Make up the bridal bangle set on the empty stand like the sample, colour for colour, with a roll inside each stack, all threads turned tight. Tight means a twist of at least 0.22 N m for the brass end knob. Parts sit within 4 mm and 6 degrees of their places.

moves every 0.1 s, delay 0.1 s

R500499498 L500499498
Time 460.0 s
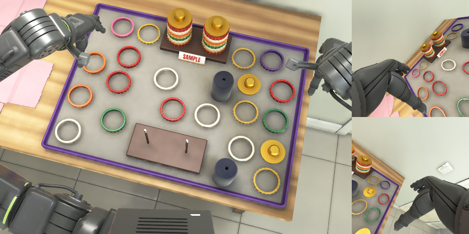C569 R573672344500600500539500592081t513490603i518589604m503590605r489590602l476588586e600629255 L453688368500600500461500408080t513510603i518411604m503410605r489410602l476412586e385659301

Rm500499500
Ri498500500m500484499r500491501l500498501
R501500499i496500500m500463488r500464495l502480506
R501500499i496500500m501454468r502447472l505455497
Rm502466464r502458456l506449473
Rm501486474r502482464l503470461
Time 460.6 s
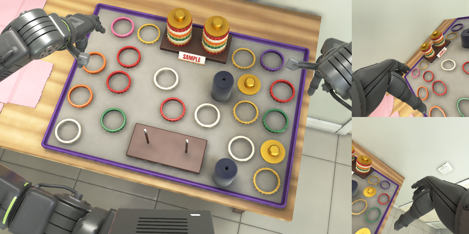C569 R573672344500600500539500592064t513490603i514589604m504544583r490541585l480552588e600629255 L453688368500600500461500408080t513510603i518411604m503410605r489410602l476412586e384659301

Rl502491469
Rm500499494l500500489
Rr500501496l501500496
Lm500501500
Rr500500498 Li498500500m500516499r500509501l500502501
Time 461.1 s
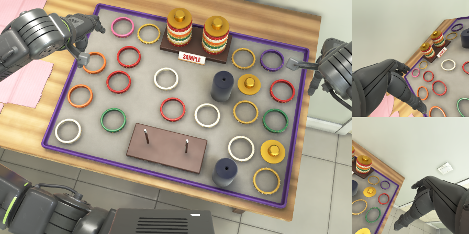C569 R573672344500600500539500592060t513489603i513588604m505536563r491534557l482532551e600629255 L452688368500600500461500408080t513510603i518411604m503410605r489410602l476412586e384659301

Rl500500499 Li497500500m500537488r500536496l502520506
Li496500500m501546468r502553473l505545497
Li497500500m502534464r502542457l506551473
Lm501514474r502518463l503530461
Ll502509469
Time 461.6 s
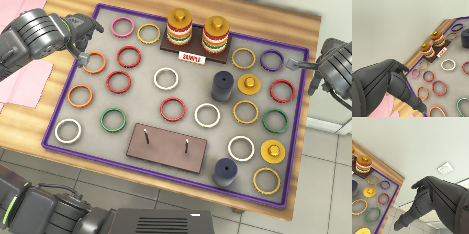C569 R573672344500600500539500592060t513489603i513588604m505536563r492533556l482532550e600629255 L452688368500600500461500408061t513510603i513411604m505462572r491466568l482466572e384659301

Lm500501494l500500489
Lr500500496l501500496
Lr500500498 B497505505
Lr500500498 B490516518
Ll500500499 B481528532
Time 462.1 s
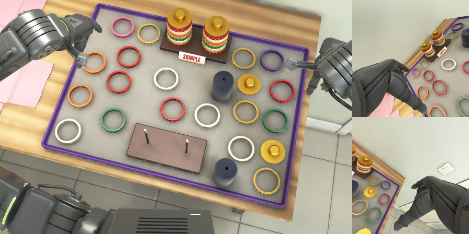C569 R572672345499600500538500593060t513489603i513588604m505536563r492533556l482532550e599629255 L451688367500600500462500407061t513511603i513411604m505464563r491466557l482467551e383659300

B475536541
B475537542
B480531535
L505499500 B489518520
hold
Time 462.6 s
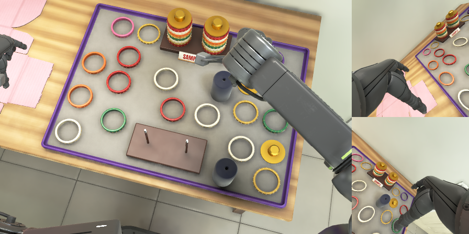C569 R531671349501600500525500597060t513489603i513588604m505536563r492533556l482532550e575629265 L409688355501600500475500403061t513511603i513411604m505464563r492467556l482467550e355660281

hold
hold
hold
hold
hold
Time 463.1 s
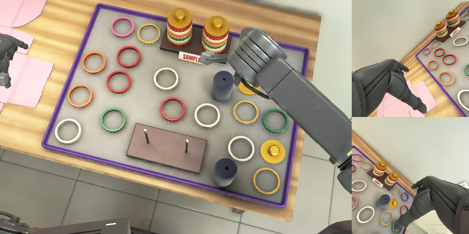C569 R534672350500600500525500597060t513489603i513588604m505536563r492533556l482532550e573629265 L412688355500600500475500403061t513511603i513411604m505464563r492467556l482467550e354659279

hold
hold
R502500499
R498500499500500502500
R491501499499501507500
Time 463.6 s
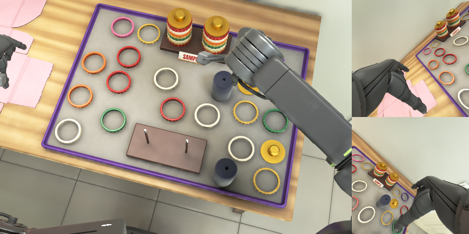C569 R534672350500600500525500597060t513489603i513588604m505536563r492533556l482532550e573629265 L411688355500600500475500403061t513511603i513411604m505464563r492467556l482467550e353659279

R484504500499503514500e500503504
R476507502497505522500e500504506
R467507503496508531500e500506508
R458505505494511540500e501509510
R451500507491515548500e502512512
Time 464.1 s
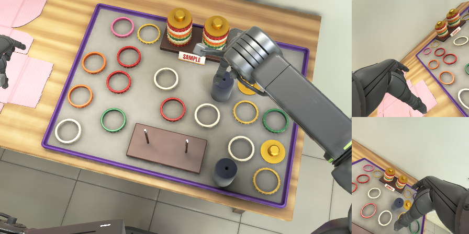C569 R524674351474596497529511595060t513489603i513588604m505536563r492533556l482532550e573631267 L411688355500600500475500403061t513511603i513411604m505464563r492467556l482467550e353659279

R447492510488519556500e503515514
R448483515485524564500e503517516
R453473523480530571500e503519516
R463464532475536577500e503521517
R479458543469541582500e503524518
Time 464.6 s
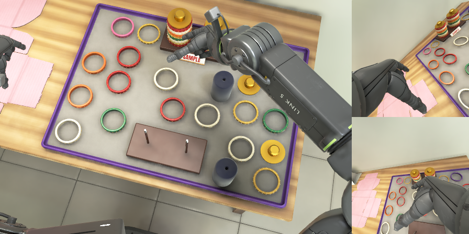C569 R501667357411545501529555578060t513489603i513588604m505536563r492533556l482532550e574636273 L411688355500600500475500403061t513511603i513411604m505464563r492467556l482467550e353659279

R500459554464545586500e504527519
R524467563458549590500e503529520
R549483569453552593500e504531518
R570506570449554595500
R587533564447556595500
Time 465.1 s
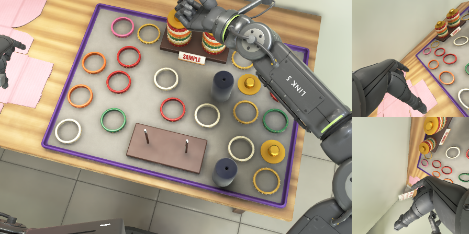C569 R506651383437455563468589531060t513489603i513588604m505536563r492533556l482532550e574646280 L411688355500600500475500403061t513511603i513411604m505464563r492467556l482467550e353659279

R597558551446558593500e503531514
R601577533447559589500e504529510
R599588513449559583500e505525506
R592589493452557577500
R583580476456554570500
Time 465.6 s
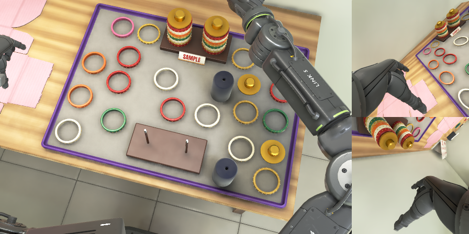C569 R547677401543510589412525540060t513489603i513588604m505536563r492533556l482532550e576657284 L411688355500600500475500403061t513511603i513411604m505464563r492467556l482467550e353659279

R572567465460550564500e511511493
R560552458464545559500e512506490
R547537456468539555500e512504488
R534524457473534552500e512502488
R524513460477529549500e511501488
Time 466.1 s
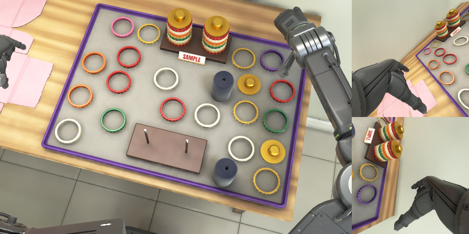C569 R574704386539587530448494585060t513489603i513588604m505536563r492533556l482532550e581662281 L411688355500600500475500403061t513511603i513411604m505464563r492467556l482467550e353659279

R516504465480524546500e509501489
R510497469483519542500e508502490
R506491474487516538500e508503491
R503488479490513533500e507504492
R502487483492510528500e505503494
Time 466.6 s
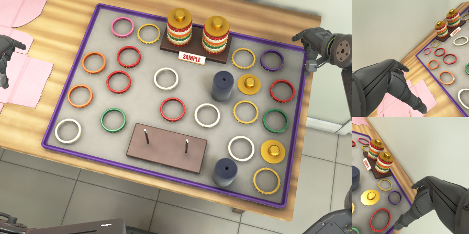C569 R578705372486599500481497598060t513489603i513588604m505536563r492533556l482532550e586662276 L411688355500600500475500403061t513511603i513411604m505464563r492467556l482467550e353659279

R501487487494507523500e503502496
R501489490496505517500e502501497
R501492493498503511500e501500499
R500495496499501506500
hold
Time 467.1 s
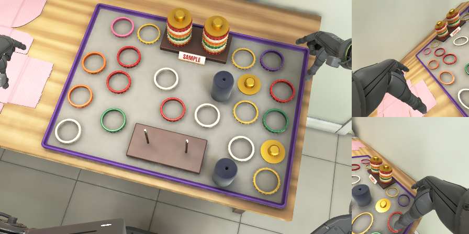C569 R578701368459591496490500599060t513489603i513588604m505536563r492533556l482532550e588663273 L411688355500600500475500403061t513511603i513411604m505464563r492467556l482467550e353659279

R500499498500500501500
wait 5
R499499498
hold
hold
hold
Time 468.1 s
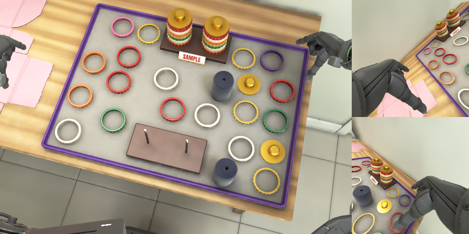C569 R577700368458591496490500599060t513489603i513588604m505536563r492533556l482532550e588663273 L411688355500600500475500403061t513511603i513411604m505464563r492467556l482467550e353659279

hold
L499500499500500499500
L498501499499500498500
L495504500498499496500e497506498
L493508500497499493500e496511497
L492511502496499489500e495515496
L494515503495500486500e495521498
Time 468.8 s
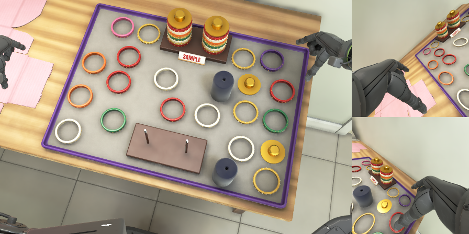C569 R577700367458591496490500599060t513489603i513588604m505536563r492533556l482532550e588663273 L410689355504600498476499403061t513511603i513411604m505464563r492467556l482467550e353661279

L497519504494501484500
L503522506494503482500e497533506
L511524508493505480500e500536511
Re498501502 L521525509493508479500e504538518
Re499501501 L531524511493511479500e508537525
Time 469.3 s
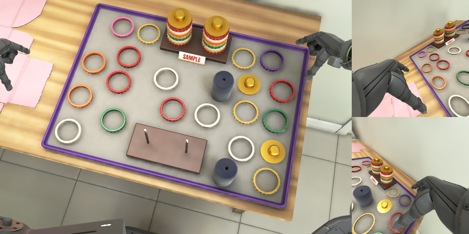C569 R577700367458591496490500599060t513489603i513588604m505536563r492533556l482532550e588663273 L410697358526596490473497404061t513511603i513411604m505464563r492467556l482467550e351672279

L542521513494513480500e513534533
L553517514495515482500e519525541
L560513514496517485500e523516544
L563508513498517488500e527507546
R500499498 L563503511499517492500e530495547
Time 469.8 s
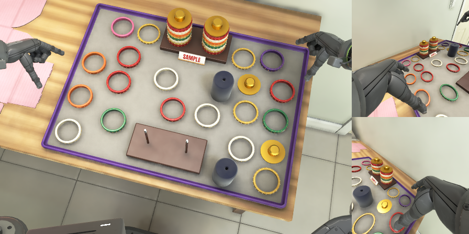C569 R577700368458591496490500599060t513489603i513588604m505536563r492533556l482532550e588663273 L428705363548584474455498410060t513511603i513411604m505464563r492467556l482467550e356685292

L560499510501516496500e531486544
L554496509502515500500e531477541
Re499501502 L546494509504512504500e531470535
L536493510505510506500e529464528
L527492511506507507500e526462521
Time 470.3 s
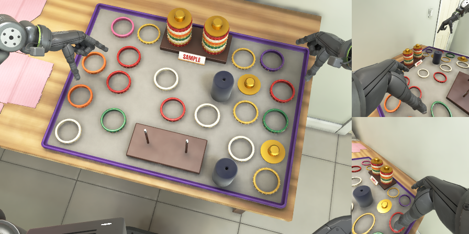C569 R577700367458591496490500599060t513489603i513588604m505536563r492533556l482532550e588662272 L451705367545581464436501423060t513511603i513411604m505464563r492467556l482467550e368679309

L518490511507505508500e523464516
L511490511507503508500e520466511
L506490510507502507500e516471507
L502492509505501506500e513478505
L500493506504500504500e509485503
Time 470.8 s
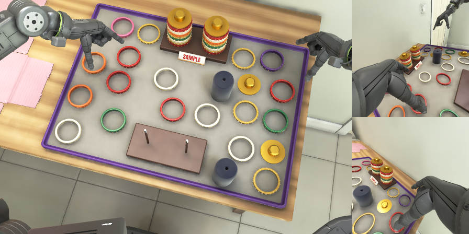C569 R577700367458591496490500599060t513489603i513588604m505536563r492533556l482532550e588663272 L459702372534588467430500428060t513511603i513411604m505464563r492467556l482467550e377665315

L499496503502500503500e506491502
Le504494501
hold
L500499499
hold
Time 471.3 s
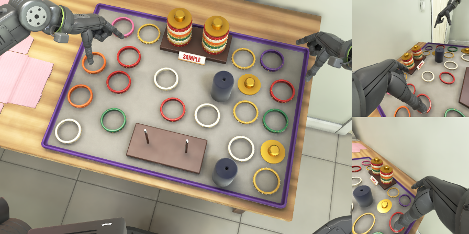C569 R577700367458591496490500599060t513489603i513588604m505536563r492533556l482532550e588663272 L459701374530591470430500428060t513511603i513411604m505464563r492467556l482467550e379661315

hold
hold
hold
L499499498
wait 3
R500505499t500503501i499499500 L500505498t500497501i500503501
R500513499t500506502i499494502m500500499r500500499 L500513498501500499500t500492502i500508502m500500499r500500499
R500527499t500501500i500499500 L500526499t500499500i500501500
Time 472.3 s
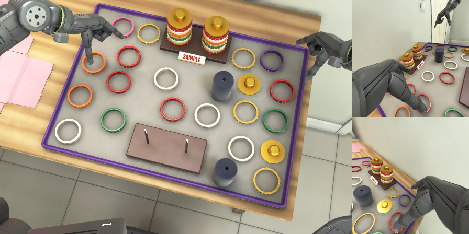C569 R577701367458591496490500599059t513490603i513587605m505536563r492533556l482532550e588663272 L459701374530591470430500428060t513510603i513412604m505464563r492467556l482467550e379661315

R499539498t499500500i500502499 L499539499t500501500i500499500
R499552499t500499500e502523503 L500553499
R500561498e501526505 L500561499
R499562498 L500561498m500500501
R499556498 L499556498
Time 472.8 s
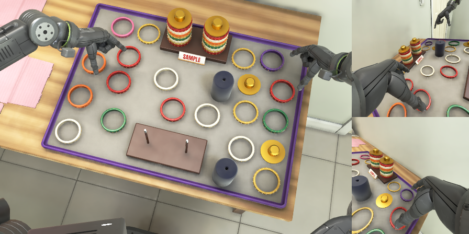C569 R577717367458591496490500599056t513492604i513586604m505536562r492533555l482532550e589670273 L459717374531591471430501429057t513508604i513414605m505464562r492467555l482468550e378668317

R499543499 L499544498
R500531498 L499532499e505513505
R500518498 L500518499
hold
hold
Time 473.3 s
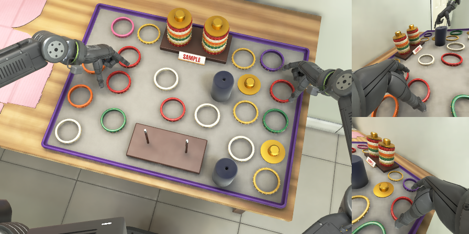C569 R577734367458591496490500599056t513492604i513586604m505536562r492533555l482532550e589678274 L459734374531591471430501429057t513508604i513414605m505464563r492467555l482468550e379675318

R499500499
hold
hold
hold
R500510499 L501511499
R499521499 L502521499
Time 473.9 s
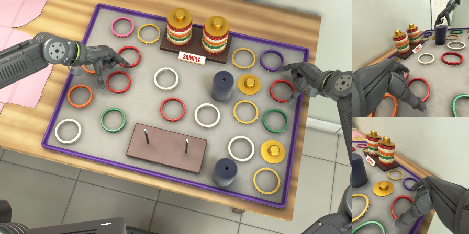C569 R577735367458591496490500599056t513492604i513586604m505536562r492533555l482532550e589679274 L459735374531591471430501428057t513508604i513414605m505464563r492467555l482468550e379675319

R499527499 L502527499
R499525499 L502525499
R499518499 L501518498
R499511498t500504500i500494501 L500511498t500495501i500503501
R500505499t500509500i500488501 Lt500490501i500508501
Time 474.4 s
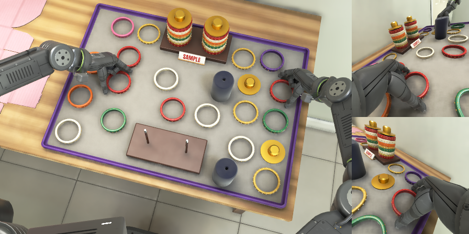C569 R577744367458591496490500599056t513493604i513586604m505536562r492533555l482532550e588684276 L459744374531591471430501429057t513508604i513414605m505464563r492467555l482468550e381679320

R500503499t500513500i500486500 L500503499t500486500i500512500
R499504499t500514500i500487500 Lt499486501i499510500
Rt499504501i500497501 L501504500t499486501i499512500
Rt499507501i500493501 Lt498495501i499503501m500500499
R499503500t499512501i500488501m501500497r500500498l500500498 Lt499490501i500507501m500500498r500499499l500499499
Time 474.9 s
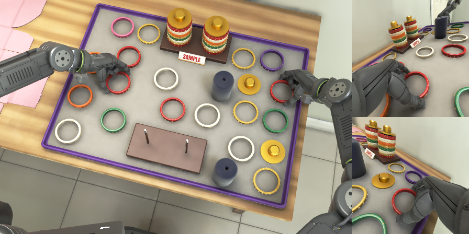C569 R577744367458591496490500599045t514499604i513577605m505536562r492533555l482532550e587685276 L459744374531591471430501429047t514503604i513422605m505464563r492467555l482468550e381680320

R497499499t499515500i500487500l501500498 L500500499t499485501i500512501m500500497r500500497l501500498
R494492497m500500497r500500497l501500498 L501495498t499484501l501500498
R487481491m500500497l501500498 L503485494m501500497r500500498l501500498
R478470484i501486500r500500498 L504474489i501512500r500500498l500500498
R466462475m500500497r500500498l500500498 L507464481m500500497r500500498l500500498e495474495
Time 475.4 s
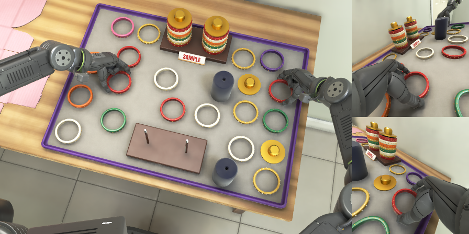C569 R575742366458591496490500600044t513500604i512576605m505536557r492533552l483533547e589683275 L460743374531591471430500428045t513501605i512423606m505464559r492466552l483467547e381679320

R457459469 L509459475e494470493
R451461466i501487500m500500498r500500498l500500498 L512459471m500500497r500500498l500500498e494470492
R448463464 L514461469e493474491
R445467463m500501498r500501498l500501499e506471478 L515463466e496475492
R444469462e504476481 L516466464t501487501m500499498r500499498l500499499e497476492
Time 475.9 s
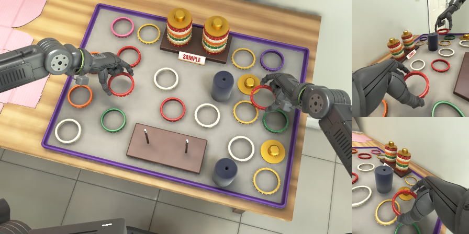C569 R558727354458591496490499600035t513505605i513570606m505537554r492533549l482533544e595669263 L464727364531591471430501428045t513501605i513423605m506464555r492467549l482467544e377668316

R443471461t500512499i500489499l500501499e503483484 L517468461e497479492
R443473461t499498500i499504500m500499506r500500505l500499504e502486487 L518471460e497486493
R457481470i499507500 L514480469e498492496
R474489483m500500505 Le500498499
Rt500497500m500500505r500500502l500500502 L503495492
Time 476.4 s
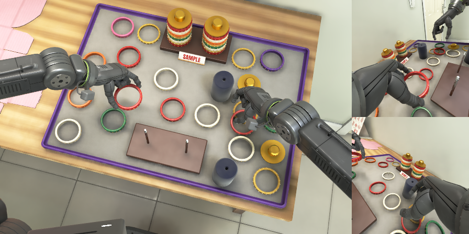C569 R537717340458591496490499600027t512512604i512567605m505536559r492534553l482532548e596661256 L471716350531591471430501428045t513501605i513423605m505463553r492466548l482466544e376660313

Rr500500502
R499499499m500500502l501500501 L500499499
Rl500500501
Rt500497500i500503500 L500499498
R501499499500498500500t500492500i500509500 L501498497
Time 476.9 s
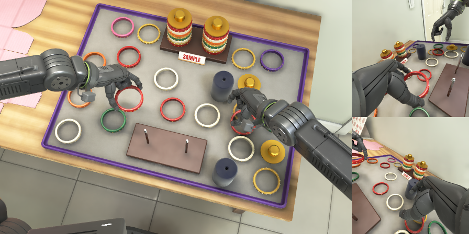C569 R536716340458591496490500599030t512510604i512569605m505536562r492534555l482532549e596661256 L471715349531591471430501428045t513501605i513423605m505463553r492466548l482466544e375660313

R503500500500495499500t500487500i500513500 L502497494
R505501501500491499500t500485499i500511500 L504496491500500501500
R507502502500487498500i500509499 L505495487
R509504503501483497500 L507494483
R510505503501480497500t500498500 L509492480t502487501i499512501r500499499l500499499
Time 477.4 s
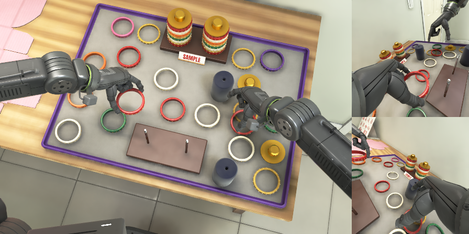C569 R537716340460591491480500598055t512493604i512585605m505536562r492534555l482532550e596663256 L473714346530591471430500428045t513501605i513423605m505463553r492466548l482466544e376659313

R510507503501477497500 L510492478
R509509502501476497500 L510493477
R508510502502476497500 L510495476
R507511502502476498500 L510497476t500488500i502513500r499499500
R507511502503477498500e493510518 L510498476
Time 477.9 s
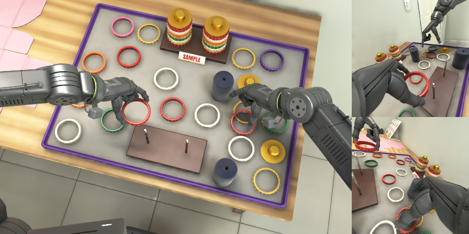C569 R542720341469593481450500587057t512492604i512586604m505536562r492534555l482532550e596669261 L477712337530591471430500428045t515500605i511422606m505463553r492465547l482465543e377656312

R506512502503477498500 L510499476e505500504
R505512501503477497500 L509501478499500499500
R504513501503477497500 L508502481t499487501
R504513501503477497500 L506502486
R504513501503477498500 L504502490
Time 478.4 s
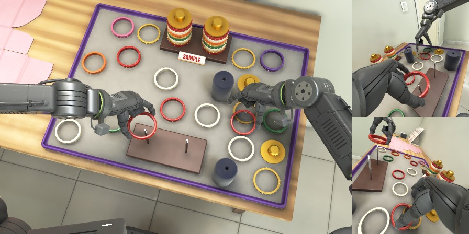C569 R544725342478595476425500566057t512492604i512586604m505536562r492534555l482532550e593673267 L481712329530591471430500428045t514501604i513423605m505463553r491464547l482465543e378655313

R504513501503476498500
R504513500502477498500
R503512500502479498500 L500500498
R503510500502482498500
R502508500502486499500
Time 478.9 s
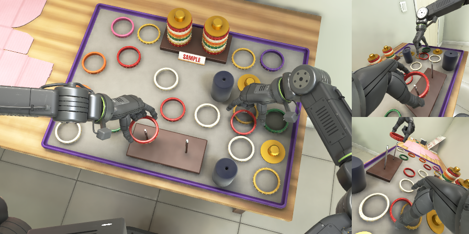C569 R546731343489596474408500540057t512492604i512586604m505536562r492534555l482532550e589677275 L482712328531590470430500428045t514501604i513423605m505463553r491464547l482465543e379655314

R501505500502490499500
hold
hold
R500500499500499500500
hold
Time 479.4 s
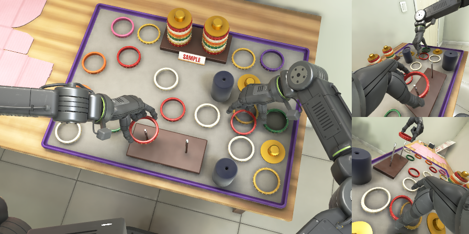C569 R547733343493597475404500529057t512492604i512586604m505536562r492534555l482532550e587679278 L482712327531590470430500428045t514501604i513423605m505463553r491464547l482465543e379655314

hold
R499501499 L500501499
R500510499 L501511500
R500521499e497508503 L501524501
R500526500 L502540502
R500525500 L501551503e509526515
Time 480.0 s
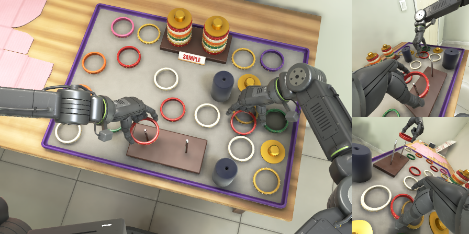C569 R547737343492596475404500529057t512492604i512586604m505536562r492534555l482532550e586680278 L482717328531590470430500428045t514501604i513423605m505463553r491464547l482465543e380656315

R500517500 L501555501e510530516
R500511499t500504501i500494501 L500552499
R499506499t500510501i500489501 L499543498
Rt500513500i500486500 L499531499t500490501i500509501
R499501499t500510500i500489500 L500519499t500497500i500503500
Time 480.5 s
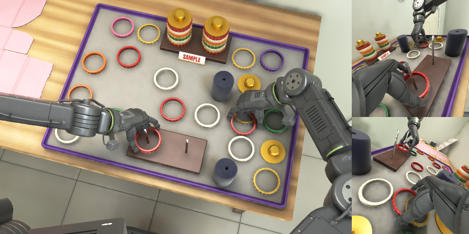C569 R547743343492596475404500529047t512498605i512578605m505536562r492534555l482532550e585683279 L482737329531590470430500428045t514501604i513423605m505463553r491464547l482465543e383668320

Rt500500501i500498501 L500510499t500501500i500499500
Rt501505502i501494502m500500498r500500499l501501499
Rt501512502i501489501m500500497r500500497l501501498 Lt500502500i500499500
L500500499t500502500i500498500
Rt500511501m500500497l500500498 L500499499t500506500i500493500m500500501r500501501l500500501
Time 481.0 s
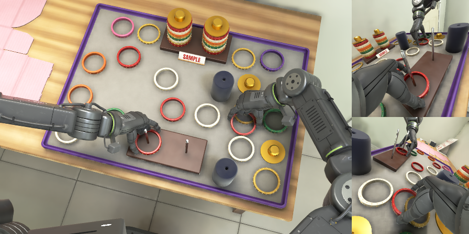C569 R547743343492596475404500529045t513499605i512577606m505536560r492534553l482533548e585683279 L482740329531590470430500428048t514503604i513421605m505463553r491464547l482465543e383672321

Rr500500498l500500498 L500496499t499507499i500490499m500501505r500501504
R500499499m500500497r500500498 L500492500500500501500t499503499i500492498m500501506r500501503l501502504
R500494499r500500498l500500498 L497490503t499500500i500498499m500501506r500501506l500501503
R499488498 L493490509i500501500m500500504l501501504
R497477497500503500500m500500498r500500498l500501498 L488490520501499500500m500500503r500500504l501501503e494490494
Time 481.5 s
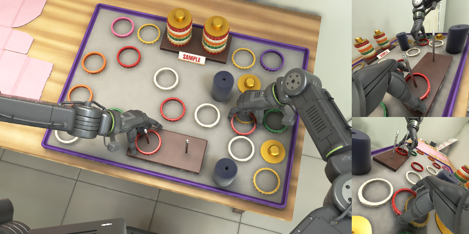C569 R547742343492596475404500529045t513499605i512577606m505536556r492534550l482533545e585683279 L482738329530591470430500428058t513509604i513412604m505464560r491466553l482466546e383670321

R495468496499506500500 L484489532500498500500t500499500e492493493
R491461494498512501500 L484489545500494500500l500500502e493500495
R487458492497516501500m500501498r500501499l500501499 L486489556500491500500e496503498
R482457489497520502500 L489491562501489500500
R479459486496521502500 L492493565501488500500
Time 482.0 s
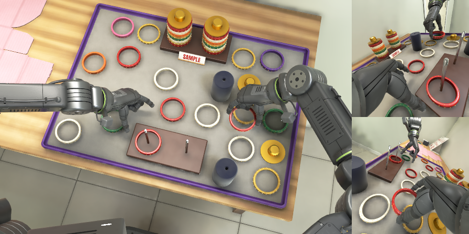C569 R544729342489596474409500541046t513499605i512577606m505537554r492534548l482535543e588677275 L476734345532591472435499424056t513508604i513413604m505464562r491466555l482467550e380668318

R475462484497522503500r499501499 L495495566501487500500
R471466482497522503500e510478478 L498497567500486500500
R467470480497522504500 L500498568500486500500
R464474478497522504500 L502499568501486500500
R462479477497522504500 L503500567501487500500e535509518
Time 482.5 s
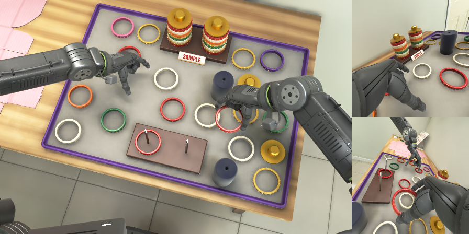C569 R533715335478594475426500567046t513499605i512577606m505538553r491535547l482535543e593669266 L475733373536591478449499414056t512508604i513413604m505464562r491466555l482467550e386670322

R461483476497522504500 L504501567501487500500e539511518
R460488475497522504500 L506501567501486500500
R459493475497522504500 L506502566501486500500
R462499477498520504500 L507502561501487500500
R467504480498517504500 L506503553501489500500
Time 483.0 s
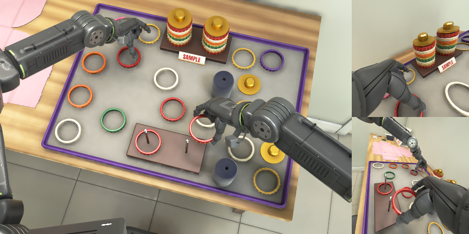C569 R517710326467592480450500586046t513499605i512577606m505538553r491535547l482535543e594660261 L477733400540591485465499406056t512508604i513413604m505464562r491466555l482467550e401675329

R475507484499513503500 L505503540501491500500
R483507488499510503500e493487504 L504503528501493500500
R490505493 L503502515
hold
L501500501
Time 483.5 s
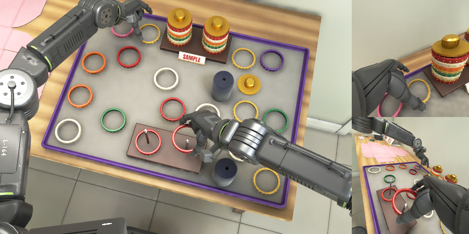C569 R508712321461591485464500593046t513499605i512577606m505538553r491535547l482535543e592653261 L479734415541590489475499403056t512508604i513413604m505464562r491466555l482467550e417682333

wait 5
R499499498
hold
hold
hold
L501498495
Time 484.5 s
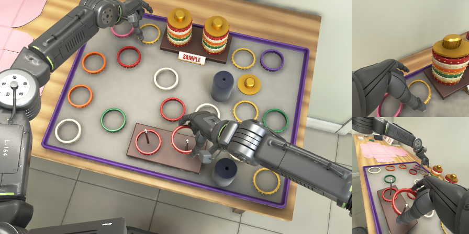C569 R508712321461591485464500593046t513499605i512577606m505538553r491535547l482535543e591653261 L479734415541591489475500403056t512508604i513413604m505464562r491466555l482467550e418682333

L502498492
hold
hold
hold
hold
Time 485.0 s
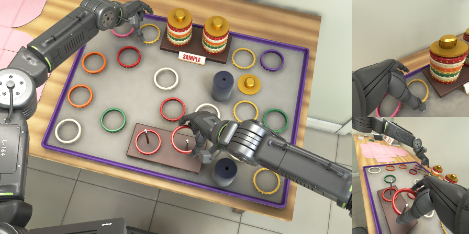C569 R508712321460591485464500593046t513499605i512577606m505538553r491535547l482535543e591653261 L479734414541591490475500403056t512508604i513413604m505464562r491466555l482467550e416681333

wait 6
R500512500 L500511499
R501525500 L500523500
R502541501e502525513 L500529500
R502551501e503534515 L500527500
R501555500e503537515 L500519500
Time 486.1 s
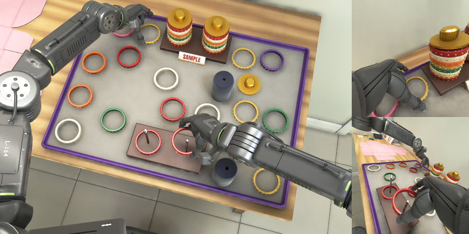C569 R508718322461591485464500593046t513499605i512577606m505538553r491535547l482535543e592656263 L480739414541591489475500403056t512508604i513413604m505464562r491466555l482467550e418685333

R501553499e501535514 L500511499t500495501i500506501
R500543498e500529511 L500506498t500489501i500512501
R500531498t500508501i500492501r500501499e499522508 L499503498t500486501i500515501
R499519498t500503500i500497500r500501500e498514506 Lt500487500i500514500
R500510500t500499500i500501500r500499500 Lt499490500i499503500
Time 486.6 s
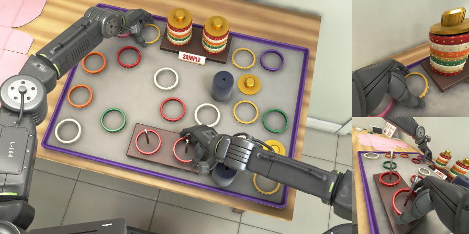C569 R509738322460591485464500593046t512499605i512577606m505538553r491535547l482535543e592669268 L480744414541590490475500403048t513503604i513421605m505464562r491466555l482467550e419688332

Rt500499500i500501500r500499500 Lt499495501i500506501
Rt500498500i500502500 Lt499491501i500511501m500500498r500500498l500500498
Rt500498500i500502500 Lt499487502i500515501m500500497l501500498
R499499500t500495499i500506500m500500501r500500501l500500501 Lt499486501i500514500r500500498
R499495499i500508499m500499505r500499503l500500502 Lm500500497r500500498l501499498
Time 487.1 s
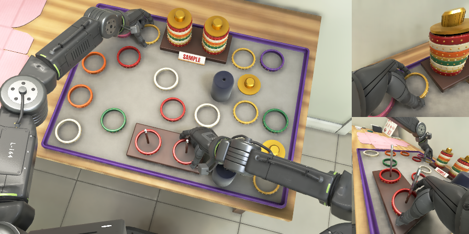C569 R509740322460591485464500593050t513496605i512580606m505538553r491535547l482535543e592671269 L480744414541590490475500403046t514502604i513423605m505464560r491466554l482467548e420689332

R499492499i500505499m500500505l500498504 L500503498r500500498
R501491500m500500505r500499505l500499502 L500498496
R504492502m500500505r500500504l501499504 L500491493m500500497r500500498l500500498e493488501
R507492504r500500503l501499503e502495496 L501479483500501500500e479474500
R510490507r500500502e502498495 L501468471501502500500
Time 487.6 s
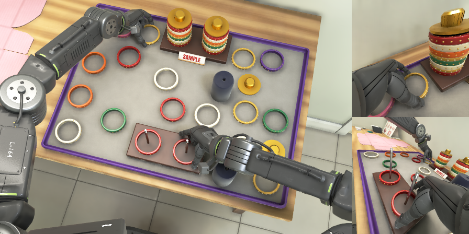C569 R509738322461591485464500593057t513492604i512587605m505537560r492533553l482534547e592669268 L480744414541591489475500403045t513501605i513424605m505464557r491466552l482466546e419688332

R513488510500501500500m500500501r500500502l500500501 L500462456500504500500m500500498r500500498l500500498
R515489514500502500500l500500501 L499461444500505500500
R515490517500504500500 L500462436499506500500e461452486
R514493518500507500500 L500464432499506500500m500499499r500499498l500499499
R512495519500509500500 L501466430499507500500
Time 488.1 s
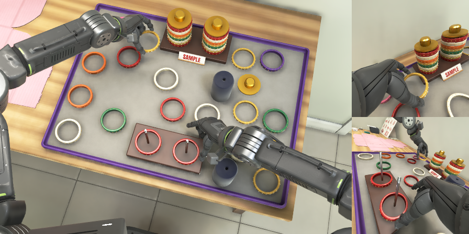C569 R515734327460591485466500594057t513492604i512587605m505537562r492534555l482533550e593667266 L480730398540591489471501404045t513501605i513424605m506464554r492466549l482466544e404670330

R511497519501510500500 L501468429499507500500
R510498520501510499500 L502470428499507500500e471473480
R509499520501510499500 L502472427499507500500e474477480
R509499521500510500500 L502475426499507500500e476481481
R508500521500510500500 L502478425499507500500e478486482
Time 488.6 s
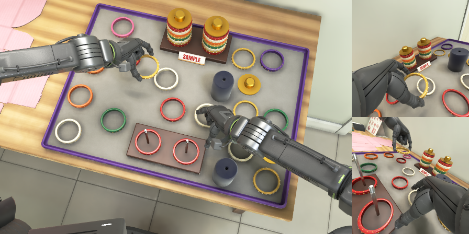C569 R519733335459591491478500598057t513492604i512587605m505537562r492534555l482533550e593667267 L481718370540591485463501407045t513501605i513424605m505463553r492465547l482465543e391656322

R508500521500510500500 L502481425499507500500e480489484
R507501521501510500500 L501485426499507500500e484492486
R506502519501510500500 L501491431500506500500e489496490
R505502517501509500500 L501497439500506501500e493497494
R504502513500507500500 L501501453
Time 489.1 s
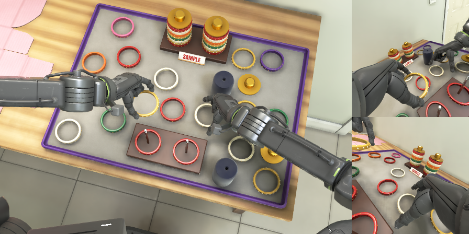C569 R522733344458591497492500600057t513492604i512587605m505537562r492534555l482533550e591668270 L482711341538591481455501411045t513501605i513424605m505463553r492465547l482465543e383652315

R503501509500505500500 L501503466
L501503479499502500500
L500502489
hold
hold
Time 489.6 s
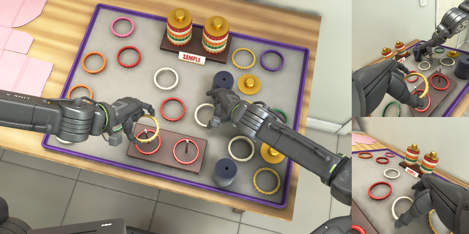C569 R523734348458591499499500600057t513492604i512587605m505537562r492534555l482533550e590669272 L482712328537591480452500412045t513501605i513424605m505463553r492465547l482465543e382652314

hold
hold
R500511499 L500510500
R500522499 L501522500
R500528499 L501537501
R499527499 L501546501e508529515
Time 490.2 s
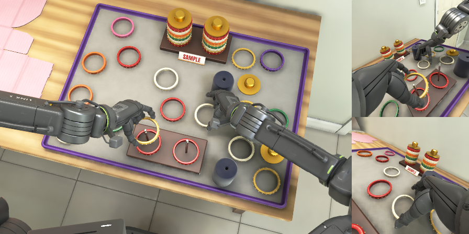C569 R523738348458591499499500600057t513492604i512587605m505537562r492534555l482533550e590671273 L482716328537591479451500413045t513501605i513424605m505463553r492465547l482465543e382654315

R499519499 L501550500e508533515
R499512499t500504501i500497501 L500548499e507533513
R500505499t500510501i500492501 L500539498e504529510
R500503499t500513500i500488500 L499528498t500490501i501510501r500499500e505521507
Rt500510500i501490500 L499517499t500497500i500503500
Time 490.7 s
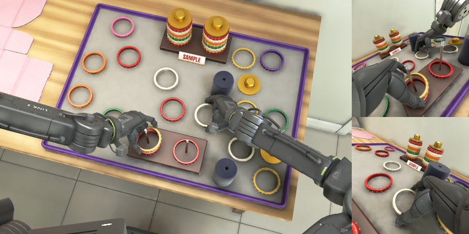C569 R523744348457591499499500600049t513497605i512581606m505537562r492534555l482533550e589676274 L483734328537591479451500413045t513501605i513424605m505463553r492465547l482465543e385666321

R500502499i500493500 L500509500t500501500i500499500r500501500
Rt499503501i500497501 L500504500t500501500i500499500r500501500
Rt499508501i500492501m500500498r500500498l500500498 Lt500502500i500498500
Rt499513501i500489501m500500497l501500498 Lt500502500i500498500
Rr500500497 L500498499t500505500i500494500m500500501r500500501l500500501
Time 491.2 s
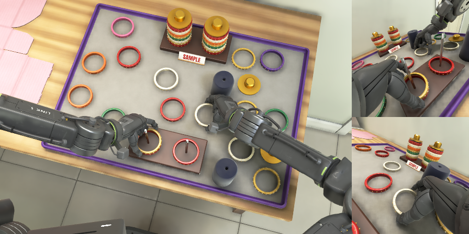C569 R523744348457590499499500600045t514499605i513578606m505537561r492534554l482533549e589676274 L483738328537591479451500413049t513504604i513421605m505463553r492465548l482465543e385670322

Rt499514501i500488501m500500497l501500498 L500495499t500505499i500492499m500501505l501502502
R500501499r500500498 L499492499t500503500m500501506r500501505l500502504
R499497499 L497491501i500498500m500501506r500501504l500501503
R498490498t499513500m500500497r500500498l500500498 L495493502m500500504
R493478496 L490493505m500500503r500500502l501500501
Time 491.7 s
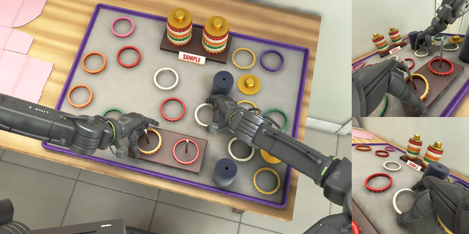C569 R523744348458591499499500600044t513501605i512577606m505537557r492533552l483533546e589675274 L482736328537591479451500413058t513509604i513413604m505464560r492466552l482467547e385668321

R488466493e499480498 L485492507l501500501
R480457488t501511500m500500498r500500498l500501498 L480491510r500500502l500500501
R473452485 L477490513500501500500r500500502l500500501e475500482
R466451482 L475491515500502500500l500500501e472504480
R462453480t501512501m500501499r500501499l500501499 L473493516500503500500t500499500l500500501e473508479
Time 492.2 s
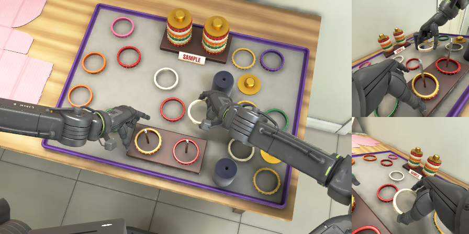C569 R517729345458591500499500600044t513501604i512577606m505537554r492533549l482534544e589669273 L476732332537591479451500413057t513509604i513413605m505464562r492466555l482467548e378666317

R458457477 L473496516501503500500l500500501e476508480
R455461475 L473497517501503500500l500500501e479509481
R452468473 L473500517500503500500e480510482
R450474473i501488500r500501499 L474502517500504500500e483510484
R452484474 L477505516e488510488
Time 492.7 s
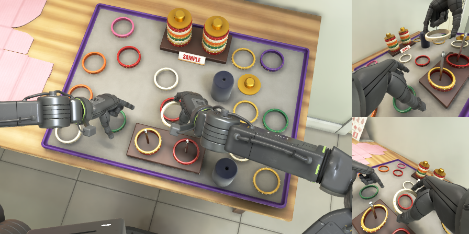C569 R499713336458591500499500600044t513501605i512577606m505538553r492534548l482535543e584659276 L465731339536591478447500415056t513507604i513413605m505464562r492466555l482467549e368670308

R457493476 L480507514500503500500e490511490
R467500481 L485506510
R476503486r499501500 L490505507501502500500
R486503491
hold
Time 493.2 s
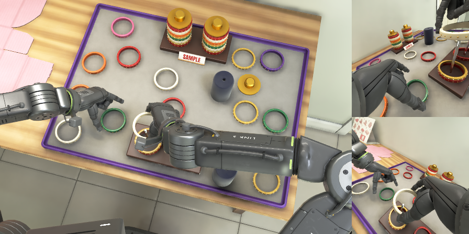C569 R484711328458591500499500600044t513501605i513577605m505538553r492535547l482535543e575655284 L458734344535590476444500417056t513507604i513413605m505464562r492466555l482467549e364674304

hold
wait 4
R502500499
hold
hold
hold
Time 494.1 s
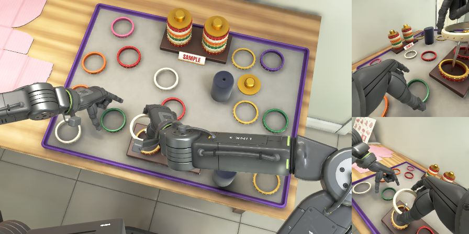C569 R483712327458591499499500600044t513501605i513577605m505538553r491536547l482535543e574656285 L457734344535591477444501417056t513507604i513413605m505464562r492466555l482467549e364674304

hold
R500509498 L502511498
R500520498 L502522498
R500534499e498521510 L502528499
R500542499 L501526499
R500545499 L501519499500500500500
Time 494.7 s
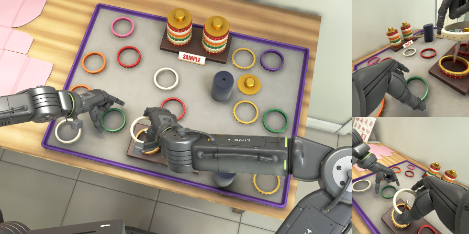C569 R483717327458591499499500600044t513501605i513577605m505538553r491536547l482535543e574659287 L458739344535591477444500417056t513507604i513413605m505464562r492466555l482467549e365675305

R500543498 L501512499t500495501i500505501
R500535498 L501506499t500489501i500510501
R501526498t500509501i500491501 Lt500487500i500513500
R501516498t500503500i500497500 Lt500487500i500511500
R501509499t500499500i500501500 L500502499i500506500
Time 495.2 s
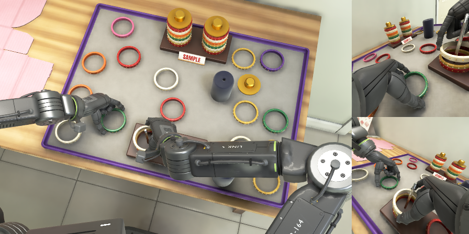C569 R483733327458591499499500600044t513500605i512577606m505538553r491536547l482535543e573671291 L458744344535591476444500417047t513502604i513421605m505464562r492466555l482467549e366677306

Rt500499500i500501500 Lt499495501i500505501
Rt500498500i500502500 Lt499491501i500510501m500500498r500500498l501500498
R500499499t500498500i500502500 Lt498487501i500513501m500500497
R500498499t500495500i500506500m500500501r500499501l500500501e497496501 Lr500500497
R500494499t500495499i500506499m500499505r500499504l501498502 Lt498485500i500513500m500500497l500500498
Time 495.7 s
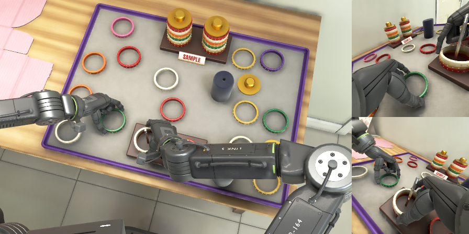C569 R483735327458591499499500600049t513498605i512580605m505538553r491536547l482535543e573673291 L458744345535591476444500417045t514501604i513423605m505464560r492466554l482467548e366677307

R501491500t500496499m500498506r500499503l500498504 Lr500500498
R506489501m500499506r500499506l500499503 L500499498
R512487504m500500504 L501495498i500513500m500500497r500500498l501499498
R521484510m500501503l501500501 L501487498
R531479518500501500500r500500502l501500501 L502478498
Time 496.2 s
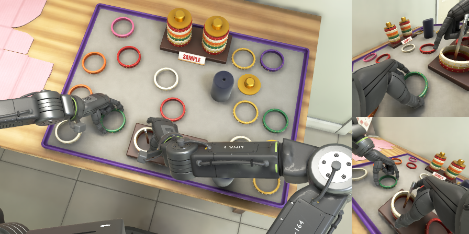C569 R485732328458591499499500600056t513492604i512586604m505536560r491534554l482533547e574670290 L458744344535591476444500417044t513500604i513423605m506464557r492467551l482467546e366677306

R540476528500504500500m500500501l500500501e519478477 L503470497t501486500i501514500m500499498r500499498l500500498
R547474536500506500500l500500501e516477477 L504466496
R551475542500507500500l500500501e513479479 L505464495
R552476546501507500500l500500501e511484482 L507463495
R552478549501508500500l500500501e506487488 L509463493t502486501m500499499r499499499l500499500
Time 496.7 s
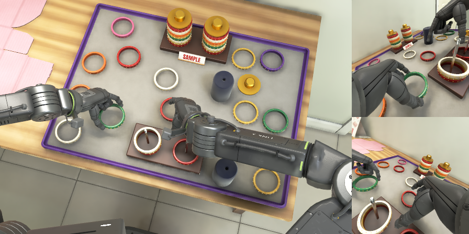C569 R500724339458591501504501600057t513492604i512586604m505537562r491534556l482533548e581662281 L459733344535591477444500417044t512500604i513423605m506463553r492466548l482466543e364674304

R552481550501508500500 L511464492
R552484551501508500500l501500501 L513466490
R552486551501508500500 L516467488
R552490552500508499500 L518469486
R551494552500508499500e491508513 L521472484
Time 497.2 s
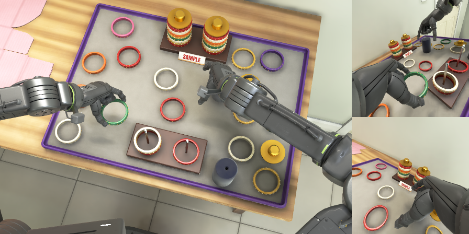C569 R520716360458590506514500599057t513492604i512586604m505537562r491534556l482533550e583659278 L463719341535591477444500417045t514500604i513424605m505462552r491465548l482465543e365669304

R551500552501508499500e488513518 L524476483
R550507552501508500500e485519522 L526481481
R548517550501508500500 L528487479
R544528547501508500500 L529493478
R534538537501507499500 L527500480
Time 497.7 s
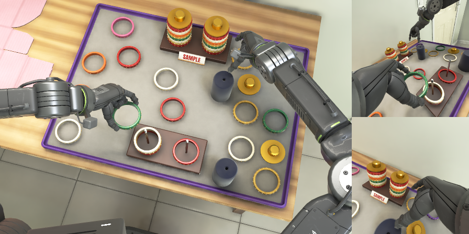C569 R541717382459591510524501597057t513492604i512586604m505537562r491534556l482533550e579665285 L473710334535591477444500417045t514500604i513424605m505462552r491465548l482465543e370664309

R524543526501506499500 L524504483e522491516
R514539514500505499500 L518506486
R506531506500504500500 L513506489
R501520501 Lt499485500r500499499
hold
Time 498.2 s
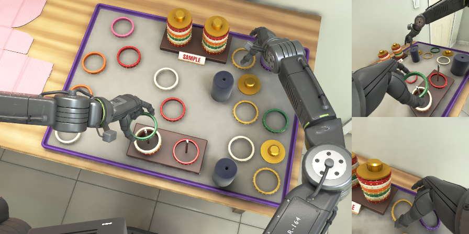C569 R551731393460591513532500595057t513492604i512586604m505537562r491534556l482533550e572677292 L482711328535591477444500417045t514500604i513424605m505462552r491465548l482465543e378660315

L501501498
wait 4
Lt501486500
R499499498
hold
hold
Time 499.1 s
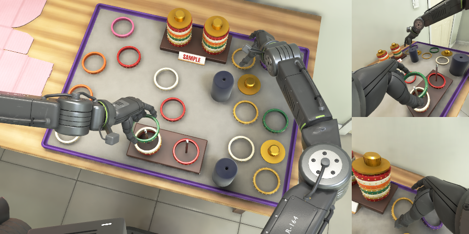C569 R551734394460591514533500595057t513492604i512586604m505537562r491534556l482533550e572679292 L483712328535591476444500417044t513500604i513423605m505462552r491464547l482465543e379661316

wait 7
R499511498 L500508499
R500522498 L500517500t502486501
R500528498 L500529500
R500527498e493513505 L500537500
R499519498e494509504 L500539499
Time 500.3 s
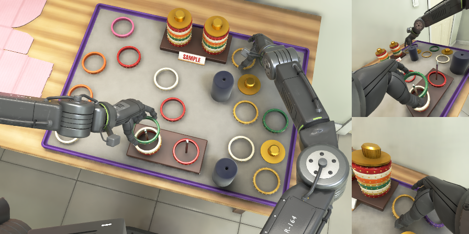C569 R551739393460591514533500595057t513492604i512586604m505537562r491534556l482533550e571682293 L483716328535591476444500417045t514500604i513424605m505462552r491464547l482465543e380663317

R499511498t500506501i501494501 L500538498
R500505498t500511501i501488501 L499531498
R500503498t499514501i500486501 L500523499t500489501i500510501
Rt500512500i500489500 L500513499t500496500i500503500
Rt499503500i499497500 L500507500t500501500i500499500
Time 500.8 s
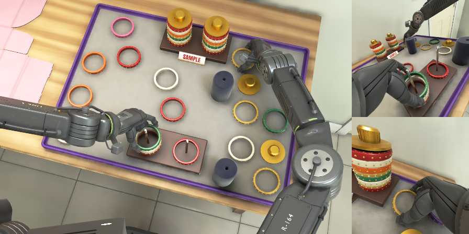C569 R551744393460591514533500595046t513499605i513578605m505537562r491534556l482533550e570684293 L483730328535591476444500417045t514500605i513423605m505462552r491464547l482465543e381672319

Rt499507501i500492501m500500499r500500498l500500499 Lt500502500
Rt499512501i500487501m500500497l500500498 Lt500502500i500499500
Rt500513501r500500497 L500499499t500502500i500498500
Rt500514501i501487500m500500497l501500498 L500498499t500505500i500494500m500501501r500501501l500500501
Rm500500497r500500498l501501498 L500495499t499506499i500492499m500501505r500502503l500502502
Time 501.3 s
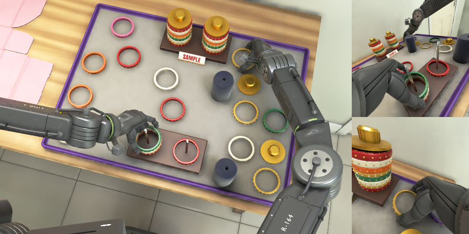C569 R551744393460591514533500595045t513499604i513577605m505537560r491534554l482533548e570684293 L483732328535591476444500417049t514503604i512421605m505462552r491464547l482465543e381673320

R500501498i500487500r500500498 L500492499r500501505l500501504
R499496498m500500497r500500498l500500498 L498492501t499501500m500500505l500501503
R499488498 L495493503m500500505r500500502
R497474496m500500498r500500498l500500498 L489494507r500500502l500500501
R495460493500498500500 L483494510m500500503l501500501
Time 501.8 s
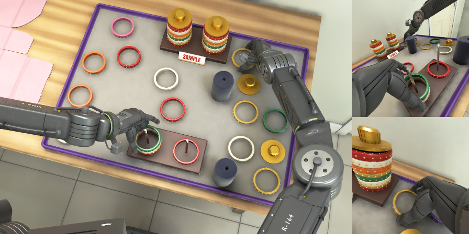C569 R551744393460591514533500595045t513499605i512577605m505537555r492534551l482533545e570683293 L482730328535591476444500417058t513509604i512413604m505463559r491466552l482467547e380672319

R489448487500496499500m500501498r500501498 L477493514r500500502l501500501e480492484
R482442482500495500500 L473493517i500501500r500500502l500500501e480492482
R474443474500494500500 L470494520l500500501e478493480
R467447467500494500500 L469495521l500500501
R461455461500493500500r500501499l500501499e512463480 L469496520r500501501l500500501
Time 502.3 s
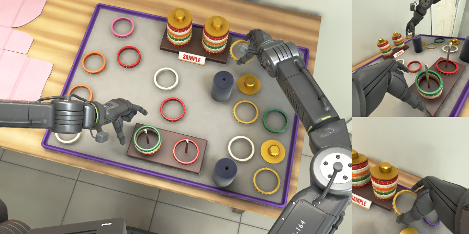C569 R546725388460591512529500596045t513499605i512577605m505538553r492534549l482534544e576671288 L473728334535591476444500417057t513508604i512414604m505463562r492466555l482467548e372669312

R456462457500493500500e510466480 L469497521
R453471453500493500500e508471482 L469499521l501500501
R451478451499493501500e506475484 L469500521e485510483
R450484450499493501500r500501499e503479487 L469501521
R449489449499492501500e501482490 L469502520
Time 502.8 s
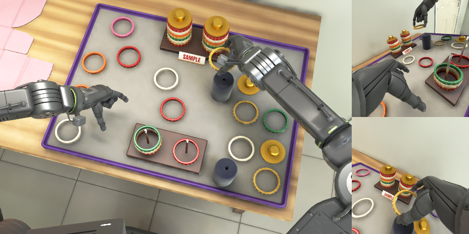C569 R529710372459591509520499598045t513499605i512577605m505538553r492535548l482535543e580657280 L461727343535591476444500417057t513508604i512414604m505463562r492467556l482467550e365670304

R449493449499493500500 L469504520
R449497449499493500500 L469505521
R448500449500493500500 L469506521
R448503448500493501500e492492504 L469507521
R448505449500492501500e489493508 L470508520
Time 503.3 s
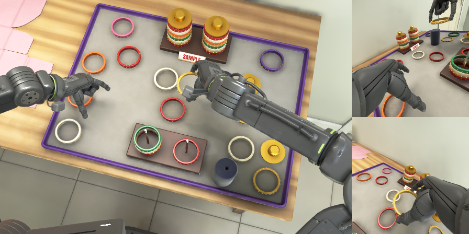C569 R509707352459591505511500599045t513499605i512577605m505538553r492536547l482535543e580651277 L448729352535591476444500417057t513508604i512414604m505463562r492467556l482467550e360674299

R450508449499492501500e485496512 L471508519
R454509454499493500500e484498515 L474509518
R460509459499494500500e484500515 L477508516
R469508468e486500514 L482507512
R478506477500497501500e489501511 L487505508
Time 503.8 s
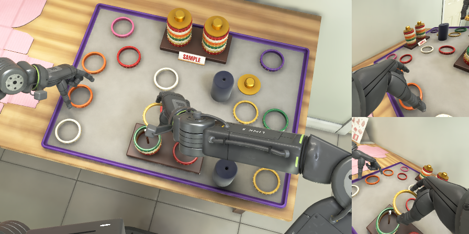C569 R489710333458591501502500600045t513499605i512577605m505538553r492536547l482535543e575649282 L436732360535590476444500417057t513508604i512414604m505463562r492467556l482467550e359676297

R487503485e493501507
L497501501
hold
hold
hold
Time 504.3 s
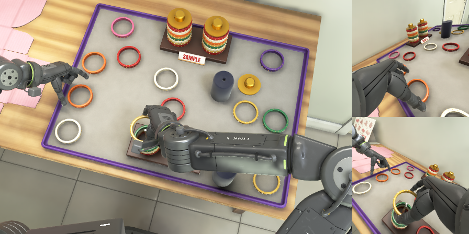C569 R483712327458591500499500600045t513499605i512577605m505538553r492536547l482535543e572649284 L433734362535591476444500417057t513508604i512414604m505463562r492467556l482467550e359677297

Rt499514501
hold
R502500499 L501499499
hold
hold
hold
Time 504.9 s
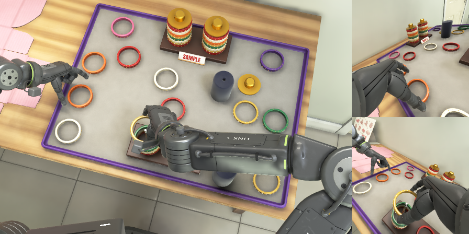C569 R483712327458591500499500600045t511499605i512577605m505538553r492536547l482535543e572649284 L433734362535591476444500417057t513508604i512414604m505463562r492467556l482467550e359677297

hold
R500511500 L501511499
R500522500t502514500 L502522499
R500535501 L502528499
R500541501 L501526500
R500537500e496528513 L501518499
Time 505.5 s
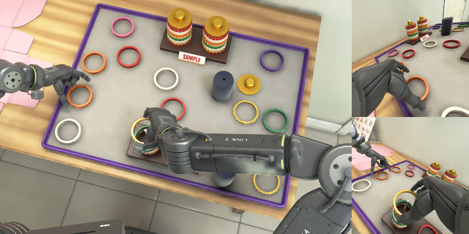C569 R483718327458591500499500600045t512500604i512577605m505538553r492536547l482535543e572654287 L433739362535591476444500417057t513508604i512414604m505463562r492467556l482467550e360678298

R500529499t500510501i501490501 L501511498t500496500i500506501
R501518498t500503500i500497500 L501505498t500490500i500512501
R501510498t500499500i500501500 L500503498t500487500i500515501
Rt500499500 Lt500488500i500511500
R501501499t500498500i500501500 Lt499497501i500503501
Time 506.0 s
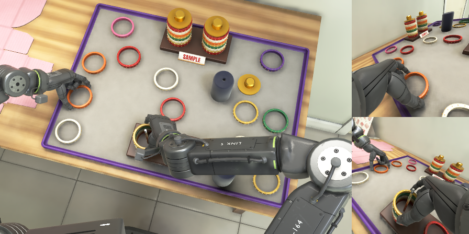C569 R483729328458591500499500600047t512499604i512578605m505538553r492536547l482535543e571662290 L433744362535591476444500417046t513502604i512423605m505463562r492467556l482467550e360679299

Rt500498500i500502500 Lt499493501i500508501m500500499r500499499l500500499
R500498499t500495500i500506500m500500501r500499501l500500501 Lt499488501i500512500m500500497r500500497l500500498
R500494499t500495500i500508500m500499505l501498502 Lt499486501i501513500
R501491499m500500505r500498505l500499504 L501501499m500500497l501500498
R505489499m500500505r500499504l500499503 L501497498m500500497r500500498l501500498
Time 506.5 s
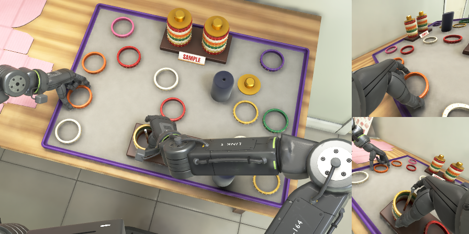C569 R483729328458591500499500600056t512493604i512586605m505537555r492535548l482534544e571662290 L433744362535591477444500417045t514501604i513424605m505463560r492467554l482467548e360679299

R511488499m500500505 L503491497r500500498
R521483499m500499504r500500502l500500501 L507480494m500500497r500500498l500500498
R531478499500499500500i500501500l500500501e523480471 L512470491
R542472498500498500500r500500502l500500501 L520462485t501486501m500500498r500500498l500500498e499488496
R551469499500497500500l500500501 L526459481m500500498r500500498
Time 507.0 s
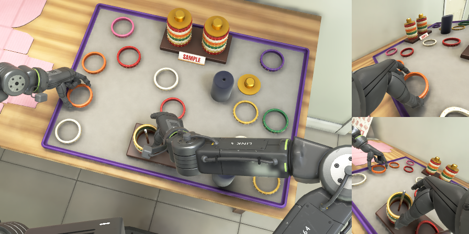C569 R488723328458591500499500600057t512492604i512586605m505536562r492534553l482533547e576658285 L435740361535591476444500417044t512501605i513424605m506463555r492467551l482467545e360678298

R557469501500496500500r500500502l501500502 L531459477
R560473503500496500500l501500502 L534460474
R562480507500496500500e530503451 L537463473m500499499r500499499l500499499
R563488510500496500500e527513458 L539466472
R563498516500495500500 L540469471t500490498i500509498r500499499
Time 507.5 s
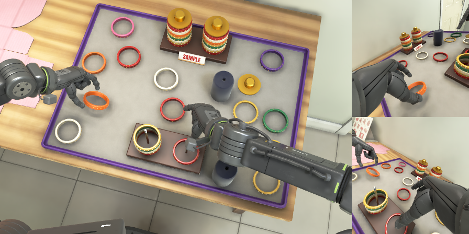C569 R511712329458591497494500600057t512492604i512587605m505536562r492534555l482533550e589652264 L447724353535591477444500417029t513490606i513435606m506463553r492467549l482467544e360673298

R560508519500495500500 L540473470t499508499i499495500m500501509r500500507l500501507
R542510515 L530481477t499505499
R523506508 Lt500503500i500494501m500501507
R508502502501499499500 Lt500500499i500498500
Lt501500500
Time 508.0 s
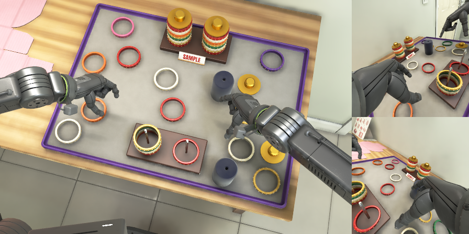C569 R531714335457590495489501599057t512492604i512587605m505536562r492534555l482533550e596659255 L460714343535591477444500417029t512490605i513432606m506463561r492466555l482467550e364667302

Lt500501500
hold
Lt500501500i500499500
R503500501 L497500501500499500500t500506500i500493500
R507502505500499500500 L492501503t500512500i500488500
R514508511 L485506507500497500500t500516500i500487500
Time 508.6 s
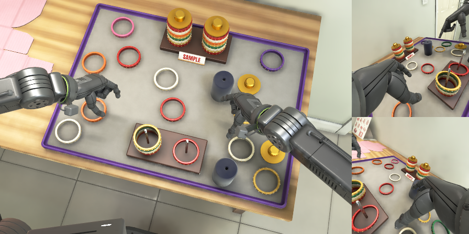C569 R532714335458591495488500599057t512492604i512587605m505536562r492534555l482533550e596659254 L460714343535591477444500417032t513492604i513430606m506464562r492466555l482467550e364667302

R521516517500498500500 L478513510500495500500i500489499
R527526523500497500500 L472523514500493500500
R532536526500496500500 L469533515500491500500
R532539526 L471538514500491500500
R530538524500497500500 L475539511500491501500
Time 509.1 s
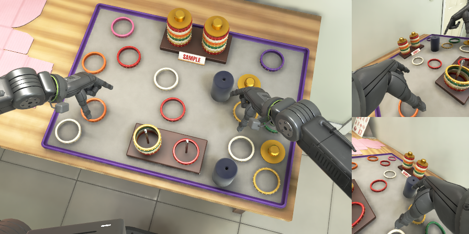C569 R540721343458591493485500599057t512492604i512587605m505536562r492534555l482533550e596665258 L452720348537590479450500413056t513508604i513414605m506464562r492466555l482467550e360672298

R524531519 L481532508500493501500
R519523514501498500500 L486525505500495501500
R512514509 L492515502500497500500
L496508501
hold
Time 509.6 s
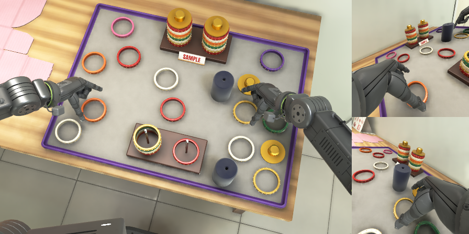C569 R550733351458590492481500598057t512492604i512587605m505536562r492534555l482533550e595674263 L444733352538591482458500409056t513508604i513414605m506464562r492466555l482467550e358676296

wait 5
R499499499
hold
hold
hold
R500511499e498501504 L499511499
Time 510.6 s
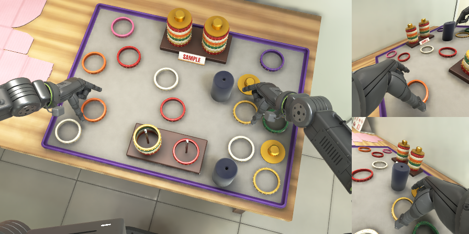C569 R550734351458591492481500598057t512492604i512587605m505536562r492534555l482533550e595674263 L444734352539591482459500409056t513508604i513414605m506464562r492466555l482467550e358676296

R500522499e497506507 L498522499
R500528499e497511508 L498528498
R500527499 L498526499
R499519498 L499518499
R500512498t500504501i500496501 L499511499t500496500i500503500e501506503
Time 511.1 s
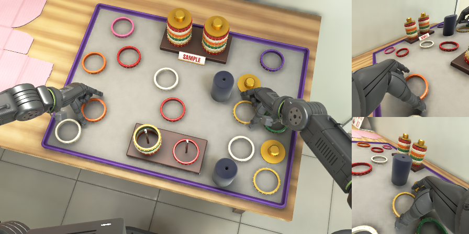C569 R550742351458590492481500598057t512492604i512587605m505536562r492534555l482533550e595677265 L444742352539590482459500409056t513508604i513414605m506464562r492466555l482467550e359677297

R500506498t500510501i500490501 L500506498t500491500i500508500
R500503499t500513500i500487500 L500503499t500487500i500512500
Rt500512500i500489500 Lt500488500i500512500
Rt500506500i500498500 Lt500497501i500503501
Rt499504501i500496501 Lt499493501i500507501m500500499r500500499l500500499
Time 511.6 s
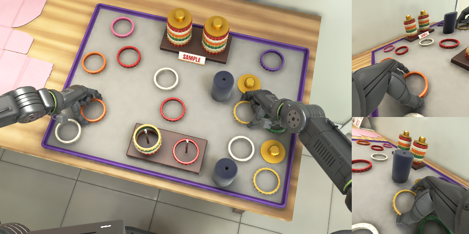C569 R550744351458591492481500598046t513499604i513577605m505536562r492534555l482533550e594679265 L443744352539591482459500409045t513500604i513422605m506464562r492466555l482467550e359679298

Rt499509501i500491501m500500498r500500498l500500498 Lt500488501i501512501m500500497r500500497l501500498
R498496499t499513502i500488501m500500497 L501496499t500487501
R497489497r500500497 L502489498t500486501i501513501m500500497l501500498
R492477493t500514501i501487500m500500497l500500498 L506477495m500500497r500500498l500500498
R485465488r500500498 L511466491r500500498l500500498
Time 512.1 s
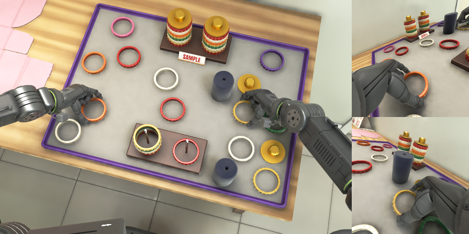C569 R549743351458590492482500598045t512499605i512577606m505536559r492534553l482533548e595678265 L444743352538591482459500409044t513500605i513422606m506464558r492466553l483467548e359679297

R476455481e502468490 L519457486501501500500t500487500i500513500m500500497r500500498l500500498
R469450476m500500497r500500498l501501498e501465489 L526452482501502500500
R463450472 L532451479500503500500m500500498r500500498l500500498
R459452470r500500498l500500498 L537453476500503500500
R456455468t501513500m500500498r499500498l500500498 L540458473500503500500m500499498r500499498l500499498
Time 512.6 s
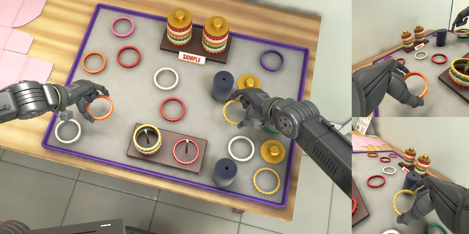C569 R539725343458591493482500598044t512499605i513577605m506536555r492534550l483534545e596667261 L453725346538591482457500410044t513500605i513423605m506464555r492466550l482467545e359675298

R454458466 L543462471500503500500
R451464463e496480495 L547468470500503500500
R449471462t501513501m500501499r500501499l500501499e495483499 L549474469500503499500
R452483464 L547484470500503499500r499499499l500499499
R457494468 L542493472500503499500
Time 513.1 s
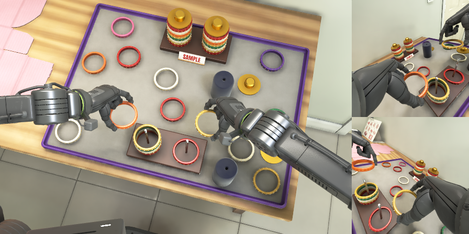C569 R520710329459591493482500598045t513499604i513576605m506537553r491534548l482534543e595656257 L471712335537591481454500411044t513500605i513423605m506463553r492465548l482466543e368667308

R467503475 L532500478
R476508483 L523503484
R486508490 L514503490500501500500e513494510
Rt502513501r500501499 Le507495505
hold
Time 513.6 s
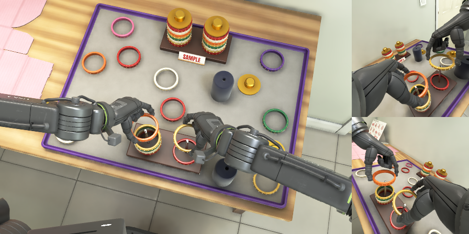C569 R509711322458591492482500598045t513499605i513576605m506537553r492535547l482535543e592654260 L482712328537591480451500413044t513500605i513423605m506463553r491465547l482465543e379664316

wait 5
L499499499
hold
Rt499513501r500501500
L499500499
hold
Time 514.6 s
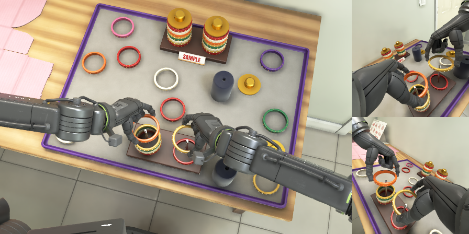C569 R508712321458590492481500598045t513499605i513576605m506537553r492536547l482535543e592654261 L482712328537591480451500413044t513500605i513423605m506463553r491465547l482465543e379663317

hold
R500510499 L500510499
R500522499 L500520500
R500537499 L500531500
R500546499e501525514 L500536500
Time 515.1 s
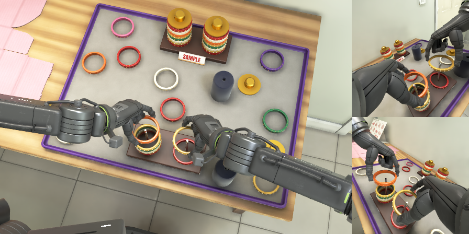C569 R508716321458591492481500598045t513499605i513576605m506537553r492536547l482535543e592656262 L482716328537591480451500413044t513500605i513423605m506463553r491465547l482465543e380664317

R500550499 L500533499
R500548499t502513501i500488500 L500526498t501490501i500509501r500499500
R500539498 L500516498t500497500i500503500
R500529498t501510501i500491501 L500509499t500501500i500499500r500501500
R500517498t500503500i501497500 Lt500501500i500499500r500501500
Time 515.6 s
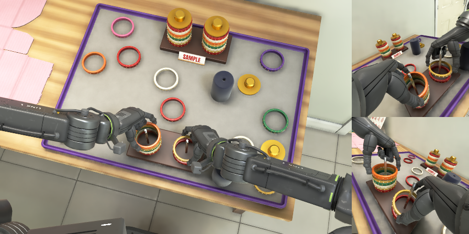C569 R509734321458590492481500598045t514499605i512576605m506537553r492536547l482535543e593667267 L483727328537591479451500413045t513500604i512422605m506463553r491464547l482465543e381672319

R500509499t499499500i501500500 Lt500502500i500499500
Rt499498500i500501500 L499499499t500502500i500498500
Rt499498500i500502500 L499498499t500505500i500494500m500500501r500500501l500500501
R499499499t500498500i500502500 L500494499t500505500i500493500m500501505r500502502l500501503
R499498499t500495500i500506500m500500501r500499501l500499501 L500492499m500502506r500501505
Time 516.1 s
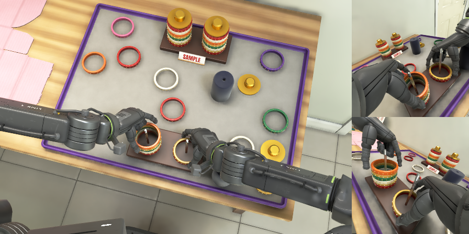C569 R509738321458590492481500598049t513496604i513579605m506537553r492536547l482535543e593671267 L482727328537591479451500413054t513506604i512415605m506463554r492465548l482465543e381672319

R500494499i500507499m500499505l501498502 L500493499t500502500m500501506l501501504
R500491499m500499506r500498505l500499504 L499495499m500500505r500500503l500500503
R503490500m500499506r500499503l500499503 L494496501r500500502
R507490502i500503499m500500504r500498503 L488494505r500500502l500500501
R515489506m500500503r500500504l500500503 L476493509500502500500l500500501
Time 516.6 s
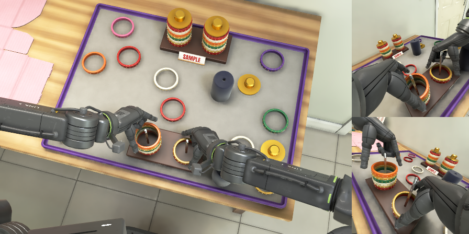C569 R509735321458590492481500598055t513492604i513583606m506536560r492534551l482533546e593670267 L482725328537591479451500413056t513508604i512415605m506464562r492466553l482466548e380671319

R523487510r500500504 L464492513500504500500r500500502e466497471
R532489516500501499500l500500503e507493483 L449496515500510500500l500500501e455499458
R538492520500502500500e509502481 L439499515500515500500l501501502
R543498521500503500500e509509482 L434505513500519499500l501501501
R547502517500504500500e511514478 L433510511500521499500
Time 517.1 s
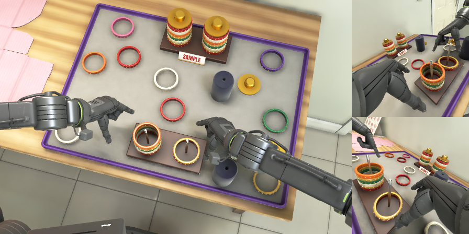C569 R520731327458591493483500598056t513492604i513585605m505536562r492534555l482533550e595666261 L464724333533591475442499419056t513508604i512415605m506464562r492466555l482467550e366671306

R549506508500504500500 L433514509500522499500
R549506498500504500500 L434518506500522500500i500499500
R544506488500504499500 L439519503500521500500t500499500
R537504483 L446518501500519500500
R527502482500502499500 L458515500500515500500
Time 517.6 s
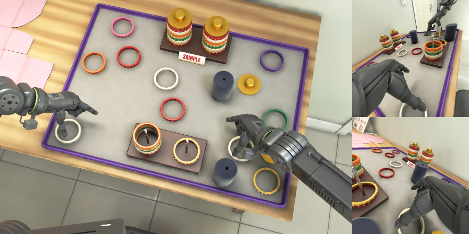C569 R539733329458590495488500599056t513492604i513585605m505536562r492534555l482533550e600671250 L437730337526591467421500439056t513508604i512414605m506464562r492466555l482467550e354678288

R519501485500502500500 L470512499500511500500
L483508499
R505500495
R502500498500500500500 L497501499
hold
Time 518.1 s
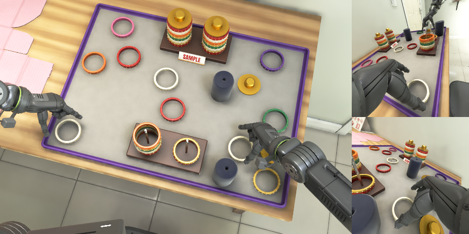C569 R545734325458591496490500600056t513492604i513585605m505536562r492534555l482533550e602674241 L428734337522591464414500448056t513507604i512414605m506464562r492466555l482467550e353680285

hold
hold
R500511499 L500511499
R500522498 L500522498
R501528499 L500528498
R501526499 L500526499
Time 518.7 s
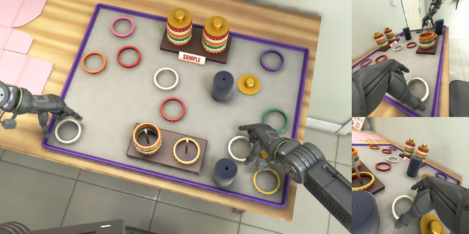C569 R545737325458591496490500600056t513492604i513585605m505536562r492534555l482533550e602675241 L427737336522590463414500449056t513507604i512414605m506464562r492466555l482467550e353680285

R500518499 L500518499
R500511499t500505500i500498500 L500511499t500495501i500504501
R500506498t500510500i500492500 L500506499t500489501i500509501
R500503499t500513500i500490500 Lt500486500i500512500
R500502499t500513500 Lt500489500i500510500
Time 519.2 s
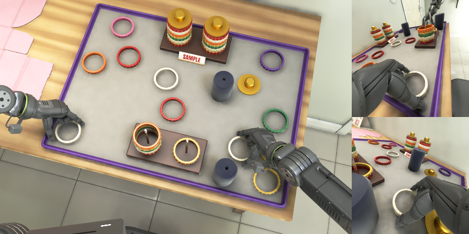C569 R545744325458591496490500599049t513497604i513581606m505536562r492534555l482533550e602677243 L428744336522590463414500449049t513503605i512419606m506464562r492466555l482467550e354681287

Rt500504501i500500501 L500502499t499495500i500504500
Rt500508501i500495502m500500499r500500499l501500499 Lt499495501i500504501
R500500500t499512501i500490502m500500497r500500497l501500498 L500501499t500490501i501509501m500500498r500500498l500500498
R499496499i500489501 L501496499t500486501i501512501m500500497
R499489499t499513501i500489501m500500497l501500498 L503488498r500500497l501500498
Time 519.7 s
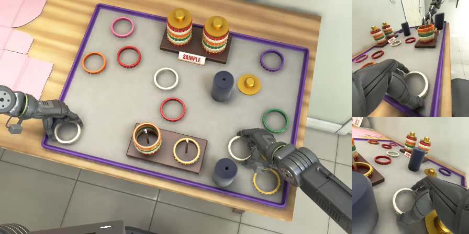C569 R546744325458591495490500599045t513500604i513580606m506536561r492534554l482533549e602677244 L428744336522591464414500449044t513500604i513422605m506464562r492466555l482467549e354681288

R498477499m500500497r500500498l501500498 L510475497i500512500m500500497l501500498
R497464499t501512500r500500498 L518463496500499500500r500500498
R493452498t501511500i500489501m500500497r500500498l500500498 L529455494500497500500
R488445498 L540451492500496500500m500500497r500500498l500500498
R481443497m500500498r500500498l500500498 L548451491500495500500e510485518
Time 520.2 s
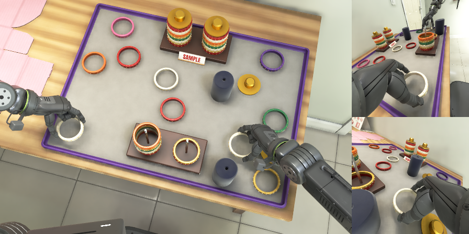C569 R545735325458591496490500600043t512502605i513579606m506536556r492534551l483533546e602675241 L432735336522591464415500448043t513499605i513422605m506464558r492467552l483467546e354680287

R473445497 L554453490500494500500e513480525
R464451496i501489501m500501498r499501498l500501499 L557458490500494499500i501513501m500499498r500499498l500499498e518475530
R455459495 L561463489500494499500
R447471494 L564470488500494499500
R443482494 L566477488500494499500
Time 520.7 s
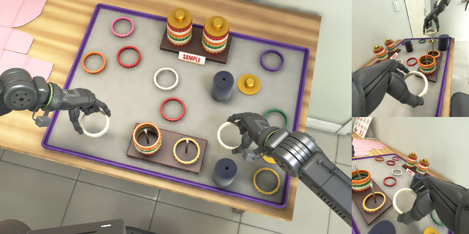C569 R533714324458591496490500600044t512501604i513579606m506537553r492534548l482534544e601668243 L454717332524591466419499441043t513499605i513422605m506463554r492466549l482466544e359672297

R445494494m500501500r500501499l500501499 L562486488500495499500t501487500m500499499r500499499l500499499
R451501494e484485538 L556494489500495499500e542474535
R461505495 L544500491e536480527
R472505496 L532503493
R483504497 L518503495500498499500r499499499
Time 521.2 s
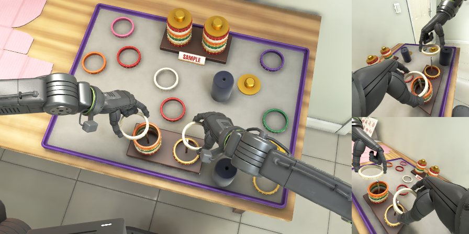C569 R513711322458591496490500600044t512501604i513579606m506538553r492535547l482535543e596661258 L478711329526591467423499436044t513499605i513422605m506462553r492465548l482465543e375660313

L509502497
hold
Rt502511501i500489501r500501500
hold
hold
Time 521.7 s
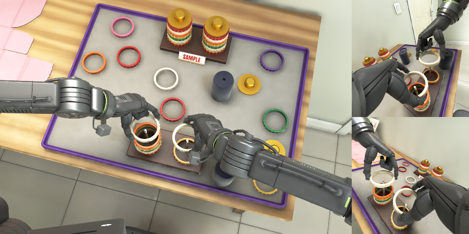C569 R509712321458591496490500599045t512501605i513579606m506538553r492535547l482535543e594661261 L483712328528591468424500435044t513499605i513422605m506462553r491464547l482465542e379659315

hold
R500510498 L499507499
R500521498 L499516499
R500534498 L499525499
R500542498 L499528499
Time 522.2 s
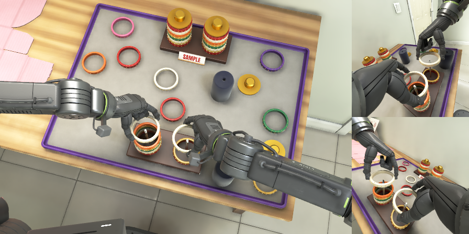C569 R509714321458591496490500600045t513501605i513579606m506538553r492536547l482535543e594662262 L482714328528590468424500434044t513499605i513422605m506462553r491464547l482465542e379660316

R500545498 L499526499
R500544498e499525509 L500520499t501491501i500510501
R500535498 L500512499t500497500i500503500
R500526498t499509500i500492501 L500507499t500501500i500499500
R500516499t500503500i500497500 Lt500501500
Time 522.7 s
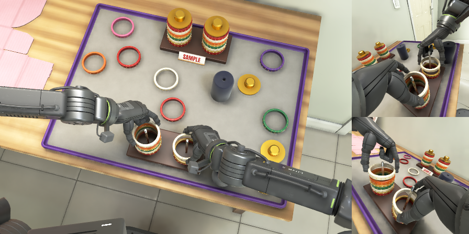C569 R509731321458591495490500599045t513501605i513579606m506538553r492536547l482535543e594672265 L482723328528590468424500435045t513499605i513422606m506462553r491464547l482465542e380664318

Rt500499500i500501500 Lt500502500i500498500
Ri500501500 L500499498t500502500i500498500
Rt500498500i500501500 L500498498t500505500i500495500m500500501r500501501l500501501e501494500
Rt500498500i500502500 L500495499t500506499i500494499m500501504r500502503e502494500
R500498499t500494500i500504499m500500501r500499501l500500501 L499492499m500500505r500501505l500501503
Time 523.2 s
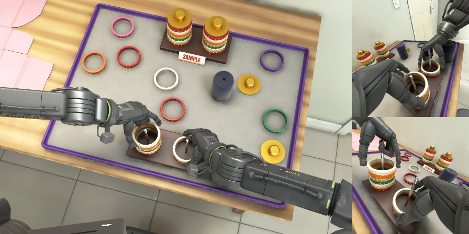C569 R509735321458591496490500599048t513499605i512581606m506538553r492536547l482535543e594675266 L482724328528590468424500435051t513503605i513417605m506462553r491465547l482465543e380664318

R500495499t500494500i500504499m500499504r500499504l500499503 Lm500500505
R501492499m500500505r500499503 L500494499m500500505r500500502l501501505
R504489500m500500505r500498503l501499504 L501492499m500501504r500500502
R510488503m500500505r500498503 L503486501t499501500l500500502
R521488510t499499500m500499504l500499503 L510478507m500501502r500500502l500500502
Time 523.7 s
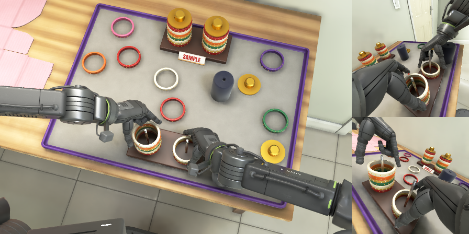C569 R509733321458591496490500600056t513493604i512585605m506538558r492534551l482534546e594673265 L482722328528590468424500434055t513508604i513416605m506463561r491466552l482467548e380662317

R532489518r500500502l500499502 L520472514501499500500t500495501i500501500r500500502
R543492527500499500500 L533472523501496501500t500493502
R551496534500498500500r500500501e503485488 L544475531502494502500t500489502i500505501m500500498r500500499l500500499e546479518
R556500538500497500500r500500501 L551481537502492502500t500499500i500498499m500499500r500500501l501500500e555481520
R559503538501497500500 L555488539503491502500t500497500i500498499m499500500r500500501e560486519
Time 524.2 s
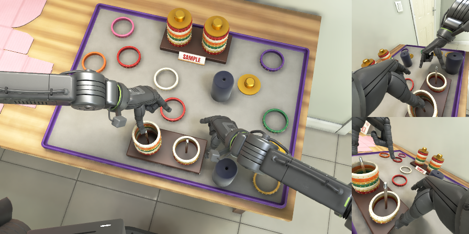C569 R522730329458591495489501599056t512492604i512585605m506537562r492533554l482532549e597669259 L491712335528591469426499432046t513502605i513422607m506464562r491466555l482467550e389657321

R561505535501497500500r500501501 L556494540503491501500t500494500i500502500m500500498r500500499l500500499e562493518
R563506531 L556500540503490501500t500489501i500506501r500500497l500500498e565500516
R565506524501497500500 L556504541503490501500t500504499i500493498m500500501r500500501l500500501e565505513
R566506517 L555508540503490502500t500503500i500493499m500500502r500500501l500500501e566510510
R561505509501497500500 L550510537503491502500t500509499i500492498r500500502e562513506
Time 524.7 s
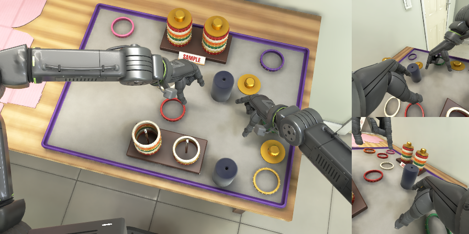C569 R547732343458590493485501599056t512492604i512585605m506537562r492534555l482532550e598671257 L513710352528593475435499424036t513494606i513427608m505464560r491466554l482467549e413654328

R554503502501497499500 L543511532502493501500i500495498e555515503
R542502498 L533510525502494501500e543516501
R530500496 L523508518e532513500
R517499497 L512505510502497500500
L505503505
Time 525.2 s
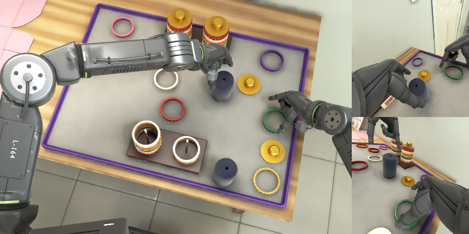C569 R568734345458591492482500598056t512492604i512585605m506537562r492534555l482532550e599677254 L531714364527594479442499418048t513503605i513422607m505464562r491466555l482467550e434659330

hold
hold
R499499499
hold
hold
hold
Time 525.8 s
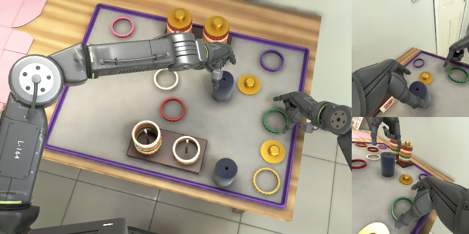C569 R570734345459591492482500598056t512492604i512585605m506537562r492534555l482532550e599677254 L532715366528594481444500417048t513503605i513422607m505464562r491466555l482467550e436659330

R497499499 L497499499
hold
hold
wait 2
R499510499 L499510498
R499521499 L499520498
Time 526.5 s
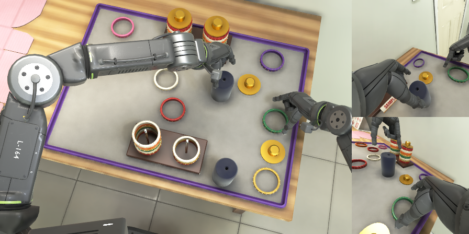C569 R570734345459591492482500598056t512492604i512585605m506537562r492534555l482532550e599677254 L532715366528594481444500417048t513503605i513422607m505464562r491466555l482467550e436659330

R499527499 L499526498
R499526499 L499524499
R499519498 L499517499
R499511498t500504500i500498500 L498510498t500498500i500496499
R499505499t500510500i500492500 L499505498t500492500i500501499
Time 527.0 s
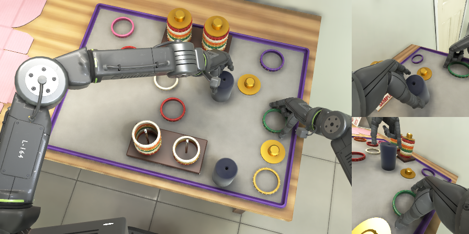C569 R570743345459591492482500598056t512492604i512585605m506537562r492534555l482532550e599681255 L532724366528594481444500417048t513503605i513422607m505464562r491466555l482467550e437663330

R499503499500500500500t500513500i500490500 Lt500489500i500505499
Rt500512500 L499501499t500489500
Rt500503501i500500501 Lt500490500
Rt499507501i500495502m500500499r500500498l500501499 Lt500491500i500505499
Rt500512501i501489502m500500497l501500498 Lt500502500i500499500
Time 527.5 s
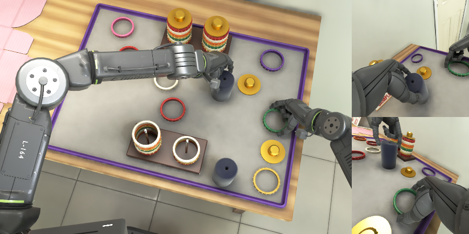C569 R570744345458591492482500598046t513500604i512580606m506537562r492534555l482532550e599681255 L532725365528594481444500417032t513490605i513426606m505464562r491466555l482467550e437664331

R498501499r500500497l501500498 Lt500499499i500505500m500500499r500500499
R498500499m500500497l501500498 Lt500494499i500509500m500500497r500500497l501500498
R497495498m500500497r500500498l500500498 L498494498t500490499i500510500
R495488498t499513501r500500498l500500498 L496487497t501487499i501511500m500500497l501500498
R488476495m500500497r500500498l500500498 L491476493t501487499m500500497r500500498l501500498e490485498
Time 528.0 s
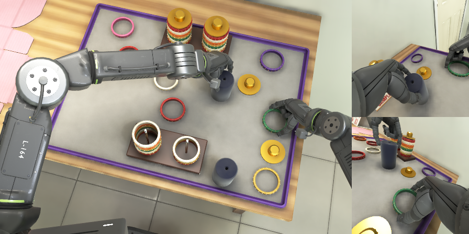C569 R570744345458591492481500598045t513501605i513579606m506537557r492534552l482533546e599681255 L532724365528594481444500417032t512490604i512428606m505463559r492466553l482467548e437664331

R480466492 L484466489i501512499r500500498e483477497
R469457488t501511501i500489501m500500498r500500498l500501498 L475459481m500500497r500500498l500500498e472471495
R460454484 L467455475r500500498l500500498e464467492
R453454482t502511500m500501498r500501498 L461455471e458467490
R448457480 L457457468m500500498r500499498l500499498e454470487
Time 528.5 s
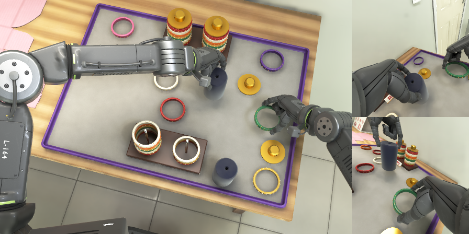C569 R560730341459591492482500598045t512501605i513579606m506537554r492534549l482534544e600675251 L524710360528594481444501417031t513489605i513428605m505463555r492466550l482467545e428654329

R444460479 L455461466e451474485
R442465477 L453465464e450478483
R440469476r499501499l500501499 L451469463m500499499r500499499l500499499e448482481
R438474476 L449473461e447486478
R436479475 L447480460e446492476
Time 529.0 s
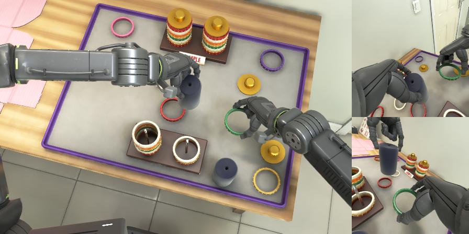C569 R538715332459591492482500598045t513501604i513579606m506538553r492535547l482534543e600667249 L506695346529594482444501417031t513489605i513428605m505463553r492465548l482466543e408643322

R436485475 L447486460e446498475
R440492477 L451493462r500499499e450503477
R448498479 L457498467e456507479
R459502484 L466503474e466508484
R471504488 L475505481
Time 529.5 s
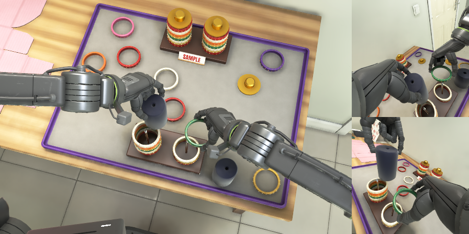C569 R514711323459591492482500598045t513501604i513579606m506538553r491535547l482535543e596659257 L487691331529594482444501417032t513489605i513428605m505462553r492464547l482465543e388642313

R483503493 L485504488
R492502496
L498500497
hold
hold
hold
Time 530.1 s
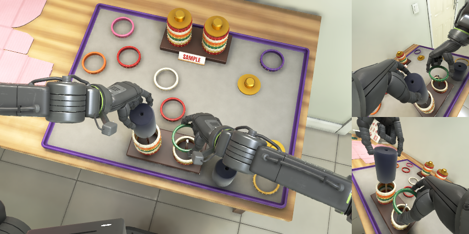C569 R508712321459591492482500598045t513501604i513579606m506538553r491535547l482535543e593658261 L482692328528594481444500417032t513489605i513428605m505462553r492464547l482465543e381644309

hold
hold
R501500499
L501500499
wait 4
R499508498 L499501498
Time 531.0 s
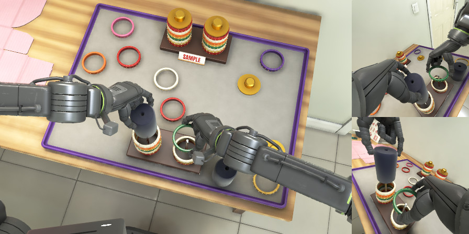C569 R509712321458591492482500598045t513501604i513579606m506538553r491535547l482535543e593658261 L482693328528594481444500417032t513489605i513428605m505462553r492464547l482465543e381644310

R499517498 L499502497
R500529498e499513508 L500506497
R500536498e500517509 L500509497
R500539498 L500513498
R500537498 L500516498
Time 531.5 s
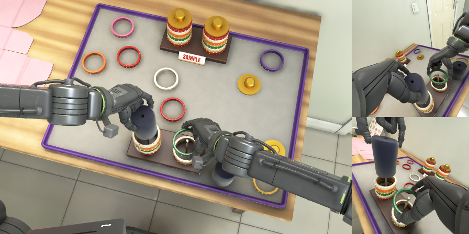C569 R509721321459591492481500598045t513501604i513579606m506538553r491535547l482535543e594662263 L482695327528594481444500417032t513489605i513428605m505462553r492464547l482465543e381644310

R500530499 L500519499
R500523499t500509501i500492501r500501500 L500522499
R500514499t500503500i500497500r500501500 L499526499
R499508499t500499500i500501500r500499500 L499530499e504511509
Rt500499500i500501500r500499500 L499536499e505514511
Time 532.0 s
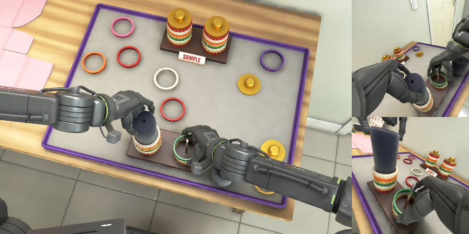C569 R509732321458591492481500598046t513500604i513580606m506538553r491536547l482535543e594669265 L482704327528594481444500417032t513489605i513428605m505462553r492464547l482465543e382647312

Rt500498500i500501500 L499539499
R500499499t500498500i500502500 L500537498
Rt500494500i500504499m500500501r500500501l500500501 L500531498
Rt500494500i500505499m500499505r500498502l500499503 L500522498
Ri500503499m500498506r500499505l500498505 L499514499
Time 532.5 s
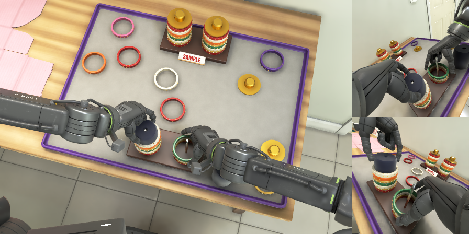C569 R509732321459591492482500598054t513494604i513584605m506538553r492535548l482535543e594670266 L482718327528594481443500417032t513489605i513428605m505462553r492464547l482465543e384654317

Rm500499506l500500503 L499508499
Rm500500505r500500502l500500502
Ri500502499r500500502l501500501 L500501499
Ri500503499l500500501
Rr500500502l500500501
Rr500500502l500500501
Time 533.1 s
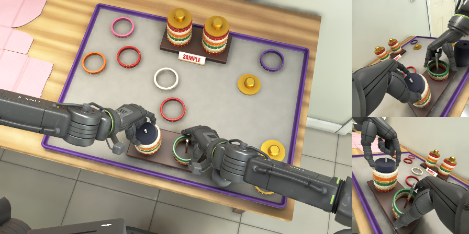C569 R509732321458591492482500598056t513492604i513584605m506537562r492534553l482534548e594670266 L482721327528594481444500417032t513489605i513428605m505462553r492464547l482465543e384657318

Lt501494500i500506500
Rl501500501 L500500499t499500500i500501500
Rr500500501 Lt500501500i500499500
Lt500501500i500498500
Rl500499501 Lt500502500i500498500
L499498499t500503500i500498500
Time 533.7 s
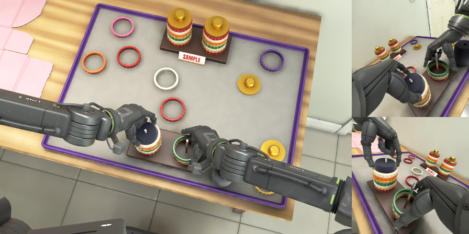C569 R509732321458591492482500598056t513492604i513585605m506537562r492534555l482533549e594670266 L482721327528594481444500417035t513491605i513425605m505462553r492464547l482465543e384657318

R501497499 L497496501t500510500i500492500m500501504r500502502l500500502
R502493499 L494494504t500511500i500492500m500501506r500503503l500501503
R507485499 L488493511i500495500m500501506r500501505l500502505
R513476499 L482493521m500500505r500500503e483497487
R522469497500498500500 L477495533500500499500t500505499i500497499r500500502l500500503e479504486
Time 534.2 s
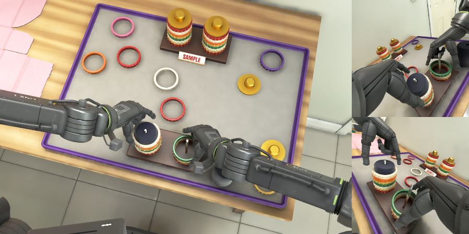C569 R510729321459591492482500598056t513492604i513585605m506537562r492533556l482532550e594669265 L480719329528594481444500417050t512503605i513417605m505464559r492466551l482467547e383656317

R532465493500496500500 L475498545499500499500m500500502r500500502l501500501e481511489
R541468489500494500500 L476502553499500498500l501500501
R547476485500493500500 L479507558499500498500i500499500m500500501r500500502l500500501
R551486482500492500500 L483510561499500498500l500500501
R554497479500492501500 L486514562499499498500r500500502l500500501
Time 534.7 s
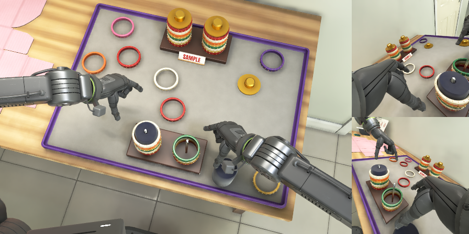C569 R525718318459591490476500597056t513492604i513585605m506537562r492533556l482532550e599664249 L471720349530593479443500418056t512507604i512413604m505464562r492466554l482467549e376660313

R554506478500491500500 L489515562
R553514477500491500500 L491517561500499498500
R551521477500492500500 L492519561500500498500e522522520
R549526478499492500500 L493520561499500498500
R545529480499492500500 L495520557499500498500
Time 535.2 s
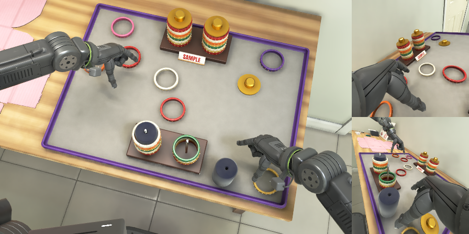C569 R546722310460591486465499594056t513492604i513585605m506537562r492533556l482532550e603675228 L467726374533592477444499417056t512507604i512414605m505464562r492466556l482467550e381667319

R538530483499493499500 L496519551
R530527486500494499500 L498516542500500498500
R521522490500496499500 L498513531
R513515493 L499509520
hold
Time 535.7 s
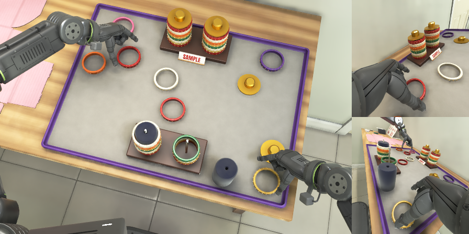C569 R560732304461591482457500590056t513492604i513585605m506537562r492533556l482532550e602680220 L465733392535591476443499418056t512507604i512414605m505464562r492466556l482467550e391678326

hold
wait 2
L500499499
R499501499 L500501499
R499511499 L500510499
R499522499 L500521499
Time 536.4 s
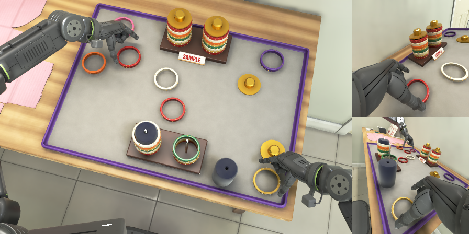C569 R561734303462591482457500590056t513492604i513585605m506537562r492533556l482532550e602680220 L466734394535591476443500418056t512507604i512414605m505464562r492466556l482467550e394679327

R500527499 L500526499
R499526499 L500526499e507513503
R499519499 L500518499
R499512499t500504500i500498500 L500511499t500495501i500504501
Rt500510500i500492500 L500505499t500489501i500510501
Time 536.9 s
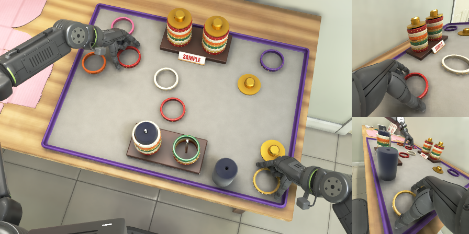C569 R561744303462591482457500590056t513492604i513585605m506537562r492533556l482532550e603681222 L466743394535591476443500418056t512507604i512414605m505464562r492466556l482467550e395684327

R500503499t500513500i500490500 Lt500486500i500513500
Rt500513500i500492499 Lt500489500i500510500
Rt499507501i500489500 Lt500498500i500499500
Ri500496501 L500501499t500494501i501504501m500500499r500500499l500500499
R499501499t499511501i500492502m500500498r500500498l500501498 L500500499t500489501i501510501m500500497r500500497l500500498
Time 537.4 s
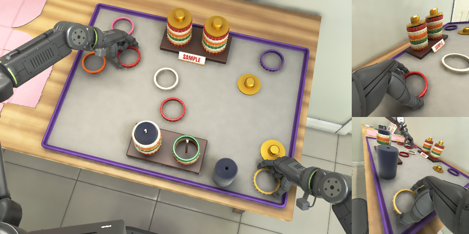C569 R561744303462591482457500590045t514500604i513578605m506537562r492533556l482532550e603681222 L466744394535591476443500418045t513500604i512421605m505464562r492466556l482467550e396685327

R499496499t499516500i500488501m500500497l501500498 L500495498t500488501i501512501l501500498
R498489499r500500497l501500498 L501488495t500486501i500513501m500500497r500500498l501500498
R496476500m500500497l501500498 L503476489m500500497r500500498l501500498
R494462500t500513500r500500498 L504465479r500500498l500500498
R488450502500501500500 L506457466t501487500m500500497r500500498l500500498e480464490
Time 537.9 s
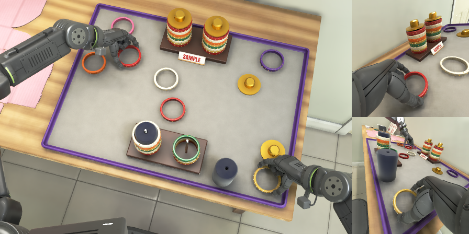C569 R560740304462591482457500590043t513502604i513579605m506537558r492533553l483533547e603681221 L467740392535591476443500418043t512499605i512422606m505463557r492466552l483467547e394682327

R481443505m500500497r500500498l500500498 L509454456e478460487
R472443509500502500500 L511454448m500500498r500500498l500500498
R464447512500502500500 L513457443
R454455515500503500500m500500498r500500498l500501498 L514461440m500499498r499499498l500499498
R447463517 L515465437e485466482
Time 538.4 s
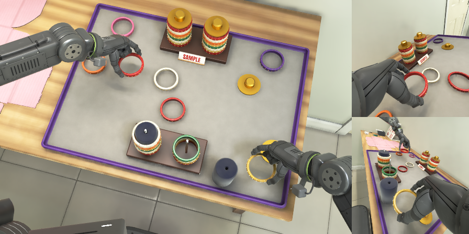C569 R551719307462591482459500591043t513502604i513579605m506537555r492533550l482533545e603678223 L471722374535591477444500417043t513499605i512422606m505463554r492466549l482467544e385667321

R442473518500503501500 L515470435e489468483
R439481520m500501499r500501499l500501499 L515474432e492474485
R437489520501503501500 L515480431t500487500r500499499l500499500e491486488
R436495520 L516486431e495493493
R440501519501502501500 L515493436
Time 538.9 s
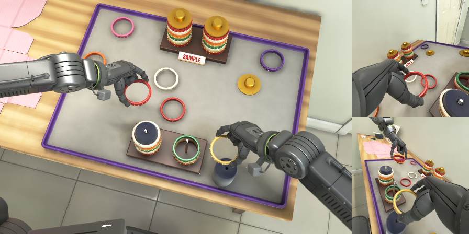C569 R528710315461591484462501593043t513502604i513578605m506538553r492534548l482535543e602668240 L477712348535591477444500417044t513499605i512422606m505462553r491465548l482465543e380656315

R448505516501502501500t501513500i500487501r500501499e480477551 L513498443
R460506513 L510502455
R471506509 L508503467
R483504505 L505503480
Rr499501499
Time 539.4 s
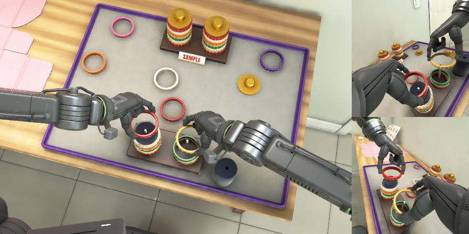C569 R510711321461591485464500593043t513502604i512578606m506538553r492535547l482535543e595660259 L482711329535591477444500417044t513499604i512422606m505462553r491465547l482465543e380655314

hold
hold
hold
R500511498 L499504499
R500523498 L499508498
R500536498 L499513498
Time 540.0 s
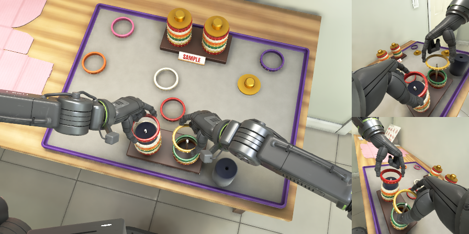C569 R508712321460591485464500593043t513502604i512578606m506538553r491536547l482535543e594659261 L483712328535591476443500418044t513499604i512422606m505462553r491465547l482465543e380655315

R499542498 L499515498
R499538499 L500515499
R500530499t500509500i501490501 L500515499
R500518499t500503500i500497500 L500512499
R500510498t500499500i500501500e498502504 L499510499t500490501i501510501
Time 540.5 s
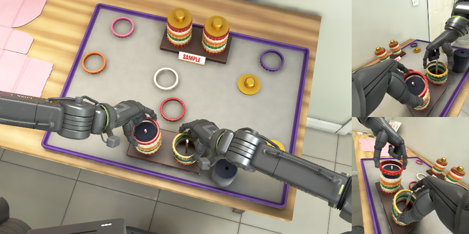C569 R508727321460591485464500593043t513502604i512579606m506538553r491536547l482535543e594666265 L482718328535591476443500418044t513499604i512422606m505462553r491465547l482465543e381658316

Rt500499500i500501500e499499502 L499507499t500497500i500503500
Rt500498500i500502500 Lt500501500i500499500
R499499499t500498500i500502500 L500502499t500501500i500499500
R500498499t500494500i500505499m500500501r500499501l500500501 Lt500502500i500498500
R500494499t500493500m500499505r500498503l501498502 Lt500502500i500498500
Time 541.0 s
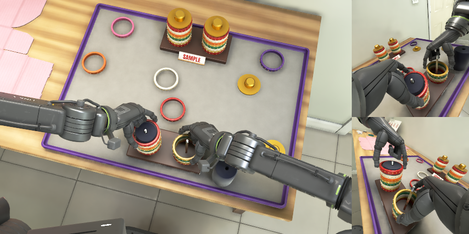C569 R508729321460591485464500593048t513499604i512582605m506538553r491536547l482535543e594667265 L482721328535591476443500418047t512501604i512420605m505462553r491465547l482465543e381660317

R500492499i500503500m500498506r500499505l500498504 L500498499t500506500i500495500m500500501r500500501l500500501
R499493499m500499506l500499503 L500495499t500506500i500495500m500501505r500501504l500501503
R500495499t500499500i501501500m500500505r500500502 L499492499m500501506r500501503e499491497
R504496501r500500502l501500501 L495491502i500499500m500501506r500501505l501502503
R510495504l501500501 L490491506m500500504l501501503
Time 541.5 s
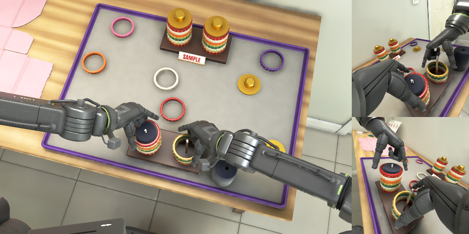C569 R508727321460591485464500593057t513492604i512586605m506536560r491534552l482533547e594666265 L482720328535591476443500417056t512508604i512415605m505464557r492466550l482466546e381660317

R519493510r500500502l500500501 L482492516i500498499m500500503r500500504l501501502
R527492517500499498500t500503501i500495501r500500503l500500503 L473493526i500499500r500500502
R535492526502495495500t500509501i500489501 L466497537l500500502e474511482
R539494534503492492500t500513500i500486500 L461501545e474520483
R541496540505489490500i500489500 L460506550e479522487
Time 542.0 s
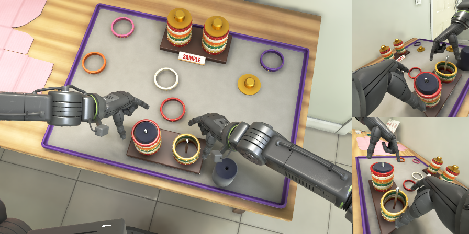C569 R516725326462591485463500593051t513495605i513581606m506536562r491534555l482533550e595665262 L475717335535591476443500418057t512508604i512413605m505464562r492466555l482467549e374659311

R540499543505488489500t500508499i500496500 L460510553
R539502545506487489500i500495500 L462513555
R538505545507487489500i500498500 L463515555
R537507546508487489500t500506500i500494500m500500499r500500499l501500499e487512526 L464517555
R536508547508487489500t499500500i499500500m500500501r500499500l501500500e484510528 L466519555
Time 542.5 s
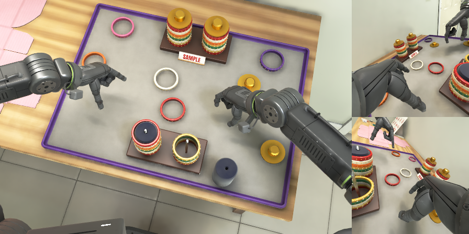C569 R533725344478597486448500586032t513508604i513569605m506536562r491534556l482533550e593669267 L459721356535590475443499418057t512508604i512413605m505464562r492466555l482467550e368667308

R534509548508487489500t500505500i500495499m499500500r500500499 L467521555
R532510548508488489500t500501500i500501500m500500501r500500501 L468522555
R529511544508489490500r501500500 L472521550
R525510538508490492500t500499500r500500501 L476519544
R520508529507492493500r500500499 L482515533
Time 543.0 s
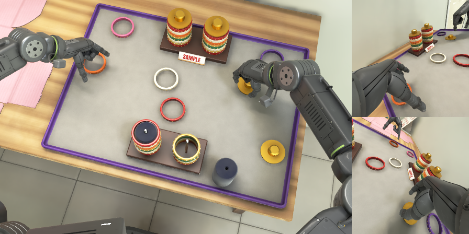C569 R547729364493600494434500575027t513512604i513567605m505536562r492534556l482533550e585674279 L446729379535590475443499418056t512508604i512413605m505464562r492466555l482467550e372674313

R514506521505494495500r499500500 L487511523
R508503512 L493506513
R504501505
hold
hold
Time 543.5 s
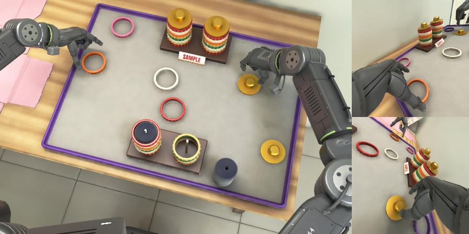C569 R553731373500600499428500570028t513511604i513567605m506536563r491534556l482533550e580678285 L440734389535591476443500418056t512508604i512413605m505464562r492466555l482467550e377678317

Rr501500500
hold
L500499499
R500499499 L500501499
L501510499
L501521499
L502526499
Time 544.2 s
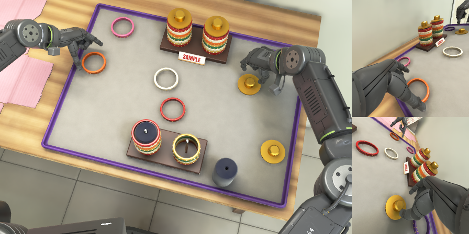C569 R553732373500600500428500570028t513511604i513567605m506536563r492534556l483533550e580678285 L440736389535591476443500418056t512508604i512413605m505464562r492466555l482467550e377679317

L501525498e506510504
L501518498
L500511498t500496501i500504501
L501506498t500490501i500510501
L500503499t500487500i500513500
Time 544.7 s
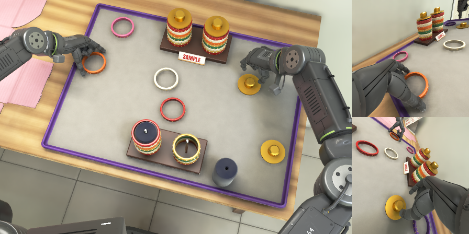C569 R553732373500600500428500570028t513511604i513567605m506536563r492534556l483533550e580678285 L441744389535591476443500418053t512506605i512416605m505464562r492466555l482467550e378682318

Li500510500
Lt499500500i500499500
Lt499496501i500504501m500500499l500500499
L501500498t500491502i501509501m500500497r500500497l500500498
L502496497t500489501i501512501l501500498
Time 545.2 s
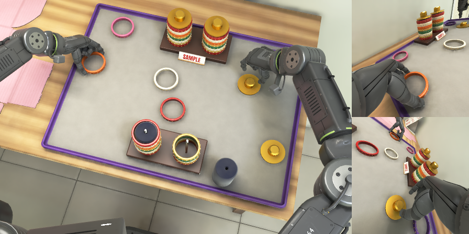C569 R553732373500600500428500570028t513511604i513567605m506536563r492534556l483533550e580678285 L441744389535591476443500418046t513502605i513422605m505464561r492466555l482467550e379683318

L504489495t500487501i501512501m500500497l501500498
L510478489i500511500m500500497r500500498l501499498
L517468481r500500498
L527461471m500500497r500500498l500500498
L534459463e494471494
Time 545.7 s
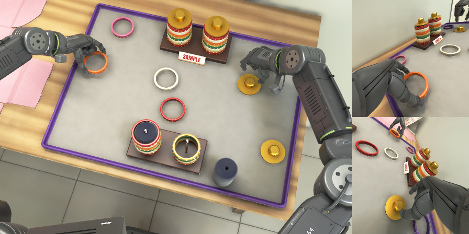C569 R553732373500600500428500570028t513511604i513567605m506536563r492534556l483533550e580678285 L444738386535591476444500417044t513500605i513423606m505464557r492466551l483466546e377679317

L541460457m500500498r500500498l500500498e496469494
L543463454e501467496
L545466452m500499498r500499498l500499498
L546469451
L547472450
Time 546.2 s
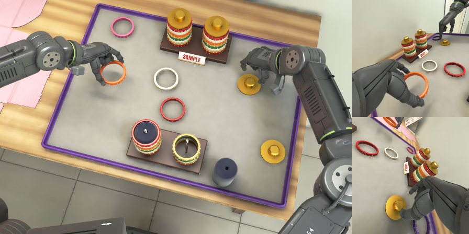C569 R553732373500600499428500570028t513511604i513567605m506536563r492534556l483533550e580678285 L461723369535591477444500417045t513500605i513423605m505463554r492466548l482466544e375667314

L548475449e515479506
L549477449r500499499l500499499
L549480448
L549483448
L550487447
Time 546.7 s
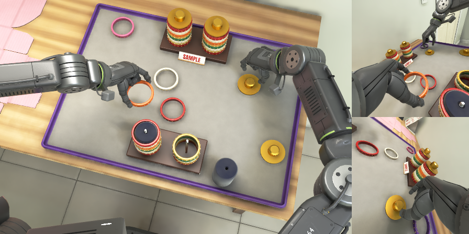C569 R553732373500600500428500570028t513511604i513567605m506536563r492534556l483533550e580678285 L480713349534591477443500418045t513500605i513423605m505463553r492465547l482465542e381657316

L550491447
L550495448e546486517
L546499451e547490516
L540502457e545494514
L531503466e536498511
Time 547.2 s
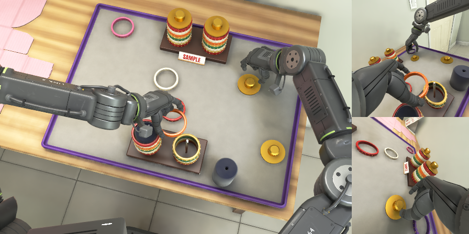C569 R553732373500600500428500570028t513511604i513567605m506536563r492534556l483533550e580678285 L500711329534591477443500418045t513500605i513423605m505463553r492465547l482465542e397650322

L522503475e527500508
L512502485
hold
hold
hold
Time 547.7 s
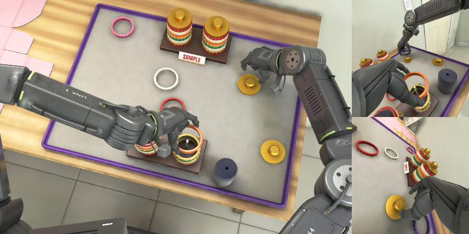C569 R553732373500600500428500570028t513511604i513567605m506536563r492534556l483533550e580678285 L508712321535591476443500417045t513500605i513423605m505463553r492465547l482465542e408650325

hold
R500510498 L499510500
R500521498 L499520500
R500526498e497513502 L499532501
R499524499e496511503 L499537500
R499517499e496506503 L499533500
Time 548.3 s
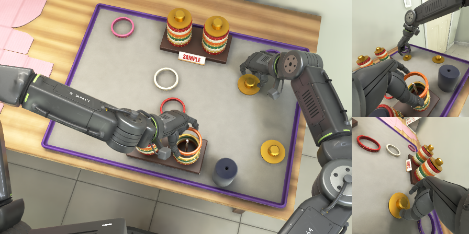C569 R553738373500600500428500570028t513511604i513567605m506536563r492534556l483533550e579681286 L508719322535591476443500418045t513500605i513423605m505463553r492465547l482465542e409654327

R499511499t500503500i500497500e497506501 L499526499t500491501i500509501
R499505498t500508500i500492500e498505501 L499516499t500497500i500503500
R499503498t500512500i500488500e498504501 Lt500501500i500499500
Rt500511500i500488500 L500503499t500501500i500499500
Rt500509500i500494500 Lt500502500i500498500
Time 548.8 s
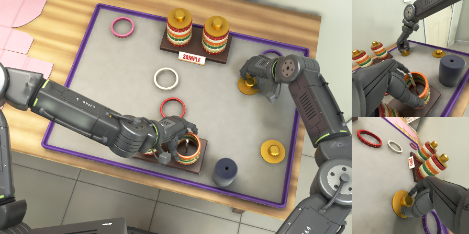C569 R553742373500600500428500570015t513520604i513558606m506536563r492534556l483533550e579683286 L508727322535591476443500417047t513502605i512422605m505463553r492465547l482465542e410662330

Rt500500499i500496499 L499499499t500502500i500498500
Rt500504498i501492497m500500498r500500498l500500499 L499498499t500505499i500493499m500500501r500500501l500501501
Rt501509497i502487496m500500497l500500498 L499494499m500501505r500502503l501502502
Rt501512498r500500497 L500491499m500501506r500501505l500501503
R498493498t501513497m500500497l500500498 L499487500i500498500m500501506r500501503l500501503
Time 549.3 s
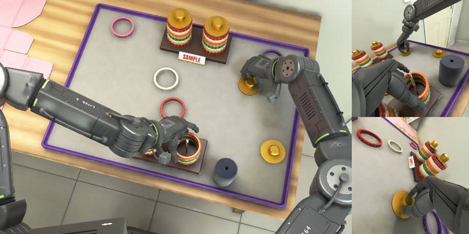C569 R553742373500600500428500570013t512520604i513555605m506536560r492534554l482533549e579683286 L508727322535591476443500418055t513507604i512415605m505463556r492466549l482466544e410662330

R496486497m500500497r499500498l501500498 L499484502t500501500m500500504r500500502l500501505
R490474493501499500500r499500498 L496480512m500500503r500500502e493482493
R482465487501497500500m500500497r500500498l500500498 L493478523e488479491
R470458480500494500500 L489482539r500500502e484482491
R459456473500492500500m500500497r500500498l500500498 L486489550l500500501e484488492
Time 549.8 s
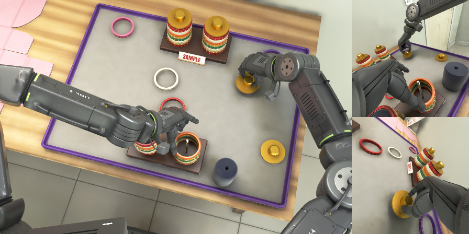C569 R550734370500600500427500568013t512521604i513556605m506537556r492534551l482533546e581679284 L507720327535591476443500418057t513508604i512413605m505464562r492466553l482467549e408656328

R451459469500490500500 L483499558r500500502
R446462466500490500500e503474493 L483507561
R444466464499489500500m500501499r500501498l500501499e500476495 L483514561
R442469462499489500500e497477498 L483519561
R440474460499489501500e495479500 L483522559
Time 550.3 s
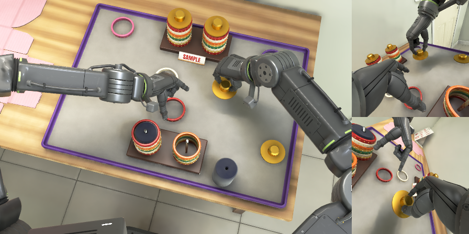C569 R530719358500600501419500558013t512521604i513556605m506537553r492534548l482534544e584668280 L500721350535591475443499418057t513508604i512413605m505464562r492466555l482467550e403654326

R439477460499489501500 L484524557
R439480460499489501500 L485525551
R438483460499489500500 L487525544
R437486459500489500500 L490520534
R438490459500490500500t502512497r500501499l500501499e479483514 L493516524
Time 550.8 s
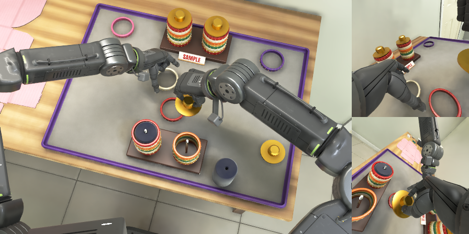C569 R506710343500600500411500546013t512521604i513556605m506537553r492534548l482534544e581660281 L494731371535591476443500418057t513508604i512413605m505464562r492466555l482467550e403664329

R443495462500490501500e478485515 L496509513
R450500467499492501500
R461504474499493501500
R472506481
R484505488500497501500
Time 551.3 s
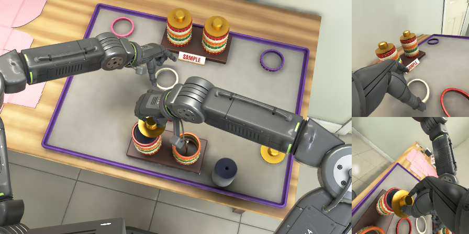C569 R486709329500600500406500535013t513521604i513556605m506537553r492535547l482535543e572654286 L493734376535591476443500418057t513508604i512413605m505464562r492466555l482467550e404670330

hold
hold
hold
hold
R500500499 L501511498
R499501499 L501522498
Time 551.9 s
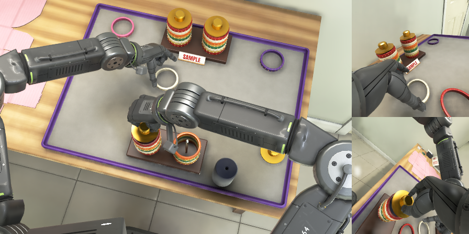C569 R483710327500600500406500533013t513521604i513556605m506537553r492535547l482535543e570654288 L493734376535591476443500418057t513508604i512413605m505464562r492466555l482467550e404670330

R499503500 L501528498
R499505500 L501526498
R500507499 L501518498
R500508498 L500511498t500495501i500503501
R500507498 L500505499t500489501i500508501
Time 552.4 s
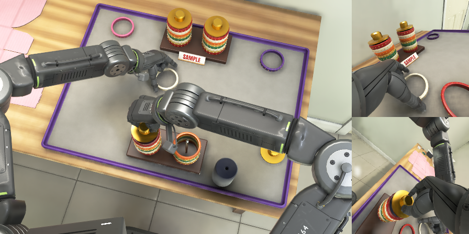C569 R482712328500600500406500533013t513521604i513556605m506537553r492535547l482535543e570655288 L493743376535591476443500418057t513508604i512413605m505464562r492466555l482467550e406675331

R500505499 L500503499t500486500i500512500
Lt500489500i500510500
Lt499500500i500499500
L500501498t500495501i501504501r500500499l501500499
Lt500490501i501509502m500500498r500500497l501500498
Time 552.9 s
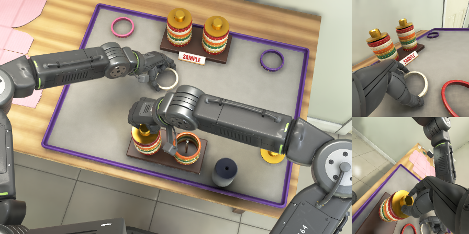C569 R483714328500600500406500533013t513520604i513556605m506537553r492535547l482535543e570656289 L493744376535591476443500418045t513500604i512421605m505464562r492466555l482467550e406676331

Rt500511497r499501500 Lt500488501i501512501m500500497
Lt500487501i500512501r500500498l501500498
R500500499500510500500 Lm500500497r499500498l501500498
R500500499500528499500e488466492 Lr499500498
R500501498500546499500e481457492 Lm500500497r500500498l500500498e503499501
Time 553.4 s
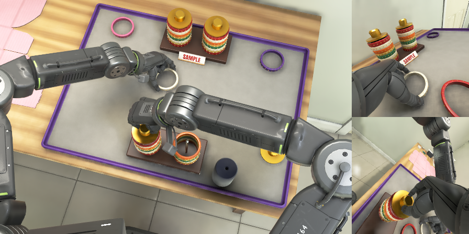C569 R483714328500600500406500535014t513520604i513555605m506537553r491536547l482535543e570655289 L493744376535591476443500418044t513499605i513422606m505464559r492466552l483467547e406676331

R500500498500559500500t502512497e477465497
R500500499501559501500t502508499i501493499 Lm500500497r500500498l500500498
R500500500502543502500t501501500i500498500
R500500500502524501500t501498501i500500499
Rt501498500i500501499 Lm500499499r500499499l500499499
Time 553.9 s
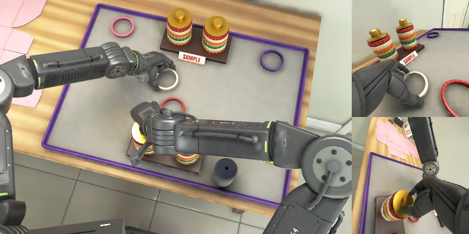C569 R483714327501600499449501586014t510521604i513557606m506537553r491536547l482535543e562643288 L493744376535591476443500418043t513499605i513422606m505464554r492466549l482467545e406675331

Rt502498500i500502500
R500498499t501497500i500502501
R501496499t501493500i500508500m500499502r500500501l500500501 L501500499
R505493500t501490500i500511500m500500505r500500503l501498503 L501494498t501488500m500499499r500499499l500499499
R511492500t501493500i500510500m500499506r500499503l500499503 L502486494
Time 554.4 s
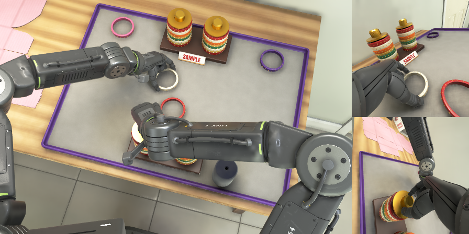C569 R482714328500600500456500590021t511516604i513561606m506537554r491536547l481535543e561642288 L493744376535591476443500418044t513499605i513422606m505463553r492466548l482466544e407675331

R521490498500500501500t501496500m500500505r500498505l501498503 L503473487
R532490494499500502500m499500504r500499503l500499504 L505461478
R543491488498499505500t500494500i499506500r500501503e544506467 L508453466e495458492
R550494483496498507500t500489500i499511500m500500502r500500502 L511449456e494456489
R553498479495497509500i500510500l501500501 L513451449e492464489
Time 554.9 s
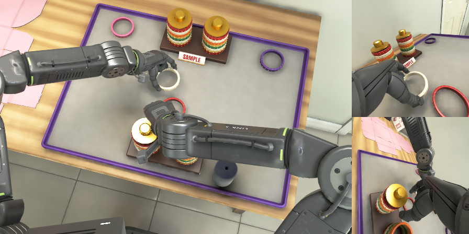C569 R491711327498600499456500590034t512507604i513572606m505537561r491535553l482533549e570642281 L495734371535591476444500417044t513499605i512422606m505462552r492465547l482465543e405666329

R553501476494497510500t500494500l501500501 L514454444e492471489
R552504474494497511500r500500501 L515459440
R551505473494497511500 L515464436
R551507472494497511500r500499501 L516471433
R549508472494497510500 L516478432
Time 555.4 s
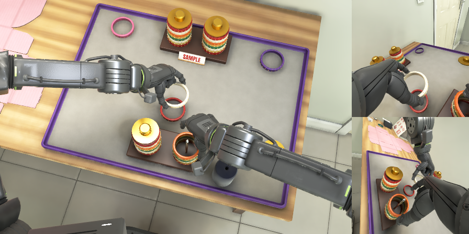C569 R512711318484598492453500588049t512497604i513582606m505537562r491534555l482533550e592652260 L501716349535591477444500417044t513499605i512422606m505462552r492465547l482465543e402653325

R544509474495497509500 L515487436e514486498
R537508478495497508500 L513495445
R528506483496498506500 L509501458
R519504487497499504500 L506504470
R510502492498499502500
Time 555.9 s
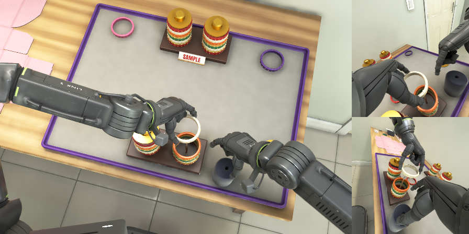C569 R529714308472595484449499586049t512497604i513582606m505537562r491533555l482533550e602667238 L507711326535591477444500417044t513499605i512422606m505462552r492465547l482465543e406648324

L501502491
hold
hold
hold
R499510500 L498507499
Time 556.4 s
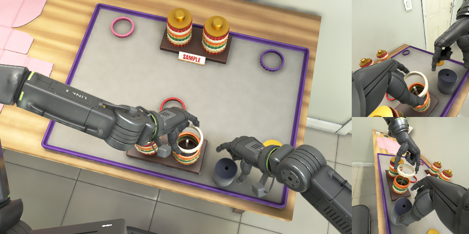C569 R532715306470594482449500586049t512497604i513582606m505537562r491533555l482533550e602670235 L508712321535591476443500417044t513499605i512422606m505462552r492465547l482465543e408648325

R499521500 L498516499
R499527500 L497525500
R499525500e500502505 L498529500
R499518500 L498526499
R499511499t501504500i500498500 L499520499t500491501i501509501
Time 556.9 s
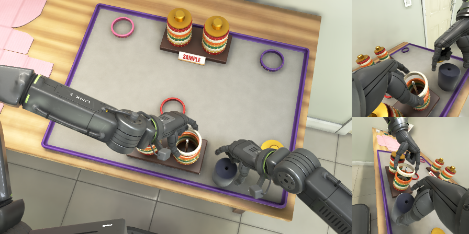C569 R532723306471594482449500586049t512497604i513582606m505537562r491533555l482533550e602671236 L507719322535591476443500418044t513499605i512422606m505462552r492465547l482465543e409653327

R499505499t501509500i500492500 L499513499t500497500i500503500e504507503
R499503499t500512500i500489500 L499507499t500501500i500499500e502503502
Rt500512500i500490500 Lt500501500i500499500
Rt500511500i500490500 Lt500502500i500498500
Rt500501500i500499500 Lt500502500i500498500
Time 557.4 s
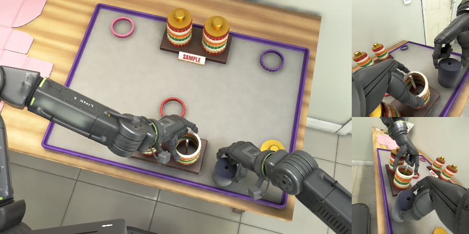C569 R532725306471594482449500586033t513508604i513572606m505537562r491533555l482533550e602671236 L507724321535591476443500418047t513501605i513420606m505462552r492465547l482465543e410657329

Rt500504500i500495500m500500499r500500499l500500499 L499498499t500506500i500495500m500500501r500500501l500500501
Rt501510499i501490499m500500497r500500497l500500498 L499495499t500506499m500501505l501502502
R499499499t501511499i501489499l501500498 L498491500i500497499r500501505l500501504
R499494499t501513499i501487499m500500497r500500497l501500498e500504500 L495491502m500500505r500501504l500501503
R498487499m500500497l501500498 L492491505i500497499m500500505
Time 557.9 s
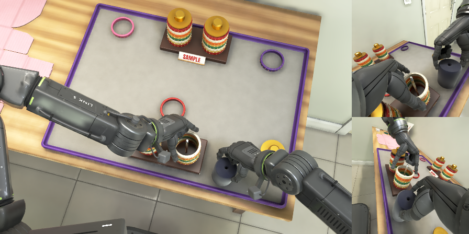C569 R532725306471594482449500586032t513509604i513571605m505537560r492533553l482533548e602671236 L507722322535591476444500417055t513507604i513417606m505463557r492466551l482467546e410656328

R497476500500501500500r500500498 L487490513r500500502l500500503
R496465501500502500500m500500497r500500498l500500498 L484488522m500501503
R492453503500504500500 L488489533r500500502
R488446506500505500500m500500498r500500498l500500498 L496494542e496491496
R482444510500506500500m500500498r500501498l500501498 L505504547r500500502l501500501e509497501
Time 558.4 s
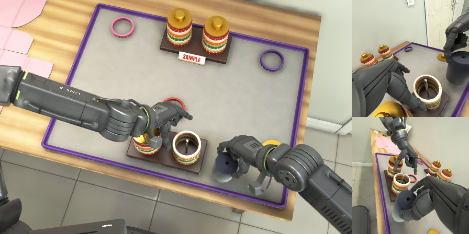C569 R531713307470594483451500587032t513509605i513570605m505537555r492533550l482533545e602670236 L503719329535591476443500418055t513508604i513416605m505464562r492466554l482467549e404653326

R476446515500507500500 L510514547e517504506
R467453520500507500500 L506524543e515513508
R460462524500507500500m500501499r500501499l500501499 L497531539e508518508
R457475524500506500500 L487532531
R459487523501506501500 L481529523
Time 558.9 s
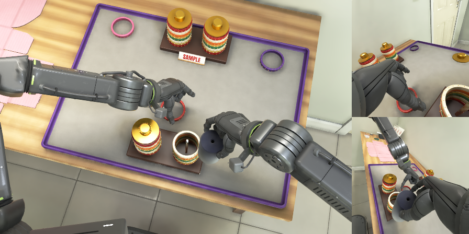C569 R520694315469594485459501591032t513509605i513570605m505537553r492535548l482534543e598657246 L505726347534591476443499418056t513508604i513415605m505464562r492466555l483467550e408655327

R467496518501505501500e480477531 L480522515
R476501513r500501499l500501500 L484515508
R486502507 L489509504
hold
L498501500
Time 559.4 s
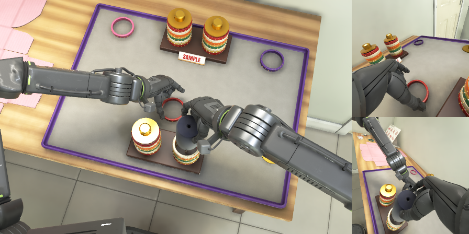C569 R509693321468594487464500593033t513509605i513570605m505538553r492536547l481535543e591648258 L498734353535591476443500418056t513508604i513415605m505464562r492466555l483467550e404661328

hold
hold
R500500499 L500510498
R500502499 L500521498
R500506499 L500527498
R500509499 L500526499
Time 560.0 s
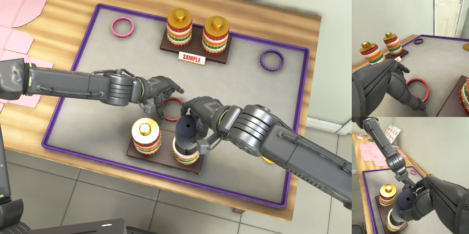C569 R509693321468594488464500593033t513509605i513570605m505538553r492536547l481535543e591648259 L498737353535591476443500418056t513508604i513415605m505464562r492466555l483467550e404663329

R500513498 L500518499
R500516498 L499511498t500493501i500502500
R499520498 L499506498t500488501i500508500
R499523499 Lt500485501i500510500
R499526499 L500502499t499491501i500505500
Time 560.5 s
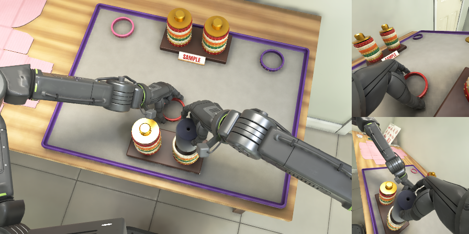C569 R509698321468594488464500593033t513509605i513570605m505538553r492536547l481535543e591650259 L498744353535591476443500418048t513502604i513419606m505464562r492466555l483467550e404670330

R500530499 Lt499496501i500500501
R500536499e500510509 Lt499491501i500505502m500500498r499500498l500500498
R500539499 Lt500488500i501510502m500500497
R500537499 Lr500500498l500500498
R500531499 Lt500487500m500500497r500500498l501500498
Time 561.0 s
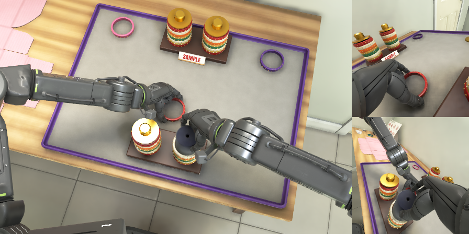C569 R509711321468594488464500593033t513509605i513570605m505538553r492536547l481535543e592654262 L498744353535591476443500418045t513500605i513420606m505464560r491466554l482467549e405670330

R500522499 Li500510501r500500498
R499514499 Lm500500497r500500498l500500498
R499508499 Lr500500498l500500498
hold
Lt499486500i500510501m500500498r500500498l500500498
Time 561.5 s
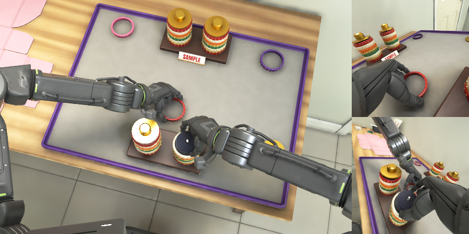C569 R509721321468594488464500593033t513509605i513570605m505538553r492536547l481535543e592659265 L498744353535591476443500418045t513500604i513421606m505464556r492466551l482467546e404670330

R500499499
R500499499
Lt500486500i500511501m500499498r500499498l500499499
R500500499t500507500i500494500
Rt500499500i500499500
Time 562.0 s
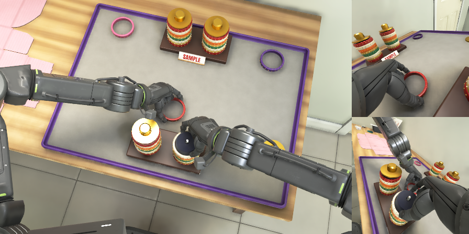C569 R509721321468594488464500593033t513509605i513570605m505538553r492536547l481535543e592659265 L498744353535591476443500418045t513499604i513420606m506463553r492466548l482466544e404670330

Ri500501500
Rt500499500i500502500
Rt500498500i500502500
R499498499t500497500i500503500
R502496500t500492500i500508500m500499503r500500502l501498502 L500498499
R508494502t500490500i500509500m500499506r500499503l500499502 L499492499
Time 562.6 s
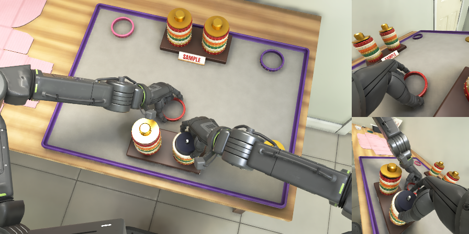C569 R509721321468594488464500593039t513505605i513575605m505538553r492536547l482535543e592659265 L498744353535591476443500418045t513499604i513420606m506463553r492465547l482466543e404670330

R519493505500500499500t500493500m500499506r500498506l500498505 L500481498e502483498
R532492507501498498500m500500505l500500503 L500467496e501471495
R546495507502494495500t500507500i500493500m500500504r500499505l501499505 L502454491e501462492
R559499506504489492500t500511500i500488500 L504443486e499456488
R566505504505485490500t500511500i500489500 L506439478e498456486
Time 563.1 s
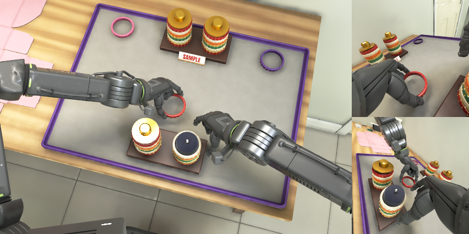C569 R520719324471595488461500592044t513500605i513578606m505536562r492533554l482533549e595659259 L499734351535591476444500417044t513499604i512420606m506463553r492465547l482466543e404663329

R570511501506483488500t500503500i500501500 L508440469e499459485
R570516498507482487500t500504500i500496500m500500499l500500499 L511446459e501464486
R569521496508482487500t500499500i500498500m499500500l500500499 L513456450e505470488
R565522494508482488500t500502500l500501500 L514470445e510479492
R558523494508484489500t500503500i500498500m500500501l500500501 L514486446e514488498
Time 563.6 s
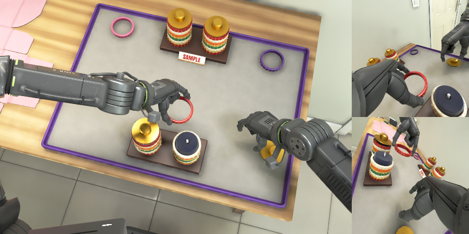C569 R549724325489599492441500581033t513508605i513570606m505536562r492533555l482533549e601667246 L503712337535591477444500417044t513499604i512420606m506463553r492465547l482466543e403647323

R547519494507487491500 L512498454e516497502
R535515495506490493500t500501500i500497500 L509505465e515502505
R522510496504493495500t500506499i500492499m500500498r500501499l500500498 L505507477e511504505
R512505498t500501500i500499500m500500499r500501500l500500499 L502505487
R504502499i500502500m500500501 L500502494
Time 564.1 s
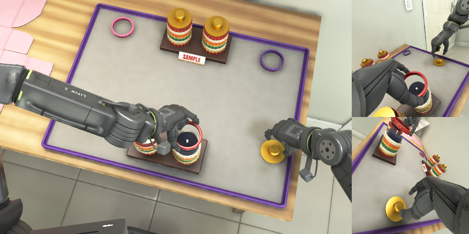C569 R566731323499600500429500570025t513513604i513564605m505536562r492534555l482533549e602673238 L508711322535591477444500417044t513499604i512420606m506463553r492465547l482466543e409644323

Rt500498500m500500501r500500501l500500501
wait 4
R498499499
L498500500
hold
hold
hold
R498510499 L498503498
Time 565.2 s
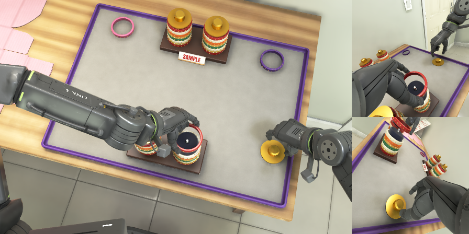C569 R566732323500600500428500570028t513511604i513567605m505536562r492534556l482533550e602673238 L508712321535591476443500418044t513499604i512420606m506463553r492465547l482466543e409645324

R498520499 L498508498
R498526499 L498512498
R498524500 L499515498
R499517500 L499516499
R499510499t500504500i500497500 L499516499
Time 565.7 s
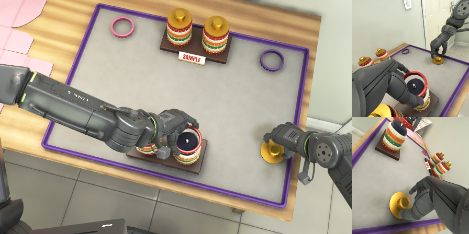C569 R566739323500600500428500570028t513511604i513567605m505536562r492534556l482533550e602675240 L508715321535591476443500418044t513499604i512420606m506463553r492465547l482466543e410648325

R499505499t500509500i500492500 L498513499
R498503499t500512500i500488500 L498511499t500490500i501509501r500499500l500499500
Rt500511500i500488500 L498507499t500497500i500503500
Rt500502499i500497499 L499505499t500501500i500499500r500501500l500501500
Rt501505498i501495498m500500498r500500498l500500499 Lt500501500i500499500r500501500l500501500
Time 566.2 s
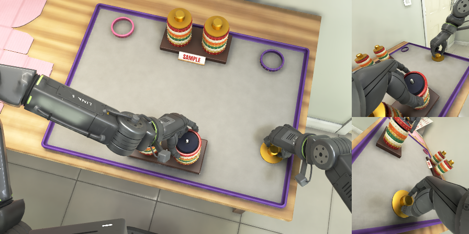C569 R566742323500600500428500570014t512520605i512558606m505536562r492534556l482533550e602675240 L507720321535591476443500418045t513499604i513420606m506463553r492465547l482465543e410652327

R499500499t501510497i502491497m500500497l501500498 Lt500502500i500499500
Rr500500497 L499499499t500502500i500498500
Rt501511498i501489498m500500497l501500498 L498497499t500506500i500495499m500500501r500500501l500500501
Rr500500498l501500498 L498494499t500507500i500495499m500501505r500502502e500493497
R499498499i501489497m500500497r500500498l500500498 L498491500i500498500m500501506r500501505l501501504
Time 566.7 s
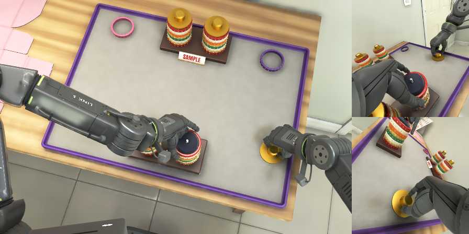C569 R566742323500600500428500570013t513521604i513557605m505536559r492534553l483533548e602675240 L508721321535591476443500418052t513504604i513415605m506463553r492466548l481466543e410653327

R498494499r500500498l500500498 L495491502m500501506
R497487499 L489490505m500500505
R492476499500498500500m500500498r499500498l500500498 L478488511r500500502l500500501
R485466499500497500500 L467485515t500498501i500499500l500500501
R475458499500494500500t501512497m500500498r500500498l500501498e498485505 L456481518501501501500r500500502l500500501e454485477
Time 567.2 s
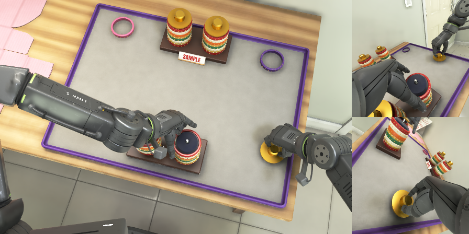C569 R565739323500600500428500570013t513521604i513556605m505536556r492534550l482533545e602675240 L505718323535591476443500417056t513509604i513415605m506464562r492467553l482467547e407649325

R465455499500491500500 L447479520l500500501e445489471
R457456499500489500500 L442478520501502502500l500500501e438500468
R451459498500488500500m500501499r500501499l500501499 L439478519501502502500l500500501e433515467
R446463497500488500500 L437480517501503502500l500500501e436524465
R444466498500488500500 L436481516501503502500e439532463
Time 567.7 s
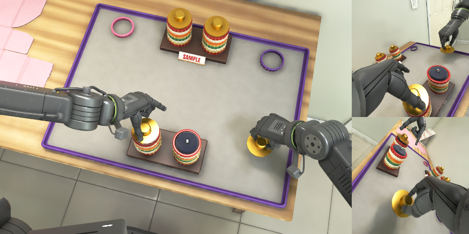C569 R552722323500600500420500561013t513521604i513557605m505537554r492534548l482534543e601669243 L484710331533592477442500418055t513506604i513414605m505464562r492467555l482467549e384648314

R442471497500488500500 L435482514502503502500e445537461
R440475497500487500500t501511497r499501499 L434483513502503503500
R439480497500487500500 L434484513501503503500
R439484497500488501500 L435486513501503503500
R443491497500489501500e478484538 L440489512501503502500
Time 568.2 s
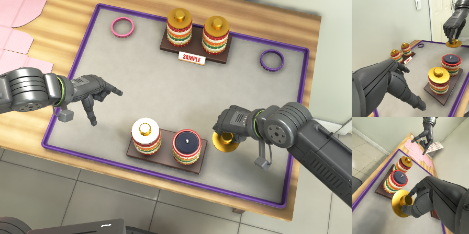C569 R529710322501600500411501546013t513521604i513557605m505537553r491535547l482535542e596660256 L458702337530593478440501420055t513507604i513414605m505464562r492467555l482467549e362662298

R450497497500491501500e479487534 L447492510501503502500
R461503497500492501500e482491528 L459494508501502502500
R473505498 L470496506
R485505498500497501500 L483498503
L492499501
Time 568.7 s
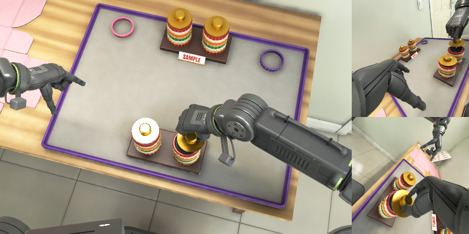C569 R509709321500600500406500534013t513521604i513557605m505537553r491535547l482535542e588655268 L438699341528594478437501422055t513507604i513414605m505464562r492467555l482467549e354672287

R498501498500499500500
hold
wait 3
R501499499
R502500499 L502499498
R503500499
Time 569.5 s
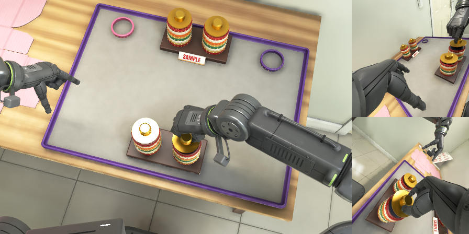C569 R507710321500600500406500533013t513521604i513557605m505537553r491535547l482535542e587655270 L436699342527594478437500422055t513507604i513414605m505464562r492467555l482467549e353673286

hold
hold
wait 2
R500500499
R500501499
R500503499
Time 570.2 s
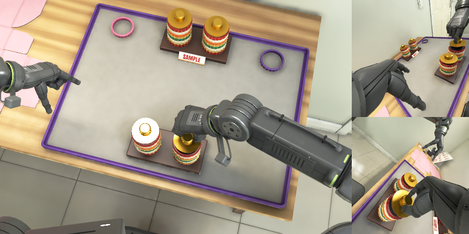C569 R508710321500600500406500533013t513521604i513557605m505537553r491535547l482535542e588655270 L436699342527594478437500422055t513507604i513414605m505464562r492467555l482467549e353673286

R500505499
R501507499
R501507499
R501506498
R500505498
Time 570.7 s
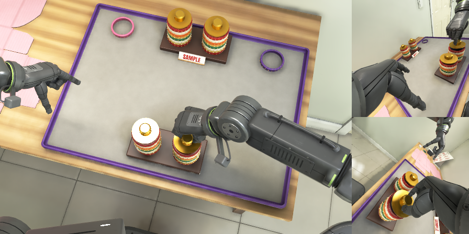C569 R508713321500600500406500533013t513521604i513557605m505537553r491535547l482535542e588656270 L436699342527594478437500422055t513506604i513414605m505464562r492467555l482467549e353673286

hold
hold
hold
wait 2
R501500499500519500500
R501500499500538500500
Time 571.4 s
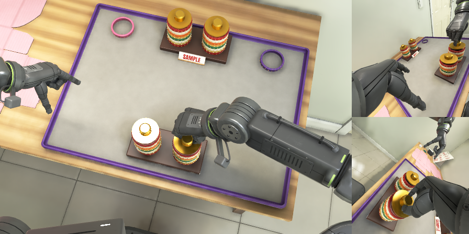C569 R508714321500600500406500534013t512521604i513557605m505537553r491535547l482535542e588656270 L437699342527594478437500422055t513507604i513414605m505464562r492467555l482467549e353673286

R500500498500553500500
R500500498501558500500e485469498
R500499499501552501500t501506499i500494499
R500499500502535501500t501500500i500499500
R500499500t501499500i500501500
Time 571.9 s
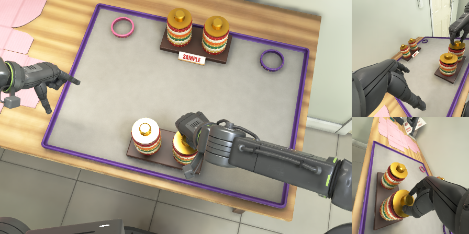C569 R508714321501600499448502585013t511521604i513557605m505537553r491535547l482535542e584645268 L436699342527594478437500422055t513506604i513414605m505464562r492467555l482467549e353673286

R500500500501507501500t501499500
R500499499t501498500i500502500
R500498499t501498500i500503500
R500495499t501492500i500508500m500499503r500499502l500499502 L502499499500501501500t500497500i500504500
R501491499t501490500i500510500m500499506r500499505 L505499498501503501500t500495501i500506501
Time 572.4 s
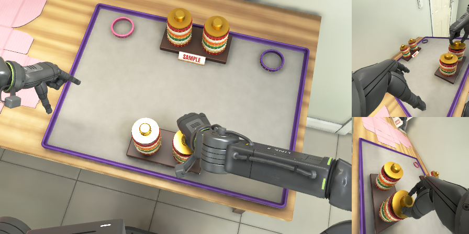C569 R508714321500600500457500590019t512518604i513561605m505537553r491535547l482535543e583645269 L437699342527594478437500422054t513506604i513415605m505464562r492467555l482467549e353673286

R501489499500497500500i500508500m500499506l501499505 L510500496502506502500t500499500i500501500
R502490499500493500500m500500505l501499503 L516501494503511502500t500498500i500502500
R502492499500487500500i500502500m500500504r500500502 L522502491503515503500t500494501i500507501m500500499r500499499l501500499
R502493499500483500500l500500501 L528503490504519504500t499500500i500501500m500500501r500500501l501500501
R502494498500480500500r500500502l500500501 L532504488505521505500i500497499m500500501l500500501
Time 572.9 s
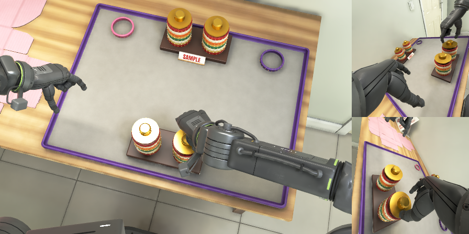C569 R508710321500600500449500586032t512508604i513570605m505536562r491534552l482533547e584644267 L442700340521595478428500431044t513500605i513423606m506464562r492466554l482467549e355670289

R502495498501479500500l500500501e507506495 L534506488506522504500t500503499i500496499e519478525
R502495498501478501500r500500502l500500501e507508496 L534507487507523504500
R503495498500478501500l500500501 L534507487507523503500
R504496499500478500500l500500501 L534507487507523503500
R504497498500478500500l501500501 L534508487507523502500
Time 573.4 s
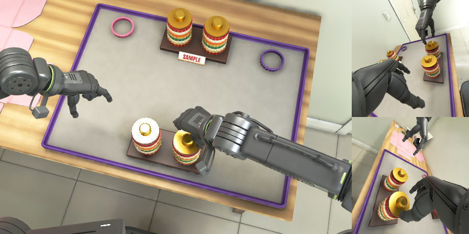C569 R509708321500600500426500567032t512508604i513570605m505536562r491534555l482533549e587647265 L455702336508598482410500457049t513503605i513419605m505464563r492467556l482467550e363662299

R504499498500478500500l501500501 L534508487507523502500
R504500498500478500500 L533509487508523501500
R505501498500477500500 L533508487508523501500e529490524
R505502498500478500500 L532509487508524500500e530492523
R504502498500479501500t500496500i500504500 L531508488507523500500
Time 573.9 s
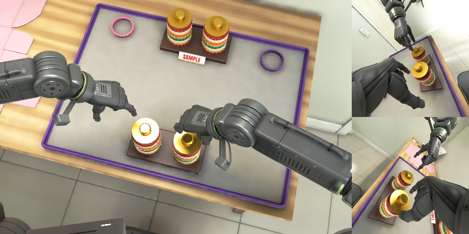C569 R511708321500600500409500541032t512508604i513570605m505536562r491534555l482533550e589654266 L468706332501600491401500488049t513503604i513419605m505464563r492467556l482467550e373657310

R503502498500481501500t500490500i500510500 L528508489507520500500
R502502499500484500500t500490500i500510500 L523507490506517499500
R501501499500487500500 L517505492504513499500
R501501499500491500500 L511503494503509499500
L506502497
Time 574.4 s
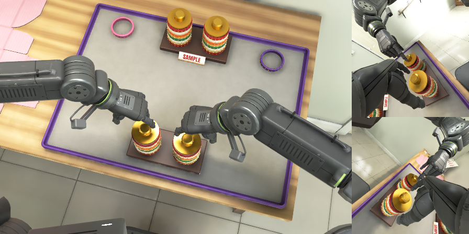C569 R512709321500600500402500519048t512498604i513581605m505536562r491534555l482533550e590659269 L478709328500600499401500514049t513503604i513419605m505464563r492467556l482467550e383656317

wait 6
L499499499
hold
hold
hold
R499505498e499499501 L500506499
R499511498e499501502 L500511499
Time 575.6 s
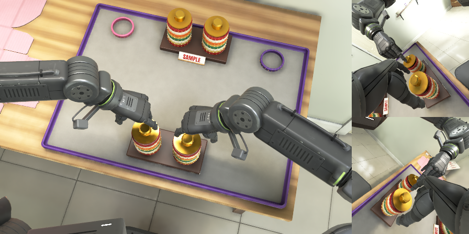C569 R512709321500600500401500516049t512497604i513581605m505536562r491534555l482533550e590660269 L479709328500600500401500516049t513503604i513419605m505464563r492467556l482467550e385656318

R500515499 L500516498
R500516499 L499516499
R500515499 L499515499
R500512500 L499512498
R501508503 L498507494
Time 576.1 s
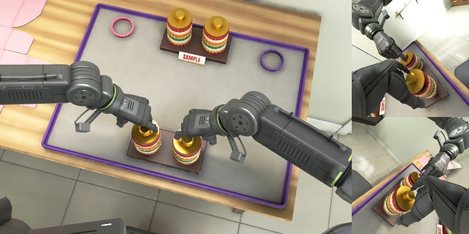C569 R512715321500600499401500516049t512497604i513581605m505536562r491534555l482533550e590661270 L479715328500600500401500516049t513503604i513419605m505464563r492467556l482467550e385658319

R504505508 L496505490
R509505514500500499500 L492505486e494497495
R514504517 L488505485
R520504513 L483504487i502501501
R524503507i500496501 L479504491
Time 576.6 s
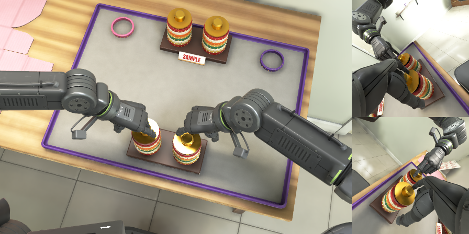C569 R514716324499600500401499516050t512497604i513584605m505536562r491534555l482533550e590663271 L477716325502600500401502516050t513503604i511417604m505464563r492467556l482467550e382658317

R526503498 L476503497i503504502
R524502490i500491502e510502483 L476502504i503508502
R520502482i501490503e511500479 L479502511i502511503
R514502477i502489503 L483502517i500512503
R506502474i503489503 L489502522i499513502
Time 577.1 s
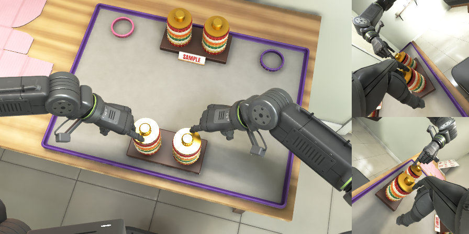C569 R523716324499600500401499516051t512498604i510586604m505536562r491534555l482533550e593665265 L468716324502600500401502516052t513503604i515412604m505464563r492467556l482467550e374661312

R498503473i504489502 L496503525i499513502
R490503476i505490502 L504504525i498512501
R483504480 L511504523i498509501e518496514
R478504487i505492502 L518505517i498507501e522493516
R475504494 L522505511i498505501e524492516
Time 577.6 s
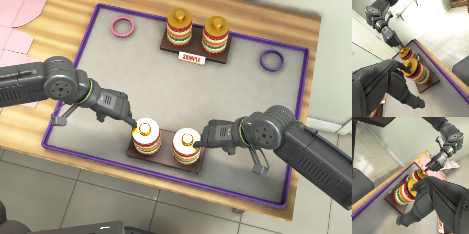C569 R522716315499600501401499517049t512497604i511581605m505536562r491534555l482533550e596665259 L467716333502600500401502517048t513503604i515422606m505464563r492467556l482467550e376663314

R475504502 L524505503i497503500e524492515
R477505508i505494501 L523506496i498501500e523492513
R482505515i506497500 L521506489
R488506521i505502500 L517506484i499499500
R496506525i503506500 L511505479i500498500
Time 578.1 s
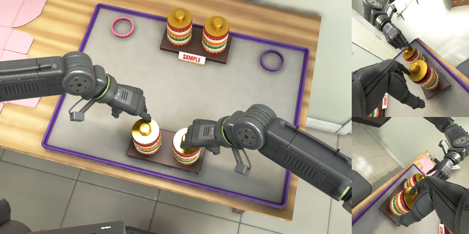C569 R514715316498600501401498517044t512497604i514571606m505536562r491534555l482533550e592663266 L476716334502600500401502516047t513503604i512424606m505464563r492467556l482467550e384660319

R505506525i502508500 L505505477
R513506522i500507499 L498505476i501497500
R520506516i498506499e500503501 L491505477i502496500
R524505509i497504499e504502494 L485505481i502496500
R526504502e507503489 L480505485
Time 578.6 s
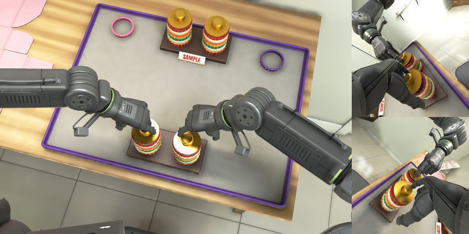C569 R515716325498600500401498516049t512497604i518583605m505536562r491534555l482533550e590665271 L478716326502600500401502516048t513503604i510421606m505464563r492467556l482467550e383658318

R525503493i497497501e510501483 L477504492i503498500
R523502485i497493502 L476503498
R516501478i498490503 L477502505i504505501
R509501474i499488503 L480502512i503507502
R500502474i501488503 L485502519i502509502e496503497
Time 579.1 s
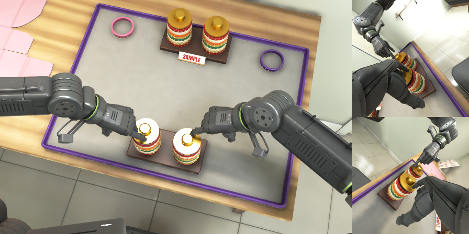C569 R524717323499600500401499516052t512498604i511589603m505536562r491534555l482533550e594665264 L470717324501600500401501516053t513503604i513412604m505464563r492467556l482467550e375661313

R493502475i503488503 L491502523i500510502
R485503479i504489502 L499502525i500511502
R480503484i504489502 L506503524i498511502
R476504492i505490502 L514504521i497509502
R475504499 L519505516i496507501
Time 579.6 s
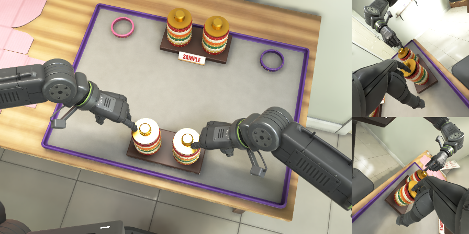C569 R521716314499600501401499517049t512497604i510581605m505536562r491534555l482533550e596665259 L467716332502600500401502517049t513503604i517419605m505464563r492467556l482467550e375662313

R477504507i505493501e486492525 L522505508i498505501
R480505514i505495501 L524505502i498504500
R487505520i505498501 L523505494i498503500
R493506524i503501501 L521505488i498501500
R502506525i502503500 L516506482e513490505
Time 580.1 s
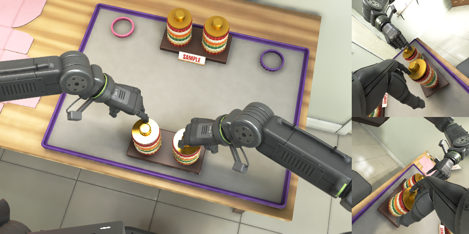C569 R513716317498600500401498516045t512497604i515574606m505536562r491534555l482533550e592663267 L475716335502600500401502517047t513503604i513424606m505464563r492467556l482467550e383660318

R510506524i501503500 L510506479i500497500e509489502
R518506518i500503500 L503506476i500495499
R523505512 L496506475i501493499
R526505504i498500500 L489506477i501493499
R527504496i498496500 L484505481i502492499
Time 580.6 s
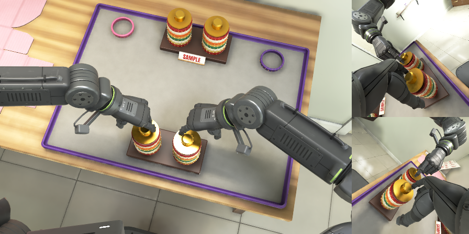C569 R516716325498600500401498516050t512497604i517584605m505536562r491534555l482533550e590665270 L478716327502600500401502516047t513503604i510424606m505464563r492467556l482467550e384657318

R524503487i498493501 L480505486
R520502480i498490502 L478504492i503496500
R512502474i498488502e509498480 L477503499i504499501
R504502472i500487502 L478502507i505503502
R495502473i502487502 L481501514i505506503
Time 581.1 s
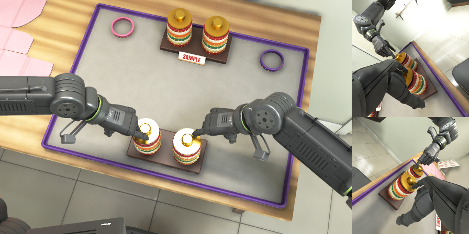C569 R525717322499600500401498516051t512498604i511587604m505536562r491534555l482533550e595667263 L471717323502600500401502516053t513503604i510411603m505464563r492467556l482467550e377659313

R488503477i503488502 L486501520i504509503e497503498
R482503483i503489502 L494502523i502511503
R477503489i504490503 L501502524i501512502
R475504497 L508503522i498510502
R475504504i505493502 L514504520i497510501
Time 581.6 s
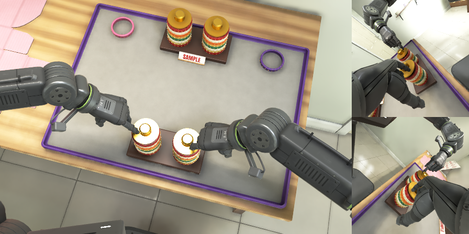C569 R520716314499600501401499517048t512497604i510579605m505536562r491534555l482533550e596665260 L466716330501600500401501517051t513503604i518415605m505464563r492467556l482467550e375661312

R479505513i505496501 L520504515i496508501
R484506519i505498501 L523505509i496507500
R492506523i503501500e486497523 L524505500
R499506524i502502500 L522505494i498504500
R504506520i501503500 L517505491i497502500e516490507
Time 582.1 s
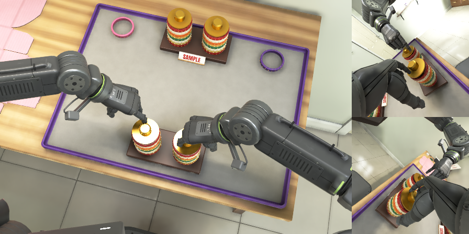C569 R512716318498600500401498516046t512497604i515575607m505536562r491534555l482533550e591664268 L474716335502600500401502517047t513503604i515423606m505464563r492467556l482467550e382660318

R507506515i499503500 L511505490i497500500
R506505508 Li498498500
R504505504i498502499 Li499495500
Ri499501499 Li500493500
Li500491500
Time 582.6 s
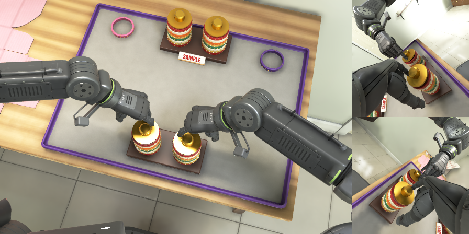C569 R514716324498600500401498516048t512497604i516581606m505536562r491534555l482533550e590665271 L478716332502600500401502516045t513503604i512428606m505464563r492467556l482467550e385658319

Li500489499
Ri497500500 L501506500i500488498
Ri496500500 Li499487498
Ri497501500 Li499487497
Ri496501500 Li499487497
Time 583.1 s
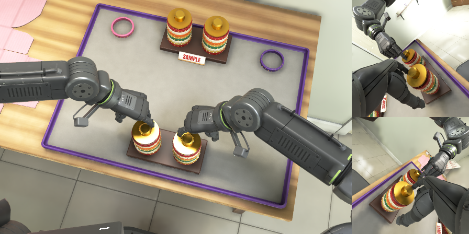C569 R514716324498600500401498516048t512497604i515580606m505536562r491534555l482533550e590665271 L478716332502600500401502516047t513503604i513424606m505464563r492467556l482467550e385658319

Li499491497
Li499491497
Ri497502499
R503504503 L501501496i500496498
R507504505i498502499 L502500490i501499499
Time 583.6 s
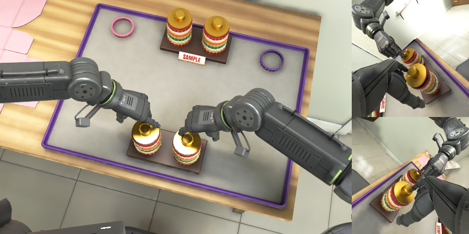C569 R514716324498600500401498516048t512497604i512580606m505536562r491534555l482533550e590665271 L478717332501600500401501516053t513503604i511410603m505464563r492467556l482467550e386658319

R513504506 L501499483i501502500
R518503505 L498499477i502502500
R521503500 L491500476i502502500
R522502494i500497501 L485500478i502502499
R520502487i501494501 L479501485i502502499e481500487
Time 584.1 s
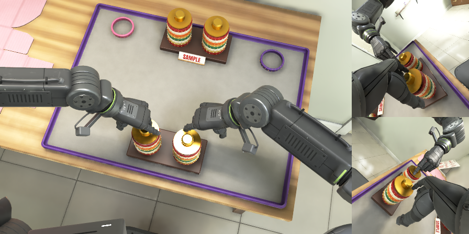C569 R519717326499600500401499516051t512497604i511587604m505536562r491534555l482533550e591666269 L478717326501600500401500516052t513503604i511413604m505464563r492467556l482467550e384656318

R516501482i502492502 L475500492i502503499e479505486
R510501477i502491502 L474500501i502505500e478508486
R504502475i503491502 L475500508i501506501
R496502475i504492502 L481501516i501507501
R489502477i504493502e502497494 L487501521i500506502
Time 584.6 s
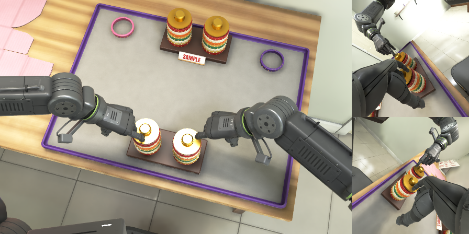C569 R525717320499600501401499516050t512498604i510583604m505536562r491534555l482533550e596667261 L469717324501600500401501516051t513503604i514415603m505464563r492467556l482467550e376658312

R484503481i504493502e499494500 L496501525i499506502
R479503487i504493502 L503501526i499507502
R477503494i504494502 L512502523i498506502
R476504500i505494502 L519503518i498505502
R478504506i505496501 L524503511i498502501
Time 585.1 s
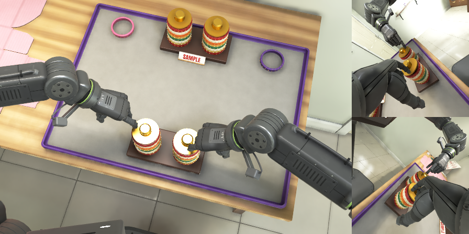C569 R519716314499600501401499517048t512497604i511580605m505536562r491534555l482533550e595665261 L467716333501600500401501517048t513503604i514421605m505464563r492467556l482467550e376660313

R481504512 L526504503i498501500
R486505517i505502500 L525504494i499500500e523490512
R492505521i503504500 L522504486i499499500
R500505523i502506500 L516504480i500498500
R507505522i502506500e493501512 L510504475i500497500
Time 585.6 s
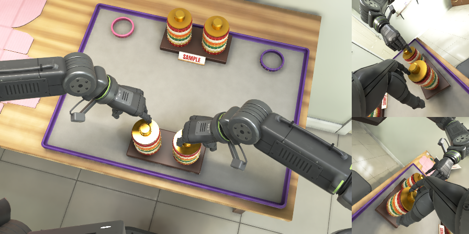C569 R512716319499600500401499516046t512497604i515575606m505536562r491534555l482533550e591664269 L476716334501600500401501516047t513503604i512423606m505464563r492467556l482467550e384658319

R513505519i501506499 L502504474i501496500
R518505515 L494504474
R522504508i498502499 L486504478i502494499
R524503502i497499500 L480503483
R524502494i497496501 L476503490i503496499
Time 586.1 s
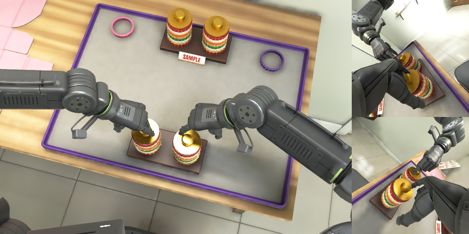C569 R517717326499600500401499516051t512497604i518587604m505536562r491534555l482533550e590666270 L477716325501600500401501516049t513503604i510420606m505464563r492467556l482467550e383655317

R522501487i497493502 L475502498
R517501481i497491502 L477501507i503503501
R511501477i498489502 L480501515e488506492
R504502476i500489502e508497482 L487501521i502507502
R498502476i501489502e506498486 L495501524i500508502
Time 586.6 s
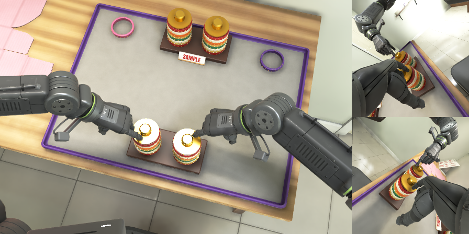C569 R525717321499600500401499516051t512498604i511586604m505536562r491534555l482533550e595668263 L467717325501600500401501516052t513503604i514413604m505464563r492467556l482467550e375659312

R491502477i503490502e503497492 L504501525i500509502
R485502480e500498499 L512502524i499508502
R480503486i504492502e496495507 L519502518i499507501
R477504492i504495502 L523503512i497505501
R476504500i505497502 L526503503i497504500
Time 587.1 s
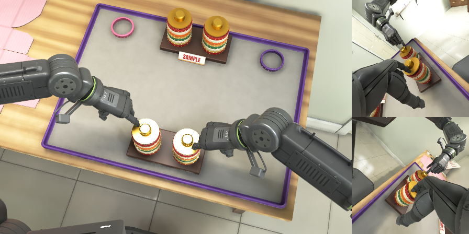C569 R521716314499600501401499517047t512497604i510578605m505536562r491534555l482533550e596666259 L469716334501600499401501517049t513503604i516420606m505464563r492467556l482467550e378659314

R477504507i505499501 L526504496i496500499
R481505513i505504500 L524505488i496495499
R485506517i504511499 L518505481i497489499
R490506518i501518499 L511505480i498488499
R495506517i499524498 L504504482500499501500i499483498
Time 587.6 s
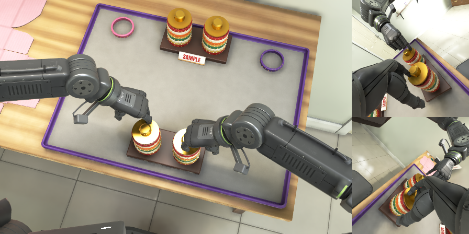C569 R513716316499600500401499516039t512497604i517562607m505536562r491534555l482533550e592664267 L478716333501600500401501516043t513503604i511432606m506464563r492467556l482467550e385657319

R498503512500495499500i497526497 L503502487500495501500i500485497
R497500510501490499500t500508500i496520497 L504498490499490501500t500501500i502485497e504484496
R491499508501484499500t500503500i495518495 L508496496500483501500i503491498e510474495
R487496503501479499500t500496501i496512496 L511496496500479501500i502500501e515472496
R488500498501477499500i497503500 L510500495500477500500i501506502e515476497
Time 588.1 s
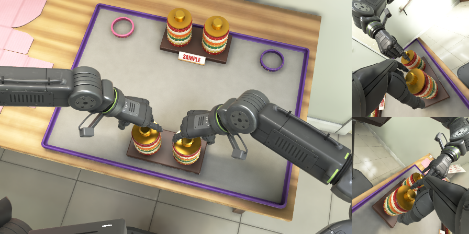C569 R511717321499600499400499506046t512502604i515586604m505536562r491534555l482533550e589666272 L480716328500600500400500506054t513504604i512410603m506464563r492467556l482467550e387652318

R492505497500476500500t501498500i499492503 L507504496500475500500t500499500i501508502e512486499
R496506499500479500500i500489503 L503506497500466500500t500494501i500509502m500500499r500499499l500500499e506500503
R498504500500483500500t500500499i500494501 L501505499500456500500t500498500i500503500l501500500e505510508
R499501500500485500500t500503499i500499500 L501501500501445499500t500496500i500505500e513509511
R499500499500486500500t500504500i500495500 L502499501501438498500i500499500r500500501
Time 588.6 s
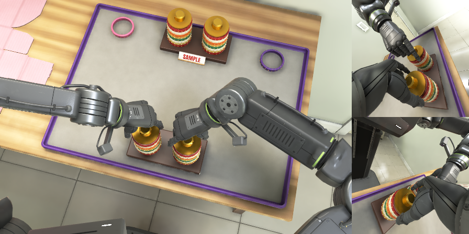C569 R508718321500600500403500476049t513497605i513582605m505536562r491534555l482533550e584668280 L482718327498600499406498466046t513501605i513419606m506464562r492466555l482467550e391647318

R500500498t500506500i500494500 L502498500502448498500t500496500m500500501
R500501498500496500500t500505500i500494500 L502498500502469498500t500501500i500502500
R500501499500513500500t500503500i500498500e505495493 L501499500501500499500t500495501i500509501m500500499r500500499l500500499
R500501499500533499500t500509500i500490501m500500499r500500499l500500499 L500500499500529500500t501487501i501515501m500500497r500500497l500500498e481505494
R500500499501549499500t501517500i501482501m500500497r500500498l500500498 L499501499500548500500t501480500i501520500l500500498
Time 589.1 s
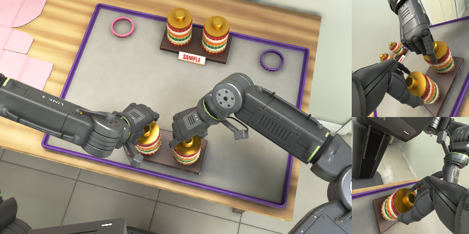C569 R508718321500600500405500467042t512503604i513578605m505536562r491534555l482533550e583669281 L483718328500600500439500421043t512499605i513423606m506464562r492466556l483467550e398648321

R500499499501557500500t503520499i501478499 L499500498500557500500m500500497r500500498l500500498
R500499499501559501500t505520499i501480499m500500497r500500498l501500498e511469473 L500499499500560499500t498483499i502519499m500500497r499500498l500500498
R500499499501561502500i500479499m500500497r500500498l501501498 L501499500500562498500t495485499r499500498e485531506
R499499498500562501500t509519499r500500498e498464486 L501499501500564497500t493486499m500500497r500500498l500500498
R499499497500564501500t510518499i498479499m500500497r500500498l500500498e494478497 L500499500499566497500t491485499r500500498
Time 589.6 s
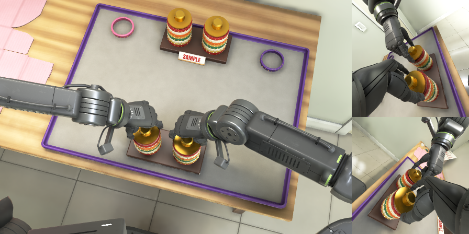C569 R509718322502600500408502539038t507506604i515576606m505536558r491534552l483533547e588658271 L483718327497600500402497482038t518494606i510423605m506464557r492466552l482467547e390652319

R498499497501564501500t512519499r500500498l500500498 L500498499499567498500t489484499i504521500m500500497r500500498l501499498
R498498498502560501500 L500498498498561498500
R498498500503552501500t512519499m500500498r500501498l500501498 L500498497499553498500i504520500m500499498r500499498l500499498
R499498501503536501500 L500499497499537498500
Rt513520498m500501498r500501498
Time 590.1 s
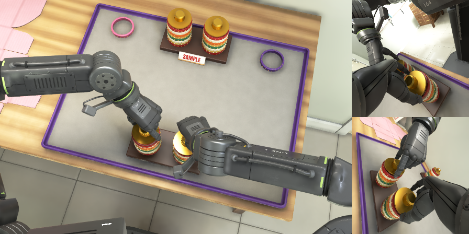C569 R509718321501600499466502594038t508505604i513575606m505536555r492534549l482534544e584652273 L483718328499600500421499562039t512495605i512424606m506463554r492466549l482466544e395667326

Rt516521498i500482498l500501499
Lt494481498r500499499l500499499
R496499498500502500500t518522499i499484499r500501499
Rt516518500i498487500m500501500
Rt515515500i499491500
R496499499500503500500t514513500i499491500 L498499499500503500500t494474497i503525498r499499500
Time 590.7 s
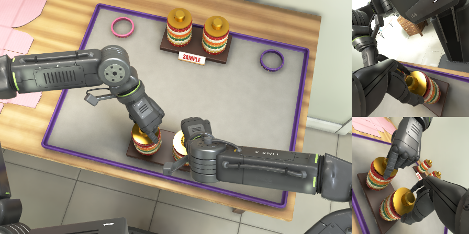C569 R509718321500600500482500598039t506504604i512574606m505538553r492536547l482535543e582652275 L483718328500600500433500574040t514497605i513425606m506463553r492465547l482465543e398669328

R497499499500506500500t517519499i500485499 L498499499500506500500t494472497i503527497
R497499499500510500500t518522499i500483499e491494507 L498499499500510500500e509499503
R497499499500514500500 L498500499500514500500t493472496
R498499500500514500500t508521498i500484499 L499500499500514500500
Rt506521498i500485499
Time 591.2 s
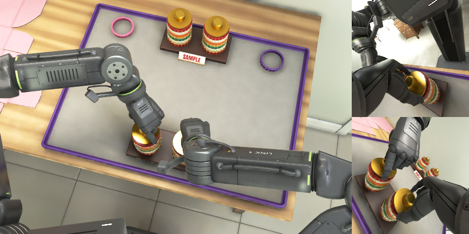C569 R508718321500600500492500600041t515503605i511574606m505538553r492536547l482535543e580651277 L483718328500600500440500580040t514496605i512425606m506463553r491464547l482465543e400669328

hold
hold
Rt507520500i500489500
Rt507517500i500492500 Lt492471496i504527497
Rt505513500i500494500 Lt495476498i503522498
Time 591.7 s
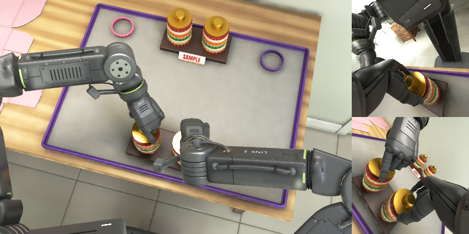C569 R508718321499600500498500600042t514501604i512573606m505538553r492536547l482535543e579650278 L483718328500600500444500583040t514497605i512426606m506463553r491464547l482465543e401669329

Rt502505500i500498500 Lt497491500i501508500
R500500500t499500500i499500500 Lt501500500i500499500
Rt500499500i500501500 L500500498501502500500t500501500i500498500
Ri500502500 Lt500501500i501498500
R500498499t501499500i500503500 L500499499t499501500i500498500
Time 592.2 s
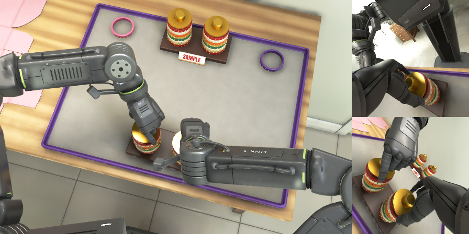C569 R508718321499600500498500600046t513498604i512574606m505538553r492536547l482535543e579650278 L483718328500600500445500584044t515500605i511424606m506463553r491464547l482465543e402669329

R500496499t501497500i500506500m500500501r500500501l500500501 L499497499t499504500i500495500m500500501r500500501l500500501
R504493499t500493500i500509500m500499504r500498503l500499503 L498492500t499507500i501493500m500501504r500502503l500501503
R509491499t499496500i500508499m500498506r500498505 L494486500t499505500i501494500m500500505r500501502
R518485497500499500500i501504499m500499506r500500504l501498504 L486479502499498501500m500500505r500501505l501502504
R527480495500497500500m500500505r500500502l500499502 L477474505499495501500i500499500m500500505r500500503l500500503e480484490
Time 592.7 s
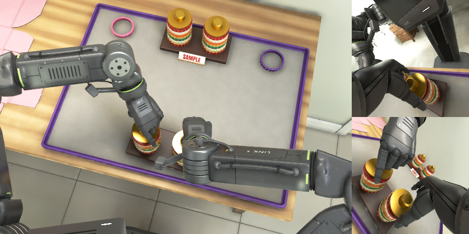C569 R510716321500600500498500600055t513492604i512584605m505537558r492534551l482534545e580649277 L482715328500600500446500584055t513507604i512416605m506463557r491465550l481466545e401668329

R533476493500491502500r500500502 L469472507498489502500r500500503e472479485
R537475490499485504500m500500502l500500501 L464473509498482503500i500498499l500500501e466480481
R539475489499481505500i500504499r500500502 L461476509497478504500m500500501r500500502e463486479
R540475489499479505500l500500501 L459478510496476504500l501500501e463492478
R540476488499478506500l500500501 L458480511495475504500
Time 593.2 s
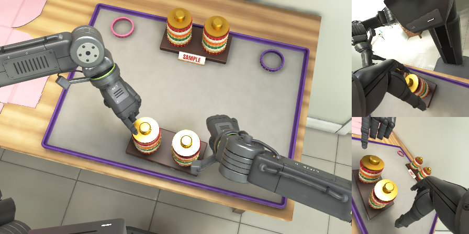C569 R524707318496600499482501598055t513493604i513583606m505537562r492534554l482533548e592652258 L469705331497600497430500572055t513507604i512415605m506463562r491465554l481466548e390662323

R539477488499478506500r500500501l500500501 L458481511495475504500r500501501l500500501
R536480488499479505500r500499501l501500502 L461483510495477504500
R532482489499482504500 L465485508496480503500
R525486491499485503500 L472489506497484502500
R518490493499489502500 L480492505498488502500
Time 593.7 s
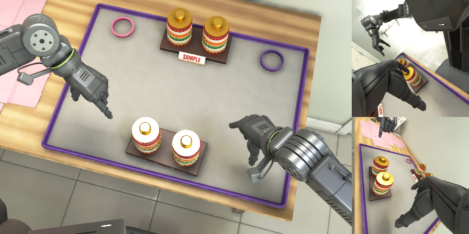C569 R538699314489599495456500590056t513493604i513585605m505537562r492534555l482533550e601662239 L453698335495599489411500546055t513507604i512415605m506463562r491466555l481466549e375661313

R511494495499493501500 L488495503
hold
L497499500500499500500
hold
hold
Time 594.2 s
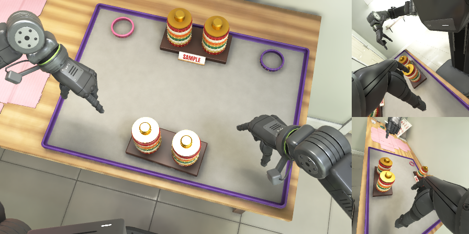C569 R542697313488599493449500586056t513493604i513585605m505537562r492534555l482533550e602665235 L449697336495599487408500538055t513507604i512415605m506463562r491466555l481466549e372662310

hold
hold
hold
hold
hold
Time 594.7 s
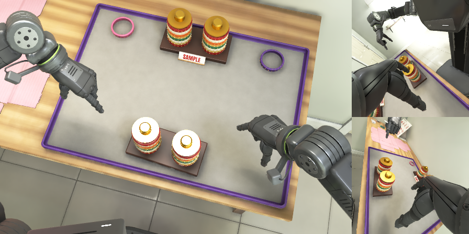C569 R542697313488599493449500586056t513493604i513585605m505537562r492534555l482533550e602665235 L449697336495599487407500538055t513507604i512415605m506463562r491466555l481466549e372662310

hold
hold
hold
hold
hold
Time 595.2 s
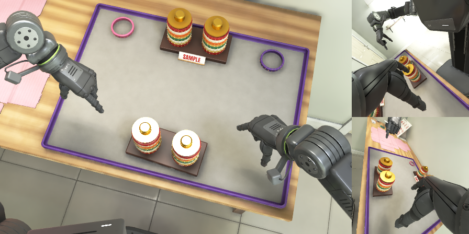C569 R542697313488599493449500586056t513493604i513585605m505537562r492534555l482533550e602665235 L449697336495599487408500538055t513507604i512415605m506463562r491466555l481466549e372662310

done
